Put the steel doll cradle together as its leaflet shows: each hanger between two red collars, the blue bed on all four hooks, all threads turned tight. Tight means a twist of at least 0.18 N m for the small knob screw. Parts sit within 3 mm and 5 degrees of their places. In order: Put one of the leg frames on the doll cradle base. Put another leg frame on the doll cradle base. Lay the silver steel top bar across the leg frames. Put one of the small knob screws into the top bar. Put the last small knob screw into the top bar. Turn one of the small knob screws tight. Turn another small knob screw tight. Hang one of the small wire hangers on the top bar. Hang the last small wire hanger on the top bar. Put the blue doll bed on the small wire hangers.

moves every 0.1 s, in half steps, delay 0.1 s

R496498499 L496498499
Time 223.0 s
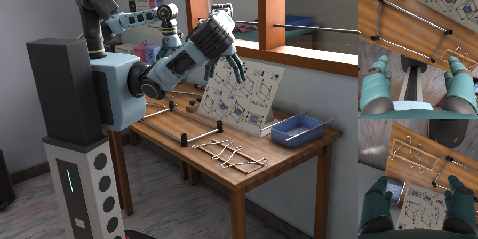C521 R531594580500600500416500555112t519434631i519566631m481566631r481434631e516544506 L483594638500600500584500445112t519566631i519434631m481434631r481566631e410553659

R498498499
R505498497502502501500
R514496494508502502500 L498500499
R529494488511504505500 L498500499
R541494483516506509500
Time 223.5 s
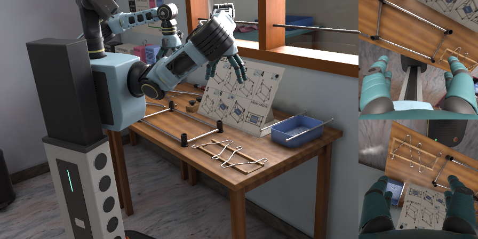C521 R533593580498600503417497556112t519434631i519566631m481566631r481434631e516546504 L483594638500600500584500445112t519566631i519434631m481434631r481566631e410553659

R552498480519506512500e512552472
R559504476523504513500e517566472
R566512476526502516500e522578475
R569524479526500518500e526582483
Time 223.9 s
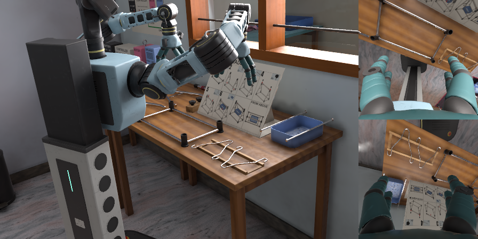C521 R543594576490598517419482556112t519434631i519566631m481566631r481434631e518556499 L483594638500600500584500445112t519566631i519434631m481434631r481566631e410553659

R569536487526496518500e533588495
R568548497524490518500e538590507
R564558511522484517500e546588527
R557562526519478514500e549576540
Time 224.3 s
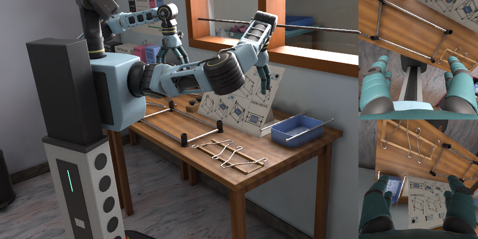C521 R555601575477592531420464549112t519434631i519566631m481566631r481434631e524571499 L483594638500600500584500445112t519566631i519434631m481434631r481566631e410553659

R551562538514472510500e550562555
R546556547507468504500
R543546551502466499500
R543532551497466491500e543506578 Le502502499
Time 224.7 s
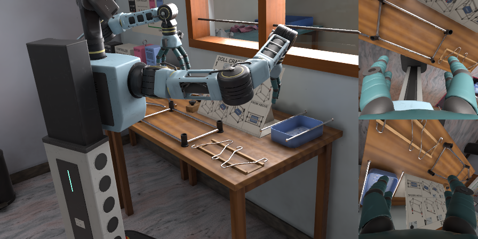C521 R563611583467589531415457532112t519434631i519566631m481566631r481434631e532580510 L483594638500600500584500445112t519566631i519434631m481434631r481566631e410553659

R547518545493464483500e536486580
R556504536489460474500e529464578
R567490527486454464500e521446575
R570478509485458460500e513442560
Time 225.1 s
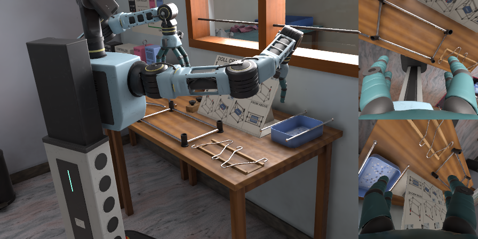C521 R572613589470593520406468513112t519434631i519566631m481566631r481434631e538576522 L483594638500600500584500445112t519566631i519434631m481434631r481566631e410553659

R573464495485462460500e504438549
R571454480484468462500e497438537
R562448473483474466500e495444530
R555448469484480470500e493454523
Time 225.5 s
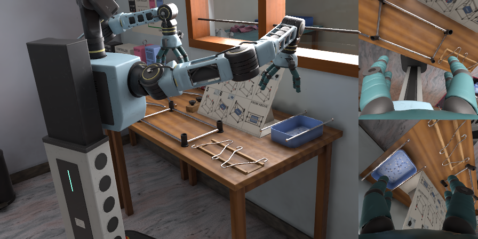C521 R585607587488599507401488495112t519434631i519566631m481566631r481434631e538566529 L483594638500600500584500445112t519566631i519434631m481434631r481566631e410553659

R542454471487486475500e495462517
R530464478491490483500e493472510
R515478486493494488500
R504488493
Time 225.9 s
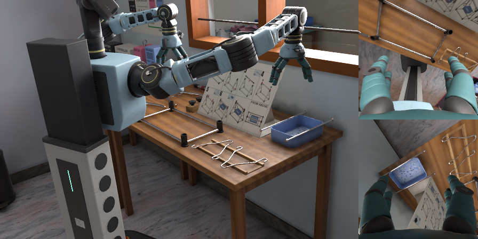C521 R592601583499600501401499489112t519434631i519566631m481566631r481434631e537561531 L483594638500600500584500445112t519566631i519434631m481434631r481566631e410553659

hold
hold
hold
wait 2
R494496498
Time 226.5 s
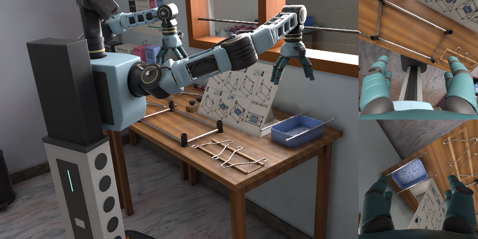C521 R592601583500600500401500488112t519434631i519566631m481566631r481434631e537561531 L483594638500600500584500445112t519566631i519434631m481434631r481566631e410553659

hold
hold
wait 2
R496490499e501492504 L496492499e501490498
R496476499e501478504 L496478499e501476498
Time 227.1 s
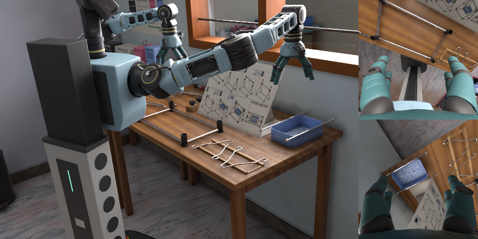C521 R591600582500600500401500488112t519434631i519566631m481566631r481434631e537561531 L483594638500600500584500445112t519566631i519434631m481434631r481566631e410553659

R496458499e501460504 L496458499e501460498
R496442499e500446506 L496442499e503448497
R496434499e500440508 L496434499e503444497
R496436499e500442506 L498438499e503444497
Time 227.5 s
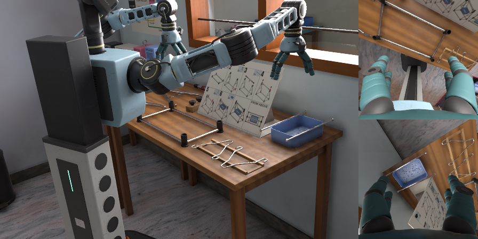C521 R591593582500600500401500488112t519434631i519566631m481566631r481434631e537553531 L483587638500600500584500445112t519566631i519434631m481434631r481566631e410545659

R496440499e500444506 L498442499e503446497
R496446499e501448504 L498448499e502450499
R496458499e501452502 L496458499e501454502
R496474501e502466501 L496474501e501468502
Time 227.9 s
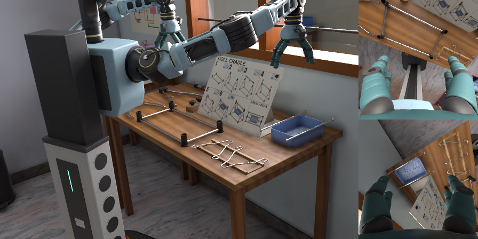C521 R591583582500600500401500488112t519434631i519566631m481566631r481434631e537544531 L483577638500600500584500445112t519566631i519434631m481434631r481566631e410536659

hold
hold
hold
hold
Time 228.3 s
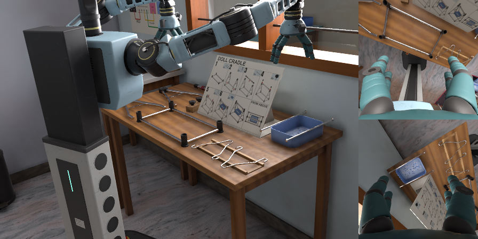C521 R591582583500600500401500488112t519434631i519566631m481566631r481434631e537542531 L483575638500600500584500445112t519566631i519434631m481434631r481566631e410534659

hold
B500501499
B504509492
R496498499 B510522479
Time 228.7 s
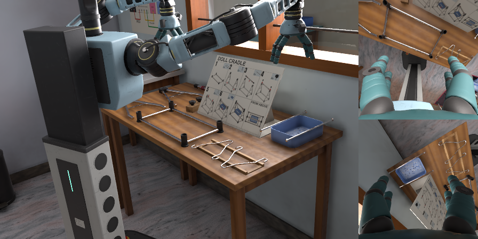C521 R591582582500600500401500489112t519434631i519566631m481566631r481434631e536542531 L483575638500600500583500445112t519566631i519434631m481434631r481566631e410534660

B517536466
B522545457
L492500506 B523548455
B520543460
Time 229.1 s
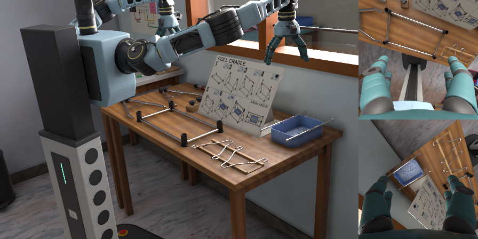C521 R582581579500600499400500500112t519434631i519566631m481566631r481434631e522542534 L481575647500600500577500436112t519566631i519434631m481434631r481566631e411534677

B515532470
B508516484
hold
hold
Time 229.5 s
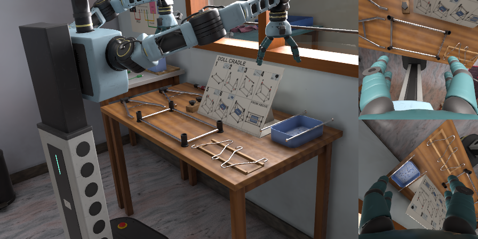C521 R578581578500600500400500506112t519434631i519566631m481566631r481434631e515542535 L481575651500600500573500431112t519566631i519434631m481434631r481566631e413533684

hold
hold
hold
R494496505500500500500
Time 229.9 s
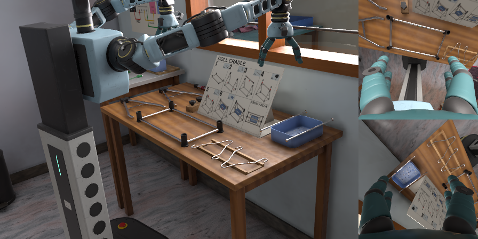C521 R578581577500600500400500506112t519434631i519566631m481566631r481434631e516542535 L481575650500600500573500431112t519566631i519434631m481434631r481566631e413534684

hold
hold
L487512517499494502500t500490500i500510500m500510500r500490500
L471526541499488502500t500488500i500512500m500512500r500488500
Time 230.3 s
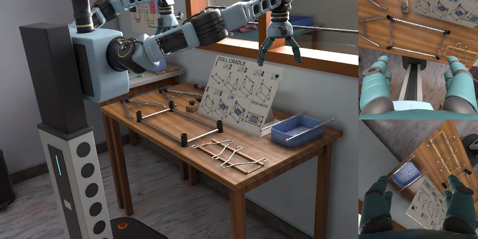C521 R579582577500600500400500506112t519434631i519566631m481566631r481434631e516542535 L481575651500600500573500432112t519564631i519436631m481436631r481564631e413534684

L453546572499478504500t500489500i500511500m500511500r500489500
L439558592500470506500t500490500i500511500m500511500r500489500
L428570606500464508500t500491501i500513502m500513502r500487502
L425574611500460508500t500497500i500503500m500503500r500497500
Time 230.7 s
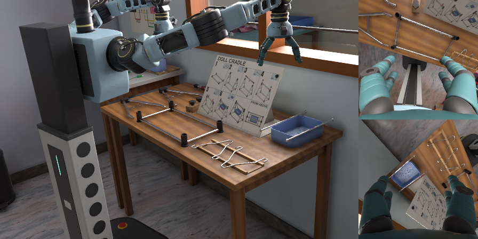C521 R578581577500600500400500506112t519434631i519566631m481566631r481434631e516542535 L472584665497600499583502444082t519549632i519451632m481451632r481549632e403538694

L422576612500458508500t500494500i500509500m500509500r500491500
L420576614502458507500t500482499i500527497m500527497r500473497
L420576614502458507500t500496500i500506500m500506500r500494500
L420576614503458505500t500506499i500492499m500492499r500508499e415530533
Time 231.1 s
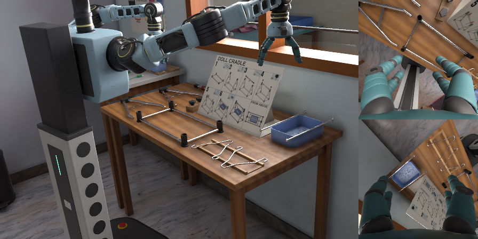C521 R578581577500600500400500506112t519434631i519566631m481566631r481434631e516542535 L460598684494600498594505466052t519537632i519468632m481468632r481532632e388545704

L420576614503456505500
L418574613503456503500
L418574613504456501500
L416576613506456502500
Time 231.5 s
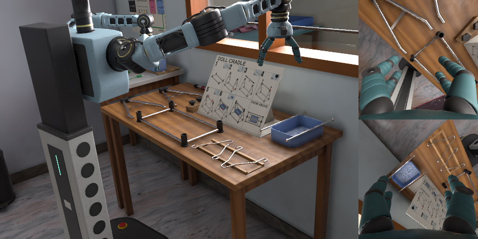C521 R578581577500600500400500506112t519434631i519566631m481566631r481434631e516542535 L446611703492600497599507491078t519547631i519453631m481453631r481547631e374551708

L416576613506454502500
L415578610506454500500
L415576610507454498500
L415578608509454498500
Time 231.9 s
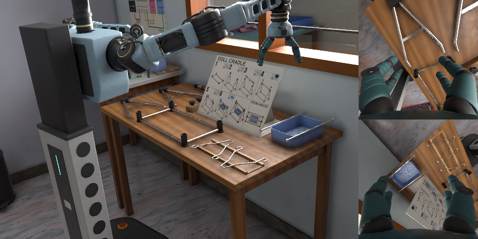C521 R578581577500600500400500506112t519434631i519566631m481566631r481434631e516542535 L432624722493600497598507518079t519548631i519453631m481453631r481548631e361557709

L415580608509454498500e459528496
L416582606507456496500e468526496
L420584599508458494500e474526496
L427582591506462493500e484524497
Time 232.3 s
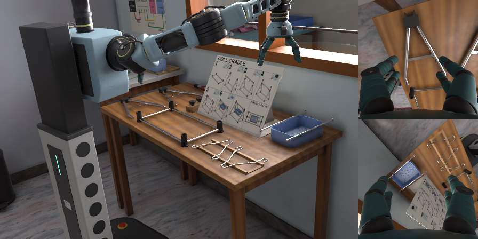C521 R578581577500600500400500506112t519434631i519566631m481566631r481434631e516542535 L418638740495600499590505543079t519548631i519452631m481452631r481548631e355562708

L440570574506470493500e492526498
L457554554504478493500
L474532530
L488514513503494497500
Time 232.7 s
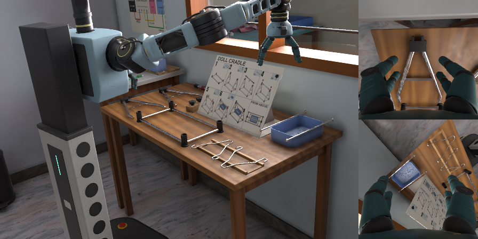C521 R578581577500600500400500506112t519434631i519566631m481566631r481434631e516542535 L410648750498600500583501556079t519548631i519452631m481452631r481548631e353565707

L497502503
hold
hold
hold
hold
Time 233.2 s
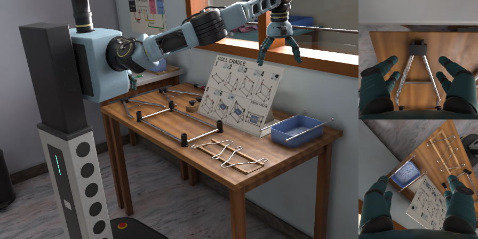C521 R578581577500600500400500506112t519434631i519566631m481566631r481434631e516542535 L410649751499600501582500557079t519548631i519452631m481452631r481548631e353566707

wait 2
L499514498
L496532499
L494550498
L496556499
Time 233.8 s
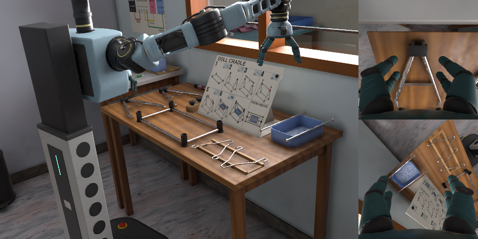C521 R578581577500600500400500506112t519434631i519566631m481566631r481434631e516542535 L409653751499600501582500557079t519548631i519452631m481452631r481548631e354567708

L496556499
L496552499
L498542499
L499532498
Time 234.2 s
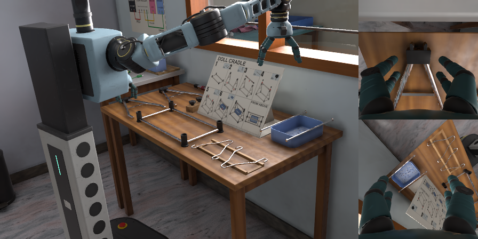C521 R578581577500600500400500506112t519434631i519566631m481566631r481434631e516542535 L409662751499600501582501557079t519548631i519452631m481452631r481548631e357571708

L498520499
hold
hold
hold
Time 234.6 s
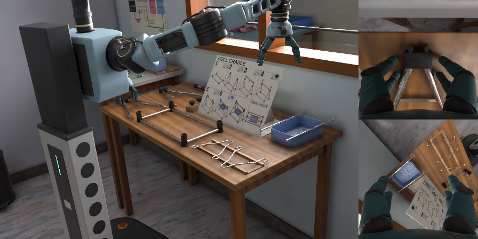C521 R578581577500600500400500506112t519434631i519566631m481566631r481434631e516542535 L409665751499600501582500557079t519548631i519452631m481452631r481548631e358572708

Lt500493500i500506500m500506500r500494500
Lt500487500i500512500m500512500r500488500
Lt500487500i500512500m500512500r500488500
Lt500488500i500512500m500512500r500488500
Lt500488500i500512500m500499500r500501500
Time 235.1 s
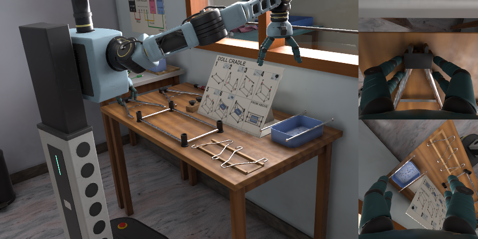C521 R578581577500600500400500506112t519434631i519566631m481566631r481434631e516542535 L409665751499600501582500557053t519534631i519464631m481460631r481541631e358572708

L499498498t500490500i500512500
Lt500496499i500508498m500512499r500489499
L499498498500498500500t500483495i500528491m500536492r500466493
Lt500471488i500544478m500552480r500450482
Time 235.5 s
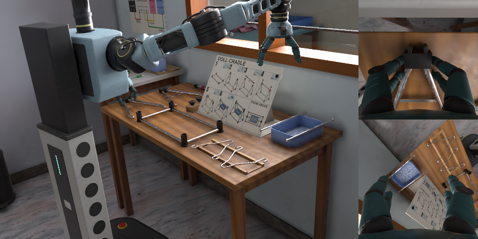C521 R578581577500600500400500506112t519434631i519566631m481566631r481434631e516542535 L409665751499600501582500557043t519529631i519470631m481460631r481539631e358572708

Lt500468485i500547474m500555475r500447477
Lm500554476
Lt500469486
Lt500470487
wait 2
L498484499
L499466498
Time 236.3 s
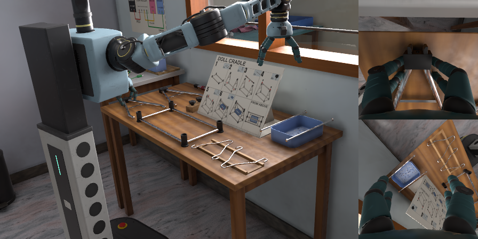C521 R578581577500600500400500506112t519434631i519566631m481566631r481434631e516542535 L409665751499600501582500557041t518527630i519470631m481461631r481538631e358572708

L501438496500498500500
L506418487495492503500
L522406463484472506500
L539404434470452510500e519468506
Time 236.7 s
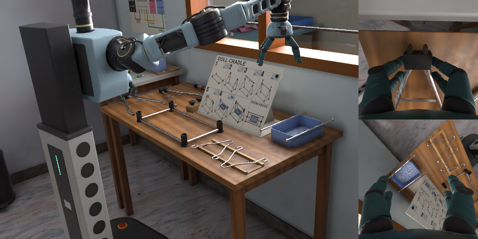C521 R578581577500600500400500506112t519434631i519566631m481566631r481434631e516542535 L410655749498600500580501560041t518527630i519471631m481461631r481538631e355567708

L556410410459438513500e541474510
L565416396451434517500
L570422387449436518500
L571426383449440518500
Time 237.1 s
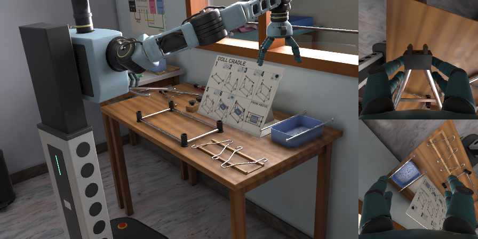C521 R578582577500600500400500506112t519434631i519566631m481566631r481434631e516542536 L419640735495597477555522581041t518527630i519471631m481461631r481538631e360564709

L571428383447444517500
L569430383446448519500
L571430382444452519500
L571432382446454521500
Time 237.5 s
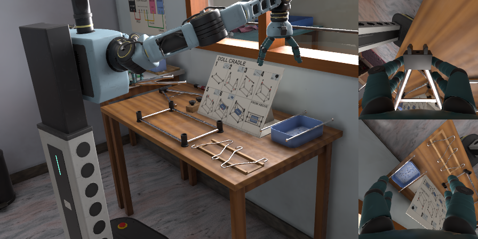C521 R578581577500600500400500506112t519434631i519566631m481566631r481434631e516542536 L431628715497586449523550583041t518527630i519471631m481461631r481538631e367563709

L571432382445456523500e539502501
L571432383444458525500
L573432384442460524500
L575432385442460526500
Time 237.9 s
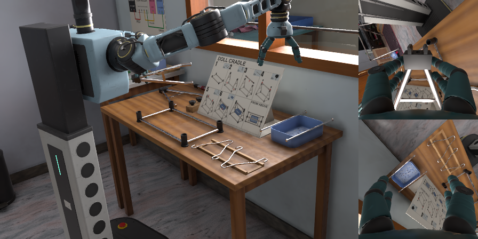C521 R578581577500600500400500506112t519434631i519566631m481566631r481434631e516542535 L444617695502566425495575566041t518527630i519471631m481461631r481538631e373564709

L575432385441462528500
L574430387441464530500
L576430387440468532500
L576430387440468534500
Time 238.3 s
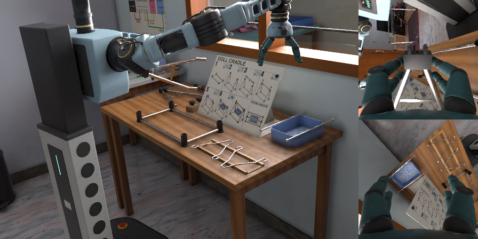C521 R578581577500600500400500506112t519434631i519566631m481566631r481434631e516542535 L457605675511540409469588535041t518527630i519471631m481461631r481538631e378567709

L578430388438470538500e540520491
L580432388437470542500
L584434389437472548500
L585438390436474552500
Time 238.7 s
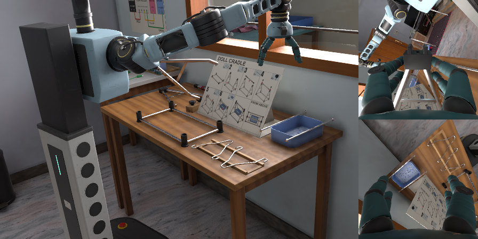C521 R579581577500600500400500506112t519434631i519566631m481566631r481434631e516542535 L471593656521511403446584498041t518527630i519471631m481461631r481538631e385570707

L587446392439476557500
L587456392442476562500
L591472394450474568500
L591490394459474573500
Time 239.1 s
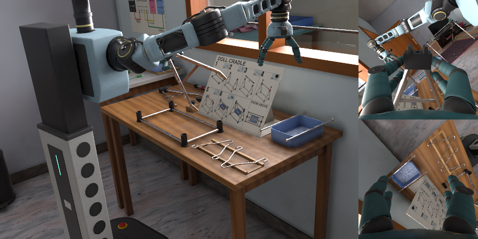C521 R579582577500600500400500506112t519434631i519566631m481566631r481434631e516542535 L486584638534488407424555465041t518527630i519471631m481461631r481538631e395574703

L589512397471474575500
L583530404482476572500
L567536422493478558500
L548532444499482544500
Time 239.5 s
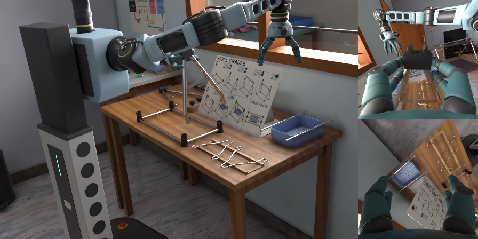C521 R579582577500600500400500506112t519434631i519566631m481566631r481434631e516542535 L502586621551491415416513448041t518528630i519471631m481461631r481537631e406574697

L526520468501488525500
L510510486500494513500
hold
hold
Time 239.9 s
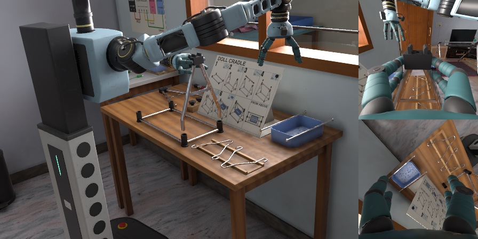C521 R579581577500600500400500506112t519434631i519566631m481566631r481434631e516542535 L508590616557499418418500443041t518528630i519471631m481461631r481537631e410572695

hold
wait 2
Lt501470488m499554475r499449477
L494496498
hold
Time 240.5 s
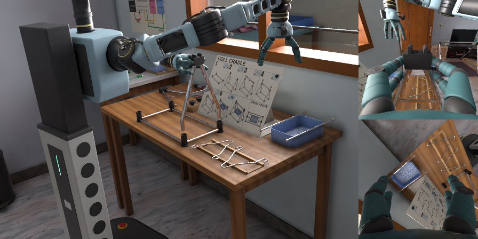C521 R579582577500600500400500506112t519434631i519566631m481566631r481434631e516542535 L508590616557500418418500443041t519527630i519471631m481461631r481537631e410572695

hold
L496498501
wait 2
L498502499
L498506499
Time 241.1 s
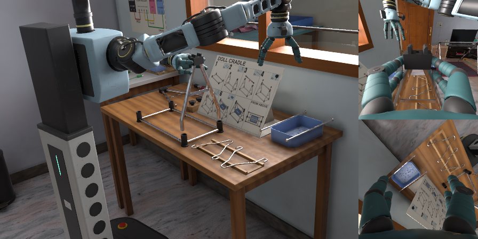C521 R579581577500600500400500506112t519434631i519566631m481566631r481434631e516542535 L507590616557500418418500443041t519527630i519471631m481461631r481537631e409572695

L496510499
L496512499501498498500
L496512499
L496512499502498499500
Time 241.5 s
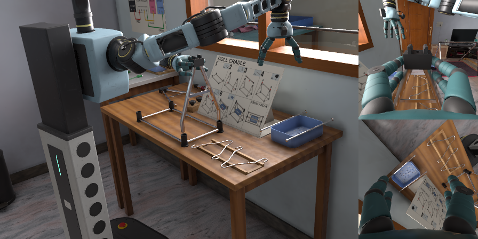C521 R579582577500600500400500506112t519434631i519566631m481566631r481434631e516542535 L507592615558500418418500442041t519527630i519471631m481461631r481537631e409574695

L496512501
L496512501
L498512501
L498510499
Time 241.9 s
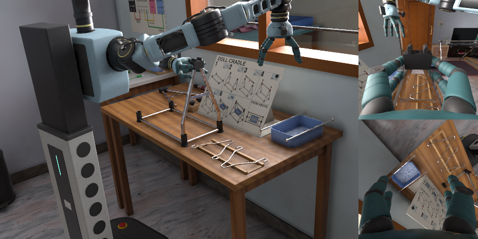C521 R579581577500600500400500506112t519434631i519566631m481566631r481434631e516542535 L507594616558500419419501442041t519527630i519471631m481461631r481537631e409575695

L498510499
L496510499
L496512499
L496512501
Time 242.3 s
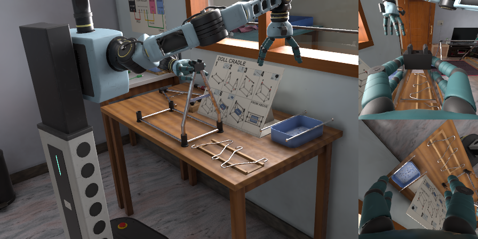C521 R579582577500600500400500506112t519434631i519566631m481566631r481434631e516542535 L507597615558500419419501442041t519527630i519471631m481461631r481537631e409577694

L496512501
L498510501
L498510499
L498510499
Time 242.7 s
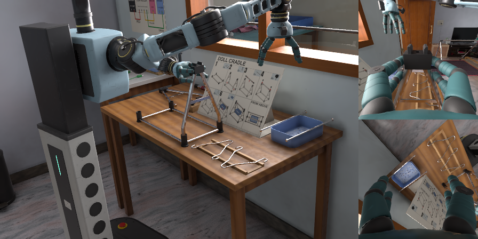C521 R579581577500600500400500506112t519434631i519566631m481566631r481434631e516542535 L507599615558500419419501442041t519527630i519471631m481461631r481538631e409578694

L496512499
L496512501
L496512501
L496510499
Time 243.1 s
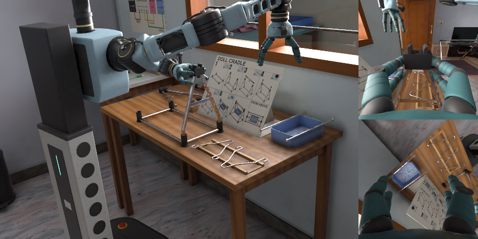C521 R579581577500600500400500506112t519434631i519566631m481566631r481434631e516542535 L507601615558500419419501442041t519527630i519471631m481461631r481538631e409579694

L496506499t500471489
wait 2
Lt500492498i500525492m500529494r500474495
Lt500529499i500480500m500484499r500517499
Lt500536498m500480498r500520498
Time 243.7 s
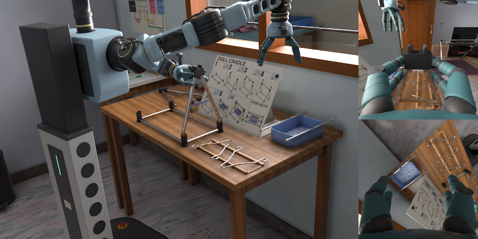C521 R578582577500600500400500506112t519434631i519566631m481566631r481434631e516542535 L507602615558500419419501442042t519529630i519471631m481461631r481539631e409580693

Lt500536496m500480497r500520497
Lt500510498i500482498m500489498r500511498
Lt500492502i500493500m500501501r500499501
Lt500487503i500498500m500506502r500494502
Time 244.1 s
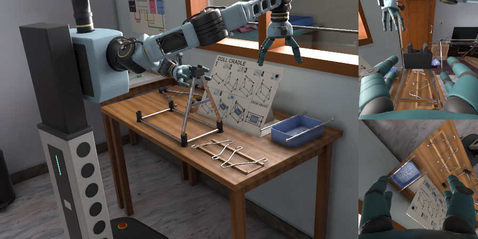C521 R578581577500600500400500506112t519434631i519566631m481566631r481434631e516542535 L507602615558500419419501442097t519562628i519449631m481443629r481557629e409580693

Li500502501r500493502
Lt500495501m500504501
Li500502500
hold
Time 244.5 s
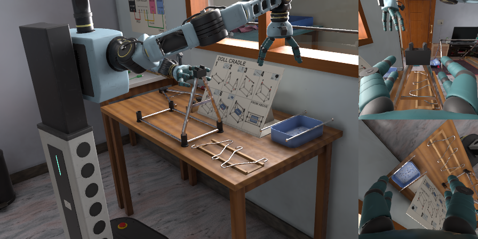C521 R578581577500600500400500506112t519434631i519566631m481566631r481434631e516542535 L507602615558500419419501442084t519550631i519450631m481449631r481550631e409580693

Lm500501500
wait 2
L484498518t500497500i500504500m500503500r500497500
L470498537t500491501i500513501m500512501r500488501
L455500558506504495500t500496500i500505500m500505500r500496500
L448506568514508488500t500502500i500498500m500499500r500501500
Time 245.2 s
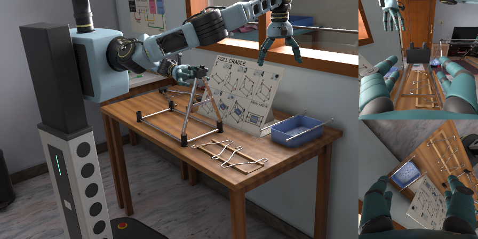C521 R579582577500600500400500506112t519434631i519566631m481566631r481434631e516542535 L505602619558500419419501442072t519545631i519457632m481455632r481545632e405579697

L444518575529518473500
L445530579545526461500t500503500
L444540583556534454500
L443546585561538451500
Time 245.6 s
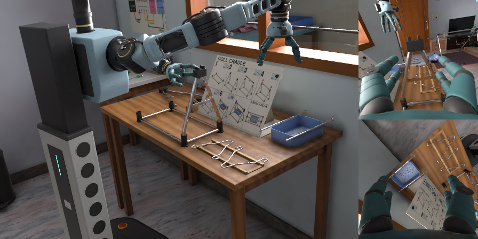C521 R578581577500600500400500506112t519434631i519566631m481566631r481434631e516542535 L496605631551507414416524452079t519548631i519453631m481452632r481548632e399573701

L444548588563540452500
L444550590563542452500
L447552593562544454500
L448552595561546456500
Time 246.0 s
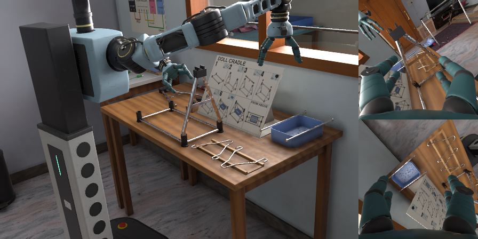C521 R578581577500600500400500506112t519434631i519566631m481566631r481434631e516542535 L486614646536526410421559486080t519548631i519452631m481452632r481548632e396569703

L450552598561550456500
L451550600561550458500
L452550605560554460500
L453548607560554462500
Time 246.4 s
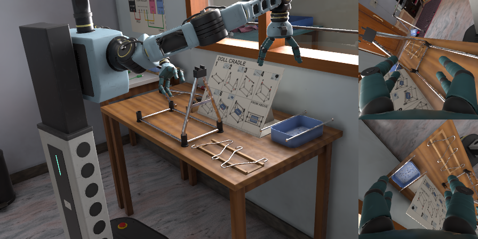C521 R579582577500600500400500506112t519434631i519566631m481566631r481434631e516542535 L478624663522550416440575529080t519548631i519452631m481452632r481548632e395566704

L455546608559558464500e509480497
L457546608557560463500e507482498
L458542611556562467500e507480496
L460542611555564469500
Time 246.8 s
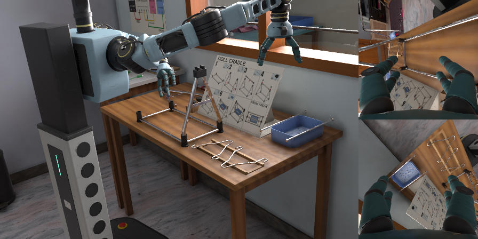C521 R578581577500600500400500506112t519434631i519566631m481566631r481434631e516542535 L471632681510572431473569568080t519548631i519452631m481452632r481548632e396563704

L462538612555566471500
L465538610554568474500
L465534610553570476500
L467534609550570480500
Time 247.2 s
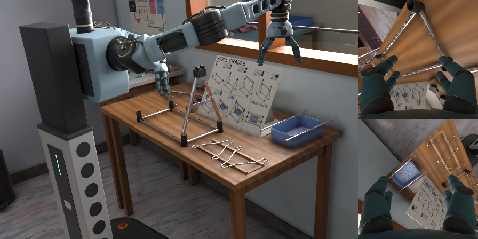C521 R578581577500600500400500506112t519434631i519566631m481566631r481434631e516542535 L464639700502589454514546588080t519548631i519452631m481452632r481548632e395561704

L470530608549572481500
L470530606549574483500
L472528600546572487500
L475524591543568490500
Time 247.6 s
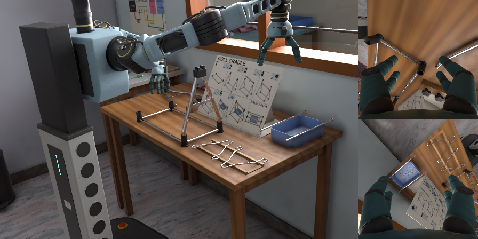C521 R579581577500600500400500506112t519434631i519566631m481566631r481434631e516542535 L459645719498598480554518582080t519548631i519452631m481452632r481548632e394561704

L481520571533556493500e491508503
L486514552526544495500e491508503
L491508531e495510503
L493502515509512498500
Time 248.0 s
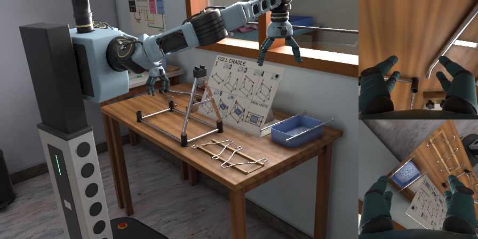C521 R578581577500600500400500506112t519434631i519566631m481566631r481434631e516542535 L456648731499600499577502563080t519548631i519452631m481452632r481548632e392562705

hold
hold
hold
B502502500
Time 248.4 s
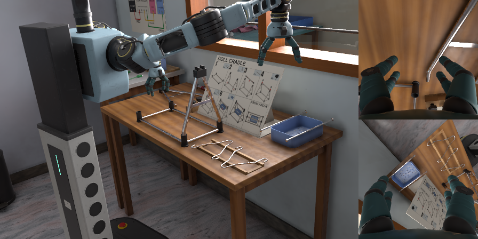C521 R578582577500600500400500506112t519434631i519566631m481566631r481434631e516542535 L456649732499600501579500561080t519548631i519452631m481452632r481548632e392562705

B509509498
B520519496
B530530494
B537537494
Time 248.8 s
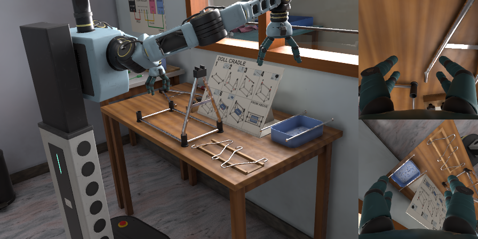C521 R578582582500600501400500506112t519434631i519566631m481566631r481434631e515542545 L457648738499600502580500560080t519548631i519452631m481452632r481548632e393562715

B542542493
B545545492
L499496496 B545544491
B541541492
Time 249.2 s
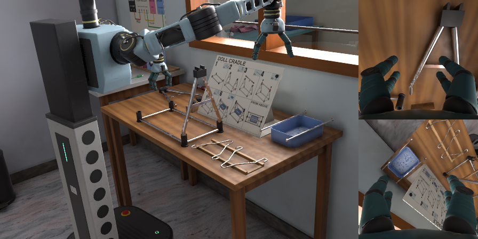C521 R577581604500600500400500509112t519434631i519566631m481566631r481434631e513542567 L460649763499600501581500559080t519548631i519452631m481452632r481548632e395562741

B535535494
B527527495
B517517497
hold
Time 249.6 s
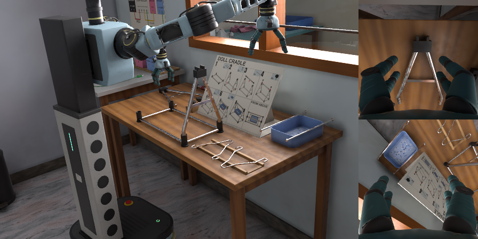C521 R577581621500600500401500510112t519434631i519566631m481566631r481434631e512542581 L462649782499600501582500557080t519548631i519452631m481452632r481548632e397561758

hold
hold
hold
hold
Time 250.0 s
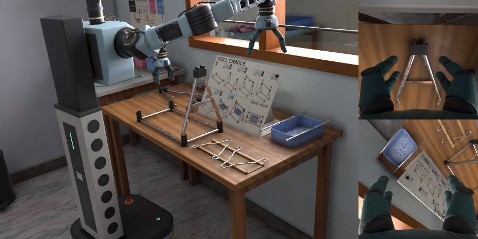C521 R577581620500600500401500510112t519434631i519566631m481566631r481434631e512542582 L462648781499600502582500557080t519548631i519452631m481452632r481548632e397562758

hold
hold
hold
hold
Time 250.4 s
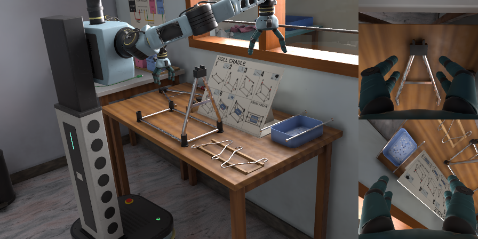C521 R577581621500600500401500510112t519434631i519566631m481566631r481434631e512542582 L462649782499600501582500557080t519548631i519452631m481452632r481548632e397562758

hold
hold
L498518501
L497534503
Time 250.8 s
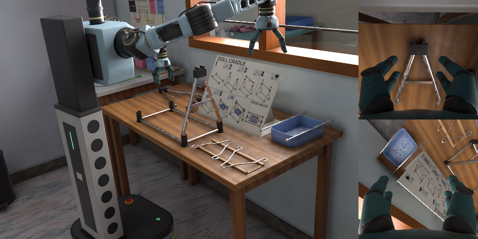C521 R577582621500600500401500510112t519434631i519566631m481566631r481434631e512542582 L463649782499600501582500557080t519548631i519452631m481452632r481548632e397562758

L497552503
L497558503
L498558501
L498552501
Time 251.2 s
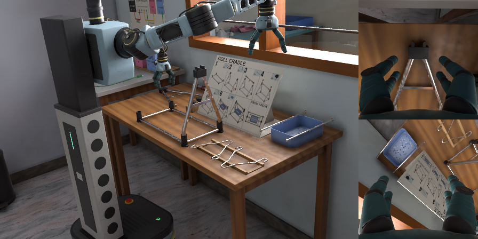C521 R577581621500600500401500510112t519434631i519566631m481566631r481434631e512542582 L463657782499600501582501557080t519548631i519452631m481452632r481548632e400568756

L496542501
L496532499
L496520499
hold
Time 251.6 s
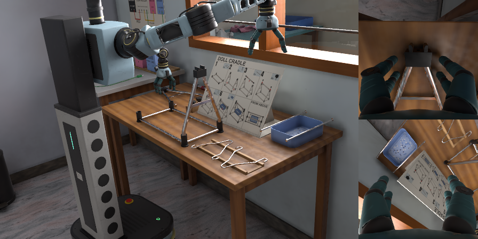C521 R577581621500600500401500510112t519434631i519566631m481566631r481434631e512542582 L462664783499600501582500557080t519548631i519452631m481452632r481548632e401572755

hold
hold
Lt500495500i500505500m500505500r500496500
Lt500489500i500511500m500511500r500490500
Lt500489500i500511500r500490500
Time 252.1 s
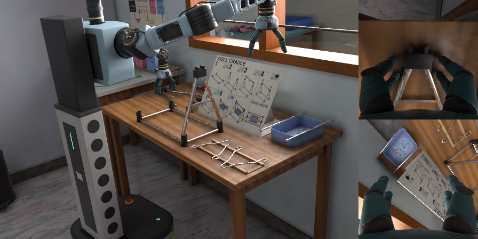C521 R577581621500600500401500510112t519434631i519566631m481566631r481434631e512542582 L462665783499600501582500557075t519546631i519454631m481454632r481546632e401572755

Lt500489500i500511500m500511500r500490500
Lt500488500i500512500m500498500r500501500
Lt500488500i500512500
Lt500496500i500505500m500501500r500499500
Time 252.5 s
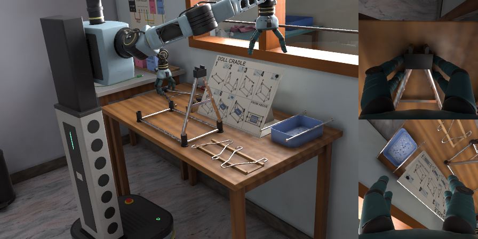C521 R577581621500600500401500510112t519434631i519566631m481566631r481434631e512542582 L462665783499600501582500557047t519531631i519468631m481459632r481541632e401572755

Lt500490497i500518495m500525496r500477496
Lt500477491i500537484m500543487r500458488
Lt500467485i500548473m500554477r500447477
hold
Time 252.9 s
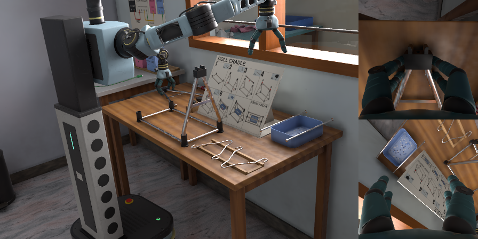C521 R577581621500600500401500510112t519434631i519566631m481566631r481434631e512542582 L462665783499600501582500557041t519528630i519471631m481462631r481537631e401572755

Lm500551478r500449478
hold
Lt500469487
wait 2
L498484499
L498466499
L496440499498498499500
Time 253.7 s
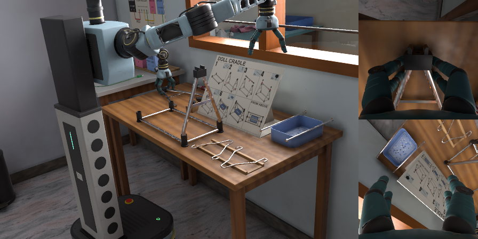C521 R577582621500600500401500510112t519434631i519566631m481566631r481434631e512542582 L462663783499600501582500557041t519528630i519471631m481462631r481537631e401571755

L493422494496490499500
L490416478489470497500
L482420461478448496500
L479428446468432496500
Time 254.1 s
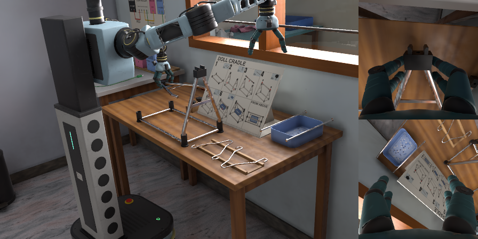C521 R577582621500600500401500510112t519434631i519566631m481566631r481434631e512542582 L461651780500600497573502568041t519528630i519471631m481462631r481537631e395563758

L475436436461424499500
L476442428458422502500e452474513
L475444424455424503500
L476444420452426506500
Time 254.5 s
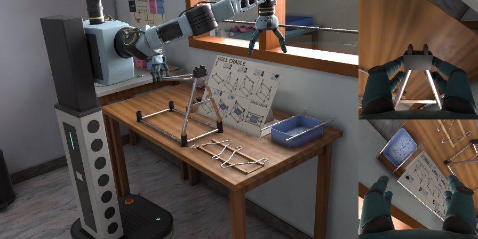C521 R577581621500600500401500510112t519434631i519566631m481566631r481434631e512542582 L458641768506597477537519591041t519528630i519471631m481462631r481537631e386558761

L477444416450428508500
L480444415447430511500
L480442413445434515500
L482440413442436518500
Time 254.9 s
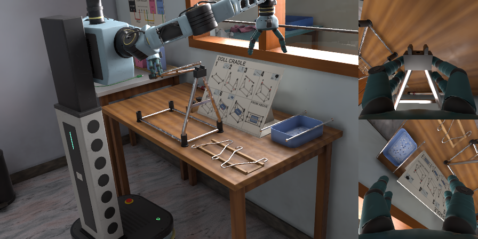C521 R577581621500600500401500510112t519434631i519566631m481566631r481434631e513542582 L455631753515588455497546589041t519528630i519471631m481462631r481537631e376556762

L485438412440438519500
L487438412439440523500
L487436412438444527500
L489434413436448531500
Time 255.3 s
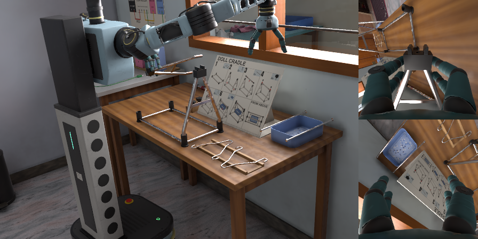C521 R577581621500600500401500510112t519434631i519566631m481566631r481434631e513542582 L453621738525572435462569561041t519528630i519471631m481462631r481537631e368556763

L491434414436450533500
L492432416437452535500e468500496
L491432418437456537500e472498496
L493432420435458541500
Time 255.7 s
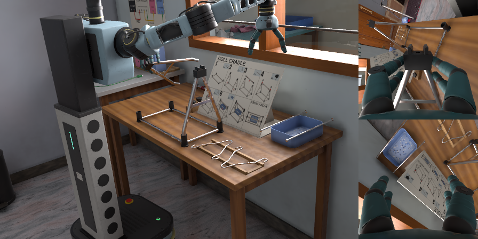C521 R577581621500600500401500510112t519434631i519566631m481566631r481434631e513542582 L452610723533551421435573520041t519528630i519471631m481462631r481537631e361556762

L495434421435462543500
L496438424436464547500
L497442426437466550500
L497446426437468550500
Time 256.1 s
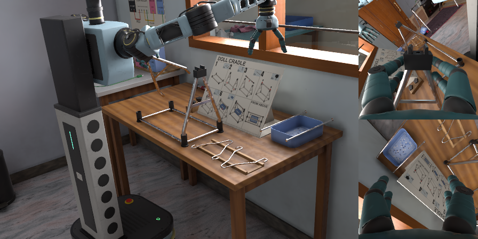C521 R577581621500600500401500510112t519434631i519566631m481566631r481434631e513542582 L452599710540531414417552480041t519528630i519471631m481462631r481537631e357557761

L499452427435468549500
L500462431437470544500
L500472437438472538500
L500482450448476528500
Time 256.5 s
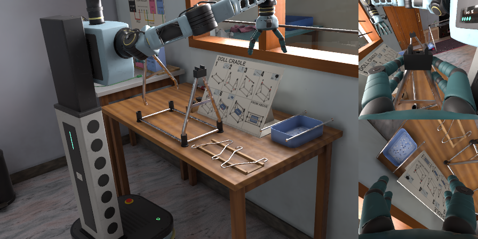C521 R577581621500600500401500510112t519434631i519566631m481566631r481434631e513542582 L453591698550511414414517452041t519528630i519471631m481462631r481537631e354559761

L501490463461482519500
L500496479476488510500
L498498491
hold
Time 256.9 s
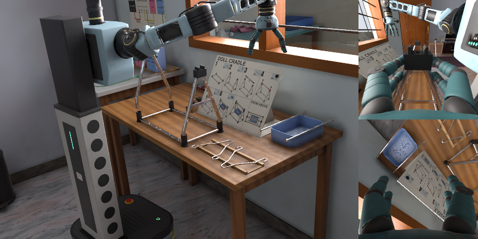C521 R577581621500600500401500510112t519434631i519566631m481566631r481434631e513542582 L453590693557501418418500443041t519528630i519471631m481462631r481537631e353563761

hold
hold
L496504499
L496508499498498499500
L497512497
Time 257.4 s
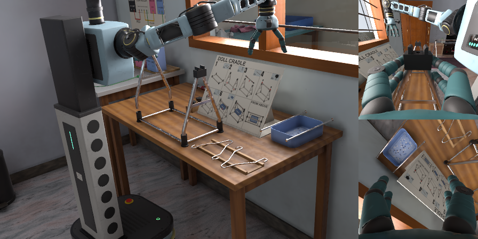C521 R577581621500600500401500510112t519434631i519566631m481566631r481434631e513542582 L453591693557500418418500443041t519528630i519471631m481462631r481537631e353563761

L497514497
L497514497500498500500
L498514499
L498512499
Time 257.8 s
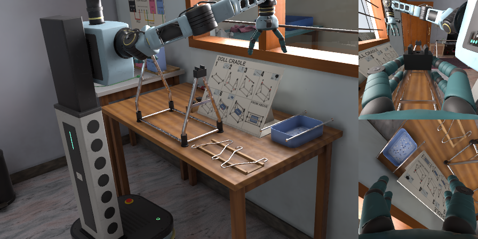C521 R577581621500600500401500510112t519434631i519566631m481566631r481434631e513542582 L453593693558499419419500442041t519528630i519471631m481462631r481537631e354565761

L498512499
L496512499
L498512499
L498512499
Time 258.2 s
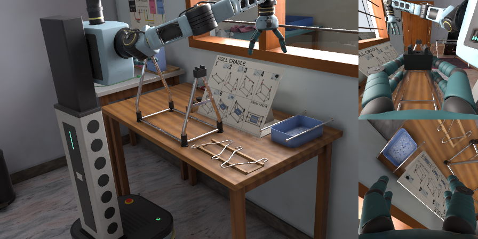C521 R577581621500600500401500510112t519434631i519566631m481566631r481434631e513542582 L453595693558499419419500442041t519528630i519471631m481462631r481537631e354566761

L498512499
L496512499
L496510499
L496510499
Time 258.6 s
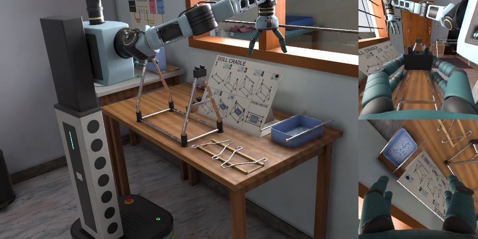C521 R577581621500600500401500510112t519434631i519566631m481566631r481434631e513542582 L453598693558499419419500442041t519528630i519471631m481462631r481537631e355567761

L498512501
L498512501
L498512501
L496512499
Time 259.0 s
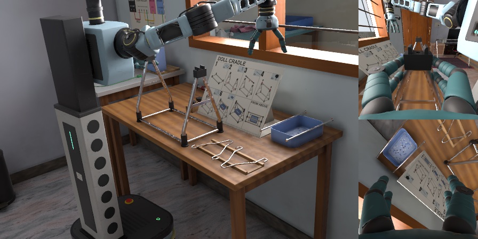C521 R577581621500600500401500510112t519434631i519566631m481566631r481434631e513542582 L453600693558499419419500442041t519528630i519471631m481462631r481537631e355568761

L496512499
L496510499
L498508499
hold
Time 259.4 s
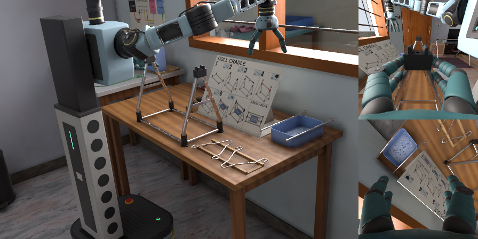C521 R577581621500600500401500510112t519434631i519566631m481566631r481434631e513542582 L453602693558499419419500442041t519528630i519471631m481462631r481537631e356569761

hold
L498498501
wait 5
Lt500500499i500515496m500515499r500486499
Lt500533498i500480500m500482498r500520498
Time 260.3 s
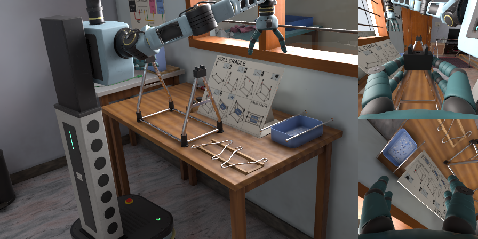C521 R577581621500600500401500510112t519434631i519566631m481566631r481434631e513542582 L453601693558499419419500442041t519529630i519471631m481462631r481538631e356569761

Lt500536497m500480498r500520498
Lt500536494i500480500m500480497r500520497
Lt500505500i500483499m500490499r500509499
L498500499t500490503i500493500m500501501r500498501
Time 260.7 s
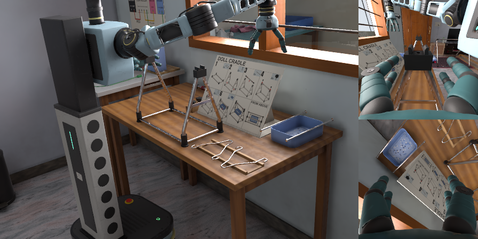C521 R577581621500600500401500510112t519434631i519566631m481566631r481434631e513542582 L453601693558500419419500442098t519566627i519451631m481443629r481557629e356569761

Lt500485504i500498500m500506502r500494502
Li500502500r500494501
Lm500505501r500496501
Lt500498500
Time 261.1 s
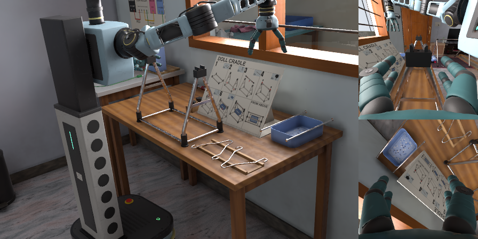C521 R577581621500600500401500510112t519434631i519566631m481566631r481434631e513542582 L453602693558500419419500442086t519551631i519449631m481449631r481551631e356569761

hold
Lr500499500
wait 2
L484500518t500494500i500506500m500504500r500495500
L470500537501500498500
L460504557508502494500t500494500i500506500m500504500r500495500
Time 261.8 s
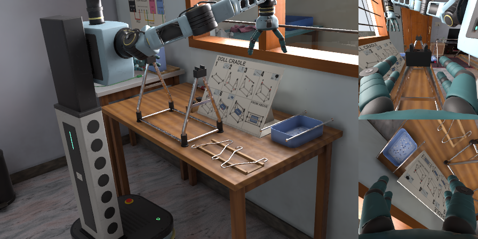C521 R577582621500600500401500510112t519434631i519566631m481566631r481434631e513542582 L451602695558500419419500442077t519546631i519453631m481452631r481547631e353568760

L457506566516506488500t500495500i500506500m500504500r500495500
L467516569534510477500m500504500r500495500
L478526566552516466500m500504500
L491536566567520458500t500497500i500503500m500502500
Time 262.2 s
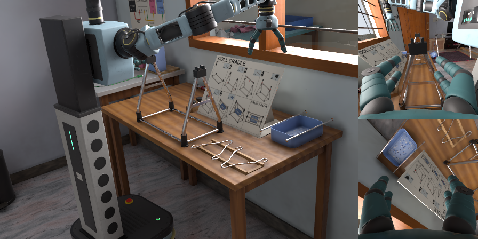C521 R577581621500600500401500510112t519434631i519566631m481566631r481434631e513542582 L446604706555507417417518447067t519541631i519458631m481456631r481542631e347566759

L496540568572522455500t500500501i500501500m500503500
L498542568574524455500
L500542571573524457500t500501500
L501542573575526460500
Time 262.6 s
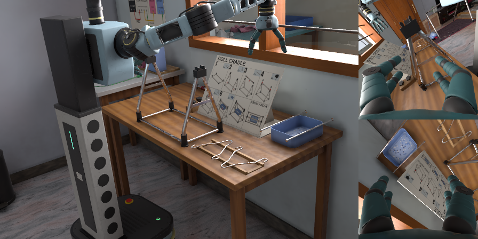C521 R577581621500600500401500510112t519434631i519566631m481566631r481434631e513542582 L445612718549529417422557474065t519541631i519459631m481459631r481541631e349564759

L502542578574528462500e516482503
L503540580574530462500e519482506
L504540583574532464500
L505536581571532467500
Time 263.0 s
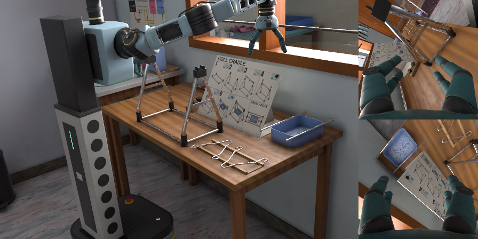C521 R577581621500600500401500510112t519434631i519566631m481566631r481434631e513542582 L446619732544552427437576515065t519541631i519459631m481459631r481541631e351562760

L506532577565532472500
L504526564555526477500
L504518549543520484500
L502510528526512491500
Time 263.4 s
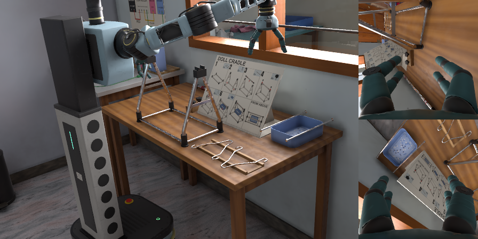C521 R577581621500600500401500510112t519434631i519566631m481566631r481434631e513542582 L447625744542568440454573550065t519541631i519459631m481459631r481541631e353561761

L500504513
hold
hold
hold
hold
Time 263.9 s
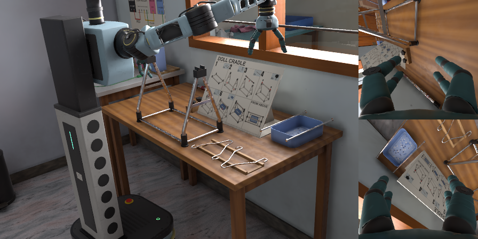C521 R577581621500600500401500510112t519434631i519566631m481566631r481434631e513542582 L447625746542570442456571555065t519541631i519459631m481459631r481541631e354560761

B500500499
B500498493
B501494480
B502488465
B503484451
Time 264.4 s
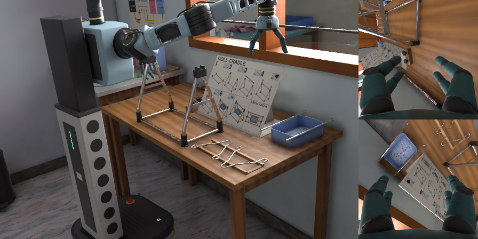C521 R577581611500600500401500516112t519434631i519566631m481566631r481434631e511542575 L454626742539570440459571557065t519541631i519459631m481459631r481541631e362560761

B503480440
B503478432
B504476426
L496498499 B504475423
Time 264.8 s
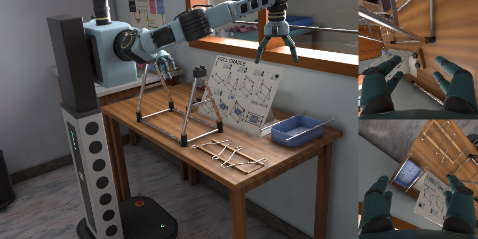C521 R576581571500600500406500534112t519434631i519566631m481566631r481434631e504542549 L480626724527570434470571564065t519541631i519459631m481459631r481541631e393560761

B503475424
B503477428
B503479434
B503482444
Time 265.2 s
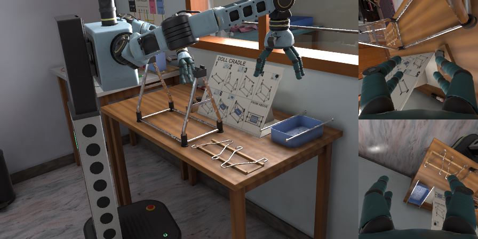C521 R566582529500600500415500553112t519434631i519566631m481566631r481434631e490542523 L503625698512570430484571569065t519541631i519459631m481459631r481541631e426560753

B502486456
B502490470
B501495484
hold
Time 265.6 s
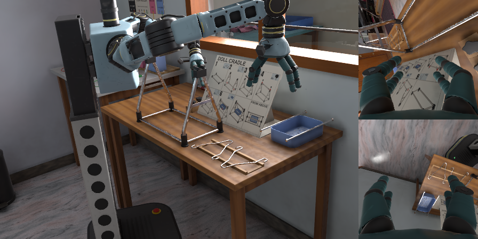C521 R558582511500600500420500561112t519434631i519566631m481566631r481434631e483542512 L512625685505570429491571570065t519541631i519459631m481459631r481541631e440560747

hold
hold
hold
hold
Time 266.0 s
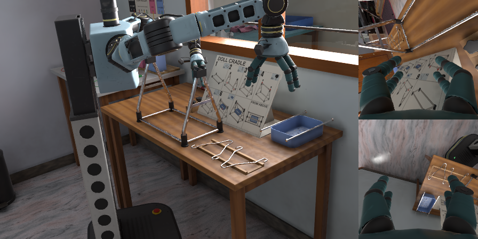C521 R558581512500600500420500561112t519434631i519566631m481566631r481434631e483542512 L512626686506570429491571570065t519541631i519459631m481459631r481541631e440560747

hold
hold
hold
L485496514502498513500t500491500i500509500m500508500r500492500
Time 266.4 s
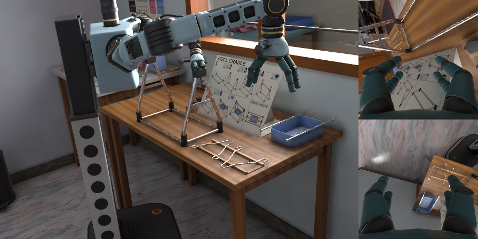C521 R558581512500600500420500561112t519434631i519566631m481566631r481434631e483542512 L512625686506570429491571570065t519541631i519459631m481459631r481541631e440560747

L476496532507500525500t500488500i500512500m500512500r500488500
L470500566519508529500t500488500i500512500m500512500r500488500
L472510598531522522500t500488500i500512500m500512500r500488500
L486522621541538502500t500496499i500505499m500506499r500494499
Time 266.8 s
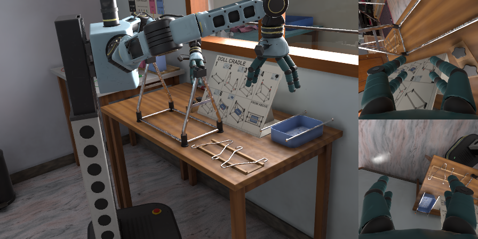C521 R558581512500600500420500561112t519434631i519566631m481566631r481434631e483542512 L507626695494576435485563576039t519527631i519472631m481471631r481529631e440559747

L504534631548552487500t500486496i500522493m500522493r500478493
L525542631548562473500t500496500i500506499m500507499r500494499
L539544627550566467500t500486496i500521493m500522492r500479493e538490484
L553546621549566463500t500504502i500494503m500494503r500506503e538496484
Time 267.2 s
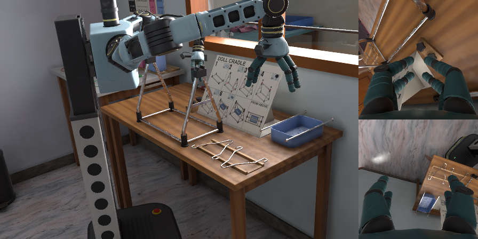C521 R558581512500600500420500561112t519434631i519566631m481566631r481434631e483542512 L510633717487591460517542589015t519517629i519486628m481486628r481515628e445558745

L561546617549566461500e536496484
L568548613548566460500
L571550609548566460500
L571550603546564464500
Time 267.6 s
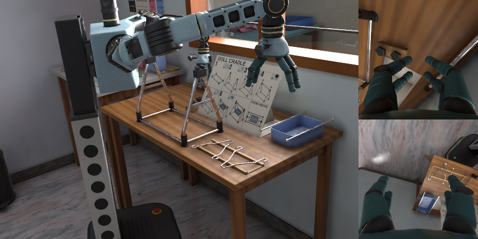C521 R558581512500600500420500561112t519434631i519566631m481566631r481434631e482542512 L521641737498599489557510582026t519522631i519479631m481479631r481521631e450558743

L568548594545560468500e524530489
L555542575537550474500
L540534556529538480500
L524520532519524487500
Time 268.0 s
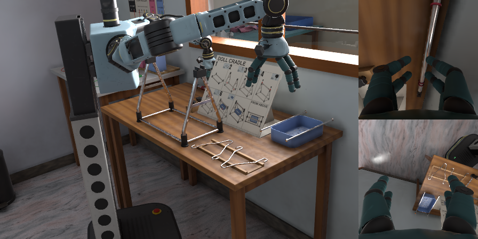C521 R558581512500600500420500561112t519434631i519566631m481566631r481434631e482542512 L532648751513599508578485561027t519522631i519479631m481478631r481522631e454563741

L510510516
L503502505
hold
hold
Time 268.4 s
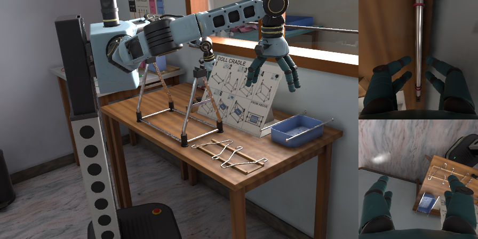C521 R558581512500600500420500561112t519434631i519566631m481566631r481434631e482542512 L533650753516598512581480556027t519522631i519479631m481478631r481522631e454564741

hold
hold
L500500500
hold
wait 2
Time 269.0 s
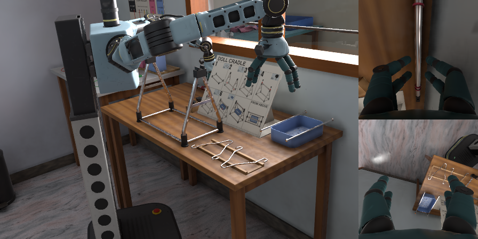C521 R558581512500600500420500561112t519434631i519566631m481566631r481434631e482542512 L534650753517598512581480556027t519522631i519479631m481478631r481522631e455564741

L500514500m500501500r500499500
L503530503501500498500t500496499i500507498m500508498r500493498
L505546504t500499500i500501500m500501500r500499500
L507552506t500494499i500508498m500509498r500491498
L507550506t500500501i500498501m500497501r500502501
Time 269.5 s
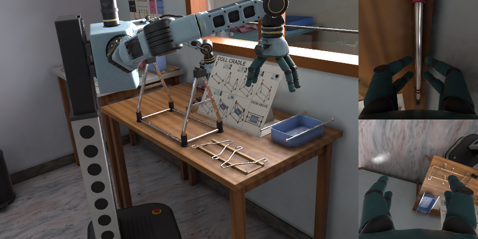C521 R558581512500600500420500561112t519434631i519566631m481566631r481434631e482542512 L534655753517598512581479555022t519520631i519481630m481482631r481519630e457567739

L507546506
L505536504
L503528503t500501500
L501516502m500499500
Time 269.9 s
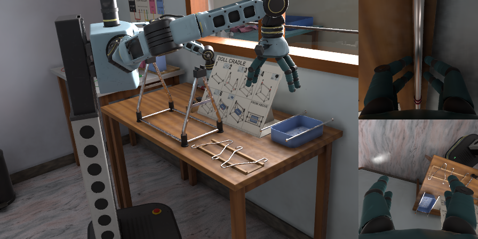C521 R558581512500600500420500561112t519434631i519566631m481566631r481434631e482542512 L536663754517598512581479555023t519520631i519480631m481480631r481520631e460572737

hold
hold
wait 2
Lt500495500i500505500m500505500r500495500
hold
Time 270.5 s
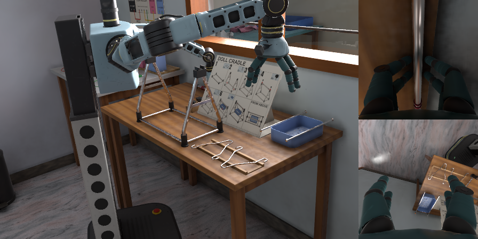C521 R558581512500600500420500561112t519434631i519566631m481566631r481434631e482542512 L536664755517598512581479555024t519520631i519480631m481480631r481520631e461573736

Lt500495500i500505500m500505500r500495500
Lt500495500i500505500m500505500r500495500
Lt500499500i500500499m500501500r500497500
Lt500495498i500509497m500509497r500491497
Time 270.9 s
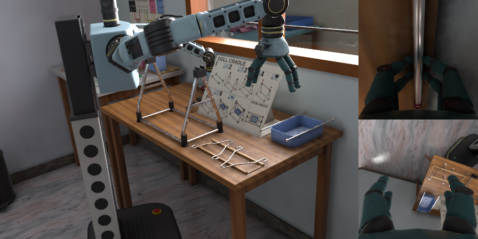C521 R558581512500600500420500561112t519434631i519566631m481566631r481434631e482542512 L536664755517598512581479555015t519515632i519484632m481484632r481516632e461573736

Lt500489495i500517492m500517492r500483492
Lt500485493i500524489m500524488r500477488
Lm500523489r500478489
Li500522490r500479490
hold
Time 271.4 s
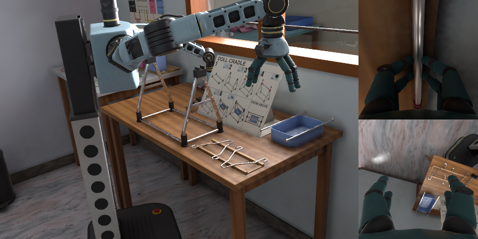C521 R558581512500600500420500561112t519434631i519566631m481566631r481434631e482542512 L536664755517598512581479555012t519513630i519485631m481485631r481514631e461573736

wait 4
L496496499
hold
hold
L498498499
hold
hold
L494482498
L491464495
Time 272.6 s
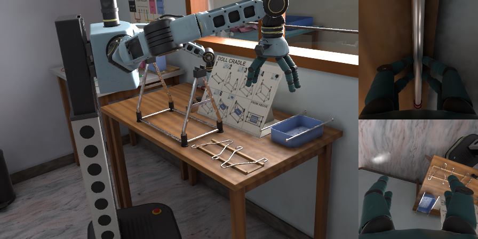C521 R558581512500600500420500561112t519434631i519566631m481566631r481434631e482542512 L536664754517598512581479555012t519513630i519485631m481485631r481514631e460572736

L486438492
L481416488499496498500
L471392477494486492500
L464374466489474486500
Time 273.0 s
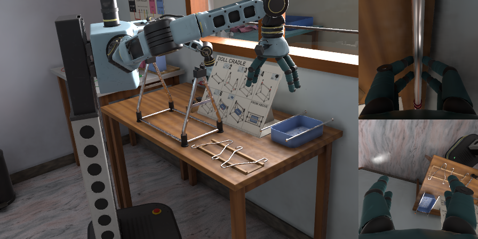C521 R558581512500600500420500561112t519434631i519566631m481566631r481434631e482542512 L534652753519597512579478558012t519513630i519485631m481485631r481514631e454565741

L457364456485464481500
L453360448484458478500e404456534
L450362443482454478500
L450364437482452478500
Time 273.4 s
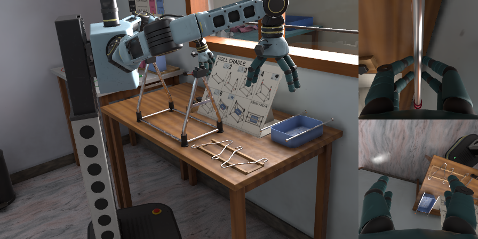C521 R558581512500600500420500561112t519434631i519566631m481566631r481434631e482542512 L526629744529595510561474575012t519513630i519485631m481485631r481514631e437557748

L448370430480448482500
L448374424480448483500
L447382413485454489500
L445390404489466497500
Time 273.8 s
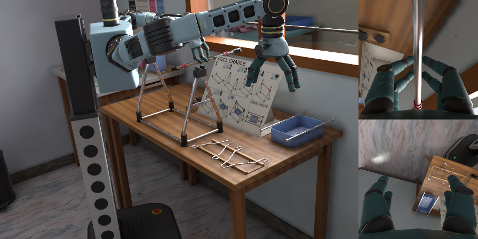C521 R558581512500600500420500561112t519434631i519566631m481566631r481434631e483542512 L518607732536593510533478592012t519513630i519485631m481485631r481514631e425556750

L445404391498486506500
L444416381506504514500e537452488
L444428373514520523500e558434480
L444436368517530526500e572424469
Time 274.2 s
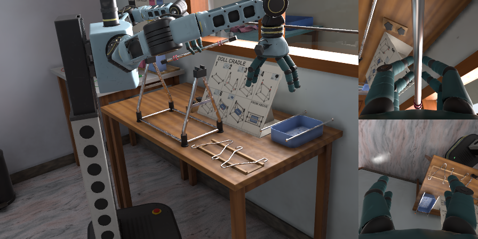C521 R558581512500600500420500561112t519434631i519566631m481566631r481434631e483542512 L509592713531594513531477592012t519513630i519485631m481485631r481514631e429549748

L443444364519536529500e582418458
L442452361519540529500e585416446
L442460359516542530500e587416434
L440466359512544529500
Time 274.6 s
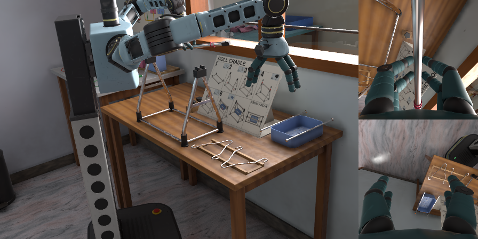C521 R558581512500600500420500561112t519434631i519566631m481566631r481434631e483542512 L500584690520596518554474580012t519513630i519485631m481485631r481514631e442535741

L440474359506544527500
L438482358501542525500
L439494364491538522500t500488495m500523489
L439504375482532518500
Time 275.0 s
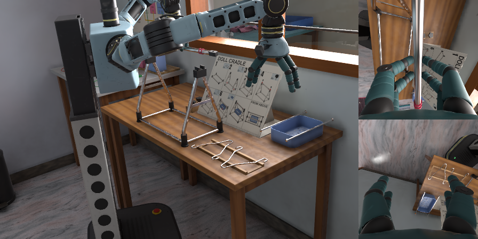C521 R558582511500600500420500561112t519434631i519566631m481566631r481434631e483542512 L490580666510598518574481564012t519513630i519485631m481485631r481514631e455526727

L447512398475522513500
L459514427476514510500
L473510458482506505500
L487504481
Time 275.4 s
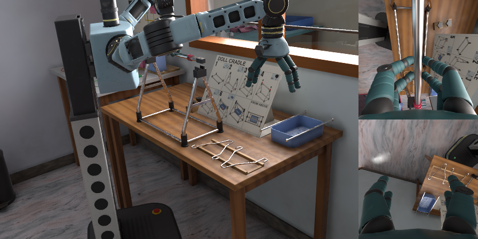C521 R558581512500600500420500561112t519434631i519566631m481566631r481434631e483542512 L483583652506600506581492557012t519513630i519485631m481485631r481514631e460525723

L493500494
hold
hold
hold
hold
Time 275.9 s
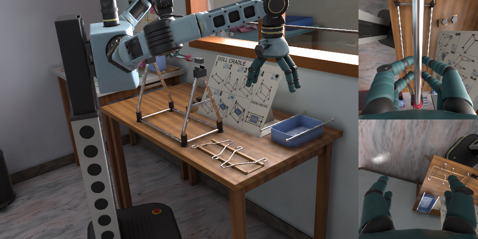C521 R558581512500600500420500561112t519434631i519566631m481566631r481434631e483542512 L482583651505600504582494557012t519513630i519485631m481485631r481514631e460526723

hold
L497500503
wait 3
L498500501
L498504501499502502500
L498508501
L498510501
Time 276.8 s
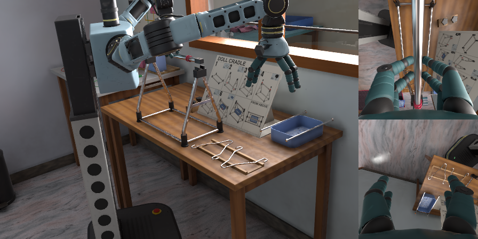C521 R558581512500600500420500561112t519434631i519566631m481566631r481434631e483542512 L482584651505600503582494557012t519513630i519485631m481485631r481514631e460526723

L498510501
L498510501
L498510501
L498510501
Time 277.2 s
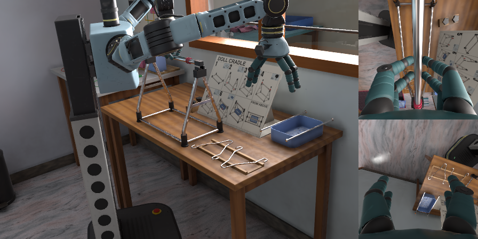C521 R558581512500600500420500561112t519434631i519566631m481566631r481434631e483542512 L482586651504600503582495557012t519513630i519485631m481485631r481514631e461527723

L498512501
L498512501
L497512503
L497510503
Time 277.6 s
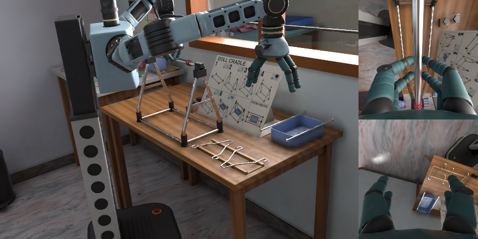C521 R558581512500600500420500561112t519434631i519566631m481566631r481434631e483542512 L483588651504600503582495557012t519513630i519485631m481485631r481514631e461528723

L497508503
hold
L495502503
L494502507
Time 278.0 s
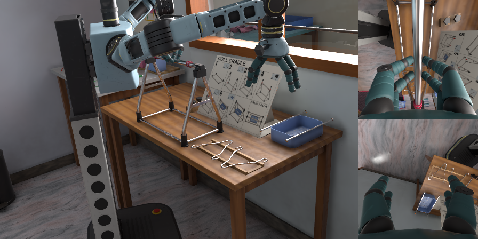C521 R558581512500600500420500561112t519434631i519566631m481566631r481434631e483542512 L482589651504600503582494557012t519513630i519485631m481485631r481514631e462528723

L491502510
L490502512
L490502512
L491502510499500502500
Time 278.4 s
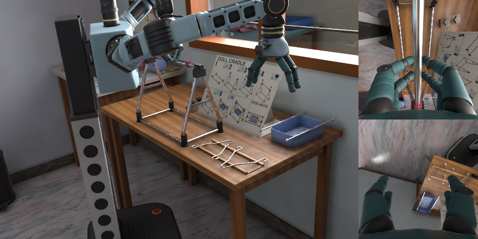C521 R558582512500600500420500561112t519434631i519566631m481566631r481434631e483542512 L482589652505600503582494557012t519513630i519485631m481485631r481514631e460528725

L493502508
L494502507
hold
L497498503
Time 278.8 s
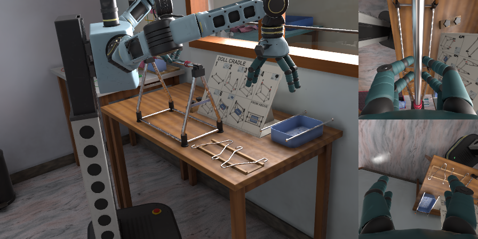C521 R558582512500600500420500561112t519434631i519566631m481566631r481434631e483542512 L481589653504600503582495557012t519514630i519485631m481485631r481514631e460529726

L498494501
L498490501
L498488501e494490498
L496486501
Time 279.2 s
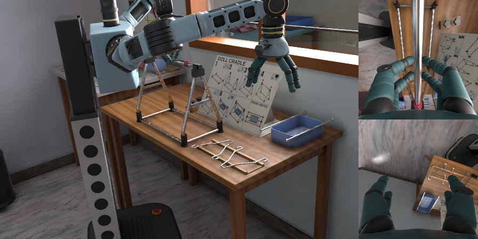C521 R558582512500600500420500561112t519434631i519566631m481566631r481434631e483542512 L481588653504600503582495557012t519514630i519485631m481485631r481514631e459528726

L496486501
L498484501m500523488
L498484501
hold
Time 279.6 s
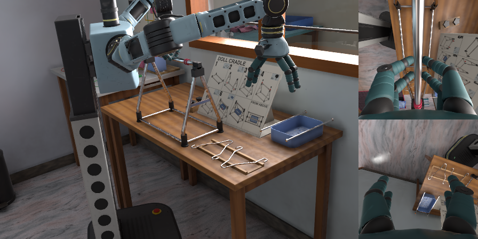C521 R558581512500600500420500561112t519434631i519566631m481566631r481434631e483542512 L481586653504600503582495557012t519514630i519485631m481485631r481514631e458527726

hold
hold
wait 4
L497504503
L497508503
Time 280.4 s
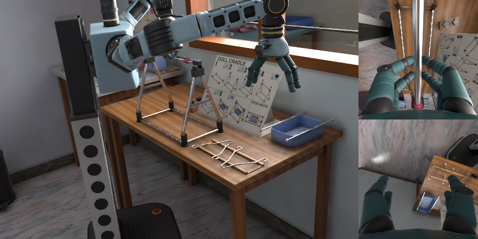C521 R558581512500600500420500561112t519434631i519566631m481566631r481434631e483542512 L481585653504600503582495557012t519514630i519485631m481485631r481514631e458527726

L498512501
L498512501
L498512501
L498510501
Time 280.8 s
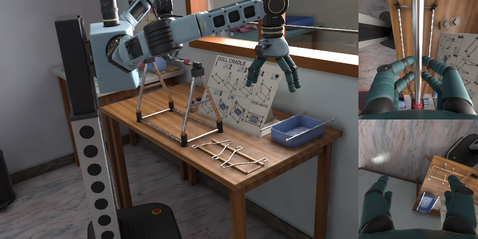C521 R558582512500600500420500561112t519434631i519566631m481566631r481434631e483542512 L481588653503600503582495557012t519514630i519485631m481485631r481514631e459528726

L496510501
L496508501
hold
L498502501
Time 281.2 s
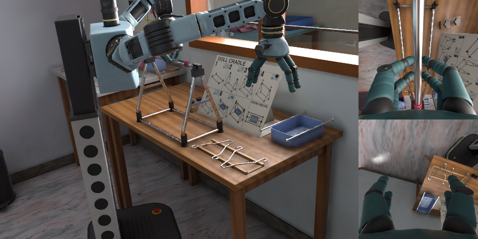C521 R558581512500600500420500561112t519434631i519566631m481566631r481434631e483542512 L481589653504600503582495557012t519514630i519485631m481486631r481514631e459528726

hold
hold
L498498501
hold
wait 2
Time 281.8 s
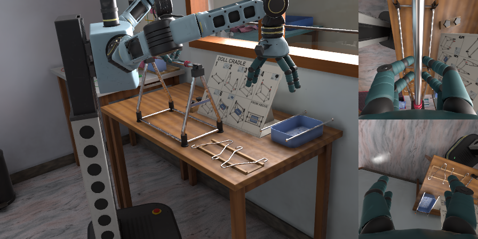C521 R558582512500600500420500561112t519434631i519566631m481566631r481434631e483542512 L481589653504600503582495557012t519514630i519485631m481486631r481514631e459528726

L498500501t500493498i500514495m500515494r500487495
Lt500499499i500502499m500503499r500498499
Lt500502500i500498500m500498500r500502500
Lt500503500i500496500m500496500r500503500
Lt500507500i500492500m500492500r500508500
Lt500509500i500492500m500492500r500509500
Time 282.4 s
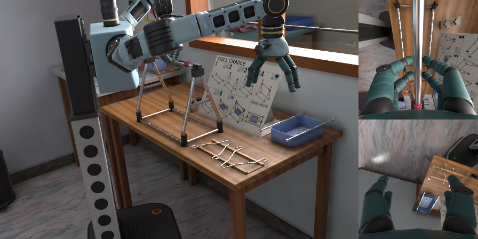C521 R558582512500600500420500561112t519434631i519566631m481566631r481434631e483542512 L481589653504600503582495557018t519517631i519482631m481482631r481517631e459528726

Lt500506500i500495500m500495500r500506500
hold
hold
hold
L496478501t500503500i500497500m500497500r500503500
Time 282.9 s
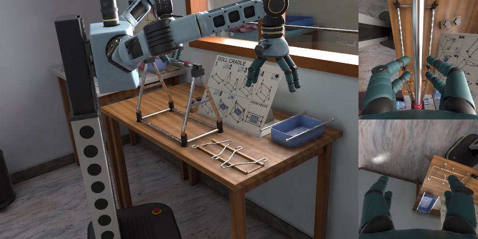C521 R558581512500600500420500561112t519434631i519566631m481566631r481434631e483542512 L481589653504600503582495557031t519524631i519476631m481476631r481524631e459528726

L497456503
L504432522498496506500m500497500r500503500
L516426544498492514500
L533450579499488518500
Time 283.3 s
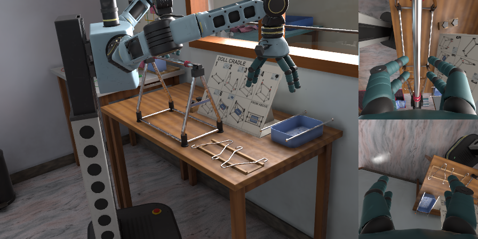C521 R558582511500600500420500561112t519434631i519566631m481566631r481434631e483542512 L481580656501600502581498558037t519527631i519473631m481473631r481527631e456527727

L548490604499488516500
L553538614500488513500
L552574612502488507500
L542600603503486503500
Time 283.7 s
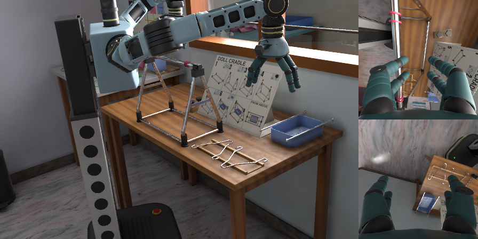C521 R558581512500600500420500561112t519434631i519566631m481566631r481434631e483542512 L490582673492600501577506564037t519527631i519473631m481473631r481527631e452536736

L536614596504486501500e474558538
L533620591504484501500e473554534
L532624589502484499500
L531626585503482497500
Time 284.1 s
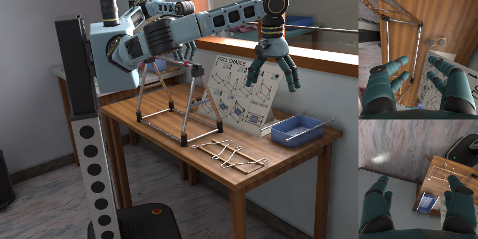C521 R558582512500600500420500561112t519434631i519566631m481566631r481434631e483542512 L496602689490600501571506571037t519527631i519473631m481473631r481527631e447545742

L530628582503484497500
L531630576502486494500
L532630572500490492500
L535628565502498488500e503538505
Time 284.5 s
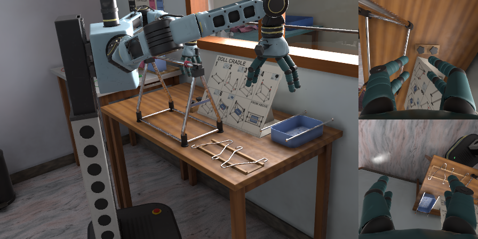C521 R558581512500600500420500561112t519434631i519566631m481566631r481434631e483542512 L502623701492600500564505576037t519527631i519473631m481473631r481527631e445554745

L535620557500504485500
L531600543500506485500
L522576530500506487500
L512546516
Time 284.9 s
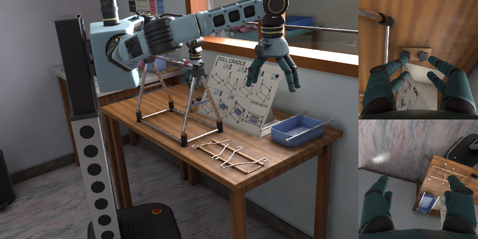C521 R558581512500600500420500561112t519434631i519566631m481566631r481434631e482542512 L508641709498600500566502575037t519527631i519473631m481473631r481527631e447559745

hold
L501506502
L499500502501502498500
hold
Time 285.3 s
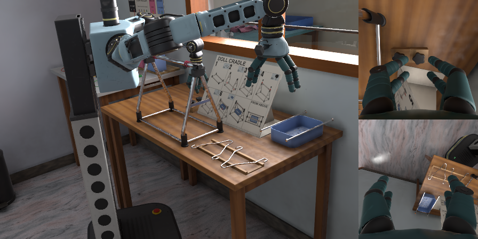C521 R558581512500600500420500561112t519434631i519566631m481566631r481434631e482542512 L509644710500600500567500574037t519527631i519473631m481473631r481527631e447560745

hold
hold
L498520499
L500538500
L499554502
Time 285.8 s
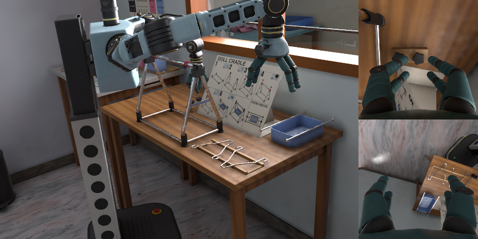C521 R558581512500600500420500561112t519434631i519566631m481566631r481434631e482542512 L509645710500600500567500574037t519527631i519473631m481473631r481527631e448561745

L499556502
L498548501
L498538499
L498522501
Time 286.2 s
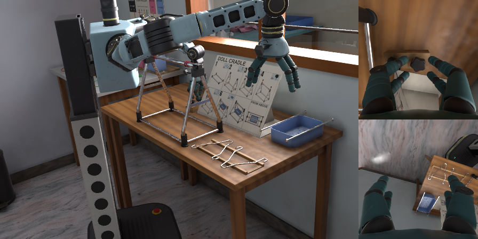C521 R558581512500600500420500561112t519434631i519566631m481566631r481434631e482542512 L510654710500600500568500574037t519527631i519473631m481473631r481527631e450565743

hold
hold
hold
Lt500495500i500506500m500506500r500494500
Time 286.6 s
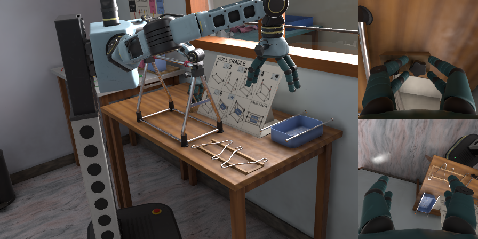C521 R558581512500600500420500561112t519434631i519566631m481566631r481434631e482542512 L509656711500600500567500574037t519527631i519473631m481473631r481527631e450565743

Lt500489500i500512500m500512500r500488500
Lt500489500i500512500m500512500r500488500
Lt500489500i500511500m500511500r500489500
Lt500497499i500505498m500506498r500494498
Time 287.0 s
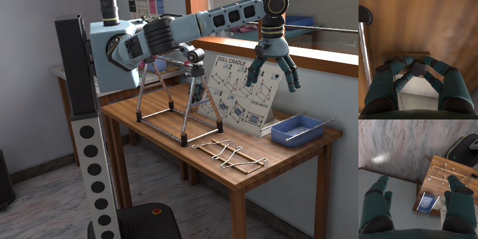C521 R558581512500600500420500561112t519434631i519566631m481566631r481434631e482542512 L509656711500600500567500574014t519515631i519485631m481484631r481516631e450565743

Lt500495498i500509496m500509496r500490496
Lt500495497i500510495m500511495r500489495
Li500509497m500509497
Lt500495498m500507498r500493497
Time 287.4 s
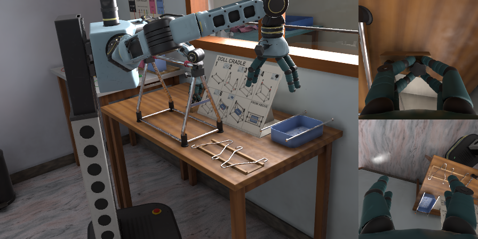C521 R558581512500600500420500561112t519434631i519566631m481566631r481434631e482542512 L509656711500600500567500574010t519513630i519487630m481489629r481512630e450565743

Lm500505498
Li500509497
hold
hold
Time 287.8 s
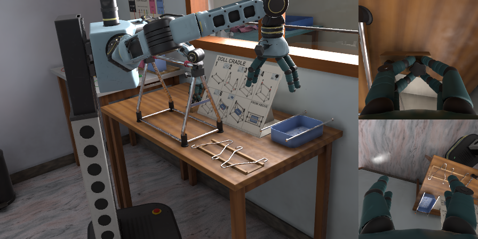C521 R558581512500600500420500561112t519434631i519566631m481566631r481434631e482542512 L509656711500600500567500574009t519513629i519487630m481489629r481512630e450565743

L498484499
L498466499
Re503502503 L496436499500498500500e488472507
L491414495501494502500
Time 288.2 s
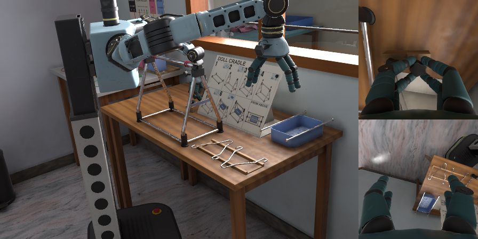C521 R558581512500600500420500561112t519434631i519566631m481566631r481434631e482542512 L509652710500600500567500574008t519512629i519488630m481489629r481512629e449563744

L478392477508484509500
L466380454512476514500
L465374429516478515500
L472376412515486513500
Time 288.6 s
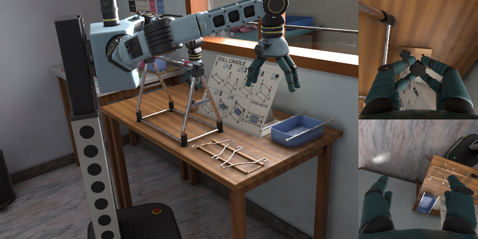C521 R558581512500600500420500561112t519434631i519566631m481566631r481434631e483542512 L505633704495600505559499581008t519512629i519488630m481489629r481511629e448556744

L483382397512496508500e559442457
L494388389511506505500e566436447
L502392384508512500500
L505394378507518498500
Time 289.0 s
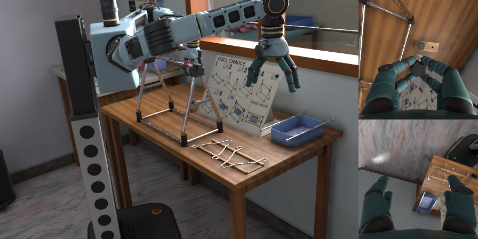C521 R558581512500600500420500561112t519434631i519566631m481566631r481434631e483542512 L504613687492599513560494580008t519512629i519488630m481490629r481511629e458546736

L508398377506520495500
L510400376504520495500
L511404374502520494500i500509496m500503499r500496499
L512406372500518492500
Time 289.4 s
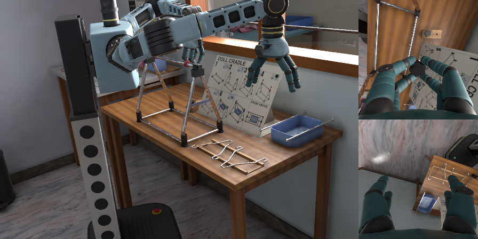C521 R558582512500600500420500561112t519434631i519566631m481566631r481434631e482542512 L506596666497599517568490572008t519512629i519488630m481490629r481510629e468537722

L510410369498518491500
L509412367496516493500
L506418364493514494500
L504428361491510495500
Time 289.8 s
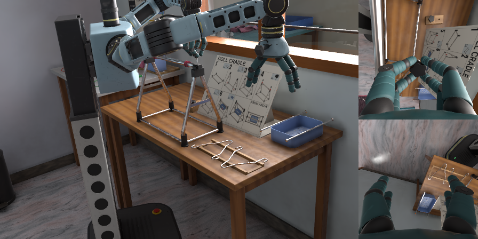C521 R558581512500600500420500561112t519434631i519566631m481566631r481434631e482542512 L508581643503599516574487566007t519512629i519489629m481490629r481510629e475529704

L500444362484506497500
L496462367479502502500i501507497
L494484389475500505500
L493500419477498508500i501507497m501503499r501495498
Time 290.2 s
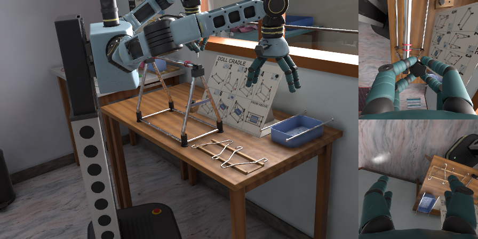C521 R558582511500600500420500561112t519434631i519566631m481566631r481434631e482542512 L509574621502600507576494565007t519512629i519489629m481490629r481511630e478528688

L494506452i501507497m501503499r501494498
L496504480491498503500
hold
hold
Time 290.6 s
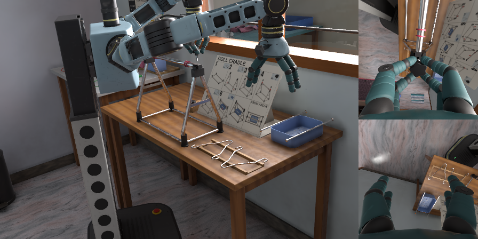C521 R558581512500600500420500561112t519434631i519566631m481566631r481434631e482542512 L508575614499600501575500566007t519512629i519489629m481489630r481512630e479529685

hold
L498502501
L498506501i501507497m501505498r501492497
L495510503
L495512503499500498500
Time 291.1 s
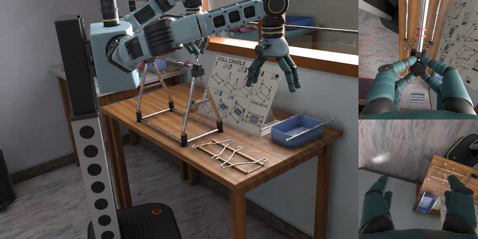C521 R558582512500600500420500561112t519434631i519566631m481566631r481434631e482542512 L508575614499600500575500566007t519512629i519489629m481489630r481512630e480530685

L495514503
L498512501
L498512501500500500500
L498512501
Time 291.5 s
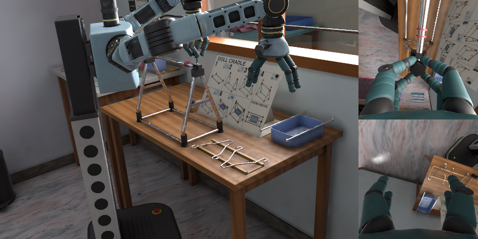C521 R558581512500600500420500561112t519434631i519566631m481566631r481434631e482542512 L508578614500600500575500566007t519512629i519489629m481489630r481512630e480530686

L498512501
L498512501
L498510501
L497510503t499497499i501507497m501505498r501492496
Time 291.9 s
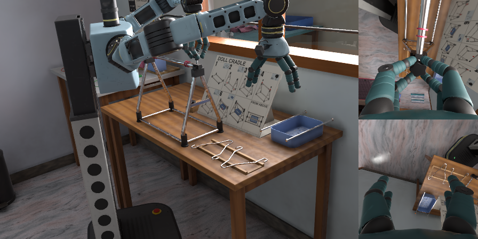C521 R558581512500600500420500561112t519434631i519566631m481566631r481434631e482542512 L508580614500600500575500566007t519512629i519489629m481489630r481512630e480531686

L497510503i501507497m501505498r501492496
L497512503i501507497m501505498r501492496
L498512501i501507497m501505498r501492497
L498510501i501507497m501505498r501492497
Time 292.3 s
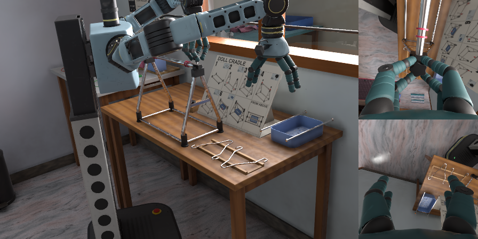C521 R558581512500600500420500561112t519434631i519566631m481566631r481434631e482542512 L508582615500600500575500566007t519512629i519489629m481489630r481512630e481532686

Li501507497m501505498r501492497
Li501507497m502505498r501492497
Li502507497m502505498r502492497
Li502507497m502505498r502492497
Li502507497m502505498r502492497
Lt499498499i501505498m501503499r501495498
Lt500499500i500501500m500501500r500499500
Lt500502500i500498500m500498500r500502500
Lt500504500i500496500m500496500r500504500
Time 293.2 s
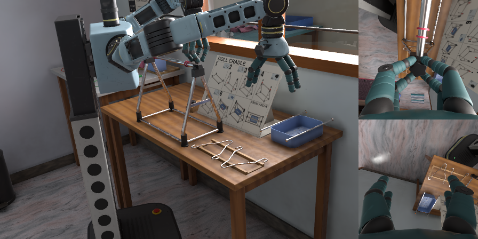C521 R558581512500600500420500561112t519434631i519566631m481566631r481434631e483542512 L508583614500600500575500566008t520512629i519488630m481488630r481513630e481532687

Lt500508500i500493500m500492500r500508500
Lt499512501i500488501m500488501r500512501
Li500487501m500489501r500511501
Lt499505501i500493501m500494501r500506501
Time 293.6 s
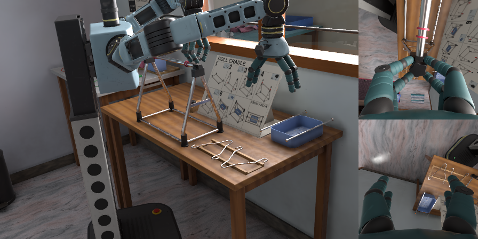C521 R558582512500600500420500561112t519434631i519566631m481566631r481434631e483542512 L508583614500600500575500566027t519522630i519479630m481479630r481522631e481532686

hold
hold
L498476501t500502500i500499500m500498500r500502500
L496450507498500499500
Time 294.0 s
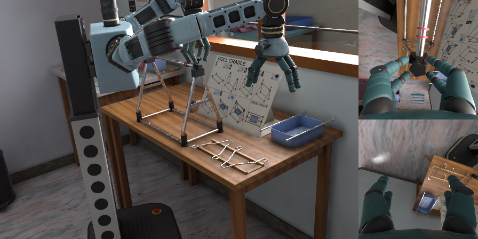C521 R558581512500600500420500561112t519434631i519566631m481566631r481434631e482542512 L508582614500600500575500566035t518526631i519474631m481475631r481526631e481532686

L495428530493500502500m500498500
L492424562489500503500i500499500
L494454603489500503500
L496496630494500500500e471508617
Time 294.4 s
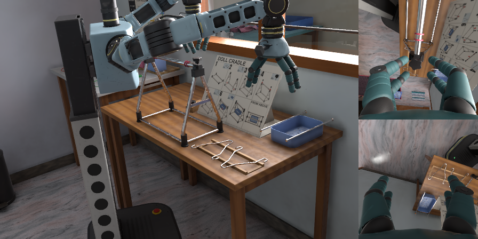C521 R558582511500600500420500561112t519434631i519566631m481566631r481434631e483542512 L507571622499600495575504566038t518527631i519473631m481473631r481527631e478529695

L499540642502498501500
L500568640508496500500
L496584632512492502500
L491596627512490502500
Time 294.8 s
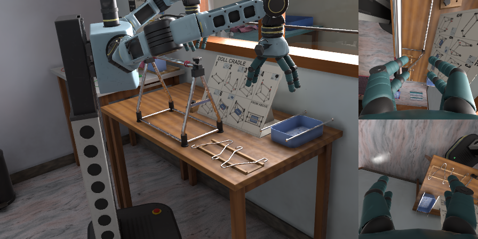C521 R558581512500600500420500561112t519434631i519566631m481566631r481434631e483542512 L508580646500600496574503567038t518527631i519473631m481473631r481527631e472534715

L486604621511484503500
L483610618509480505500
L479614613509476505500
L475616610507474504500
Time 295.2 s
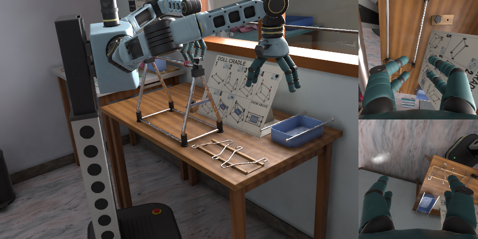C521 R558581512500600500420500561112t519434631i519566631m481566631r481434631e483542512 L506598666498600501566500575038t518527631i519473631m481473631r481527631e465542729

L475618605505472504500
L475618603503472503500
L476620599504472501500e443550550
L477622596502474499500e446546540
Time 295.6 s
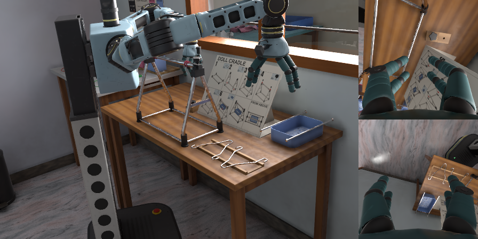C521 R558581512500600500420500561112t519434631i519566631m481566631r481434631e483542512 L502618683496600503553500585038t518527631i519473631m481473631r481527631e455552740

L481622590499478496500
L488618582498482493500
L493600565496488493500
L496576547496494493500
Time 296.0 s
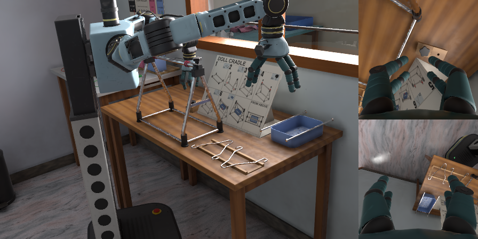C521 R558581512500600500420500561112t519434631i519566631m481566631r481434631e483542512 L500638697498600501543500590038t518527631i519473631m481473631r481527631e446560745

L498544527
L500520513499498496500
hold
hold
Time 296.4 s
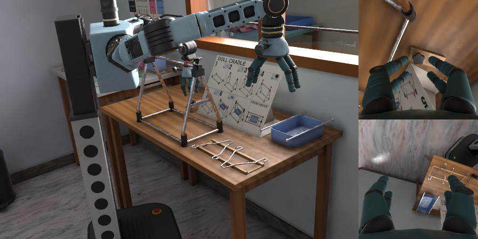C521 R558581512500600500420500561112t519434631i519566631m481566631r481434631e483542512 L500644700500600500542500591038t518527631i519473631m481473631r481527631e444562746

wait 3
L498498499
hold
hold
L500518500
L500538500
L498554499
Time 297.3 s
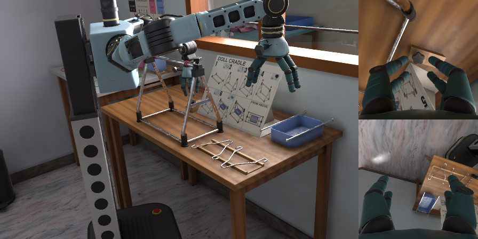C521 R558581512500600500420500561112t519434631i519566631m481566631r481434631e483542512 L500645700500600500542500591038t518527631i519473631m481473631r481527631e445563746

L498554499
L498548499
L498536501
L498522499
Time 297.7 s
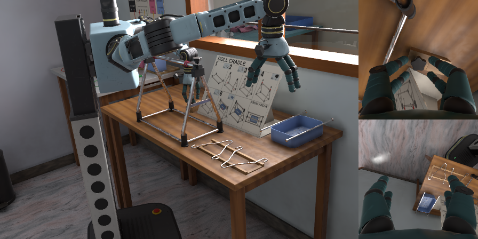C521 R558581512500600500420500561112t519434631i519566631m481566631r481434631e483542512 L500654700500600500542500591038t518527631i519473631m481473631r481527631e448566744

L498510501
hold
hold
Lt500495500i500505500m500505500r500494500
Lt500489500i500511500m500512500r500488500
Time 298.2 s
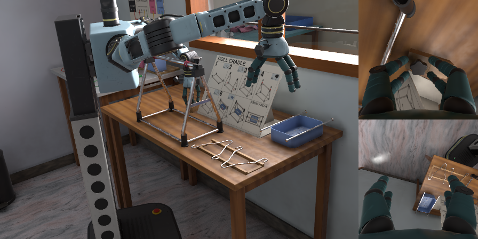C521 R558581512500600500420500561112t519434631i519566631m481566631r481434631e483542512 L500656700500600500542500591038t518527631i519473631m481473631r481527631e448567744

Lt500489500i500511500r500488500
Lt500489500i500511500m500512500r500488500
Lt500498500i500504499m500504499r500495499
Lt500496498i500508497m500508497r500492496
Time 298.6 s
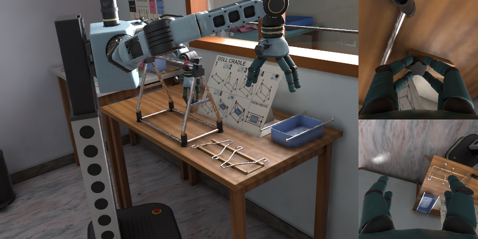C521 R558581512500600500420500561112t519434631i519566631m481566631r481434631e483542512 L500656700500600500542500591015t518515631i519484631m481485631r481515632e448567744

Lt500495497i500511495m500510495r500489495
Lt500494498i500510496r500490496
Lt500494498i500510496m500507497
Lm500506498r500494498
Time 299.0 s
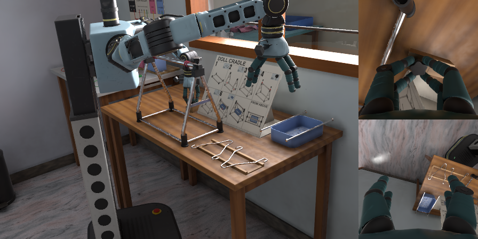C521 R558581512500600500420500561112t519434631i519566631m481566631r481434631e483542512 L500656700500600500542500591013t519515630i519485630m481488629r481511629e448567744

Lm500505499
Lt499493498
hold
L498492501
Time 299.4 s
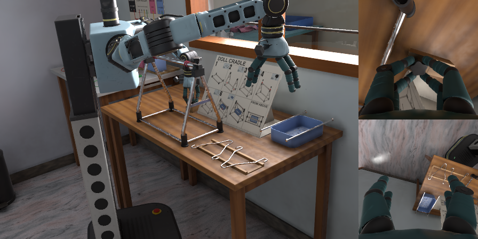C521 R558581512500600500420500561112t519434631i519566631m481566631r481434631e483542512 L500656700500600500542500591013t519515630i519485630m481488630r481511630e448567744

L498476501e497484503
L498452499
L498428499
L497400495499496502500
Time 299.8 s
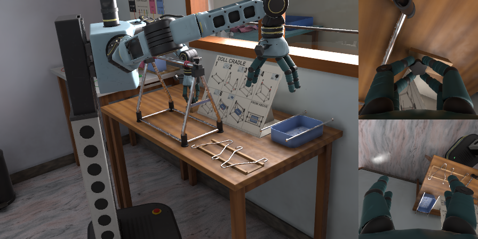C521 R558582512500600500420500561112t519434631i519566631m481566631r481434631e483542513 L500651700501600500542500591013t519515630i519485630m481488630r481511630e446564745

L493376488501490504500
L492358479501484504500
L492348472501482504500e497450497
L491346468499480504500e502446492
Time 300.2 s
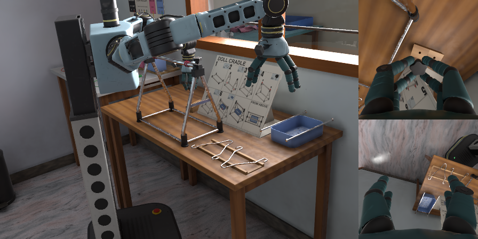C521 R558581512500600500420500561112t519434631i519566631m481566631r481434631e483542513 L500631698500600500536500593013t519515630i519485630m481488630r481511630e443557746

L492344464499482504500
L492346464497480503500i500511497r500495499
L490344464498480501500
L490348464496480501500
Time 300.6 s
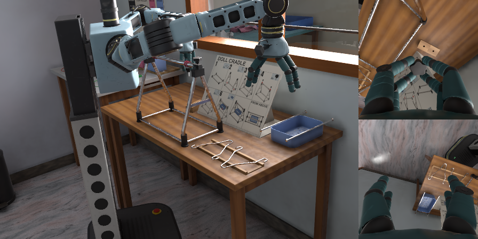C521 R558582512500600500420500561112t519434631i519566631m481566631r481434631e483542512 L499605692499600499525501597013t519515630i519485630m481488630r481511630e443548744

L490354466496482499500
L491372468496484499500e513446477
L492398477498486499500e511454478
L494432484e507466483
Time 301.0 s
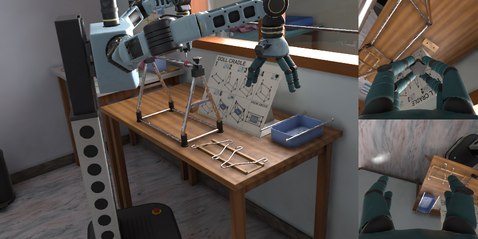C521 R558581512500600500420500561112t519434631i519566631m481566631r481434631e483542512 L497581686500600497515502599013t519515630i519485631m481488630r481511630e445540741

L496464493
hold
hold
L498498501
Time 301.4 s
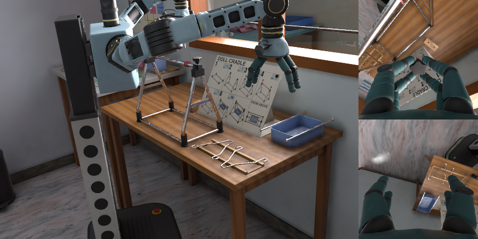C521 R558582512500600500420500561112t519434631i519566631m481566631r481434631e483542512 L497575684500600497512503599013t519515630i519485631m481488630r481511630e446537740

hold
B499501500
Li501511495m501506498r501495498 B492505502
L498500501 B480512504
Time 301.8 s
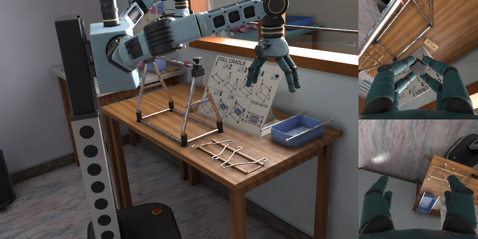C521 R558582512500600500420500560112t519434631i519566631m481566631r481434631e482542513 L497575685499600497512503599013t519515630i519485631m481488630r481511630e444537740

B466519507
B456525509
B452527510
B454526509
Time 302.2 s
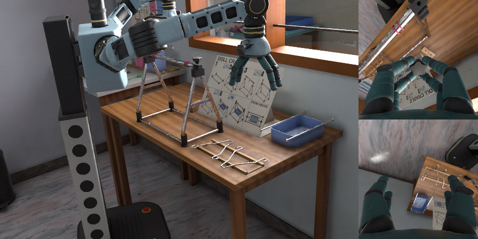C521 R540581521500600500419500559112t519434631i519566631m481566631r481434631e465542520 L475574692500600497510503599013t519515630i519485630m481488630r481511630e423537747

B462522508
B475515505
hold
L507500498500500500500
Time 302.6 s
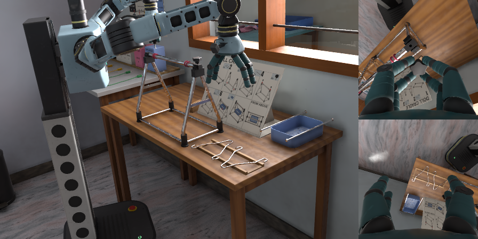C521 R529581528500600500418500557112t519434631i519566631m481566631r481434631e455542525 L462574698500600497508503600013t519515630i519485630m481488630r481511630e409537750

L507500496i501511496m501505498r501495498
hold
hold
hold
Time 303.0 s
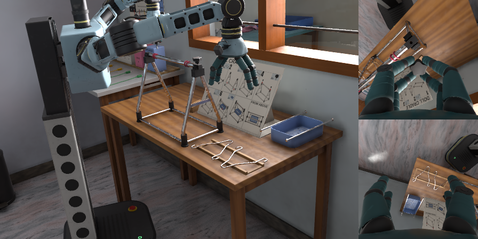C521 R531582527500600500418500557112t519434631i519566631m481566631r481434631e456542524 L464575697500600497508503600013t519515630i519485630m481488630r481511630e409537750

hold
hold
L500498500502500499500
L498486501509504492500
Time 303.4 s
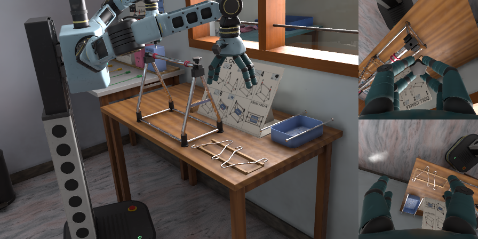C521 R531582527500600500418500557112t519434631i519566631m481566631r481434631e456542525 L463574697500600497508503600013t519515630i519485630m481488630r481511630e409537750

L491476502517508486500
L469476491517502491500i501511495m501505498r501496498
L447486476512494502500
L444506471499486510500t499493497i501511495m501505498r501496498
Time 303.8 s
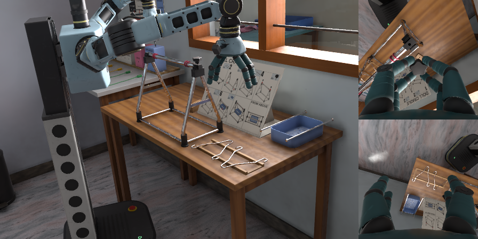C521 R531581527500600500418500557112t519434631i519566631m481566631r481434631e455542525 L460571696505600506509494599013t519515630i519486630m481488630r481512630e409534749

L455524476488486513500i501511495m501504498r501495498
L474526488486490511500i501511496m501504498r501495498
Li501511496m501504499r501495499
Li501511496m501505499r501496499
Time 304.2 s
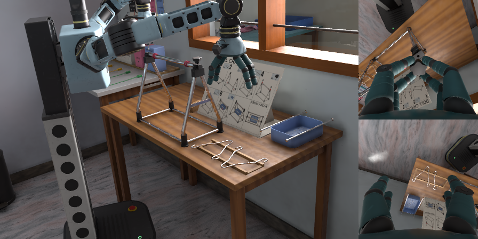C521 R531581527500600500418500557112t519434631i519566631m481566631r481434631e456542525 L454575692499600501503499600013t519515630i519485630m481488630r481511630e408536750

Li501511496m501505499r501496499
Li501511496m501505498r501496498
Li501511496m501505498r501496498
L498502501i501511496m501505498r501496498
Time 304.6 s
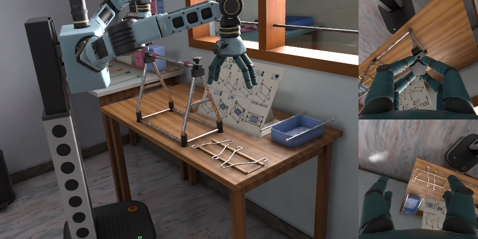C521 R531582527500600500418500557112t519434631i519566631m481566631r481434631e456542525 L454575692499600500503500600013t519514630i519485630m481488630r481512630e408536750

L495506503i501511496m501505498r501496499
L493510502499500498500i501511496m501505498r501496499
L495512503i501511496m501505498r501496499
L496512501i501511495m501505498r501495498
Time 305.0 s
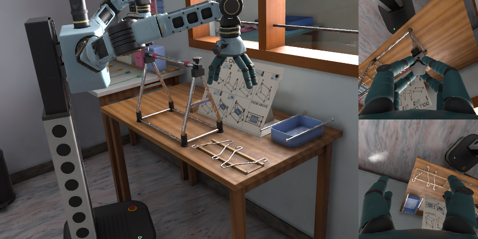C521 R531582527500600500418500557112t519434631i519566631m481566631r481434631e456542525 L454576692500600500503500600013t519514630i519485630m481488630r481512630e407537751

L498512501i501511496m501505498r501495498
L498512501i501511496m501505498r501495498
L498512501i501511496m501505498r501496498
L498512501i501511495m501505498r501496498
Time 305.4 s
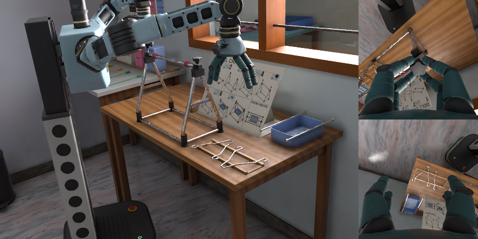C521 R531582527500600500418500557112t519434631i519566631m481566631r481434631e456542525 L454578692500600500503500600013t519515630i519485630m481488630r481511630e407538751

L498512501i501511496m501505498r501496499
L498512501i501511496m501505498r501496499
L496512501i501511496m501505498r501496499
L496512501i501511496m501505498r501495498
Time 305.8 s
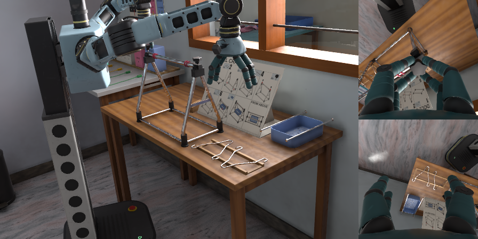C521 R531581527500600500418500557112t519434631i519566631m481566631r481434631e456542525 L454580692500600500503500600013t519515630i519485630m481488630r481512630e407539752

L498512501i501511496m501505498r501495498
L498510501i501511496m501505498r502495498
Li501511496m502505499r502496499
Li501511496m502505499r502496499
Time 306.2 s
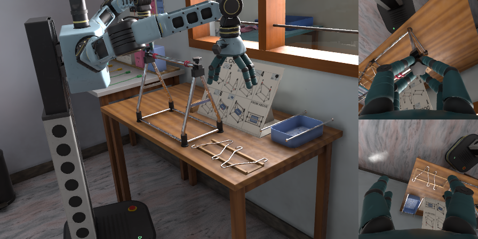C521 R531581527500600500418500557112t519434631i519566631m481566631r481434631e456542525 L454582692500600500503500600013t519515630i519485630m481488630r481511630e407539752

Li501511496m502505499r502496499
Li502511496m502505498r502496499
Li502511496m502505498r502496499
Rt500503500i500497500m500497500r500503500 Li502511496m502505498r502496499
R495496517502484499500t500512500i500488500m500488500r500512500 Li502511496m502505498r502496499
R492494535504464499500t500512500e503512497 Li502511496m502505498r502496499
R487490565509432498500t500511500i500489500m500489500r500511500e501510496 Li502511496m502505498r502496498
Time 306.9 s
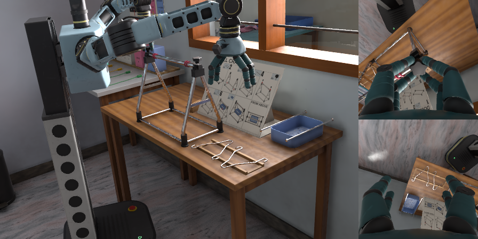C521 R530581529500600501414500551097t519444631i519557632m481557632r481443632e455543524 L454582692500600500503500600013t519515630i519485630m481488630r481512631e407539752

R480486588513408498500t500511500i500490500m500490500r500510500e501506498 Li502511496m502505498r502496498
R473482605515388498500t500511500i500489500m500489500r500511500 Li502511495m502505498r502496498
R466480613517378499500t500511500i500489500m500489500r500511500 Li502511496m502505498r502496499
R463480614518372497500t500511500i500489500m500490500r500510500 Li502511496m502504498r502496499
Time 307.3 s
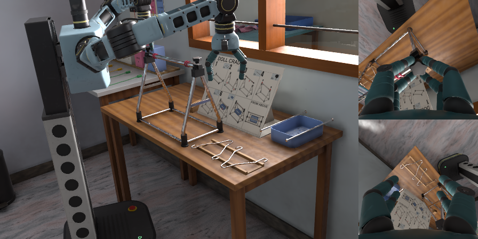C521 R527579545498600508400499494072t519457631i519545632m481545632r481455632e455543524 L454582692500600500503500600013t519515630i519486630m481488630r481512630e407539752

R460482611516372496500t500511500i500489500m500489500r500511500 Li502511496m502504498r502496499
R457482606516372496500t500511500i500489500m500489500r500511500e511486514 Li502511495m502504498r502496498
R455482601514372496500t500511500i500489500m500489500r500511500 Li502511496m502505499r502496499
R457482596512370493500t500505499i500489499m500489499r500511499 Li502511496m502505499r502496499
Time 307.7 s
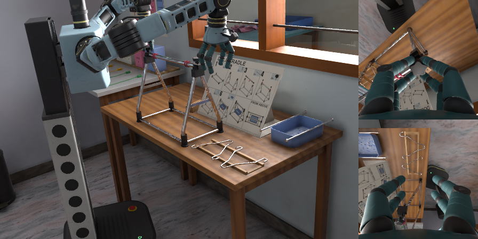C521 R520576563492599513431504428046t519471632i519533632m481533632r481467632e457542526 L454582692500600500503500600013t519515630i519485630m481488630r481512630e407539752

R456482591512370493500t500504499i500494499m500494499r500506499e515482521 Li502511496m502505499r502496499
R459484586511370493500i500498499m500498499r500502499e516480524 Li502511496m502505498r502496499
R463486583511372491500t500508499i500490498m500490498r500510498e517478526 Li502511496m502505498r502496499
R466488579509372490500t500502500i500496500m500496500r500504500 Li502511496m502505498r502496499
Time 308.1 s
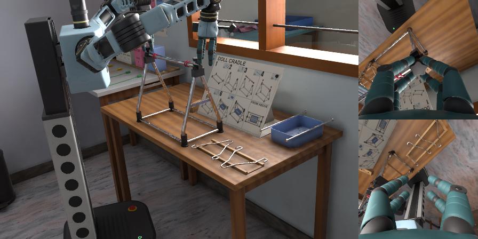C521 R514573578488599510500510401034t519476630i519526631m481526631r481474631e459539529 L454582692500600500503500600013t519515630i519485630m481488630r481512630e407539752

R469488574507372490500t500508498i500485496m500485496r500515496 Li502511495m502504498r502496498
R474488572506372487500t500497501i500503501m500503501r500497501 Li502511495m502504498r502496498
R479490571506372487500 Li502511495m502505498r502496498
R483492570505372489500e526484539 Li502511496m502505499r502496499
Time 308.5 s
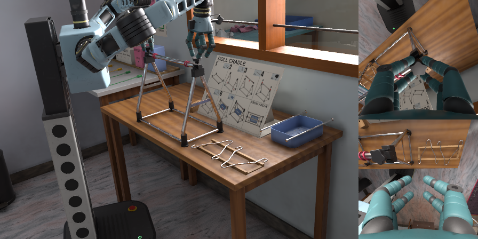C521 R509572590489599505568511428028t519477631i519521630m481521630r481479630e463537534 L454582692500600500503500600013t519515630i519485630m481488630r481512630e407539752

R487494571503372489500e525484541 Li502511496m502505499r502496499
R493494573503372489500e526484545 Li502511496m502505499r502496499
R495496574503372489500e526490545 Li502512496m502505498r502496499
R496498574503376489500e526494545 Li502512496m502505498r502496499
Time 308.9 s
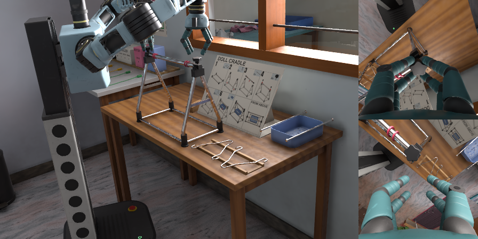C521 R508571602494600499600506495033t519475631i519525631m481525631r481475631e468534542 L454582692500600500503500600013t519515630i519485630m481488630r481512630e407539752

R497502572505382491500e527498544 Li502512496m502505498r502496499
R496504561504400493500e522500538 Li502511495m502504498r502496498
R496504549503422497500 Li502511495m502504498r502496498
R497502530503452497500 Li502511495m502505498r502496498
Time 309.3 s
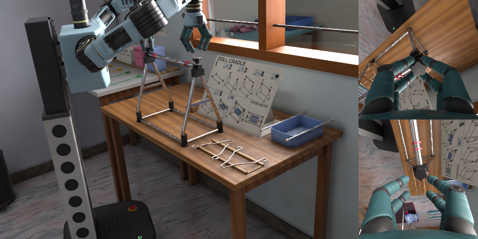C521 R508571613499600499584501554033t519475631i519525631m481525631r481475631e471534548 L454582692500600500503500600013t519515630i519485630m481488630r481511630e407539752

R498502514 Li502511496m502505499r502496499
Li502511496m502505499r501496499
Li502511496m502505499r501496499
R498498499500500500500 Li502512495m502505498r501496499
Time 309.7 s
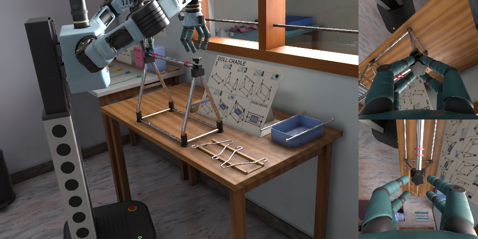C521 R508572615500600500579500562033t519475631i519525631m481525631r481475631e472534549 L454582692500600500503500600013t519515630i519485630m481488630r481512630e407539752

Li502512495m502505498r501496499
Li502512496m502505498r501496499
R496504499500498500500 Li502512496m502505498r501496499
R496518499500488500500 Li502512495m502505498r502496498
R496530499500482500500 Li502511495m502505498r502496499
R498538499500484500500 Li502512495m502505498r502496499
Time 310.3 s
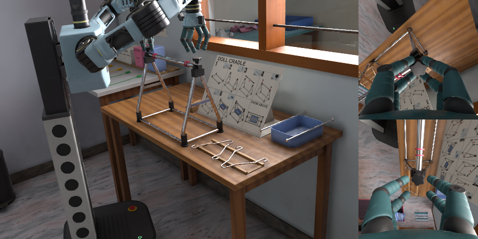C521 R508573615500600500576500565033t519475631i519525631m481525631r481475631e472535549 L454582692500600500503500600013t519515630i519486630m481488630r481512630e407539752

R498540499500490500500 Li502511495m502505498r501496499
R498538499 Li502511495m502504498r502496498
R498532499 Li502511495m502504498r502496498
R498520499 Li502511496m502505499r502496499
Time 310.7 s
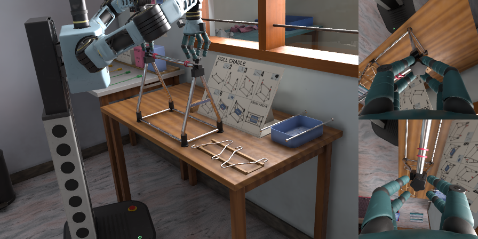C521 R508580615500600500572501569033t519475631i519525631m481525631r481475631e473538548 L454582692500600500503500600013t519515630i519485630m481488630r481511630e407539752

Li502511496m502505499r501496499
Li502511496m502505499r501496499
Li502512495m502505498r501496499
Li502512495m502505498r501496499
Li502512495m502505498r501496499
Li502512495m502505498r501496498
R498500499 Li502512495m502505498r502496498
R499500498 Li502512495m502505498r501496499
Li502512495m502505498r501496499
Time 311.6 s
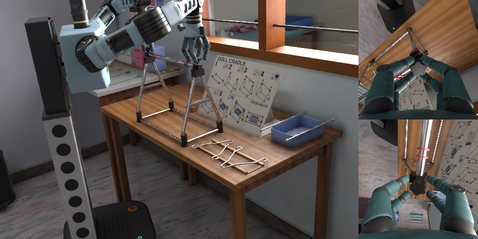C521 R508582615500600500572500569033t519475631i519525631m481525631r481475631e473538548 L454582692500600500503500600013t519515630i519485630m481488630r481511630e407539752

R499500498 Li502512495m502505498r501496499
Li502512495m502505498r501496498
Li502512495m502505498r501496498
Li502512496m502505499r501496499
Rt500504500i500497500m500497500r500503500 Li502513495m502506498r502495499
Rt500505500i500495500m500495500r500505500 Lt499488495i502520491m502513494r502488495
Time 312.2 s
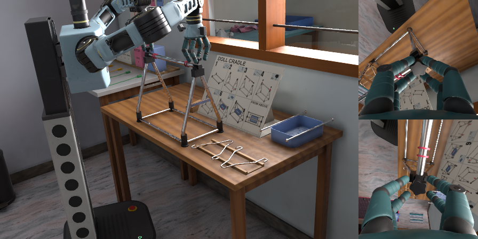C521 R508582615500600500572500569032t519476631i519524631m481525631r481475631e473538547 L454582692500600500503500600013t519515630i519486630m481488630r481512630e407539752

Rt500505500 Lt499486494i502522489m502516493r502485494
R498498499500502500500t500505500i500495500m500495500r500505500 L498500499500502500500i502522489m502515493r502485494
Rt500505500i500495500m500495500r500505500 Li502522489m502515493r502486494
R498498499500504500500t500505500i500495500m500495500r500505500 L498500499500504500500i502522489m502514493r502487494
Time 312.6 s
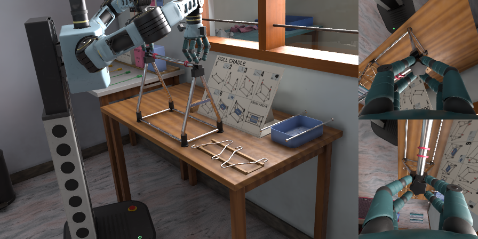C521 R508582615500600500573500569020t519483631i519519631m481519631r481481631e473538547 L454582692500600500504500600011t519514630i519486630m481489630r481510630e407539752

R498500499500506500500t500505500i500495500m500495500r500505500 L498500499500504500500i502522489m502514493r502487494
R498500499500510500500t500501500i500495500m500495500r500505500 L498500501500508500500i502522489m502514493r502487494
R498500499500514500500i500495500m500495500r500505500 L498500501500514500500t500488495i500520491m500517491r500482491
R498500499500526500500t500501500i500499500m500499500r500501500 L498500501500526500500
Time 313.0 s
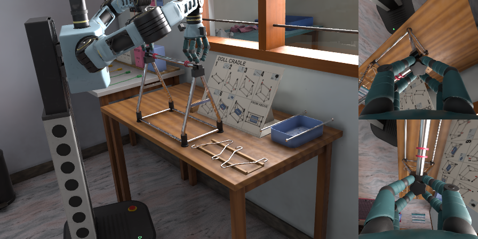C521 R508582615499600500576501565013t519485631i519515631m481515631r481486631e473538548 L454582693500600500508500600011t519514630i519486630m481490629r481510630e407540752

R498500499500540500500t500507497i500492497m500493497r500507497e498492501 L498500499500540500500
R498500499499570498500t500513495i500485493m500484493r500515493 L498500499500568500500
R498500499499600498500t500516493i500478489m500478489r500522489 L498500499500598500500e506506500
R498500499500624500500 L496500499500620500500
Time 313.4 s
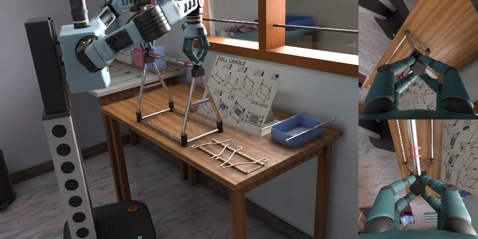C521 R508582615500600499594500534007t519489630i519512630m481512631r481488630e473537548 L454582693500600500542501591011t520514629i519486630m481490629r481510630e408541752

R498500499500634500500r500519490e493482502 L496498499500630500500
R498500499500638500500t499512494 L496498499500632500500
R498500499500638500500 L496498501500634500500
R498500499500638500500e493482504 L496500501500634500500
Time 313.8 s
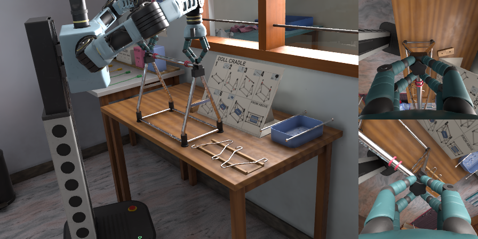C521 R508582615499600500590500457006t519489630i519512630m481512630r481489630e471534548 L453582693499600500593501537011t520514629i519486630m481490629r481510630e409543753

R499500498500638500500 L498500499500634500500e503510503
R499498498498638499500 L498500499500632500500
R496498499498638499500 L498500499498632499500
R498500499498638499500e492480506 L498500499498634499500
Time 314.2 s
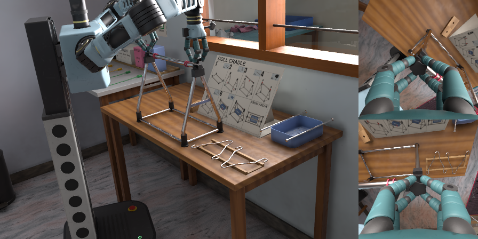C521 R508582615499600500532500405006t519489630i519512630m481512630r481489630e470531548 L453582693499600500592501461011t520514629i519486630m481490629r481510630e410545753

R498500499500638500500 L498498499498634499500
R498500499500638500500 L498500499501634498500
R496498499500638500500e487476509 L498500499500634500500
R496500499498638499500 L498500499500634500500e506512500
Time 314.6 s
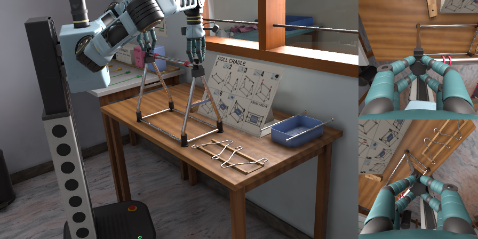C521 R508582615499600500453500411006t519489630i519512630m481512630r481489630e468528549 L453582693500600501538500407011t520514629i519486630m481490629r481510630e411547753

R498500499498640499500 L498500499498634499500
R498500499498640499500 L498500499498634499500
R498500499500638500500e496492505 L498500499498634499500i501520490m501515492r501484491
R496500499500638500500 L498500499500634500500
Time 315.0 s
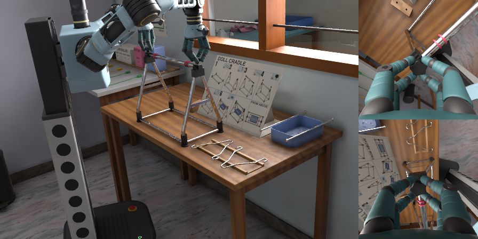C521 R508583615499600500404500473006t519489630i519512630m481512630r481489630e466524550 L453582693500600500461500408011t520514629i519486630m481490629r481510630e412550753

R499500498500638500500e502504499 L498500499500632500500e509512498
R499500498498638499500 L497500497500632500500
R498500499500638500500e504504501 L496500499500634500500
R498500499500638500500 L496500499500634500500e504508499
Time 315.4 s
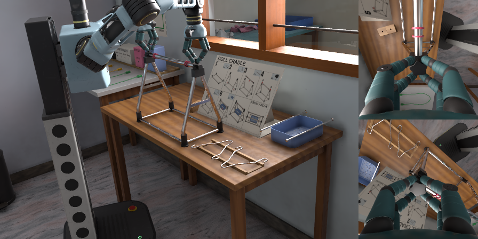C521 R508583615500600500414500551006t519489630i519512630m481512630r481489630e466523551 L453582693500600500408500462011t520514629i519486630m481490629r481510629e413552753

R498500499500638500500e504506499 L498500499500634500500e501496498
R498500499500638500500 L499500498500634500500
R498500499500638500500 L498500499500632500500
R498500499500622500500 L498500499500618500500e507506496
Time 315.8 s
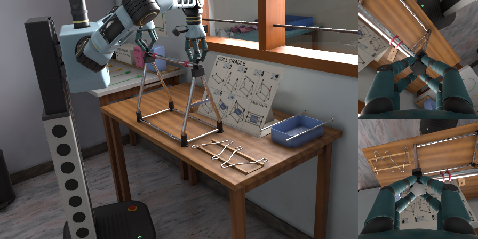C521 R508583615500600500477500597006t519489630i519512630m481512630r481489630e466523551 L453582693500600499407500538011t520514629i519486630m481490629r481510629e413553753

R498500499500602500500 L498500499500598500500
R498500499500566500500 L498500499502566501500
R498500499500536500500t499511496i501480490m501480490r501519491
hold
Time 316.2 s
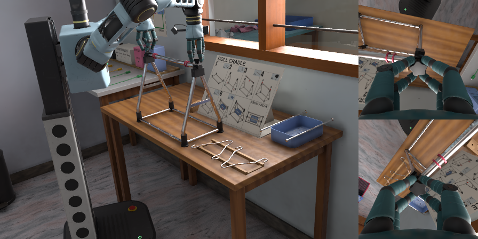C521 R508583615500600500524500597006t519489630i519512630m481512630r481489630e464521552 L453582693500600500434500575011t520514629i519486630m481490629r481510629e414553753

L498500499500502500500
hold
hold
R498500499500498500500t499507497i500488494m500487494r500512495 L496500499500498500500t499489496i500518492m500515493r500485492
R499500498500494500500t500501499i500498499m500498499r500502499 L496500499500494500500t499495498i500510496m500506497r500493496
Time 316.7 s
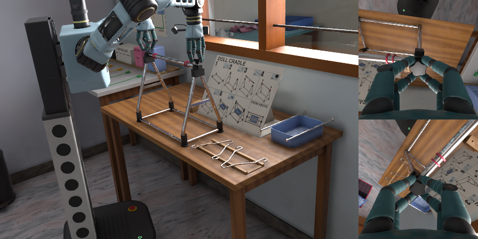C521 R508583615500600500525500597007t519489630i519512630m481512630r481488630e464521552 L453582693500600499434500575011t520514629i519486630m481490629r481510629e414553753

R499500498500480500500t500498500i500502500m500502500r500498500 L496500499500482500500t499503501i500499500m500495501r500505501
R498500499500462500500t500496500i500503500m500504500r500497500 L498500499500462500500t499507501i500493501m500489502r500511502
R498500499500426500500t500493500i500506500m500507500r500494500 L498500499502428501500t499507501i500493501m500489502r500512502
R498500499500394500500t499492500i500507500m500508500r500492500 L498500499502394501500t499506501i500493501m500490502r500511502
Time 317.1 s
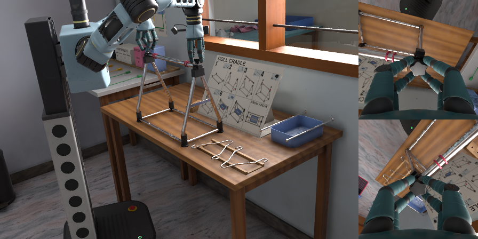C521 R508583615500600500505500600015t519484630i519516631m481516630r481484630e465522551 L453583693499600499421500561022t519520631i519481631m481482630r481518631e414553753

R499498498500370500500t499493501i500506501m500508501r500493501 L499498498502370501500t500502501i500497501m500496501r500506501e496484499
R499498498500362500500t500497501i500503501m500503501r500497501 L499498498501360498500i500499500m500499500r500501500
R496498499500358500500i500501500 L498498499501358498500t500499500r500499500
R498498499501358498500t500501500m500499500 L496498499501358498500r500498500e489482501
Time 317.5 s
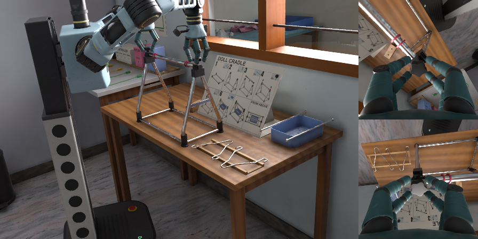C521 R508582615500600500434500575027t519478631i519521631m481522631r481479631e468527549 L453582693500600500401500488027t519522631i519478631m481478631r481523631e413551753

R498500499500358500500 L496498499500358500500
R498500499500358500500e511520497 L498498499500358500500
R498500499500358500500 L498498499500358500500
R498498499502360501500 L498500499500360500500
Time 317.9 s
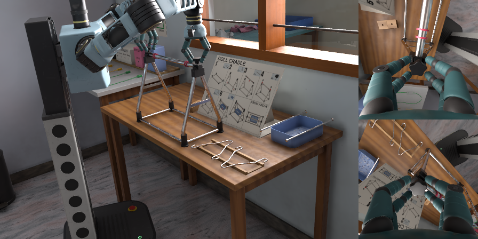C521 R508582615500600500400500501026t519479631i519521631m481522631r481479631e470531548 L453582693500600500442500418026t518521631i519479631m481479631r481521631e411548753

R496498499502360501500 L498500499501360498500
R498498499500358500500e509516498 L498500499501360498500e492484500
R498500499501358498500 L498498499500358500500
R498500499501358498500 L496498499500358500500
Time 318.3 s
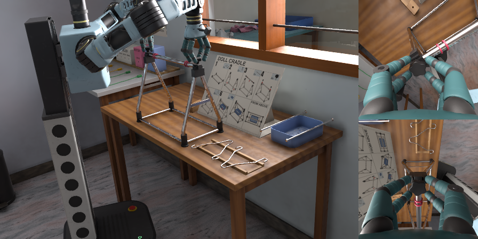C521 R508582615499600500431499427026t519479631i519521631m481522631r481479631e471534548 L453582693500600500521500402026t518521631i519479631m481479631r481521631e410546753

R498500499502358501500 L498498499500358500500e495484496
R496500499500358500500 L498500499502358501500
R498500499500358500500e506512502 L498500499502358501500
R498500499500360500500 L498500499502358501500
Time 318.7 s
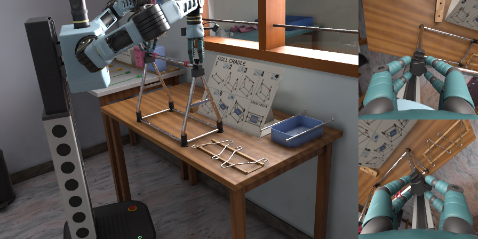C521 R508583615499600500508500400026t519479631i519521631m481522631r481479631e473537548 L453583693500600500586500449026t518521631i519479631m481479631r481521631e409543753

R498498499500360500500 L498498499500358500500e493482496
R498498499502358501500 L498498499500358500500
R499498498502358501500 L498498499500358500500
R497500497502358501500e506514500 L496500499500358500500
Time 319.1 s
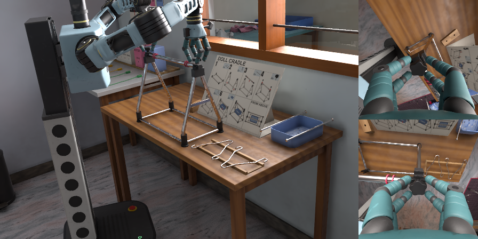C521 R508582615499600500579500438026t519479631i519521631m481522631r481479631e474539547 L453582693500600500595500530026t518521631i519479631m481479631r481521631e407541752

R498500499500358500500 L498500499500360500500
R498500499500358500500 L498500499500360500500e493482494
R498500499500358500500 L498498499502358501500
R498500499500362500500 L498498499500362500500
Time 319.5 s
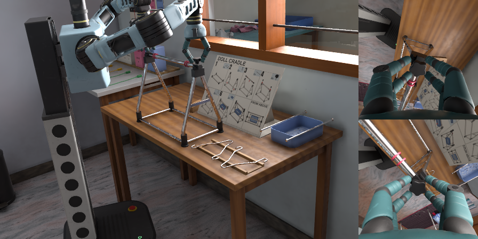C521 R508582615500600499599500516026t519479631i519521631m481522631r481479631e475542547 L453582693500600500543500590026t518521631i519479631m481479631r481521631e406538752

R498500499500382500500e504508501 L498498499500380500500
R498500499500408500500 L498500499500408500500
R496498499500444500500 L498500499500444500500
L496500499500472500500
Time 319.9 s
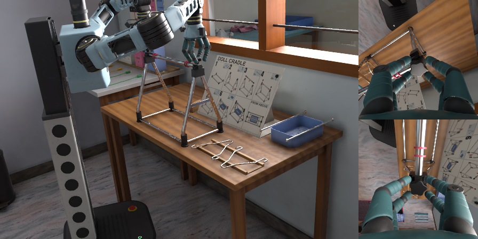C521 R508583615500600500573500569026t519479631i519521631m481522631r481479631e475543547 L453582693500600500485500599026t518521631i519479631m481479631r481521631e405536752

hold
R498498499500498500500
L498498499
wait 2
R498500499500502500500t500505500i500496500m500495500r500506500 L498500499500502500500t500495500i500505500m500505500r500494500
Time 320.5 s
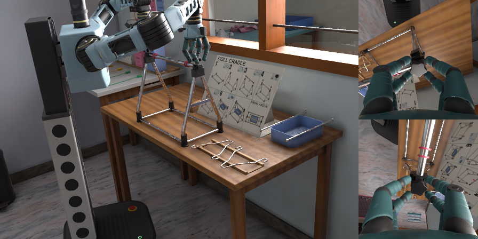C521 R508582615500600499570500572026t519479631i519521631m481522631r481479631e475543547 L453582693500600500481500598026t518521631i519479631m481479631r481521631e405536752

R498500499500504500500 L498500499500504500500
R498500499500506500500t500505500i500496500m500495500r500506500 L498500499500506500500t500495500m500505500r500494500
R498498499500512500500t500505500i500496500m500495500r500506500 L498498499500512500500t500495500i500505500m500505500r500494500
R498498499500524500500t500505500i500496500m500495500r500506500 L498498499500524500500t500495500i500505500m500505500r500499500
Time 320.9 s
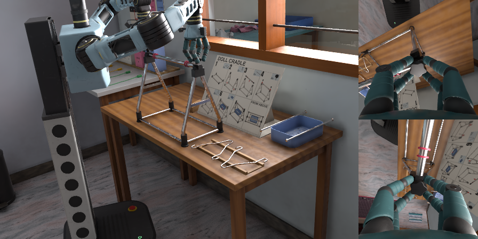C521 R508583615500600499572501569016t519485631i519517631m481516631r481485631e475543547 L453582693500600500484500599015t518515631i519483631m481483631r481516632e405537752

R498498499500542500500t500499500i500496500m500495500 L498498499500544500500t500495500i500505500m500501500
R498500499500576500500t500502499i500497499m500496499r500505498 L498500499500576500500t500500499i500505500e504504499
R498500499500606500500t500508497i500489496m500488495r500512495 L498500499500608500500t500495498i500507497m500509497r500488496
R498500499500628500500t500515494i500482492m500481491r500520490e494486500 L498500499500628500500t500490495i500514493m500517493r500481492
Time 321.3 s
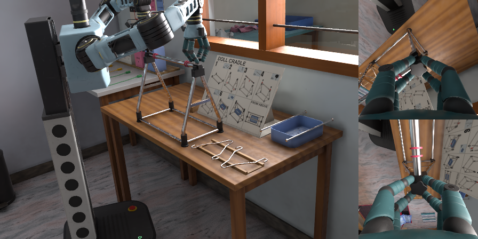C521 R508583615499600499593501538012t519486631i519514631m481514631r481488631e475542548 L453582693499600500522500598010t519513631i519487631m481485631r481515632e406537752

R498500499500636500500t500515493i500480490m500478489r500522488 L498500499500638500500t500485493i500521489m500523489r500475488
R498498499501640498500r500521489 L498498499500640500500
R496498499501640498500m500480490 L496498499500640500500r500478489e508510502
R496498499498640499500t499512495i500481491 L496498499500640500500t499488495
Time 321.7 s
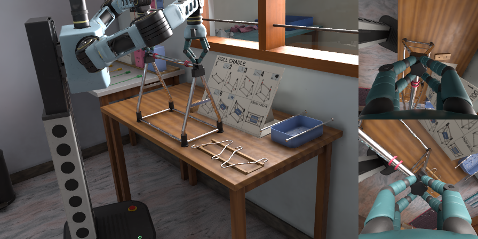C521 R508583615500600500591500460008t519489630i519513630m481512630r481490630e474540547 L453583693499600500586501552005t519510630i519488630m481488630r481512631e407540752

R498498499500640500500e495482503 L496498499498640499500
R498498499500640500500 L496498499498640499500
R498498499500640500500 L498498499500640500500
R496498499500640500500 L498498499501640498500
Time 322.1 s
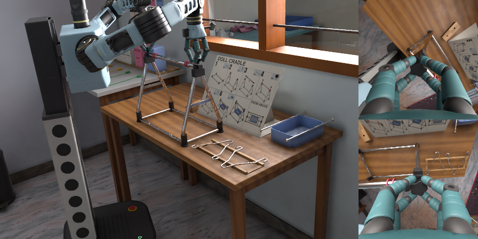C521 R508583615499600500533500406008t519489630i519513630m481512630r481490630e473538547 L453583693499600500596501473005t519510630i519488630m481488630r481512631e409543753

R498498499498640499500e493482504 L498498499501640498500e508512500
R498498499498640499500 L496500499498640499500
R496498499498638499500 L496498499500640500500
R496498499500638500500 L496498499500640500500
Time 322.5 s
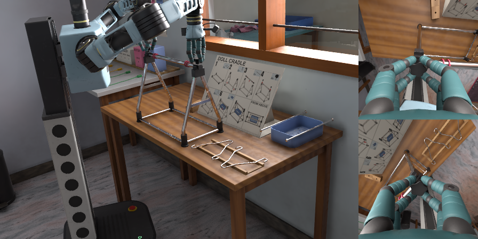C521 R508583615499600500454500411008t519489630i519513630m481512630r481490630e472535548 L453583693500600500546500411005t519510630i519488630m481488630r481512631e410545753

R497498497500640500500e491480503 L498498499500640500500e506512500
R499498498500640500500 L498498499498640499500
R498498499500640500500 L498498499498640499500
R496498499500640500500 L496498499500640500500
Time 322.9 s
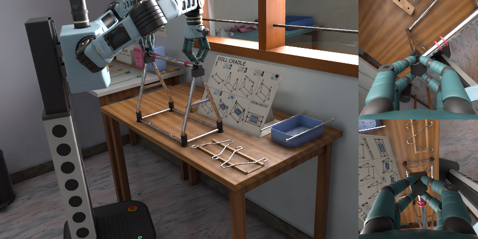C521 R508583615500600500404500473008t519489630i519513630m481512630r481490630e470532548 L453583693500600500466500406005t519510630i519488630m481488630r481512631e411548753

R498498499500640500500 L498500499500640500500e508512500
R498498499498640499500 L498500499500640500500
R498498499500638500500e490474512 L498498499500640500500
R496498499500638500500 L496498499500640500500
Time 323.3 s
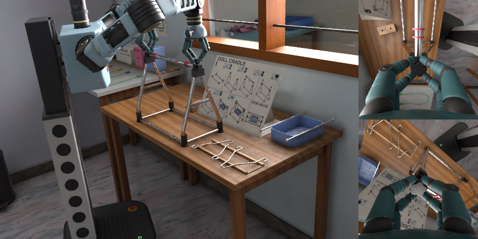C521 R508583615500600500414500552008t519489630i519513630m481512630r481490630e469529549 L453583693500600500408500460005t519510630i519488630m481488630r481512631e412550753

R496498499500640500500 L496498499500640500500
R496498499500640500500 L498498499500640500500e509514498
R498498499500636500500 L498498499500636500500t499489495i501520489m501521489r501479489
R498498499500620500500 L498498499500620500500
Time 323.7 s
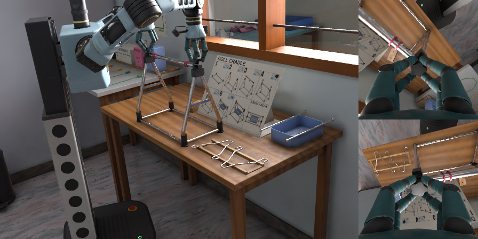C521 R508583615500600500478500598008t519489630i519513630m481512630r481490630e466525550 L453583693500600500408500539005t519510630i519488630m481488630r481512631e413552753

R498498499500596500500e490480512 L499498498500596500500
R496498499500560500500 L498498499500560500500
R499498498 Li501520490m501520490r501479490
hold
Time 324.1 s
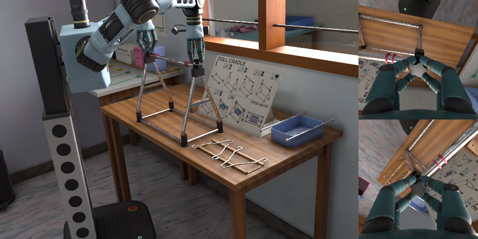C521 R508583615500600500522500598008t519489630i519513630m481512630r481490630e465522551 L453583693500600500433500575005t519510630i519489630m481488630r481512631e414554753

L496498499500502500500i501520490m501520490r501479490
R496498499500500500500 Li501520490m501521490r501479490
Ri501480490m501480490r501519490 Li501520490m501521490r501479490
Li501520490m501520490r501479490
Li501520490m501520490r501479489
Lt498489495i501520490m501520490r501479489
R496496499 L497498497i501520489m501520489r501479489
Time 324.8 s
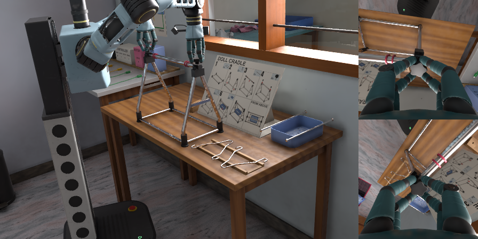C521 R508583615500600500522500597008t519489630i519513630m481512630r481490630e465522551 L453583693500600500434500575005t519510630i519489630m481488630r481512631e414554753

Li501520490m502520490r502479490
Li502520490m502520490r502479490
Li502520490m502520490r502479490
Li502520490m502520490r502479490
Li502520490m502521490r502479490
Li502520490m502521490r502479490
Rt500506498i501490496m501489496r501510496 Lt499494498i501510496m501511496r501489496
R496498499500498500500t500499500i500501500m500500501r500499500 L496498499500498500500t501500500i500501500m500500499r500500499
R496498499500488500500t500498500i500502500m500502500r500498500 L496498499500488500500t500502500i500498500m500498500r500502500
R496498499500474500500t500496500i500504500m500504500r500496500 L496498499500474500500t500504500i500496500m500496500r500504500
R499498498500446500500t500493500i500506500m500507499r500492500 L498498499500444500500t499508500i500493500m500493500r500507500e499490498
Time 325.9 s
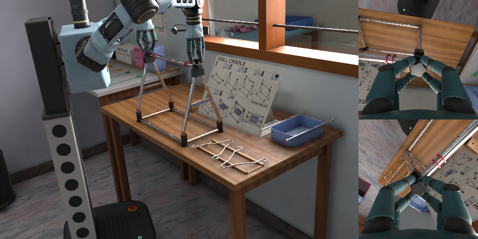C521 R508583615500600500519500598013t519487630i519516631m481514631r481487631e465522551 L453583693500600500431500573009t520512630i519487631m481486631r481514631e414554753

R499498498500410500500t499492500i500507500m500508499r500490499 L498500499500410500500t499509500i500491500m500492500r500508500
R498498499500380500500t499495501m500507500r500493500 L498500499500380500500i500492500m500493500r500508499
R498500499500364500500i500501500m500504500r500497500 L498500499500364500500i500497500m500498500r500503500e492482500
R498500499500360500500m500500501 L499498498500360500500t500500501
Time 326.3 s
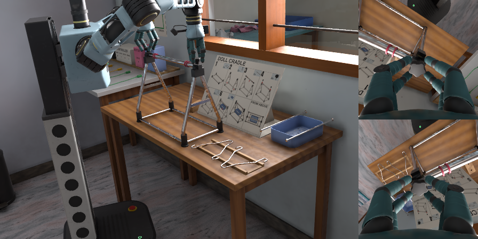C521 R508583615500600500467500594027t519479631i519522631m481522631r481479631e467526550 L453583693500600500404500528027t519521630i519478631m481478631r481522631e413552753

R498500499500358500500e512522495 L498498499500358500500i500501500r500499500
R498500499500358500500 L496498499500358500500
R496500499500358500500 L498498499500358500500r500499500
R498498499500358500500 L498498499500358500500e492484500
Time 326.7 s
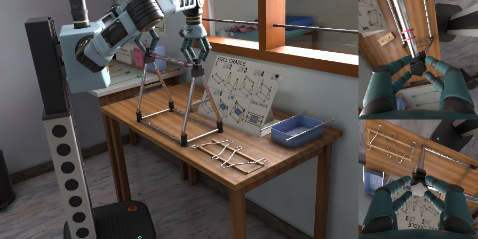C521 R508583615500600500408500539026t518479631i519521631m481521631r481479631e469530548 L453583692500600500414500448026t519521631i519478631m481478631r481522631e412549753

R498500499502358501500 L498500499500358500500
R498500499500358500500e509516498 L498500499502358501500
R498500499500360500500 L496500499502360501500
R496498499500360500500 L498498499502360501500
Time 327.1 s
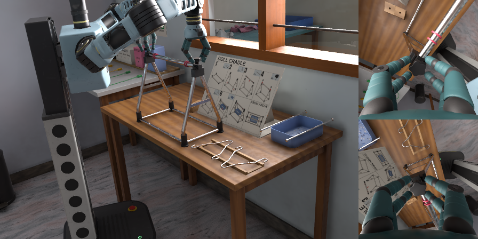C521 R508583615500600500409500458026t518479631i519521631m481521631r481479631e471533548 L453583692500600500480500402026t519521631i519479631m481478631r481521631e411547753

R498498499502358501500 L498498499501358498500e492484500
R498498499502358501500 L498498499501358498500
R499500498500358500500 L498498499501358498500
R499500498501358498500e506514500 L496500499500358500500e492484498
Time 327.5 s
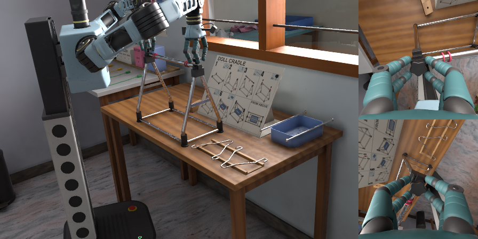C521 R508583615499600500469500405026t518479631i519521631m481521631r481479631e472536547 L453583693500600500559500419026t519521631i519479631m481478631r481521631e409544753

R498500499500358500500 L498500499500358500500
R498498499502358501500 L498500499500358500500
R496500499502360501500 L498498499502360501500
R498498499502360501500e504512499 L498498499502360501500e495482494
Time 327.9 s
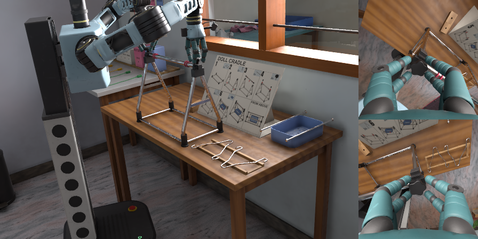C521 R508583615499600500549500413026t518479631i519521631m481521631r481479631e473539547 L453583693500600500599500489026t519521631i519479631m481478631r481521631e408542753

R498500499500358500500 L499498498500358500500
R498500499500358500500 L498498499500358500500
R498500499500358500500 L496500499500358500500
R498498499500358500500e504512501 L498500499500358500500e493482496
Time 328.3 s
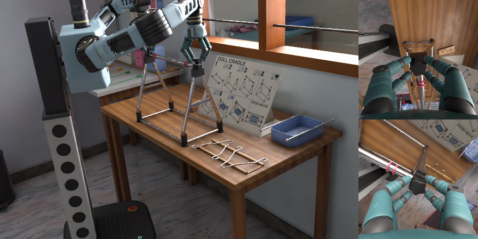C521 R508583615500600499597500478026t518479631i519521631m481521631r481479631e474541547 L453583693500600500575500566026t519521631i519479631m481478631r481521631e407539752

R498498499500358500500 L498500499500358500500
R498498499502370501500 L498498499500370500500
R496500499502394501500 L498498499500392500500
R496500499500426500500 L498498499500426500500
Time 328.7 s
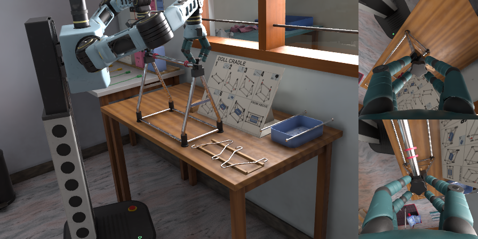C521 R508583615500600500584500554026t518479631i519521631m481521631r481479631e475543547 L453583693500600500505500600026t519521631i519479631m481478631r481521631e405537752

R498500499500460500500 L498498499500460500500
hold
R498500499500496500500
hold
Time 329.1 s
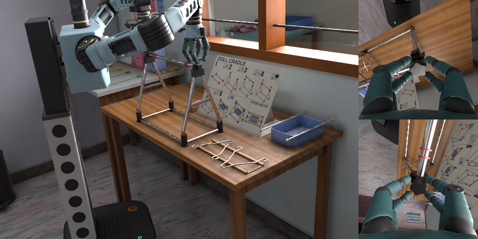C521 R508583615500600500568500573026t518479631i519521631m481521631r481479631e475544547 L453583693500600500480500598026t519521631i519479631m481478631r481521631e405536751

hold
R498498499500502500500t500506500i500496501m500494500r500504501 Lt500494499i500504500m500504500r500496500
R498498499500504500500 L498500499500502500500t500494499
R498498499500506500500t500506500i500496500m500494500r500505500 L498500499500506500500t500495500m500504500r500496500
R498498499500510500500t500506500i500495500m500494500r500506500 L498500499500512500500t500496500i500504500m500504500r500496500
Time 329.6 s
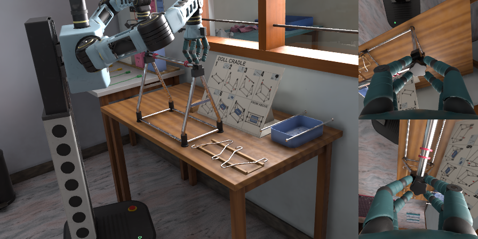C521 R508583615500600500569500572018t518484631i519518631m481517631r481482632e475544547 L453583693500600500481500598018t519516631i519482631m481481631r481518631e405537751

R498500499500524500500t500506500i500495500m500494500r500506500 L498500499500526500500t500496500m500504500r500496500
R498500499500544500500t500500499i500495500m500499500r500506500e498490501 L498500499500544500500t500496500i500504500m500499500r500501500e502500501
R498500499500578500500t500504498i500495498m500493497r500505498 L496500499500576500500t500499500i500504500r500501500
R498500499500608500500t500510495i500488494m500484493r500512494 L496498499500606500500t500501500
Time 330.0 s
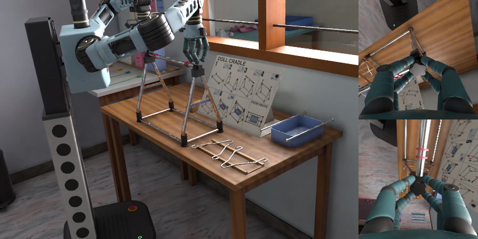C521 R508583615500600500580500560013t518486632i519515632m481515632r481487632e475543547 L453583693499600500498500600010t519512631i519485631m481483631r481517631e405537752

R498500499500628500500t500516493i500481490m500477488r500519490 L498500499500628500500t500502500i500504500
R498498499500636500500t500515493i500480490m500476488r500520489e496486501 L498500499500638500500t500497499i500503499m500505499r500494498e510514503
R496498499498640499500m500478489 L498500499500640500500t500491496i500511495m500514495r500485494
R496496499498640499500r500518491 L496498499498640499500t500486494i500518491m500521491r500478491
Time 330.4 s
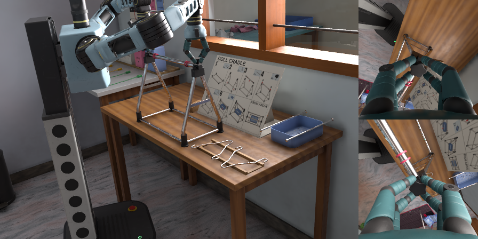C521 R508583615499600500600501491008t519489630i519513630m481511631r481489630e474541547 L453583693499600500565500576007t519511630i519488631m481483631r481517631e407539752

R496496499498640499500 L496498499498640499500t500487494i500519490m500521490r500478490
R498496499501640498500e494484500 L498498499500640500500m500520491r500480491e508512502
R498498499501640498500 L499498498501640498500
R497498497500640500500 L499498498501640498500
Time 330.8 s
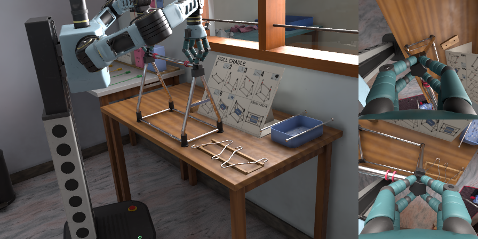C521 R508583615499600500562500421007t519489630i519513630m481511631r481489630e473539547 L453583693499600500600501504002t519508629i519490630m481486630r481514630e408542753

R496498499500640500500e493482504 L496498499500640500500
R496496499500640500500 L496498499500640500500e505514504
R498498499498640499500 L498498499500640500500
R496498499498640499500 L498498499498640499500
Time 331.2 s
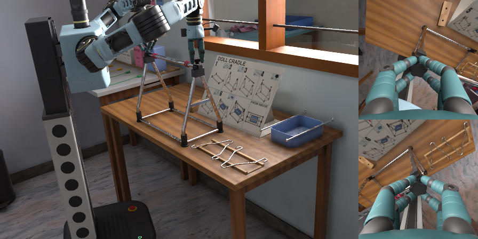C521 R508583615499600500485500401007t519489630i519513630m481511631r481489630e472536547 L453583692500600500571500430002t520508629i519490629m481486630r481514630e409544753

R498498499498640499500 L498500499500640500500
R498498499500640500500 L498500499500640500500e505514504
R498498499500640500500 L496498499500640500500
R496498499500640500500e490478505 L496498499500640500500
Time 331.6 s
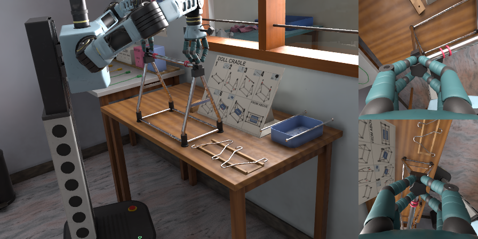C521 R508583615500600500417500444007t519489630i519513630m481511631r481489630e471533547 L453583693500600500497500400002t520508629i519490629m481486630r481514630e411547753

R496498499500640500500 L496498499498640499500
R496498499500640500500 L498498499498640499500
R498498499500640500500 L498500499500640500500e506510500
R498498499500640500500 L498500499500640500500
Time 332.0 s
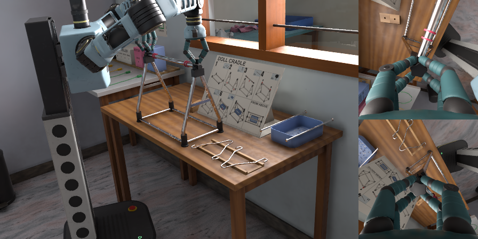C521 R508583615500600500402500522007t519489630i519513630m481511631r481489630e469530548 L453583692500600500425500434002t520508629i519490629m481486630r481514630e412550753

R498498499500640500500e488474511 L498498499500640500500
R497498497500640500500 L496498499500640500500
R496498499500640500500 L496498499500640500500
R496498499500638500500 L496498499500638500500e509514498
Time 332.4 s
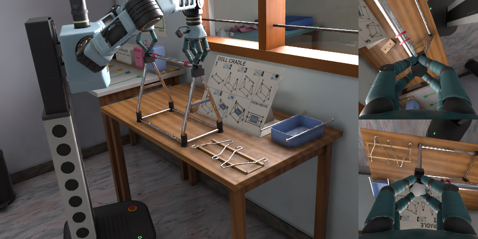C521 R508583615500600500449500586007t519489630i519513630m481511631r481489630e467526549 L453583693500600500400500510002t520508629i519490629m481486630r481514630e413552753

R498498499500620500500 L498498499500620500500
R499498498500596500500 L498498499500596500500
R499496498500560500500 L498498499500560500500
R499498498500530500500
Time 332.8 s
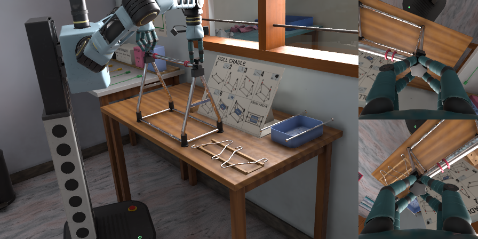C521 R508583615500600500514500599007t519489630i519513630m481511631r481489630e465523551 L453583693500600499428500570002t520508629i519490629m481486630r481514630e414554753

Rt499513495i501481491m501479489r501518491 Lt499492497i501515493m501516493r501483492
Ri501481491m501479489r501518491 Lt499494498i501511495m501512495r501486494
Ri501481491m501479489r501518492 Li501511495m501512495r501486494
Ri501481491m501479489r501518492 Li501512495m501512495r501486494
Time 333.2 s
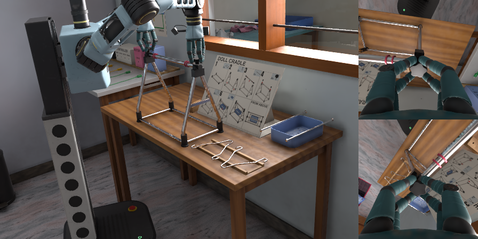C521 R508583615500600500522500598007t519489630i519513630m481511631r481489630e465523551 L453583693500600500434500575003t519508630i519489630m481485630r481514630e414554753

Rt499507497i501490496m501489495r501509496 Lt499497499i500506498m500507498r500493498
R496498499500498500500t500500499i500499500m500501500r500500499 L499498498500498500500t500500499i500501500m500501500r500499500
R496498499500488500500t500498500i500502500m500502500r500498500 L499498498500488500500t500502500i500498500m500498500r500502500
R496498499500474500500t500496500i500504500m500504500r500496500 L498498499500474500500t500504500i500496500m500496500r500504500
R498498499500444500500t500492500i500507500m500507500r500493500 L496498499500446500500t500509501i500492500m500493500r500507500
R498498499500410500500t499491500i500508500m500508500r500492500e509512497 L496498499500410500500t499511501i500491500m500492500r500508500e494488500
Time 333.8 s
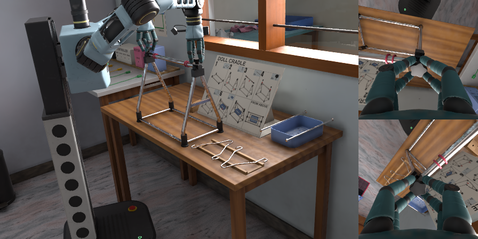C521 R508583615500600500513500599015t520486630i519517631m481515631r481486630e466524550 L453583693500600500427500569009t520512630i519487630m481482630r481517631e414554753

R498498499500380500500t499494501m500508500 L498500499500380500500m500496500r500507500
R496500499500364500500t499498501i500501500m500504500r500497501 L498500499500364500500t499504500i500497500m500501500r500501500
R498500499500360500500m500501500 L498500499500360500500t500501500i500499500r500498500e492482500
R498500499500358500500m500499500 L498498499500358500500i500500501
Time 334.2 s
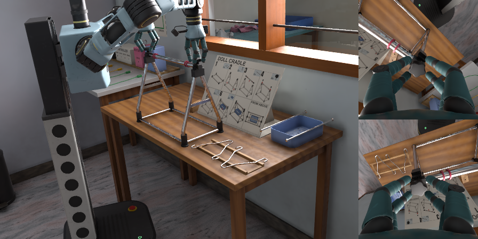C521 R508583615500600500448500585028t519478631i519522631m481523631r481479631e468527549 L453583693500600500400500508026t519522631i519479630m481478630r481524631e413551753

R498498499500358500500 L498498499500358500500
R496500499500358500500m500499500e509520497 L498498499500358500500m500500501
R498500499502360501500 L498498499500358500500t500499500
R498500499502360501500 L498500499500358500500e492484500
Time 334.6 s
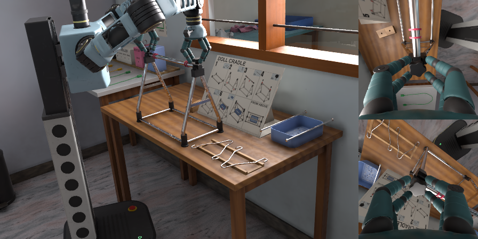C521 R508583615500600500402500519026t518479631i519521631m481522631r481479631e470531548 L453583693500600500427500432026t519522631i519479631m481479631r481521631e412549753

R498498499500358500500 L496500499500358500500
R498498499501358498500 L496500499502358501500
R496500499500358500500e509518498 L496498499502358501500
R498500499500358500500 L498498499502360501500
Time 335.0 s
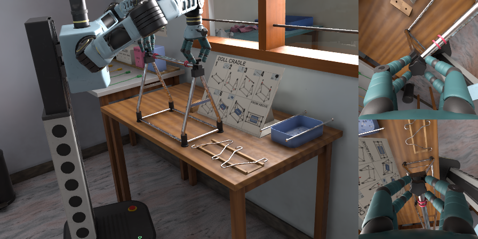C521 R508583615500600500420500441026t518479631i519521631m481521631r481479631e471534547 L453583693500600500501500400025t519521631i519479631m481479631r481521631e410546753

R499500498500358500500 L498498499501360498500e493482496
R498498499502358501500 L498500499501358498500
R498500499502360501500e506514500 L498498499500358500500
R496498499502360501500 L498498499500358500500
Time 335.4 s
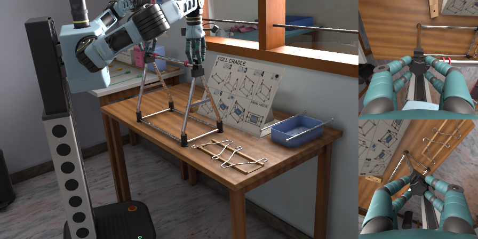C521 R508583615499600500490500401026t518479631i519521631m481521631r481479631e473537547 L453583693500600500574500433025t519521631i519479631m481479631r481521631e409544753

R498500499500358500500 L498498499500358500500
R498500499500358500500 L498500499502358501500e495482496
R498500499501358498500 L498500499502358501500
R498498499502358501500e504510499 L498500499500358500500
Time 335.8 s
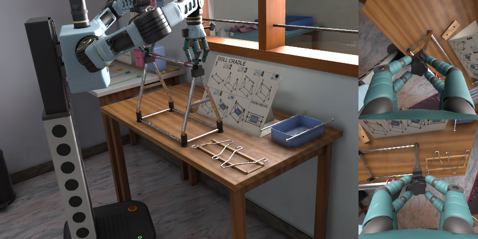C521 R508583615499600499566500425026t518479631i519521631m481521631r481479631e474540547 L453583693500600500599500510025t519521631i519479631m481479631r481521631e408541752

R499498498502358501500 L499498498500358500500
R498498499500358500500 L498498499500360500500
R498500499500358500500 L498498499500360500500e493482494
R498500499500358500500 L498500499500358500500
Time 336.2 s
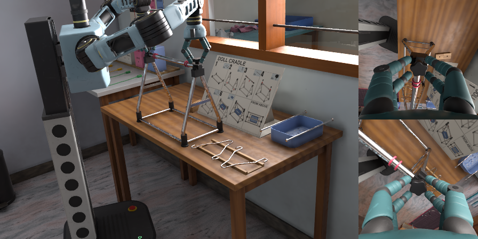C521 R508583615500600500600500499026t518479631i519521631m481521631r481479631e475542547 L453583693500600500560500580025t519521631i519479631m481479631r481521631e406539752

R498500499500372500500e504510501 L496500499500370500500
R496500499500394500500 L496498499500392500500
R496498499500426500500 L498498499500426500500
R498498499500458500500 L498498499500460500500
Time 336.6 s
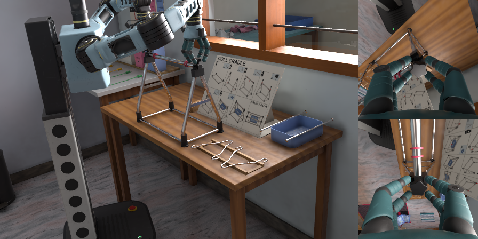C521 R508583615500600500576500565026t518479631i519521631m481521631r481479631e475543547 L453583692500600500492500600025t519521631i519479631m481479631r481521631e405537752

hold
L498500499500496500500
hold
hold
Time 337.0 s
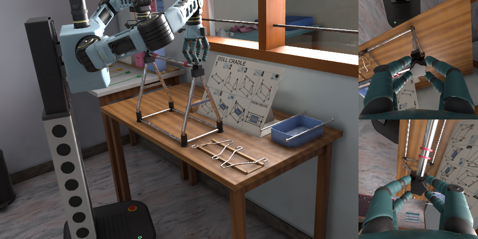C521 R508583615500600500568500574026t518479631i519521631m481521631r481479631e475544547 L453583693500600500480500598025t519521631i519479631m481479631r481521631e405536751

R498500499500502500500t500505500i500496501m500495501r500506500 Lt500496501i500505500m500506500r500496501
R498500499500504500500m500495501 L498498499500504500500
R498500499500506500500t500506500i500496500m500495500r500506500 L498498499500506500500t500495500i500505500m500506500r500496500
R496498499500512500500t500506500i500495500m500494500r500506500 L498498499500512500500t500494500i500505500m500506500r500495500
R496498499500524500500t500501500i500494500m500494500r500506500 L498500499500524500500t500494500i500505500m500501500r500494500
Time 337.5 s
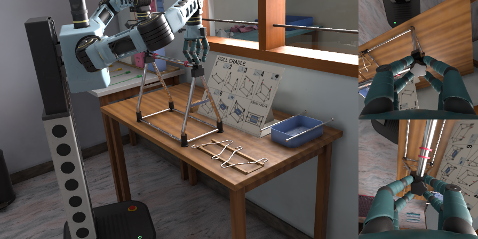C521 R508583615500600500569500572017t518484631i519518631m481517632r481485631e475544547 L453583693500600500482500598016t519516631i519484631m481484632r481518631e405537751

R498498499500544500500m500494500 L498500499500542500500t500495500i500505500r500499500
R498500499500576500500t500505498i500495498m500494497r500505498 L496500499500576500500t500495498i500507497m500510496r500492497
R498500499500608500500t500512496i500488495m500486494r500513494e496488501 L496500499500608500500t500492495i500513493m500518492r500485493e506508502
R496500499500628500500t500516494i500482491m500480490r500520490 L496500499500630500500t500491494i500516492m500519491r500483492
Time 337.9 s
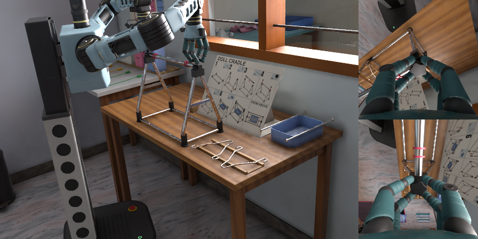C521 R508583615500600499588501548012t518486631i519514631m481513632r481488632e475543547 L453583693499600500512500599007t519512631i519488631m481486631r481515631e406538752

R498498499500638500500t500515493i500480489m500478488r500522488 L498498499500638500500t499490495i500517492m500520491r500482492
R498498499500640500500i500480490r500520489 L498498499500640500500t499489495i500518491m500521490r500480491
R498498499501640498500m500479489e494484500 L498498499500640500500t499489495i500519490r500479490e508512502
R496496499499640498500 L496498499500640500500m500521490
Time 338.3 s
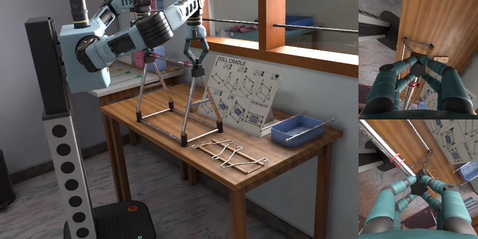C521 R508583615499600500596501471007t519489630i519513630m481512631r481490630e474541547 L453583693499600500579500561004t519510629i519490630m481488630r481514630e407540752

R496496499498640499500t499512495 L496498499500640500500
R496496499500640500500 L496498499500640500500
R498498499500640500500e493484502 L498498499498640499500e508514502
R498498499500640500500 L498498499498640499500
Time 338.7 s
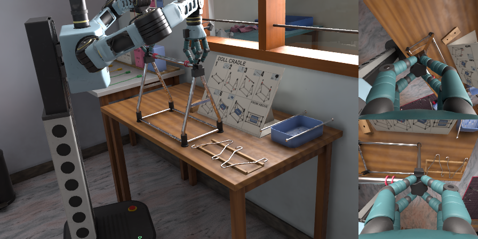C521 R508583615499600500545500410008t519489630i519513630m481512631r481490630e473539547 L453583693500600500599500483004t519510629i519490630m481489630r481514630e409543753

R496498499500640500500 L498498499498640499500
R496498499498640499500 L496498499500640500500
R496498499498640499500e493480504 L498498499500640500500e508512500
R498498499500640500500 L498498499501640498500
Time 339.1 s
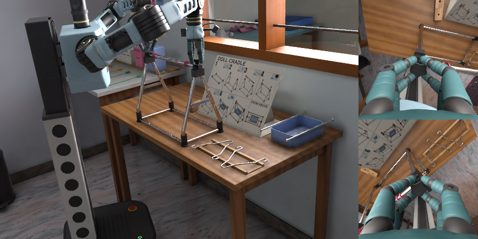C521 R508583615499600500465500406008t519489630i519513630m481512631r481490630e472536547 L453583693499600500555500417004t519510629i519490630m481489630r481514630e410545753

R498498499500640500500 L498500499498640499500
R498498499500640500500 L496498499498640499500
R498498499500640500500e492480506 L496500499500640500500e506512500
R499498498500640500500 L498500499500640500500
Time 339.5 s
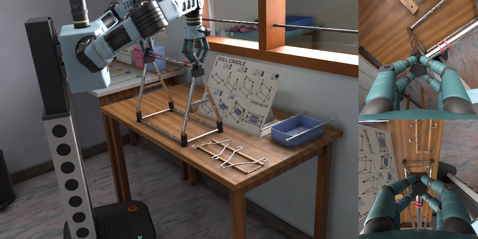C521 R508583615500600500408500461008t519489630i519513630m481512631r481490630e470533548 L453583693500600500477500403004t519510629i519490630m481489630r481514630e411548753

R496498499500640500500 L498500499500640500500
R496498499500640500500 L496498499498640499500
R496498499500640500500e491476510 L496498499498640499500e506514500
R498498499500642500500 L498500499500640500500
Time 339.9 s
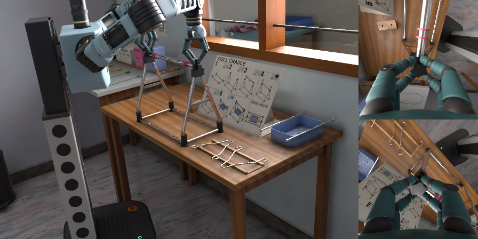C521 R508584615500600500409500541008t519489630i519513630m481512631r481490630e469529548 L453583693500600500413500450004t519510629i519490630m481489630r481514630e412550753

R496498499500642500500 L498500499500640500500
R498498499500640500500 L499498498500640500500e509510498
R498498499500636500500 L497498497500638500500
R498498499500620500500 L496498499500620500500
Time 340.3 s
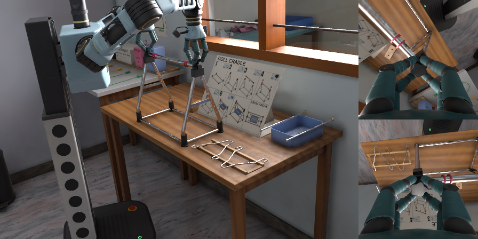C521 R508584615500600500468500595008t519489630i519513630m481512631r481490630e467525550 L453583693500600500404500530004t519510629i519490630m481489630r481514630e413552753

R496496499500596500500 L496498499500596500500
R497496497500560500500i501480490m501479489r501519490 L498498499500560500500
hold
Lt499491496i500515493m500517492r500483492
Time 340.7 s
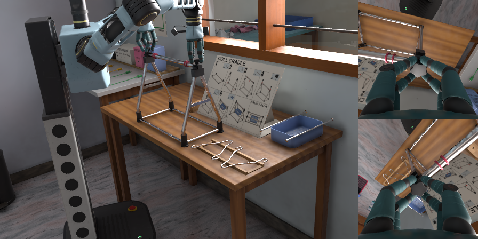C521 R508583615500600499520500598008t519489630i519513630m481512631r481490630e466523550 L453583693500600500432500574004t519510629i519490630m481489630r481514630e414554753

R498498499500502500500 Lt499493497i500511495m500514494r500486494
hold
hold
R496498499500498500500t499506498i501489496m501489496r501510496 Lt499494498i500510496m500513495r500487495
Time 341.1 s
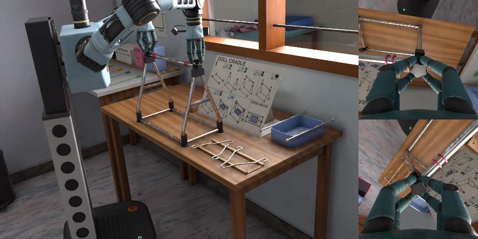C521 R508584615500600499522501598008t519489630i519513630m481512631r481490630e466523551 L453583693500600500434500575005t519511630i519490630m481488631r481515630e414554753

R496498499500494500500t500501500i500501500m500501500r500501500 L496498499500494500500t499500500i500502499m500504498r500495498
R496498499500480500500t500498500i500502500m500502500r500498500e499498502 L496498499500482500500t499507501i500493501m500494500r500503500
R498498499500462500500t500496500i500504500m500504500r500496500 L496498499500462500500t499510501i500490501m500491500r500506500
R498498499500426500500t500492500i500506500m500507500r500492500 L498498499500428500500t499510501i500489501m500491500r500507500
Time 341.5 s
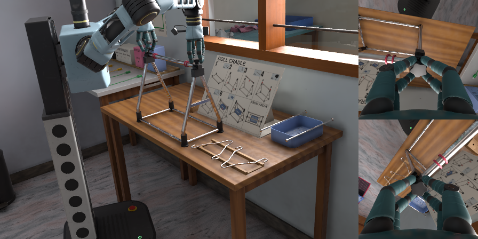C521 R508583615500600499516501599012t519488631i519516631m481514631r481488631e466523551 L453583693500600500429500571012t519515630i519487630m481485631r481516631e414554753

R498498499500394500500t499491500i500507500m500508500r500491500 L498500499500394500500m500492501e494486500
R497500497502370501500m500507500 L498500499500370500500t500501500i500497500m500497500r500502500
R497500497500362500500t500498500i500501500m500503500r500497500 L499500498500360500500
R499500498500360500500m500501500 L498498499500358500500i500501500m500501500
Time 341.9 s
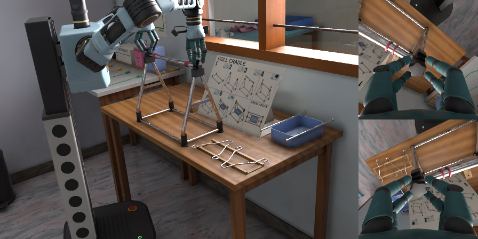C521 R508583615500600500457500590028t519478631i519522631m481522631r481479631e468527549 L453583693500600500402500518028t518522631i519478631m481478631r481522631e413551753

R498498499500358500500m500499500e511520497 L498498499500358500500e494484500
R498500499500358500500 L498498499500358500500m500501500
R498500499500358500500 L498498499500358500500
R498500499502358501500 L498498499500358500500
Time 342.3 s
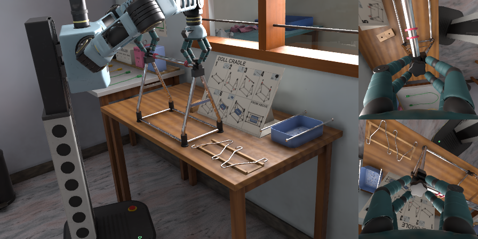C521 R508583615500600500404500529026t519479631i519521631m481522631r481479631e470531548 L453583692500600500420500439026t518521631i519479631m481478631r481522631e412549753

R498500499500358500500e509518498 L498500499500358500500e492484500
R498500499502360501500 L498500499501360498500
R498498499501360498500 L496500499502360499500
R496498499500360500500 L496498499502358501500
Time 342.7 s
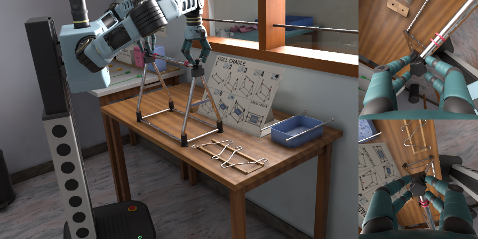C521 R508583615499600500414499449026t519479631i519521631m481521631r481479631e471534547 L453583693500600500491500400026t518521631i519479631m481479631r481522631e410547753

R498498499500358500500e508514500 L498498499500358500500e492486498
R498500499500358500500 L498498499500358500500
R498500499502358501500 L498498499500358500500
R496500499502358501500 L496498499502358501500e495482496
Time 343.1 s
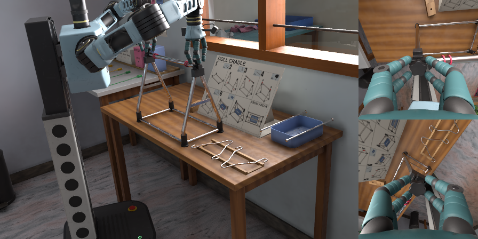C521 R508583615499600500479499402026t519479631i519521631m481521631r481479631e473537547 L453583693500600500567500426026t518521631i519479631m481479631r481522631e409544753

R496498499502358501500 L498500499502358501500
R498498499500358500500e506512502 L499500498502360501500
R498498499500358500500 L498500499500360500500
R498500499500358500500 L498498499500358500500
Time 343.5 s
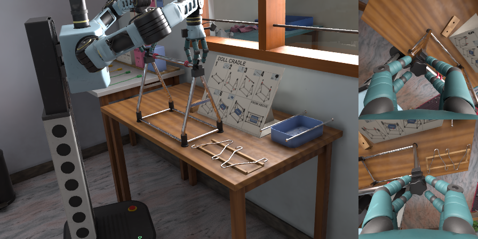C521 R508583615499600500558500419026t519479631i519521631m481521631r481479631e474539547 L453583692499600500600501500026t518521631i519479631m481479631r481522631e408542753

R498500499502358501500e506512500 L498498499501358498500e490482497
R498500499502358501500 L498498499502358501500
R498498499502360501500 L498500499502358501500
R498500499500360500500 L498500499500358500500
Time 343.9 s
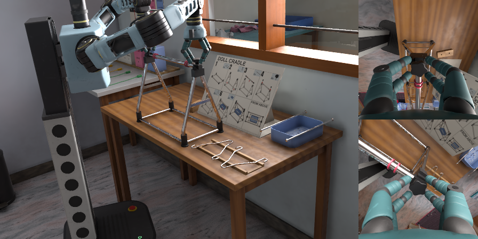C521 R508583615499600500599500488026t519479631i519521631m481521631r481479631e474542547 L453583693500600500568500574026t518521631i519479631m481479631r481522631e407539752

R498500499500362500500e504510501 L498500499500362500500e491484495
R498500499500380500500 L498498499500382500500
R498498499500406500500 L498498499500408500500
R498498499500444500500 L498498499500444500500
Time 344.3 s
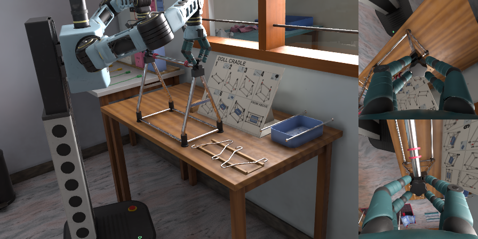C521 R508583615500600500580500560026t519479631i519521631m481521631r481479631e475543547 L453583693499600500498500600026t518521631i519479631m481479631r481522631e405537751

L498500499500472500500
R498500499500492500500
hold
L496498499
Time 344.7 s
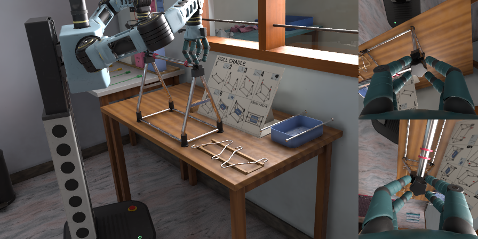C521 R508583615500600500568500574026t519479631i519521631m481521631r481479631e475544547 L453583693499600500480500598026t518521631i519479631m481479631r481522631e405536751

hold
Rt500504500i500495500m500495500r500505500 Lt500495500i500505500m500505500r500496500
R498498499500502500500 L498500499500502500500
R498498499500504500500t500504500i500495500m500495500 L498500499500504500500t500495500i500505500m500505500r500496500
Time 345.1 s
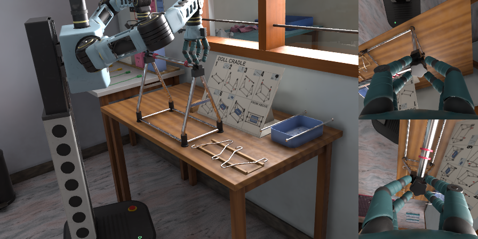C521 R508583615500600500568500573020t519482631i519518631m481518631r481482631e475544547 L453583692499600500480500598019t518518631i519482631m481482631r481519631e405536751

R498498499500508500500t500504500i500495500m500495500r500505500 L498500499500508500500t500495500i500505500m500505500r500496500
R496500499500518500500t500504500i500495500m500495500r500505500 L498498499500518500500t500495500i500505500m500505500r500496500
R496500499500532500500t500504500i500499500m500495500 L498498499500532500500t500495500i500505500m500500499r500496500
R496500499500558500500t500504500i500501500m500500499r500502500 L498498499500558500500t500498499i500504499m500505498r500496499
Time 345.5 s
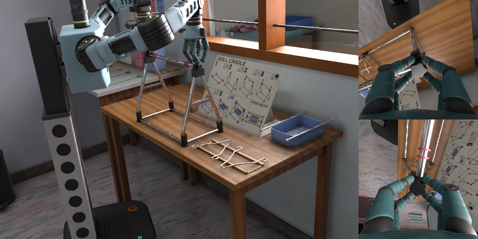C521 R508583615500600499574501567013t519486631i519515631m481515632r481486631e475544547 L453583693499600500489500599010t518513631i519487631m481484632r481516631e405537751

R499498498500586500500t499502499i500493497m500494497r500505498 L498500499500588500500t500494497i500510495m500512495r500490496
R498498499500610500500t499507497i500484494m500485494r500513495e496488501 L498500499500610500500t500491496i500515493m500518493r500485494e505508504
R498498499500622500500t500511495i500478490m500478490r500519491 L498500499500622500500t500490495i500516492m500518492r500484493
R496498499501628498500t500513494i500478490m500478490r500521490 L496498499498626499500t500489495i500517491m500519491r500482492
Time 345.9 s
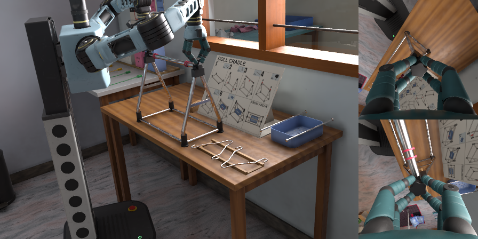C521 R508583615499600500599501516009t519487630i519512630m481512630r481488631e475542547 L453583693499600500545500590006t519511630i519489630m481487630r481514630e406538752

R496498499499628498500i500480490 L496498499498628499500t500488494i500519490m500520490r500480490
R498498499498628499500e496486501 L496498499498628499500r500481491
R498498499500628500500 L498498499501628498500
R498498499500628500500 L498498499501628498500
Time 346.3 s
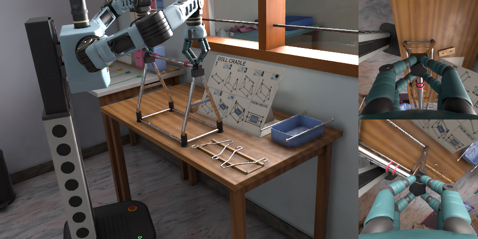C521 R508584615499600499583500445007t519488630i519512630m481511630r481489630e474540547 L453584693499600500594501535004t520510629i519490630m481488630r481514630e408541753

R496498499501628498500 L498498499501628498500e509510498
R496498499500628500500e493484502 L497498497500628500500
R496498499500628500500 L496498499500628500500
R498498499500628500500 L496498499500628500500
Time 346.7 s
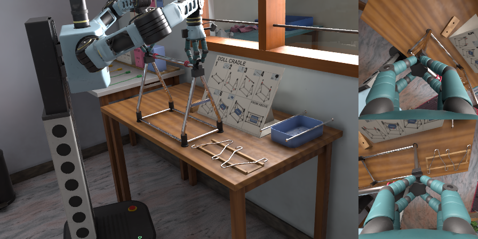C521 R508584615499600500523501403007t519488630i519512630m481511630r481489630e473538547 L453584693500600500593500462004t520510629i519490630m481488630r481514630e409543753

R498498499498628499500 L498498499500628500500
R498498499498628499500 L498498499500628500500e506510502
R496498499498628499500 L498498499500628500500
R496498499500628500500e493480504 L496498499498628499500
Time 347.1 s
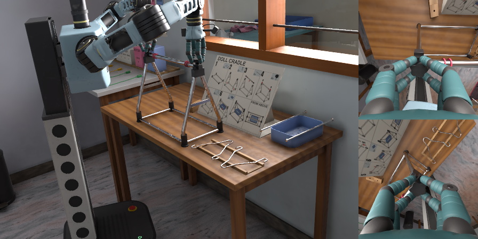C521 R508584615499600500451500413007t519488630i519512630m481511630r481489630e472536547 L453584693500600500542500409004t520510629i519490630m481488630r481514630e410545753

R496498499500628500500 L496498499498630499500
R498498499500620500500 L498498499498620499500
R498498499498604499500 L498498499500604500500
R499498498498584499500 L498498499500584500500e504504499
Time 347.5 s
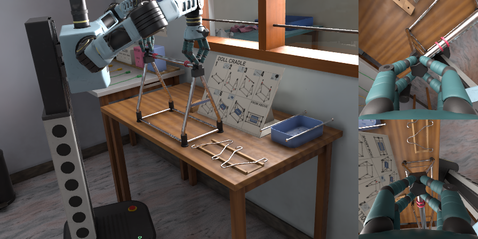C521 R508584615500600501406500465007t519488630i519512630m481511630r481489630e471533547 L453584692500600500473500404004t520510629i519490630m481488630r481514630e411548753

R499498498500568500500 L496498499500566500500
R498498499500556500500 L496498501500554500500
R498498499500550500500 L496498501500548500500
R498498499500542500500 L496498501500542500500
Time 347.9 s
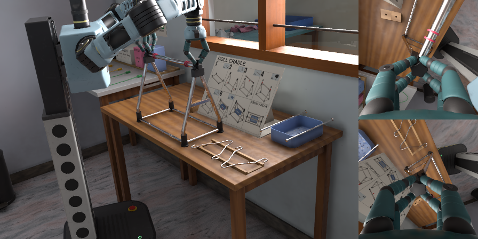C521 R508584615500600500400500501007t519488630i519512630m481512631r481489630e470532548 L453584692500600500441500419004t520510629i519490630m481488630r481514630e411548753

R498498499500534500500 L496498501500532500500
R498498499500496500500 L498500499500496500500
hold
hold
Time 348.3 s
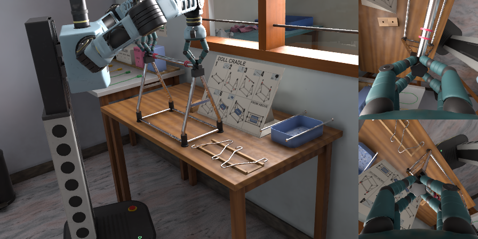C521 R508584615500600501400500507007t519489630i519512630m481512631r481489630e470532548 L453584692500600500435500424004t520510629i519490629m481488630r481514630e412549753

L496498499
R496498499
R496498499500502500500 L496498499500500500500
R496498499500510500500 L496498499500514500500
R498498499500522500500 L498498499500528500500
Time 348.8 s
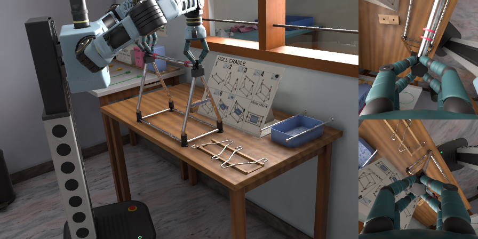C521 R508584615499600501400499506007t519489630i519512630m481511631r481489630e470532547 L453584692500600500437500423004t520510629i519490629m481488630r481514630e412549753

R498498499500530500500 L498498499500540500500t499492497i500515493m500516493r500484493
R498498499500534500500 L496498501500544500500t499494498i500511495m500512495r500487495
R496498499498526499500 L496498501500534500500
Ri500482491r500519489 Lt499493497i500513494m500514494r500486494
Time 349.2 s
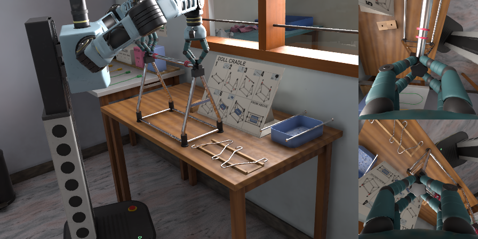C521 R508584615499600501402499521007t519488630i519511630m481512631r481490630e470532548 L453584692500600500421500438004t520510629i519489630m481488630r481514630e412550753

Lt499492497i500516493m500516493r500484493
Lt499490495i500518491m500518491r500482491
Lm500519491r500481491
Li500518491
L496498499500506500500
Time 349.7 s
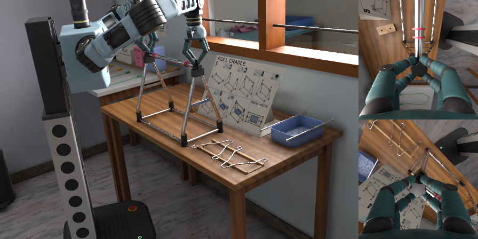C521 R508584615500600500403500525007t519488630i519511630m481512631r481490630e470532548 L453584692500600500418500443004t520510629i519490630m481489630r481514630e412550753

L496498499500520500500
L496498499500534500500
L496498501500544500500
L496498501500546500500e500500500
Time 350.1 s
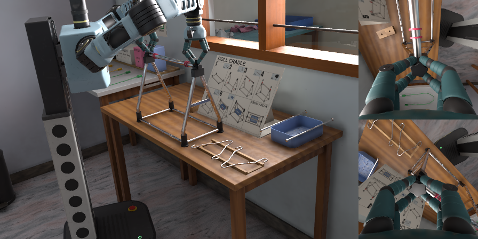C521 R508584615500600500403500525007t519488630i519511630m481512631r481490630e470532548 L453584692500600500410500456004t520509629i519489630m481489630r481514630e413551753

L496498501500546500500
L496498499500540500500
hold
hold
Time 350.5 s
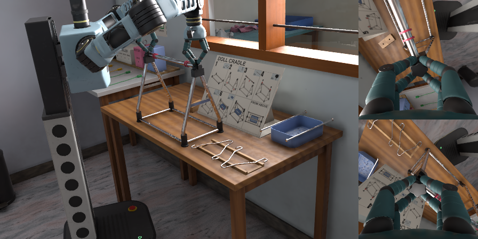C521 R508584615500600500403500525007t519488630i519511630m481512631r481490630e470532548 L453584692500600500402500478004t520509629i519489630m481489630r481514630e413551753

hold
Rm500479489r500518491
hold
L496498501498502499500
L498498501498514499500
L496498501500528500500
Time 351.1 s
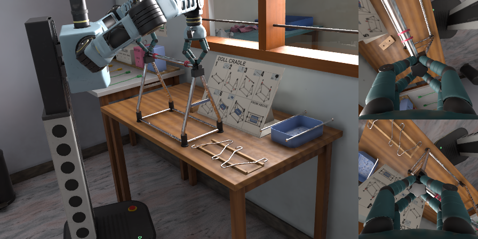C521 R508584615500600500403500525007t519488630i519511630m481512631r481490630e470532548 L453584692500600500402500481004t520509629i519489630m481489630r481514630e413551753

L496498501500538500500
L496498499500540500500
L496498501500530500500
L496498501500518500500
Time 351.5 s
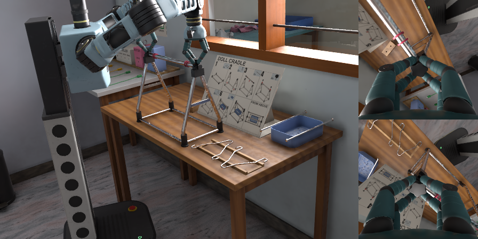C521 R508584615500600500403500525007t519488630i519511630m481512631r481490630e470532548 L453584692500600500400500501004t520509629i519489630m481489630r481514630e413552753

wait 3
L498500499500500500500
hold
hold
L496498499
R498498499 L498498499500500500500
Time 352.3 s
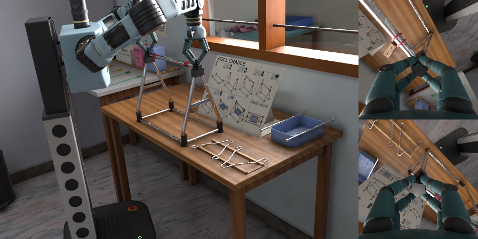C521 R508584615500600500403500525007t519488630i519511630m481512631r481490630e470532548 L453584692500600500400500503004t520509629i519489630m481489630r481514630e413552753

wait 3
Rt499509496i500486494m500483492r500514493 Lt499491496
Rt500503499i500495498m500494498r500505498 Lt499496498i500512494m500511494r500487494
Rt500499500i500501500m500501500r500499500 Lt499505501i500499499m500499499r500499499
Rt500497500i500503500m500503500r500497500 Lt499512502i500490501m500490501r500507501
Rt500496500i500505500m500505500r500495500 L496500499t499512502i500489501m500488501r500508501
Rt500492500i500510500m500509500r500490500 Lt499511502i500489502m500488502r500508501
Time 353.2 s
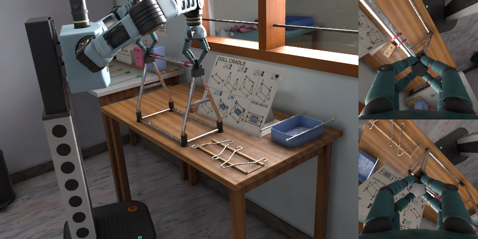C521 R508584615500600500403500525012t519485630i519513630m481515631r481488630e470532548 L453584693500600500400500503016t519517630i519484630m481485630r481517630e413552753

Rt499491501i500510501r500489501 Lt499504501i500494501m500493501r500504501
Rt499495501m500505500r500490501 Li500498500m500498500r500501500
Ri500502500m500501500r500496500 Lt500499500m500501500
Rt500501500r500500501 Li500501500
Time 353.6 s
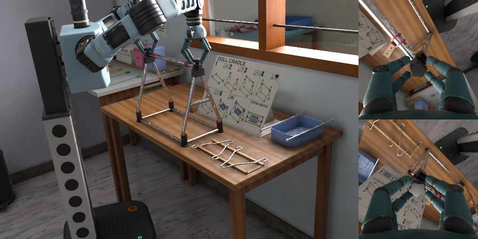C521 R508584615500600500403500525030t518477631i519523631m481522631r481477631e470532548 L453584692500600500400500504030t518523631i519477631m481477631r481523631e413552753

Ri500499500r500502500
L498498499
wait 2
R498478499 L496476499
R501454498502500501500 L498452501498498499500e500474494
R516432490508500500500 L498434512493486504500e486464498
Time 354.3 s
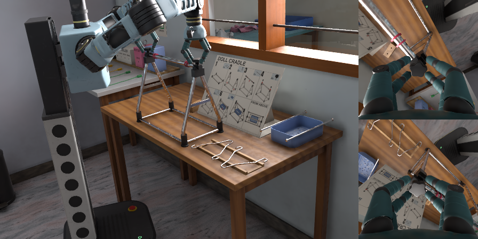C521 R508582615500600500403500526028t519478631i519522631m481522631r481478631e470531548 L453582692500600500400500504028t519523631i519478631m481478631r481522631e414551753

R537430480516500501500 L501432525485470508500
R571464467519504499500 L503442551478448512500
R596508460517508499500 L507458573477432514500
R600562459511506497500 L511476595479420515500
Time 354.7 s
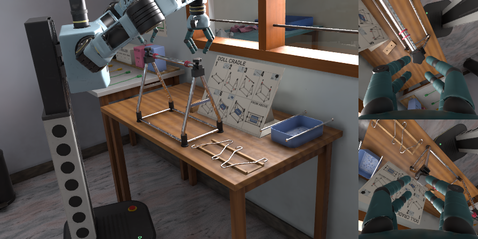C521 R515573611499600509404497526028t519478631i519522631m481522631r481478631e470532547 L454571697496599490401495484028t519523631i519478631m481478631r481522631e407548755

R591598463504498495500 L511490610485414514500
R567624470497484495500 L512502621492412512500
R549638475492472493500e524546509 L512508627497412510500
R531646480490460493500e522548509 L512516633502412507500
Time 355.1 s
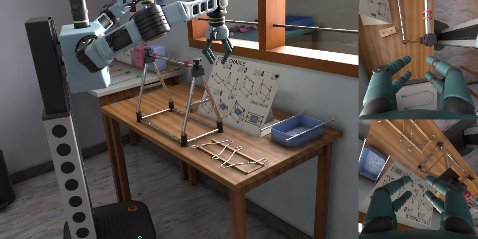C521 R530589606500599511403497523028t519478631i519522631m481522631r481478631e474540548 L456569716496598479421484440028t519523631i519478631m481478631r481522631e397552758

R520650483490452493500e522552509 L512518639504412507500
R510652486491446495500e520554510 L511522643508412509500
R506654487493442496500 L510524647510412509500
R502654488492440498500 L509526649514412510500
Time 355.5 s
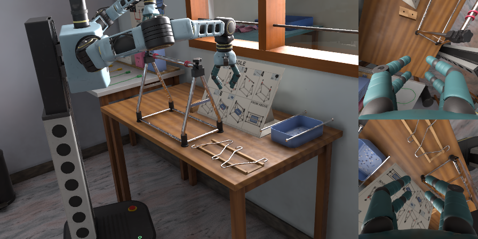C521 R534614603500600505400500496028t519478631i519522631m481522631r481478631e478549550 L459572739502598479462481409028t519523631i519478631m481478631r481522631e390555759

R498654487494438498500 L507528650515414513500
R495646488494440498500 L503528649517416513500e509496498
R495638488497442497500 L501526649517418512500
R493612489499452498500 L497524643520420510500
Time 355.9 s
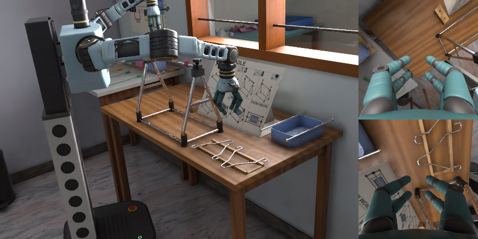C521 R534639601499600501408499462028t519478631i519522631m481522631r481478631e481559553 L460577765503599486512486402028t519523631i519478631m481478631r481522631e391555759

R494584492499464498500 L495522634520426510500
R495548494501478498500 L494518609519440508500
R497524497 L497514580517456507500
L496508547513474504500
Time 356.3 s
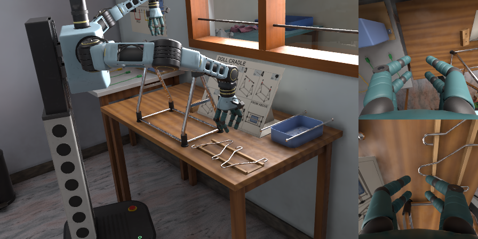C521 R534653600499600500417499444028t519478631i519522631m481522631r481478631e481565555 L460581787501600496551496414028t519523631i519478631m481478631r481522631e395554759

L498502520
hold
hold
R498498499
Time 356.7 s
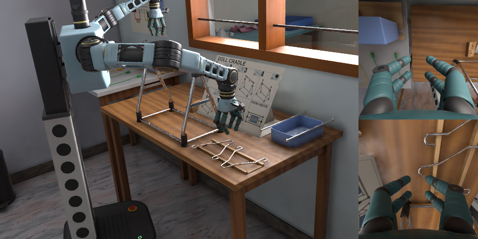C521 R534653600500600501417500444028t519478631i519522631m481522631r481478631e481565554 L459582792500600500558500418028t519523631i519478631m481478631r481522631e396554758

hold
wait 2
L499498496
L501498496
R501500498
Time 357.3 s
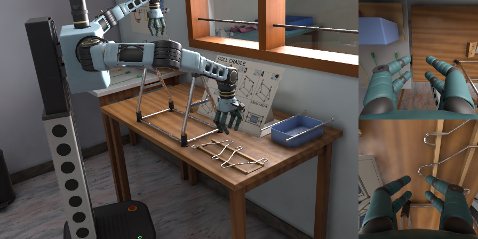C521 R534653600500600501417500444028t519478631i519522631m481522631r481478631e481565555 L460582792500600500557500418028t519523631i519478631m481478631r481522631e396554758

hold
hold
hold
R497518497t500504500i500495500m500495500r500505500
R497536497
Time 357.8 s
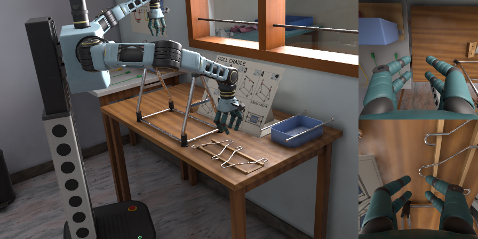C521 R534653600499600501417500444028t519478631i519522631m481522631r481478631e481565555 L460582792500600500557500418028t519523631i519478631m481478631r481522631e396554758

R497552497t500504500r500505500
R497554497t500503499i500494498m500495498r500505498
R496548499t500500501i500499500m500499500r500501500
R496536499t500505498i500492497m500492497r500508497e503516518
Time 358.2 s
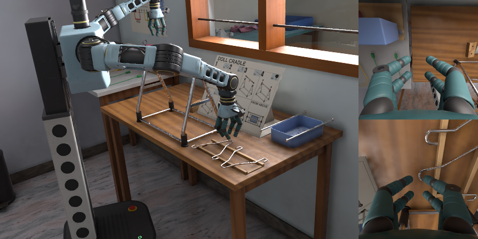C521 R534662600499600501417500444017t519483630i519516630m481516630r481484630e482570557 L460582792500600500557500418028t519523631i519478631m481478631r481522631e396554758

R499520498t500510497i500486495m500485495r500515495
Rt500500501i500502501m500502501r500499501
Rt500496502
R498500499t500494502i500509503m500509503r500491503
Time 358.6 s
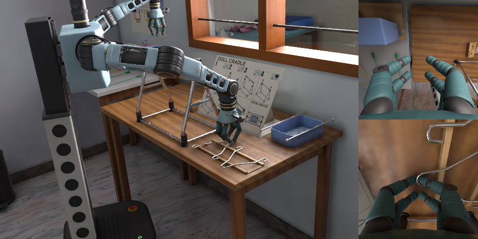C521 R534665600499600501417500444007t519487630i519510629m481510629r481490629e482571559 L460582792500600500557500418028t519523631i519478631m481478631r481522631e396554758

Rt500498500i500504501
Rt500499500
Rt500505500i500496500m500496500r500504500
hold
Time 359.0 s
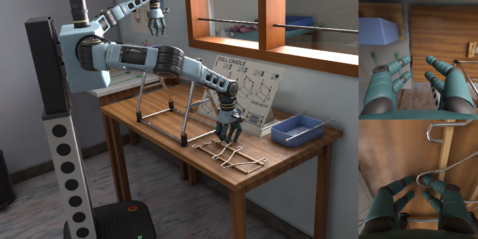C521 R534665600500600501417500444015t519484631i519516631m481516631r481484631e482571559 L460582792500600500557500418028t519523631i519478631m481478631r481522631e396554758

Ri500496500
Rt500505500i500496500m500496500r500504500
Rt500505500i500496500m500496500r500504500
Rt500505500i500496500m500496500r500504500
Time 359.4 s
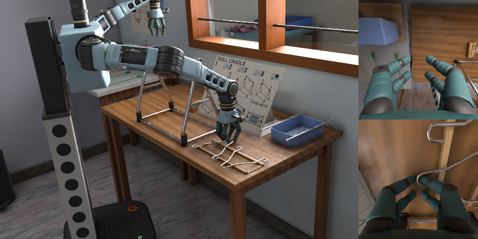C521 R534665600500600501417500444004t518491631i519511631m481511631r481490631e482571559 L460582792500600500557500418028t519523631i519478631m481478631r481522631e396554758

Rt500505500i500496500m500496500r500504500
R499500498t500501500i500495500m500496500r500504500
Ri500501500m500496500r500504500
Rt500504498i500495498m500496498r500504498
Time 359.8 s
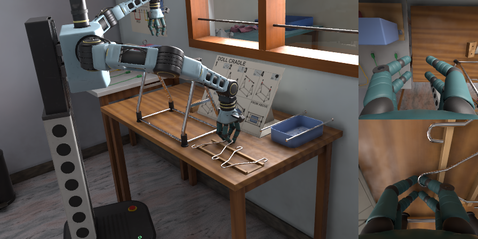C521 R534665600500600501417500444000t518493631i519508631m481507631r481493631e482571559 L460582792500600500557500418028t519523631i519478631m481478631r481522631e396554758

Rt500508497i500490495m500490495r500510495
Rt500511495i500484492m500485492r500515492
hold
Rt500508496
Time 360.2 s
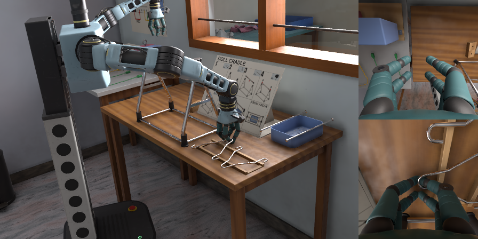C521 R534665600499600501417500444000t518497630i519504629m481506630r481495630e482571559 L460582792500600500557500418028t519523631i519478631m481478631r481522631e396554758

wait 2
R493478494
R488454490
R476426482
R464410474
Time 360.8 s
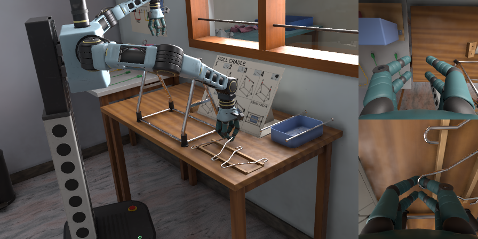C521 R532659599500600501417500444000t518497630i519504630m481506630r481495630e481567555 L460582792500600500557500418028t519523631i519478631m481478631r481522631e396554758

R450402466
R437404458
R428416449499500502500
R421432445
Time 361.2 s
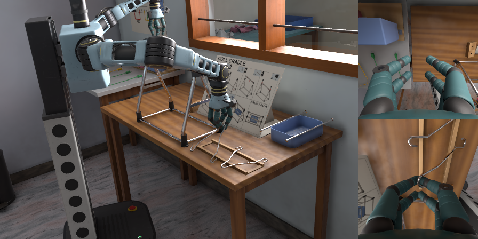C521 R523644593501600501417501444000t518497630i519505630m481506630r481495630e474558541 L460582792500600500557500418028t519523631i519478631m481478631r481522631e396554758

R421452445
R422468447
R431480452
R439484459i500486493
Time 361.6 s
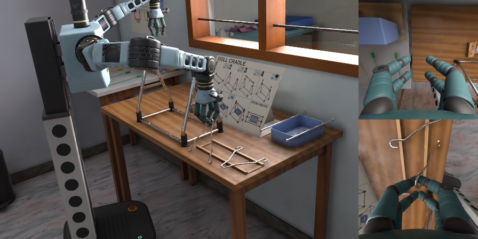C521 R510637584501600501417501444000t518496630i519506630m481506630r481495630e464557528 L460582791500600500557500418028t519523631i519478631m481478631r481522631e396554758

R448484464
R457478470
R471460479t500510495
R483442488t500507497i500489495m500490495r500511495
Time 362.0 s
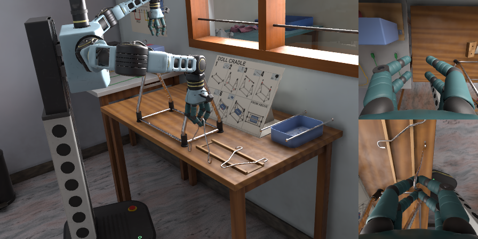C521 R503633579500600501417501444000t518496630i519506630m481506630r481495630e456558521 L460582791500600500557500418028t519523631i519478631m481478631r481522631e396554758

R493440496t500501499i500497499m500498499r500502499
R500448500t500501500i500498499m500495498r500505498
R510448507t500506497i500492495m500489494r500511494
R521440513500504500500t500509495i500488493m500485492r500515492
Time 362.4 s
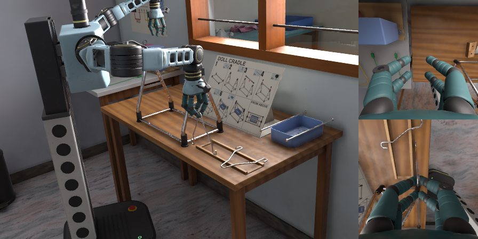C521 R503623579500600501417500444000t518497630i519504629m481506630r481494630e454557520 L460582791500600500557500418028t519523631i519478631m481478631r481522631e396554758

R533422522500516500500i500488494
R541406529500528500500t500508496m500486493
R553390539502538499500
R563382548503542497500
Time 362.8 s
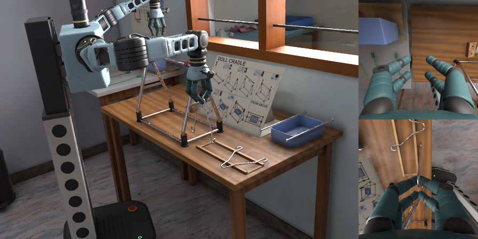C521 R510609583500600501411500455000t518498629i519504630m481506630r481495630e459552525 L460582791500600500557501418028t519523631i519478631m481478631r481522631e396554758

R566378558506542495500
R566376566506542493500e544438570
R558376572507536492500e538432576
R545378578507528490500e531432578
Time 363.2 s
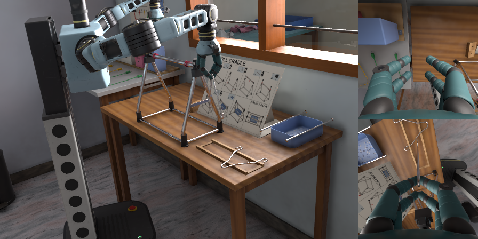C521 R521588594503600504403504478000t518498629i519504630m481506630r481495630e467542536 L460582791500600500557501418028t519523631i519478631m481478631r481522631e396554758

R528380586510510488500e525440576
R512384593509490490500e519448575
R493390600509464490500e517454574
R476398606507444492500e513458575
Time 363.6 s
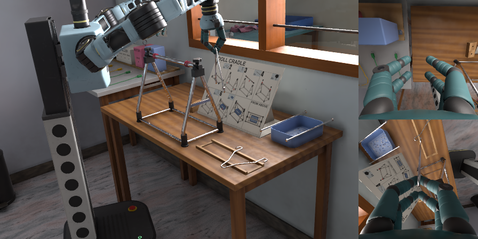C521 R525568610508599509403510477000t518498629i519505630m481506630r481495630e471532549 L460582792500600500557501418028t519523631i519478631m481478631r481522631e396554758

R457406608505430491500i500487493
R442414610504424493500
R425422609503420490500
R416430606501416490500
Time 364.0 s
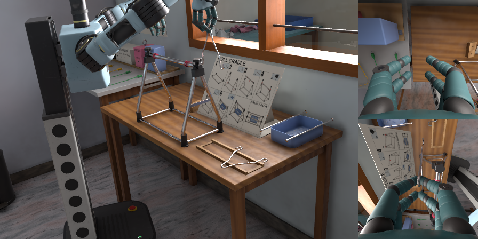C521 R516553629508599514422515439000t518498629i519505630m481506630r481495630e472526561 L460582792500600500557501418028t519523631i519478631m481478631r481522631e396554758

R406442603497414489500
R398452601495412488500
R391464599493412488500
R385474597491412487500e482476572
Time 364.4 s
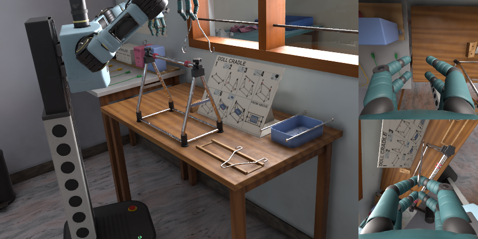C521 R500544647507599515463516408000t518498629i519505630m481506630r481495630e471521573 L460582792500600500557500418028t519523631i519478631m481478631r481522631e396554758

R381486591489412486500
R375496588488412484500
R374506585489414482500
R377516582489418480500
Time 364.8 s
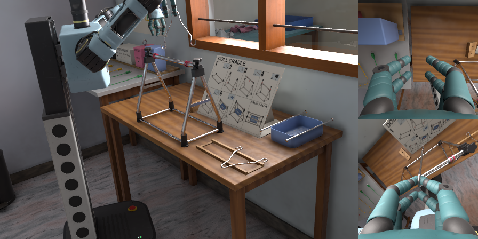C521 R480543662510599512515510402000t518499629i519504629m481506630r481495630e467518585 L460582792500600500557500418028t519523631i519478631m481478631r481522631e396554758

R393530572489422480500
R409544560490430484500
R430558546492450493500
R446568534491474503500
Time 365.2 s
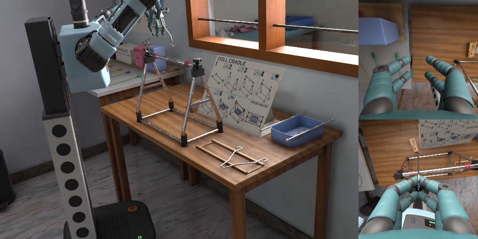C521 R463549674515598510554500416000t518499629i519503629m481506630r481495630e465518595 L460582792500600500557500418028t519523631i519478631m481478631r481522631e396554758

R466578521490490512500
R483584509491498516500
R493586502491500516500e521534513
R499582498492502514500
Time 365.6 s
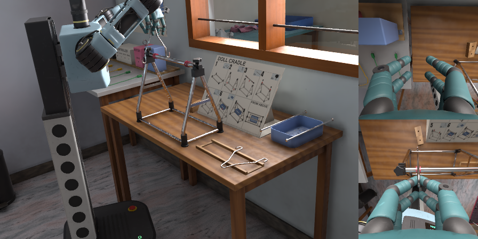C521 R459563677507600505558500418000t518498629i519504630m481506630r481495630e467523600 L460582792500600500557500418028t519523631i519478631m481478631r481522631e396554758

R499570496492500512500
R499558498493500510500
R499544498496500507500 L497498497
R499532498
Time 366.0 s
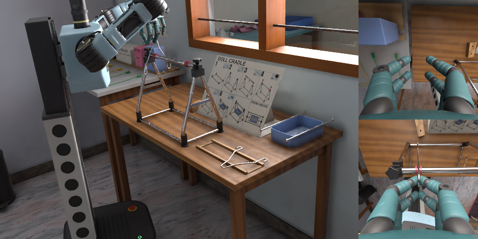C521 R459574677501600500557500418000t518498629i519505630m481506630r481495630e470528601 L460582792500600500557500418028t519523631i519478631m481478631r481522631e396554758

R499518496499500502500
hold
hold
hold
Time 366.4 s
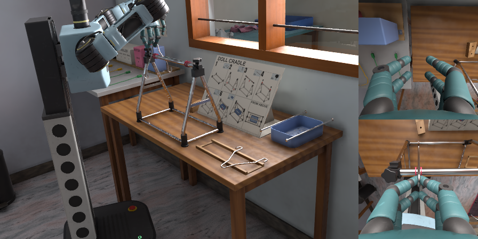C521 R459577677500600499557500418000t518498629i519505630m481506630r481495630e471529601 L460582792500600500557500418028t519523631i519478631m481478631r481522631e396554758

hold
hold
hold
hold
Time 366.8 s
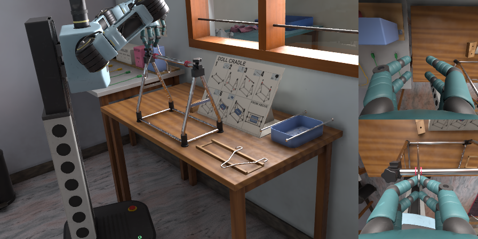C521 R459577677500600499557500418000t518498629i519505630m481506630r481495630e471529601 L460582792500600500557500418028t519523631i519478631m481478631r481522631e396554758

hold
R497508495
R496518493
R496526493
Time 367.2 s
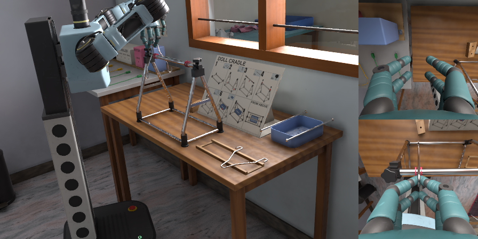C521 R459578677500600499557500418000t518498629i519505630m481506630r481495630e471529601 L460582792500600500557500418028t519523631i519478631m481478631r481522631e396554758

R495528494
R497526497
R499522498
R499514498
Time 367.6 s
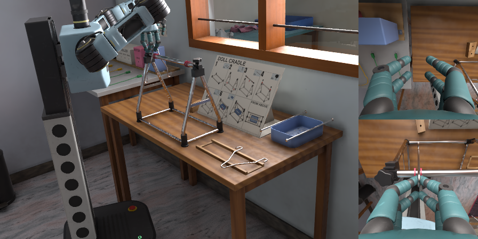C521 R459583676500600499557500418000t518498629i519505630m481506630r481495630e472531601 L460582792500600500557500418028t519523631i519478631m481478631r481522631e396554758

hold
hold
hold
Rr500514493
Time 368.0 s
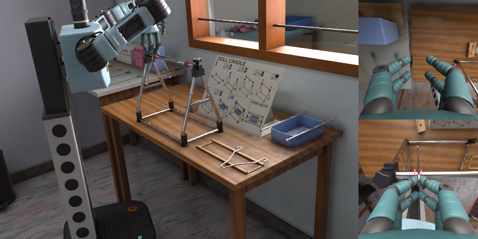C521 R459584676500600499557500418000t518498629i519505630m481506630r481495630e472531601 L460582792500600500557500418028t519523631i519478631m481478631r481522631e396554758

Rt500501498i500494496m500493496r500507496
Rt500490501i500506500m500505500r500495500
Rt500483502i500514502m500513501r500486501
Ri500516502m500513501r500486501
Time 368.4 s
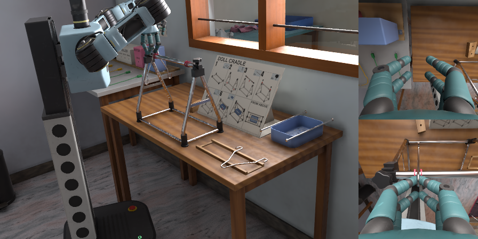C521 R459584676500600499557500418004t518489630i519509630m481510630r481490630e472531601 L460582792500600500557500418028t519523631i519478631m481478631r481522631e396554758

Rt500490501m500510501
Rt500496500
Ri500502500
hold
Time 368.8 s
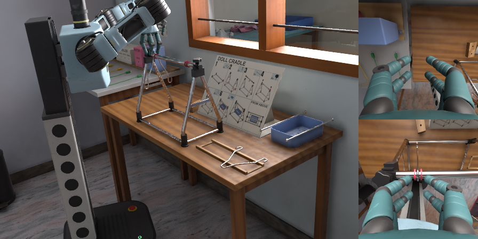C521 R459584676500600499557500418024t518480631i519520631m481519631r481480631e472531601 L460582792500600500557500418028t519523631i519478631m481478631r481522631e396554758

hold
hold
R499478498
R504456495501502502500
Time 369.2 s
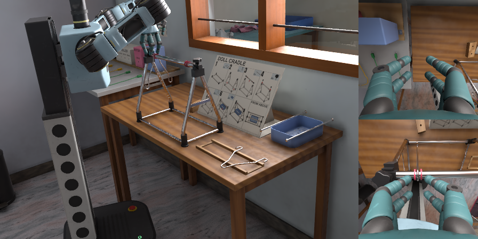C521 R459583676500600499557500418024t518480631i519520631m481520631r481480631e472531601 L460582792500600500557500418028t519523631i519478631m481478631r481522631e396554758

R527444485504512507500
R560448474508522515500
R598468459513534519500
R622488447515542519500
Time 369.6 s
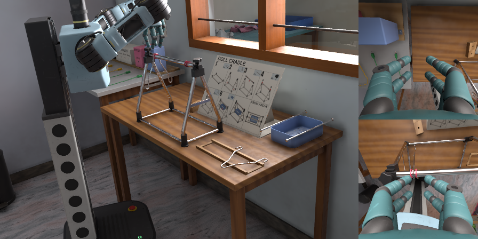C521 R467575673493600504548507413024t518479631i519520631m481520631r481480631e474531595 L460582792500600500557500418028t519523631i519478631m481478631r481522631e396554758

R634508438513544512500
R634520436510542507500e525526432
R631530433508538502500e519524437
R626538429506536500500
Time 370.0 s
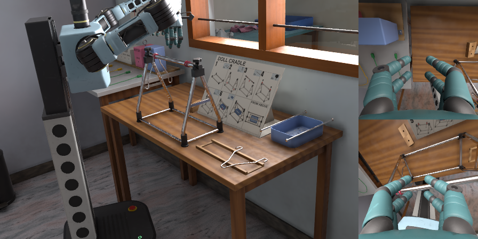C521 R490577664488598513525516404024t518479631i519520631m481520631r481480631e479535582 L460582791500600500557500418028t519523631i519478631m481478631r481522631e396554758

R621546424506532495500
R618552421502530492500
R611558416501528490500
R606562413499528489500
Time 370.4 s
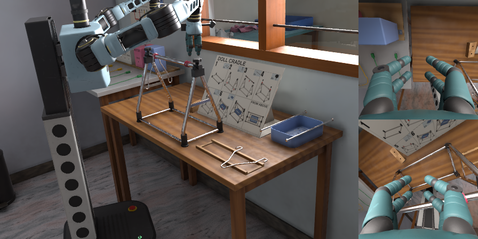C521 R511586651494598518507518402024t518479631i519520631m481520631r481480631e481541572 L460582791500600500557500418028t519523631i519478631m481478631r481522631e396554759

R597566408499528489500
R588568401497526489500
R576572393497526491500
R562574385496526493500
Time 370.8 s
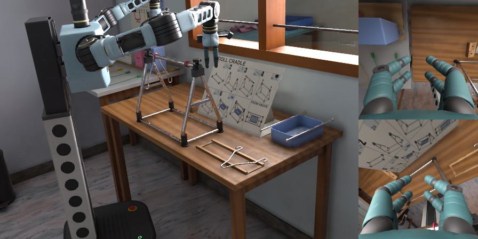C521 R527597635502599517493517402024t518479631i519520631m481520631r481480631e482546563 L460582792500600500557500418028t519523631i519478631m481478631r481522631e396554759

R543576379495528494500e485524431
R523578375494530498500
R508578371494532500500
R496576369493534504500
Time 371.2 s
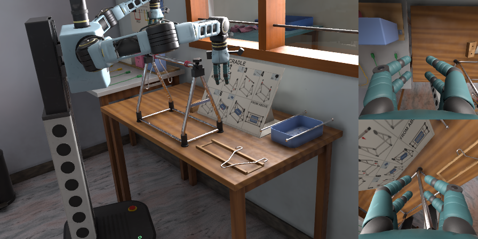C521 R533610615506599514476515404024t518479631i519520631m481520631r481480631e478551550 L460582792500600500557500418028t519523631i519478631m481478631r481522631e396554758

R485576368492534506500
R479576370491534508500
R472576370493536508500
R470574372493536508500
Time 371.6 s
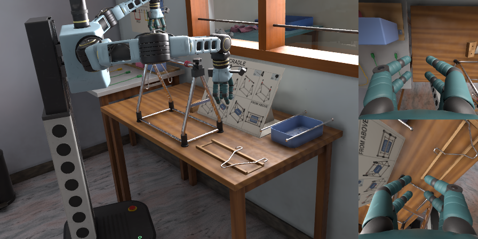C521 R530623593504600509457510410024t518479631i519520631m481520631r481480631e472556537 L460582791500600500557500418028t519523631i519478631m481478631r481522631e396554758

R468574371491538508500
R465574373491538508500
R465578374491540508500
R464578376492540506500
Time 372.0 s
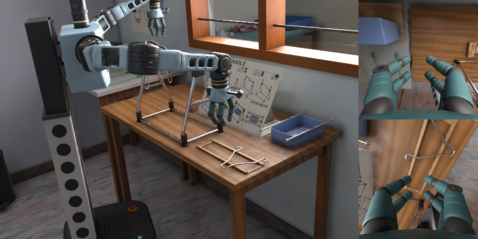C521 R525636571501600504437504422024t518479631i519520631m481520631r481480631e463561527 L460582791500600500557500418028t519523631i519478631m481478631r481522631e396554758

R464578383493540504500
R466572392495538503500e462514468
R472562412496532501500
R480546435498526499500
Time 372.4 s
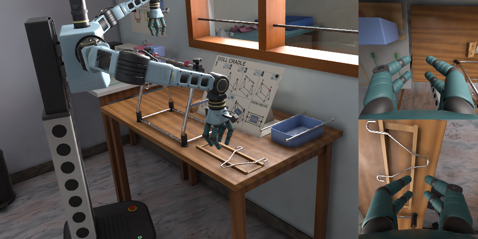C521 R519649552499600501422500438024t518479631i519520631m481520631r481480631e456564521 L460582791500600500557500418028t519523631i519478631m481478631r481522631e396554758

R488528463498516499500
R493512483
hold
hold
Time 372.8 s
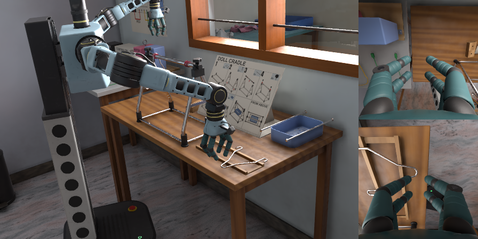C521 R518653548500600500417500444024t518479631i519520631m481520631r481480631e454565520 L460582791500600500557500418028t519523631i519478631m481478631r481522631e396554758

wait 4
R499498502
hold
hold
hold
R498518499t500504500i500497500m500497500r500504500
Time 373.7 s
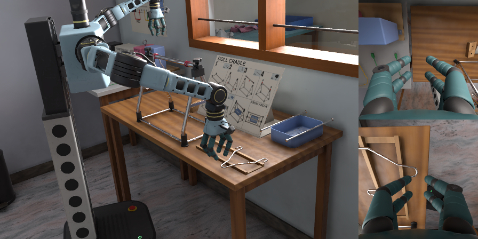C521 R518653548500600500417500444024t518479631i519520631m481520631r481480631e455565520 L460582791500600500557500418028t519523631i519478631m481478631r481522631e396554758

R499538502t500504499i500495499m500495499r500505499
R499554502t500503500i500497500m500497500r500503500
R499558502t500504498i500494498m500494498r500506498
R498550499499502498500t500499500i500501500m500501500r500499500
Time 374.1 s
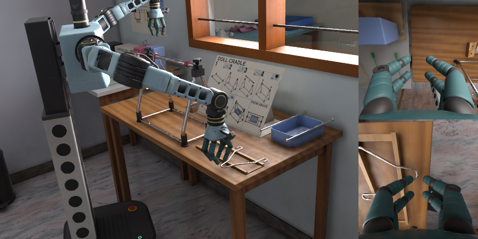C521 R518660548499600500417499444016t518484631i519516630m481516631r481484630e457567522 L460582791500600500557500418028t519523631i519478631m481478631r481522631e396554758

R498538499t500500501i500501501m500501501r500499501
Rt500499501m500502501r500498501
R498510499
R498502499
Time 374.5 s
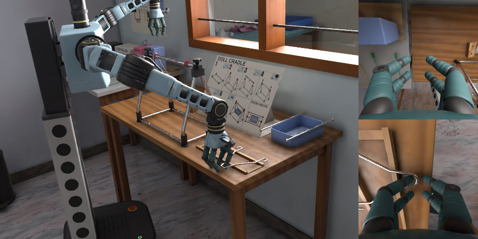C521 R518665548500600500417500444017t518483631i519517631m481516631r481483631e459568523 L460582791500600500557500418028t519523631i519478631m481478631r481522631e396554758

hold
hold
Rt500505500i500495500m500495500r500505500
hold
Rt500505500i500494500m500495500r500505500
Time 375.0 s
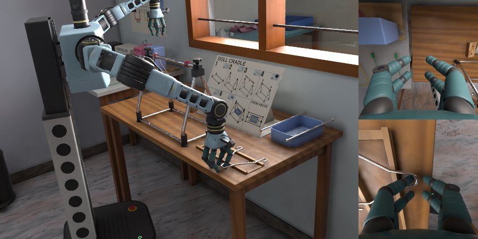C521 R518665548500600500417500444011t518487631i519514631m481514631r481486631e459568523 L460582791500600500557500418028t519523631i519478631m481478631r481522631e396554758

Rt500505500i500494500m500495500r500505500
Rt500505500i500495500m500495500r500505500
Rt500505500i500494500m500495500r500505500
Rt500505500i500494500m500495500r500505500
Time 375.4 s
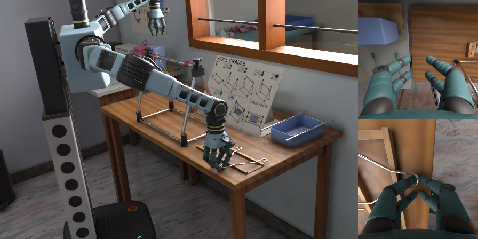C521 R518665548500600500417500444000t518492631i519509631m481508631r481492631e459568523 L460582791500600500557500418028t519523631i519478631m481478631r481522631e396554758

Rt500502499i500497499m500498499r500502499
Rt500505497i500492495m500493496r500507496
Rt500508495i500487492m500487493r500513493
Rt500509495i500486492m500486492r500514492
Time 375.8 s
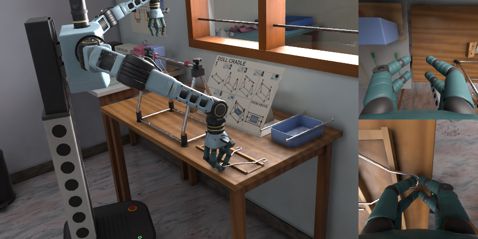C521 R518665548500600500417500444000t518496630i519504629m481506630r481494630e459568523 L460582791500600500557500418028t519523631i519478631m481478631r481522631e396554758

Rm500486493r500514493
Rt500507497
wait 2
R503478503
R508456507
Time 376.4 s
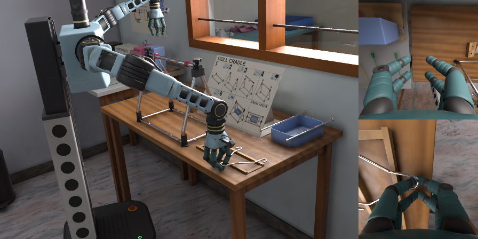C521 R518665548500600500417500444000t518497629i519504629m481505630r481494630e459568523 L460582791500600500557500418028t519523631i519478631m481478631r481522631e396554758

R521428515
R532412520
R547402531i500488494e524474516
R557404538e538472532
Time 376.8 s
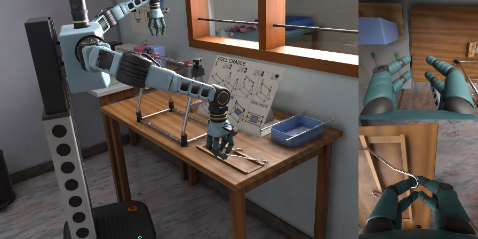C521 R523651552501600500417500444000t518496630i519504629m481505630r481494630e459565523 L460582791500600500557501418028t519523631i519478631m481478631r481522631e396554758

R569416548
R574432552500498500500
R576450552
R573466549
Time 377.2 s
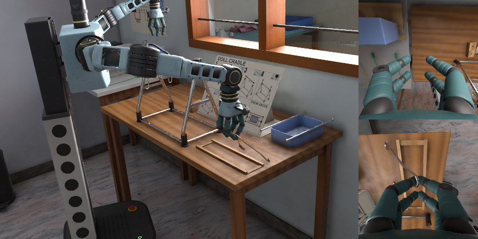C521 R535639560500600500417500444000t518496630i519504629m481505630r481494630e468561531 L460582791500600500557501418028t519523631i519478631m481478631r481522631e396554758

R566478545500500500500
R557484540
R548484533
R539480529
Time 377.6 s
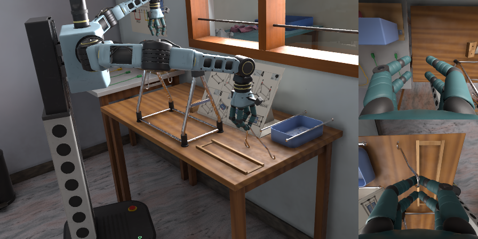C521 R546636567499600500417499444000t518495630i519504630m481505630r481494630e476562543 L460582791500600500557501418028t519523631i519478631m481478631r481522631e396554758

R526462518
R514444510
R505442504
R498448501
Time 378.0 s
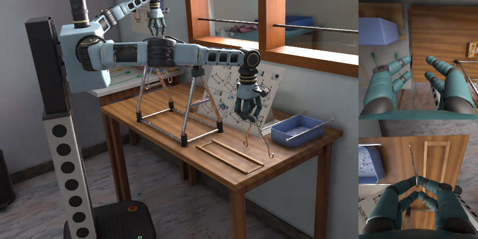C521 R550628570500600500417500444000t518497630i519502628m481505630r481494630e478559546 L460582791500600500557500418028t519523631i519478631m481478631r481522631e396554758

R491450508
R485442516502496499500
R476422524510488495500
R467404532516476490500
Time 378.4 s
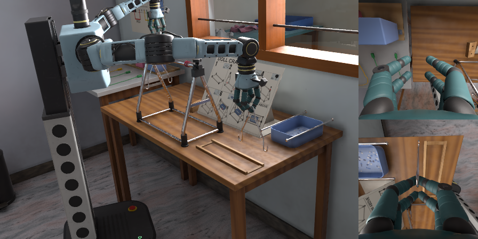C521 R548619572501600501419502442000t518496630i519502628m481505630r481494630e476556544 L460582791500600500557500418028t519523631i519478631m481478631r481522631e396554758

R456390541521464487500e461464451
R447382551524458484500t500508496e460466452
R438378559524454482500e458470454
R433376563525452480500
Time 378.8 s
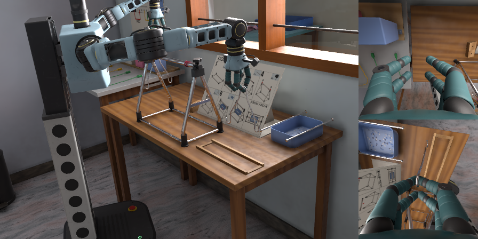C521 R541600580509599514434517427000t518496630i519502628m481505630r481494630e469550535 L460582791500600500557500418028t519523631i519478631m481478631r481522631e396554758

R430376565523448478500
R426378565520446477500
R425382563516442474500
R423386560511436470500
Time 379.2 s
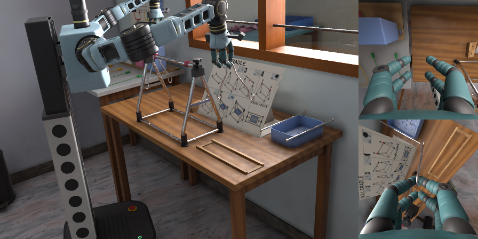C521 R529579592516594529462533414000t518496630i519502629m481505630r481494630e463547529 L460582791500600500557500418028t519523631i519478631m481478631r481522631e396554758

R424392558504430466500
R421398560496424463500
R418408563489422461500e498466512
R416416571482422461500e504456522
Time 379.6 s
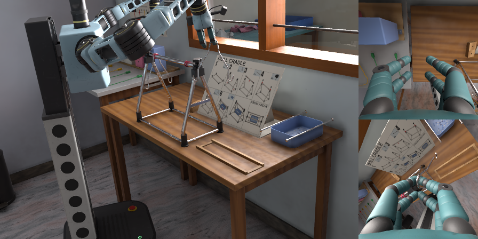C521 R516562602522591536508536407000t518498629i519501628m481505630r481494630e460544528 L460582791500600500557500418028t519523631i519478631m481478631r481522631e396554758

R414430576474428463500
R417444581467438465500
R426468580463450470500
R436490575463462478500
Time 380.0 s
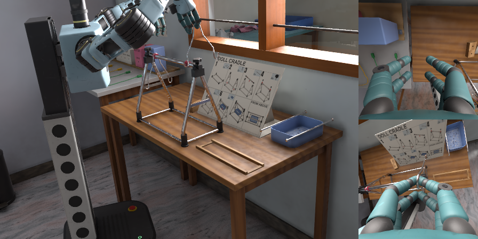C521 R503552615528591529548513413000t518497630i519502628m481505630r481494630e463535535 L460582791500600500557501418028t519523631i519478631m481478631r481522631e396554758

R447516564468476496500
R460534551473488513500
R476558532478496525500t500506497i500492496m500488494r500512494e526488554
R489574515481498530500t500503499i500497499m500493497r500507497e525502541
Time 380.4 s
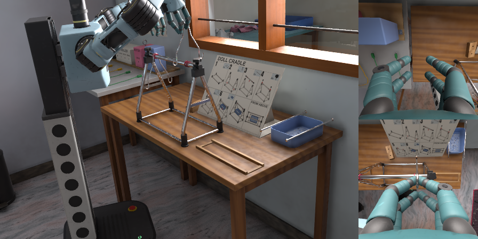C521 R495556625524596515557499418000t518496630i519502628m481505630r481494630e467529546 L460582792500600500557500418028t519523631i519478631m481478631r481522631e396554758

R496582505481500530500t500502499i500498500m500495498r500505498
R500580500481500530500t500503498i500496498m500493497r500507497
R499570498484500526500t500505498i500494497m500491496r500509496
R501558498487500523500
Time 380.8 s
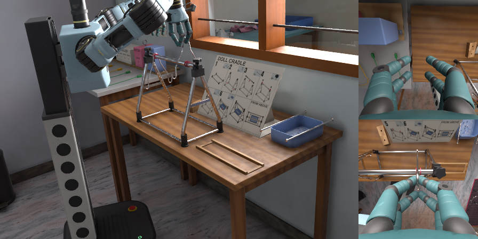C521 R495570626506600504557500418000t518496630i519503629m481506630r481494630e472532551 L460582791500600500557500418028t519523631i519478631m481478631r481522631e396554758

R499544498492500514500i500493496m500490495r500510495
R499532498t500505497
R497518497t500503498i500495498m500492496r500508496
Rt500502499i500498499m500494498r500506498
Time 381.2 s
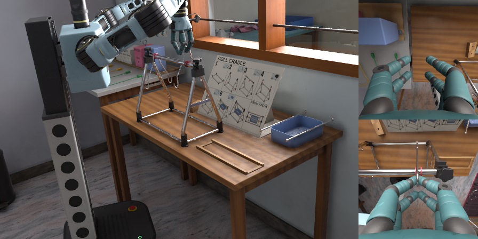C521 R495577626500600500557500418000t518496630i519502629m481506630r481494630e474534553 L460582792500600500557500418028t519523631i519478631m481478631r481522631e396554758

hold
Ri500497499
hold
hold
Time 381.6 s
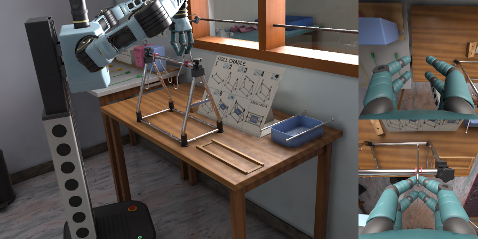C521 R495577626500600500557500418000t518496630i519503629m481506631r481494631e474534553 L460582792500600500557500418028t519523631i519478631m481478631r481522631e396554758

hold
hold
R497500495
hold
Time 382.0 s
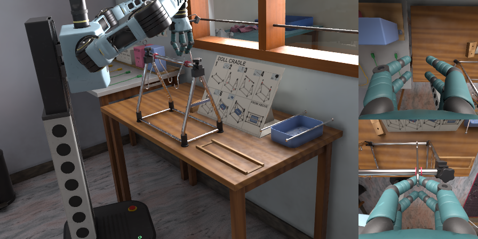C521 R495577626500600500557500418000t518497630i519502629m481506631r481494631e474534553 L460582792500600500557500418028t519523631i519478631m481478631r481522631e396554758

hold
hold
R497508495
R497518495
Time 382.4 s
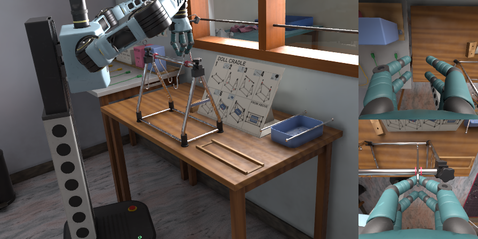C521 R495577625500600500557500418000t518497630i519503629m481506631r481494631e474534552 L460582792500600500557500418028t519523631i519478631m481478631r481522631e396554758

R497526495
R497528495
R497526495
R497522497i500496498
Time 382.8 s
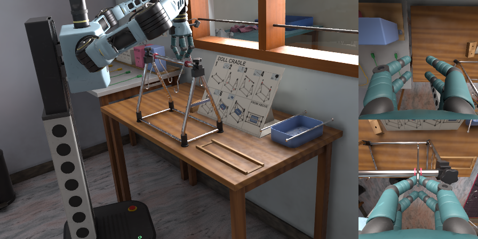C521 R495582625500600500557500418000t518496630i519503630m481506631r481494631e474536551 L460582792500600500557500418028t519523631i519478631m481478631r481522631e396554758

hold
R499506498
hold
R499500498
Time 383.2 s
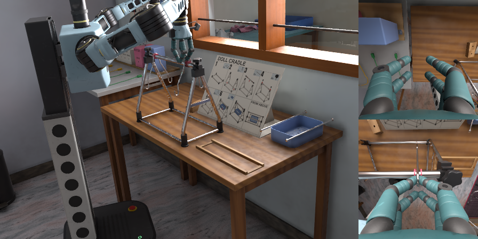C521 R495584625500600500557500418000t518496630i519503630m481506631r481494631e474537551 L460582792500600500557500418028t519523631i519478631m481478631r481522631e396554758

hold
hold
Rt500501500i500498499m500495498r500505498
Rt500494500i500505500m500503499r500497499
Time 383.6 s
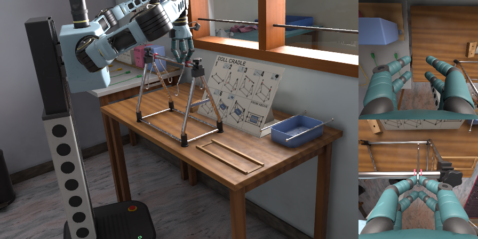C521 R495584625500600500557500418000t518496630i519503630m481506631r481494631e474537551 L460582792500600500557500418028t519523631i519478631m481478631r481522631e396554758

Rt500487501i500514501m500511500r500489500
Rt500486500i500516501m500513500r500487500
Rt500489501m500511501r500489501
Rt500495500
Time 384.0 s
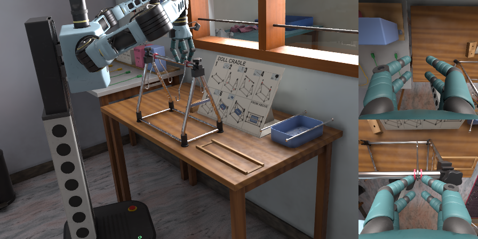C521 R495584625500600500557500418020t518481631i519518631m481517631r481482631e474537551 L460582792500600500557500418028t519523631i519478631m481478631r481522631e396554758

hold
hold
hold
hold
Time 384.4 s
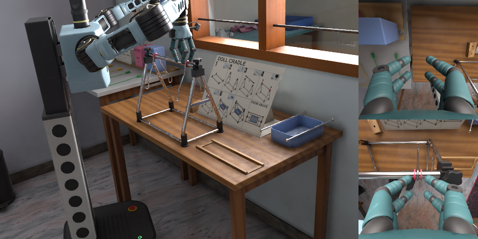C521 R495584625500600500557500418024t518480631i519520631m481520631r481480631e474537551 L460582792500600500557500418028t519523631i519478631m481478631r481522631e396554758

hold
R499478498t500495500i500505500m500506500r500494500
R501456496502502501500
R509432490507514506500e490478499
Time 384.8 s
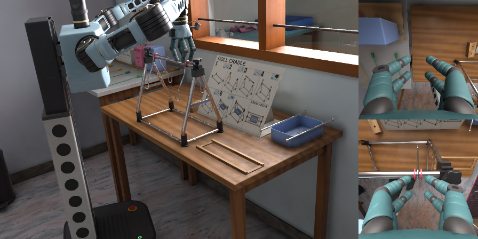C521 R495581625500600501557501418031t518476631i519523631m481523631r481476631e474536551 L460582792500600500557500418028t519523631i519478631m481478631r481522631e396554758

R520424481515528513500t500498500r500498500
R540430464523546521500
R560448447527560527500
R576476427529568530500
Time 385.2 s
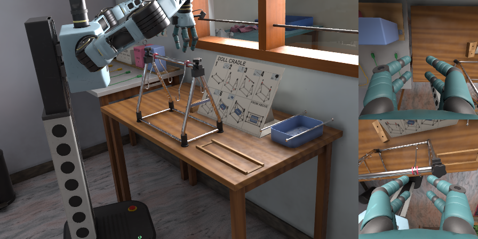C521 R500569621491599513537515408035t518474631i519525631m481525631r481475631e472535548 L460582792500600500557500418028t519523631i519478631m481478631r481522631e396554758

R587504413529570530500
R588534403525566526500
R583556398523556521500
R571576396517542513500
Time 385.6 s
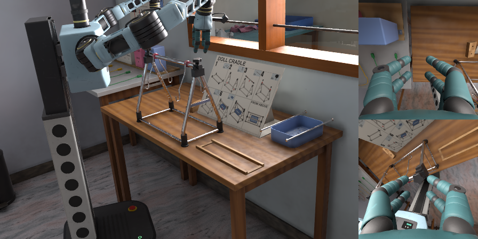C521 R515572607483593533496533406035t518474631i519525631m481526631r481475631e470543538 L460582791500600500557500418028t519523631i519478631m481478631r481522631e396554758

R560590397513528506500e480542456
R547600399508514500500
R540606403506504495500
R531610403504496493500
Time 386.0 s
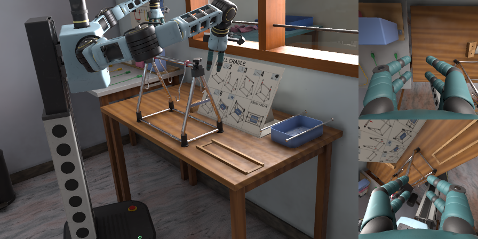C521 R525588590485590541484539409035t518474631i519525631m481526631r481475631e466551531 L460582791500600500557500418028t519523631i519478631m481478631r481522631e396554758

R526610406505490489500
R523612404504488487500
R520612406502486486500
R516614405501484484500
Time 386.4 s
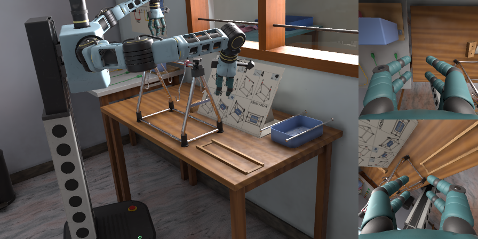C521 R529608574488589543492543410035t518474631i519525631m481526631r481475631e463558527 L460582791500600500557500418028t519523631i519478631m481478631r481522631e396554758

R516612407501482484500
R512608412499482483500
R510600417499484483500
R508582433498488485500
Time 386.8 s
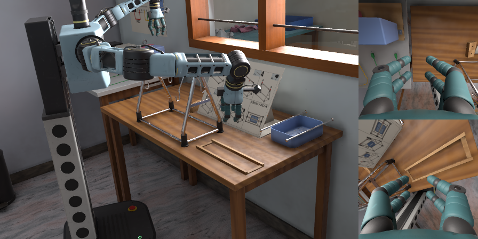C521 R532626559491590543505543410035t518474631i519525631m481526631r481475631e462563525 L460582791500600500557500418028t519523631i519478631m481478631r481522631e396554758

R505560449498492487500
R502534471
hold
hold
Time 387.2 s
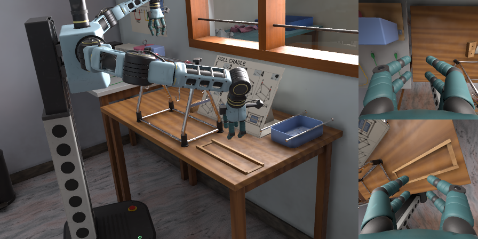C521 R533634552495591542511542410035t518474631i519525631m481526631r481475631e461566525 L460582791500600500557500418028t519523631i519478631m481478631r481522631e396554758

hold
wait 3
R499498502
hold
hold
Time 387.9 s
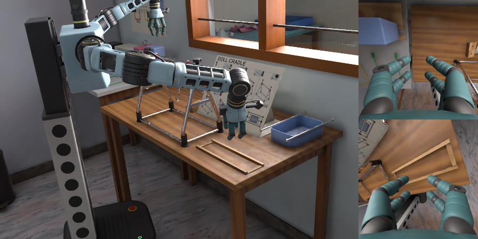C521 R533634553495591542511542410035t518474631i519525631m481526631r481475631e461566525 L460582791500600500557501418028t519523631i519478631m481478631r481522631e396554758

hold
hold
B501498502
B504491509
R498500499 B509480518
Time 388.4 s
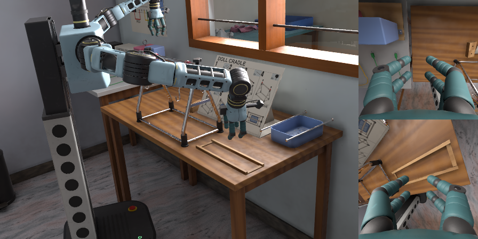C521 R534634553495591541512542410035t518474631i519525631m481526631r481475631e463566525 L459582791500600500558500419028t519523631i519478631m481478631r481522631e396554757

B514469528
B519460537
B523452545
B526446551
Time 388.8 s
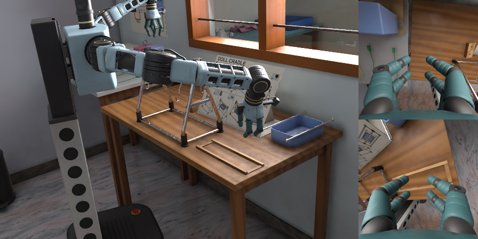C521 R553634556490591541521542412035t518474631i519525631m481526631r481475631e485566521 L454582785500600500566500425028t519523631i519478631m481478631r481522631e394554745

B528442556
B530439559
B531438559
B531439558
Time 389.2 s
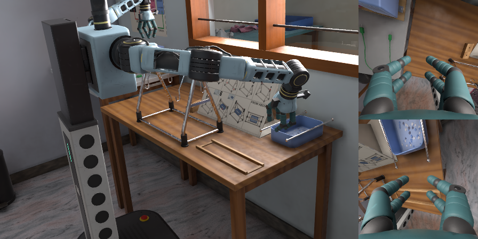C521 R582634564484591539535542416035t518474631i519525631m481526631r481475631e520566518 L446582774500600500578500437028t519523631i519478631m481478631r481522631e394554725

B529441555
B526446551
B523452545
B519460538
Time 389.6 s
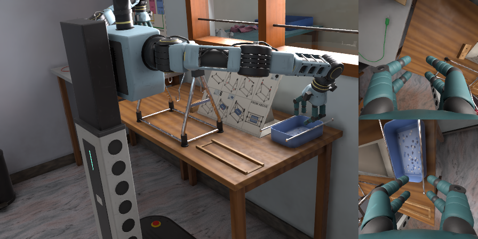C521 R607635575478591536547542422035t518474631i519525631m481526631r481475631e552566521 L442581762499600500586501449028t519523631i519478631m481478631r481522631e396554707

B514469529
B509480519
B504491509
hold
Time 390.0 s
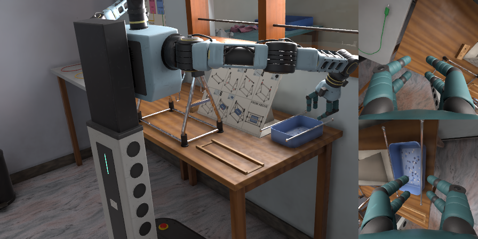C521 R616635581476591535552542425035t518474631i519525631m481526631r481475631e565566523 L440581758499600500589501454028t519523631i519478631m481478631r481522631e398554699

hold
hold
hold
hold
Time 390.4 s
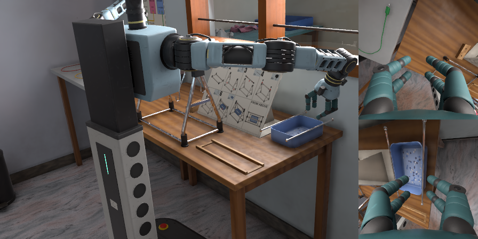C521 R615634582476591534552542425035t518474631i519525631m481526631r481475631e565566524 L439582758500600500589500454028t519523631i519478631m481478631r481522631e398554699

hold
hold
hold
hold
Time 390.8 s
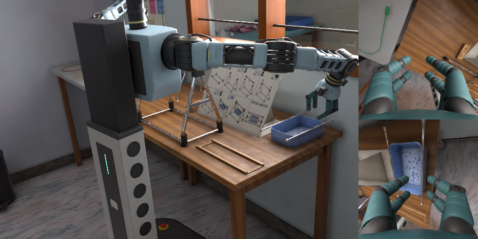C521 R616634581476591534552542425035t518474631i519525631m481526631r481475631e565566524 L439582758500600500589500454028t519523631i519478631m481478631r481522631e398554699

hold
R501514490
R504528480
R504540480502502501500
R500540485
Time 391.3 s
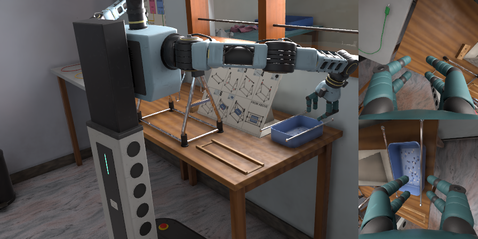C521 R616637580476591535552542425035t518474631i519525631m481526631r481475631e565567524 L439582758500600500589500454028t519523631i519478631m481478631r481522631e398554699

R498530491
hold
hold
hold
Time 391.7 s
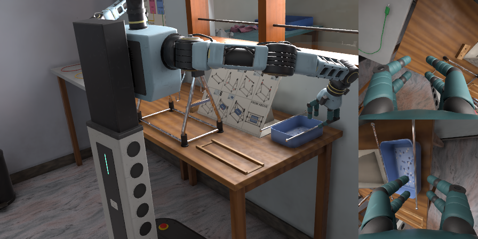C521 R616642579476590535551543425035t518474631i519525631m481526631r481475631e565568524 L439582758500600500589500454028t519523631i519478631m481478631r481522631e398554699

R493514508
R488530519
R483546528
R481552530
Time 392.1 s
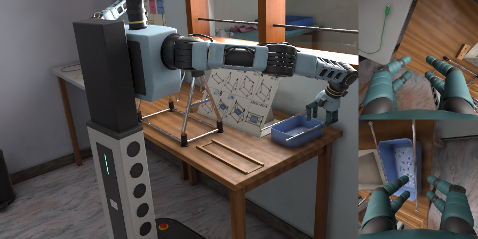C521 R615646581476590535551543425035t518474631i519525631m481526631r481475631e566570526 L439582758500600500589500454028t519523631i519478631m481478631r481522631e398554699

R482554526
R483552522
R485544514
R488532511
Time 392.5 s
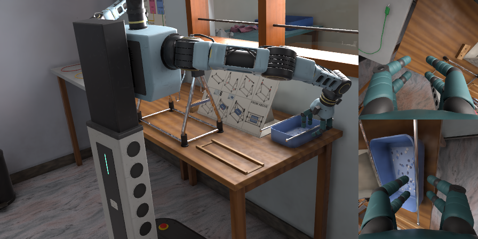C521 R612655585476590535551543425035t518474631i519525631m481526631r481475631e566573529 L439582758500600500589500454028t519523631i519478631m481478631r481522631e398554699

R494518507
hold
R498502499
hold
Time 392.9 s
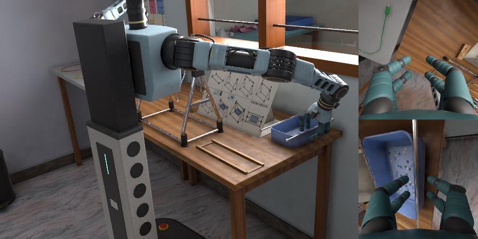C521 R611658586476590535551543425035t518474631i519525631m481526631r481475631e566574530 L439582758500600500589500454028t519523631i519478631m481478631r481522631e398554699

hold
Rt500505500i500495500m500495500r500505500
hold
Rt500505500m500495500r500505500
Rt500505500i500495500m500495500r500505500
Rt500505500i500495500m500495500r500505500
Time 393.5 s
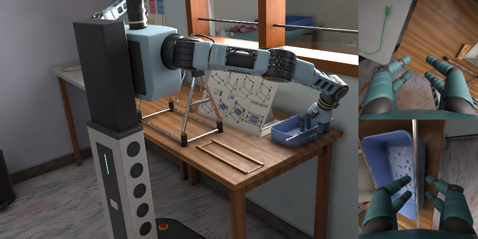C521 R611658586476590535551543425025t518480631i519521631m481521631r481479631e566574530 L439582758500600500589500454028t519523631i519478631m481478631r481522631e398554699

Rt500505500m500495500r500505500
Rt500505500i500495500m500495500r500505500
Rt500505500i500496500m500495500r500505500
Rt500505500i500496500m500495500r500505500
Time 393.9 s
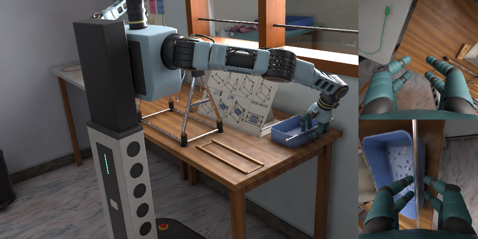C521 R611658586476590535551543425013t518486631i519515631m481515631r481485631e566574530 L439582758500600500589500454028t519523631i519478631m481478631r481522631e398554699

Rt500505500i500495500m500495500r500505500
Rt500505500m500495500r500505500
Rt500503500i500495500m500495500r500505500
Rt500499500i500495500m500495500r500505500
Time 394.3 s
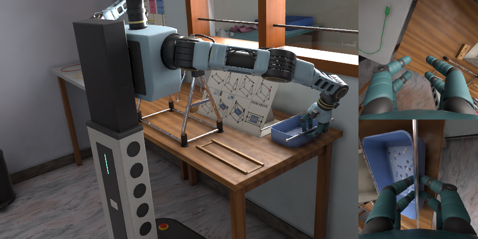C521 R611658586476590535551543425003t518491631i519510631m481510631r481490631e566574530 L439582758500600500589500454028t519523631i519478631m481478631r481522631e398554699

Ri500495500m500500499r500501499
Rt500505498i500496498m500494497r500506497
R498500499500498500500t500511496i500490495m500487494r500513494
Rt500515494i500484491m500481491r500520490
Ri500483490m500481490r500520489
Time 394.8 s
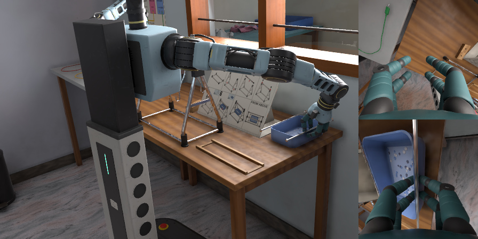C521 R611658586476590535552543426000t518492631i519508631m481508631r481492631e566574530 L439582758500600500589500454028t519523631i519478631m481478631r481522631e398554699

Rt500513494i500483491
hold
Rm500482491
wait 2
R498486499
R498472499500500500500
R498454499
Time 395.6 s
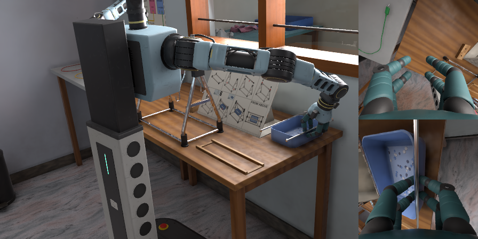C521 R611657586476591535552542426000t518493631i519507630m481507631r481492631e566574529 L439582758500600500589501454028t519523631i519478631m481478631r481522631e398554699

R499442498
R499426498
R499418498
R498424499
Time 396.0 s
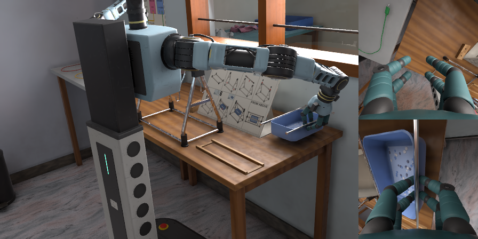C521 R611647586476591534552542425000t518493631i519507630m481507631r481492631e565569525 L439582758500600500589501454028t519523631i519478631m481478631r481522631e398554699

R498442499
R498464499
hold
hold
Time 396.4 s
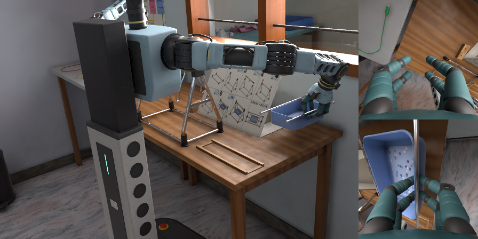C521 R611638586476591534552542425000t518493631i519507630m481507631r481492631e565567523 L439582758500600500589500454028t519523631i519478631m481478631r481522631e398554699

hold
hold
B495502497
B487507492
B478512487
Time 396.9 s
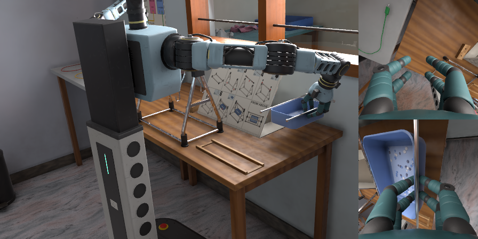C521 R611638585476591534551542425000t518493631i519507630m481507631r481492631e562567521 L440582758499600500589501454028t519523631i519478631m481478631r481522631e397554699

B469516482
B461520477
B454525472
B448529468
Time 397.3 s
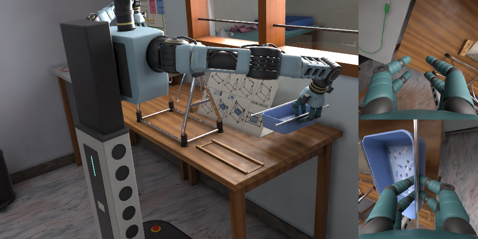C521 R596638572478591536547542422000t518493631i519507630m481507631r481492631e541567510 L434582754500600500586501449028t519523631i519478631m481478631r481522631e387554698

B443531466
B439533464
B438534463
B437535462
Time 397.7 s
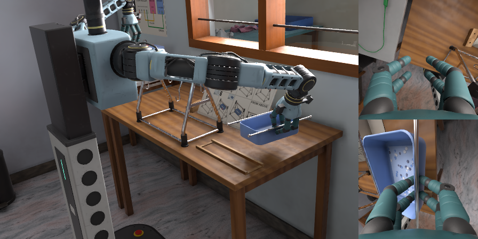C521 R567638551482591538539542418000t518493631i519507630m481507631r481492631e506567495 L425582748499600500580501441028t519523631i519478631m481478631r481522631e373554697

Rm500483492r500520489 B438534462
B440533463
B444530466
B449528469
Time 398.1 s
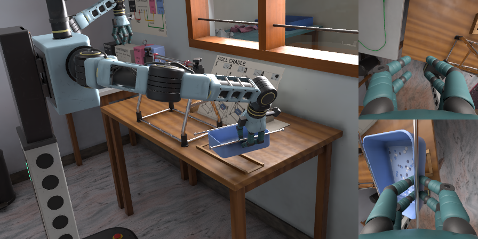C521 R535638532486591540530542414000t518493631i519507630m481507631r481493631e470567483 L415582743500600500574500432028t519523631i519478631m481478631r481522631e358554698

B455524473
B462520477
B471515483
B480511488
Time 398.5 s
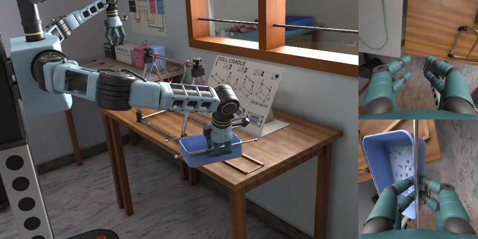C521 R512638521489591541524542412000t518493631i519507630m481507631r481493631e445567477 L408582741500600500568500427028t519523631i519478631m481478631r481522631e349554699

B489506493
hold
hold
hold
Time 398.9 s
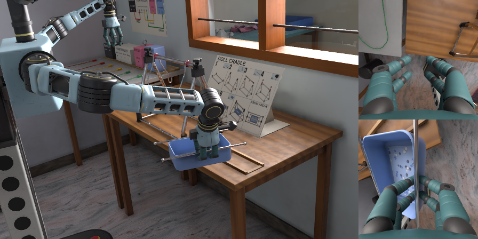C521 R506638519490591541522542412000t518493631i519507630m481507631r481493631e441567477 L406582740500600500567500426028t519523631i519478631m481478631r481522631e347554700

hold
hold
hold
hold
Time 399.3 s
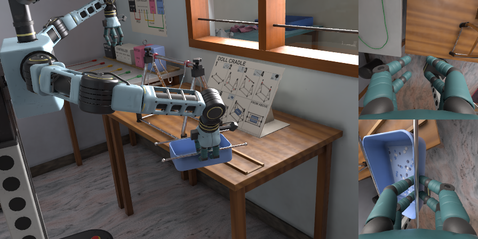C521 R506638518490591541522542412000t518493631i519507630m481507631r481493631e441567476 L406582740500600500567500426028t519523631i519478631m481478631r481522631e347554700

hold
hold
hold
R482494518498506501500
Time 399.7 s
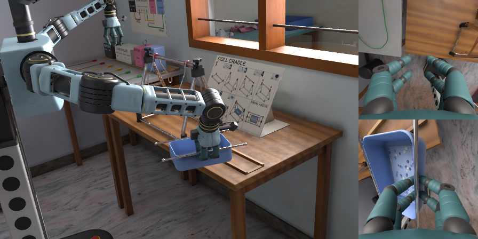C521 R507638519490591541522542412000t518493631i519507630m481507631r481493631e441567476 L406582740500600500567501426028t519523631i519478631m481478631r481522631e347554700

R466490538495514503500
R441486566489526503500
R424482586487534502500
R409480602485540502500
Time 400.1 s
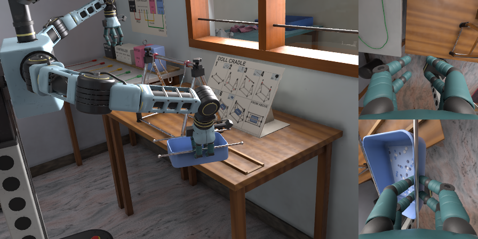C521 R501637525493593537513538408000t518493631i519507630m481507631r481493631e437566472 L406582740500600500567501426028t519523631i519478631m481478631r481522631e347554700

R403478608486544498500
R399478614487546496500
R399478614490546493500
R398478616492546491500e530490524
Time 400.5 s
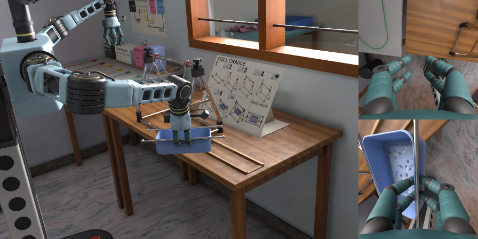C521 R485634544503596529490529405000t518493631i519507630m481507631r481493631e435565471 L406582740500600500567500426028t519523631i519478631m481478631r481522631e347554700

R399478614495546490500e542488542
R399478614497544489500
R399480614500544487500
R399480614502544486500
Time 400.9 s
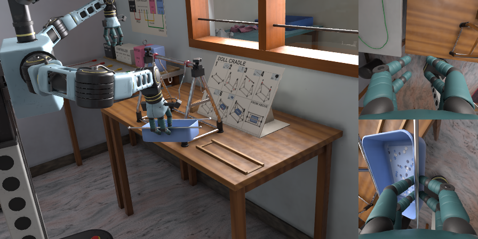C521 R468630563516596522467526409000t518493631i519507630m481507631r481493631e444563480 L406582740500600500567501426028t519523631i519478631m481478631r481522631e347554700

R401482614505544485500
R402482617507542485500e571494659
R405484620507540483500e559498685
R409484621505538483500
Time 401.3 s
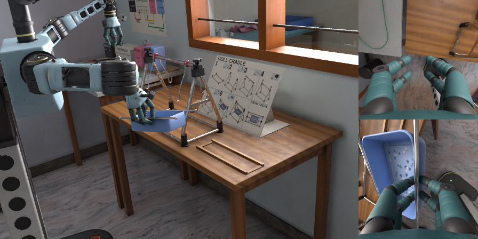C521 R452628583530594517448531420000t518493631i519507630m481507631r481493631e456562505 L406582740500600500567501426028t519523631i519478631m481478631r481522631e347554700

R411486623503534482500
R412488624501528484500
R416490627498522485500
R425492624496518486500
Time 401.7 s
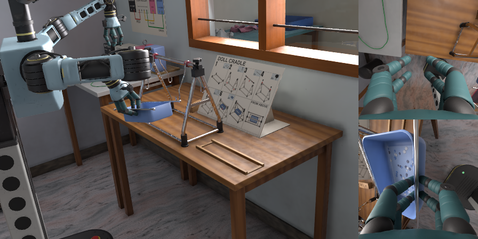C521 R438626604542590510437537432000t518493631i519507630m481507631r481493631e456564540 L406582741500600500567501426028t519523631i519478631m481478631r481522631e347554700

R435494618494514486500
R454496597493512488500
R469496574497510489500
R483498541500506494500
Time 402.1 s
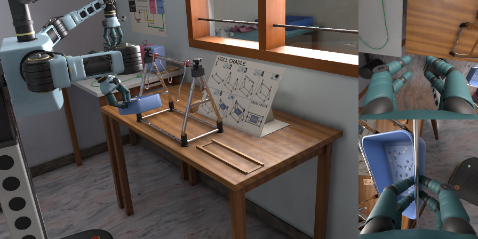C521 R428625623549587501434538436000t518493631i519507630m481507631r481493631e445566563 L406582741500600500567500426028t519523631i519478631m481478631r481522631e347554700

R493498517501502496500
R499498502
R501498498
hold
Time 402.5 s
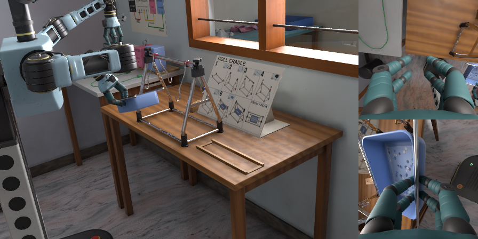C521 R427625627551586500433540437000t518493631i519507630m481507631r481493631e443566565 L406582740500600500567500426028t519523631i519478631m481478631r481522631e347554700

hold
R499498498501500498500
R502498499
R521496506
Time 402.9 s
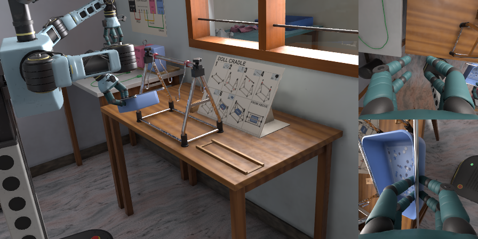C521 R427625627551586500433540437000t518493631i519507630m481507631r481493631e443566565 L406582740500600500567500426028t519523631i519478631m481478631r481522631e347554700

R543494517500498500500
R561492525500496500500
R572490530500494500500
R578490532501494498500
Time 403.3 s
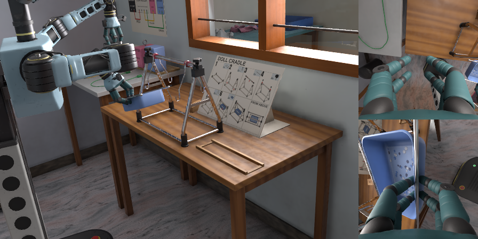C521 R436624631551586500434539436000t518493631i519507630m481507631r481493631e444565564 L406582740500600500567500426028t519523631i519478631m481478631r481522631e347554700

R580490533501494498500
R578490532501494498500
R578488532
R572488530502496499500
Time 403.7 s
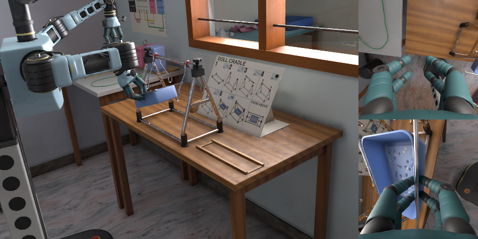C521 R450623637551586501436538433000t518493631i519507630m481507631r481493631e444563564 L406582740500600500567500426028t519523631i519478631m481478631r481522631e347554700

R567488528502496501500
R556488521502494501500
R547488516
R543490509504498499500
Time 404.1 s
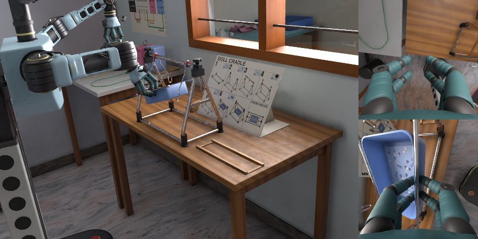C521 R460622641550587502437538432000t518493631i519507630m481507631r481493631e444563565 L406582741500600500567500426028t519523631i519478631m481478631r481522631e347554700

R541492504504502499500
R542498494506506502500
R539502487510508503500
R534500483513510506500
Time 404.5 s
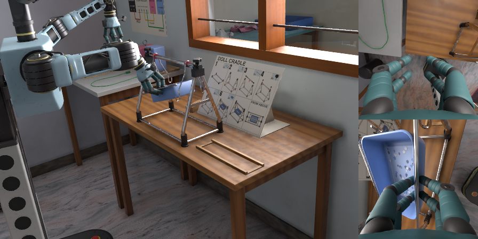C521 R467621642549587503435539434000t518493631i519507630m481507631r481493631e445563563 L406582741500600500567500426028t519523631i519478631m481478631r481522631e347554700

R528496483517510507500
R519484487518506510500
R509476490520504510500
R504468495521500513500
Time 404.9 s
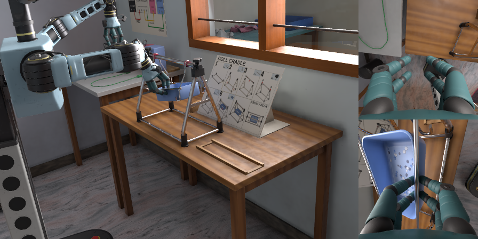C521 R471620640544589510430541441000t518493631i519507630m481507631r481493631e449564558 L406582740500600500567500426028t519523631i519478631m481478631r481522631e347554700

R499466496521500513500
R496466501521500513500m500484492r500520488
R491468508519500512500
R485480516514500508500
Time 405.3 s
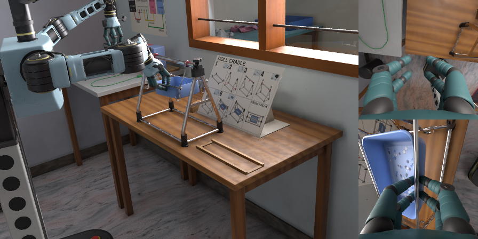C521 R471615641537591520427542446000t518493631i519507630m481508631r481493631e452563552 L406582740500600500567500426028t519523631i519478631m481478631r481522631e347554700

R480494523509500505500
R482514520
R488528513502500501500
R495538503
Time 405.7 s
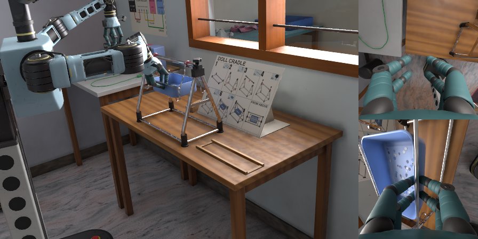C521 R468616644535591523426542448000t518493631i519507630m481508631r481493631e450564554 L406582741500600500567500426028t519523631i519478631m481478631r481522631e347554700

R499542498
R499542496
R499538498
R497532497
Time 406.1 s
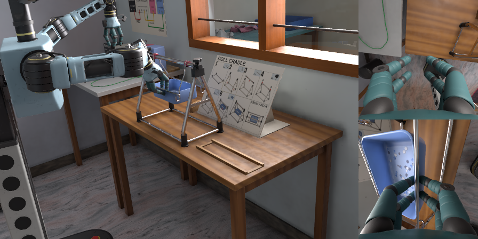C521 R468623645534591524426542448000t518493631i519507630m481508631r481493631e450568555 L406582740500600500567500426028t519523631i519478631m481478631r481522631e347554700

R497524497
hold
hold
hold
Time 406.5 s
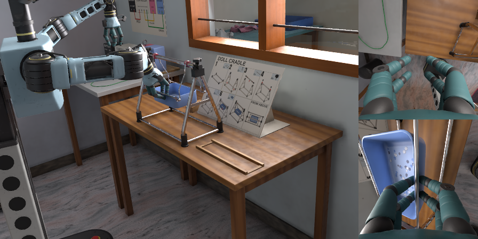C521 R468627645534591524426542448000t518493631i519507630m481508631r481493631e450569555 L406582740500600500567500426028t519523631i519478631m481478631r481522631e347554700

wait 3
R499498496
hold
hold
R497498495
hold
hold
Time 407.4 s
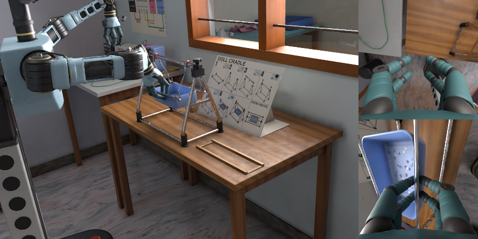C521 R468627644534591524426542448000t518493631i519507630m481508631r481493631e450569554 L406582740500600500567500426028t519523631i519478631m481478631r481522631e347554700

hold
R499498498500500500500t500507497i500491496m500492497r500511495
Rt500501500i500501500m500500501r500501500
Rt500498500i500502500m500502500r500498500
Rt500496500i500504500m500504500r500496500
Rt500489499i500510500m500510499r500490499
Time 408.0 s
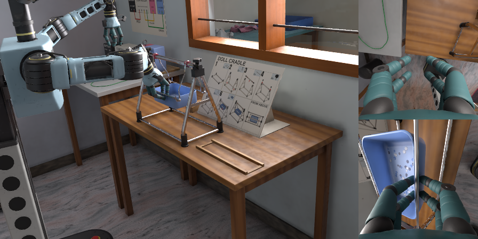C521 R468627644534591524426542448004t518490631i519510631m481510631r481490631e450569555 L406582740500600500567500426028t519523631i519478631m481478631r481522631e347554700

Rt500487499i500513500m500514499r500487499
Rt500491500i500509501m500510500r500491500
Ri500504500m500505500
Rm500501500
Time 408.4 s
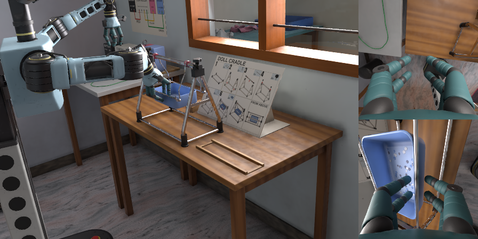C521 R468627644534591524426542448026t518479631i519521631m481521631r481479631e450569555 L406582740500600500567500426028t519523631i519478631m481478631r481522631e347554700

hold
Rt500501500
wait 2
R492482493
R485466487
R478448483
R471438477
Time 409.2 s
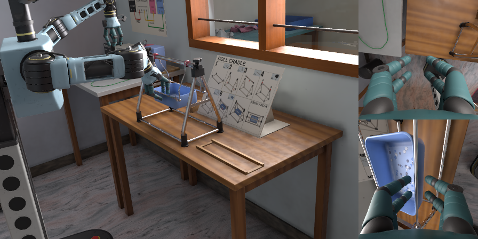C521 R466623643535591524426542448025t518479631i519521631m481521631r481479631e451567553 L406582740500600500567500426028t519523631i519478631m481478631r481522631e347554700

R454438465
R435440453
R425450444
R423456443
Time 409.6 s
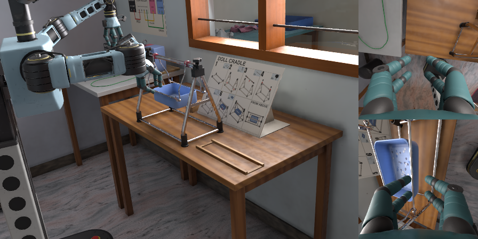C521 R457613637535590524426543448025t518479631i519521631m481521631r481479631e454562548 L406582740500600500567500426028t519523631i519478631m481478631r481522631e347554700

R435468451
R450476464
R471486479
R485494489
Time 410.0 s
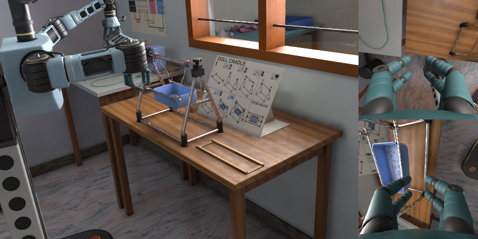C521 R448608630535591524426542448025t518479631i519521631m481521631r481479631e455560545 L406582740500600500567500426028t519523631i519478631m481478631r481522631e347554700

hold
hold
hold
hold
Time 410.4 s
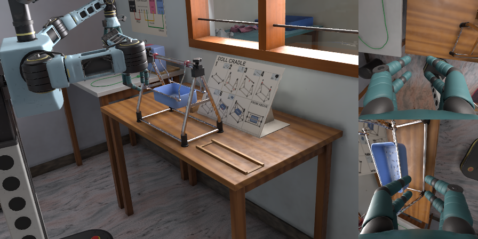C521 R447608630535591524426542448025t518479631i519521631m481521631r481479631e455560545 L406582740500600500567500426028t519523631i519478631m481478631r481522631e347554700

hold
hold
hold
hold
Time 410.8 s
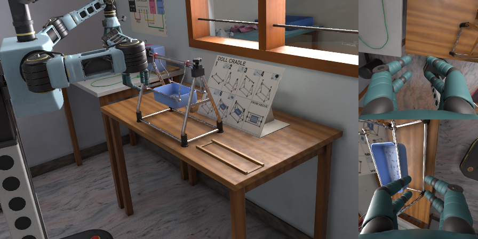C521 R447608630534591524426542448025t518479631i519521631m481521631r481479631e455560545 L406582740500600500567500426028t519523631i519478631m481478631r481522631e347554700

done
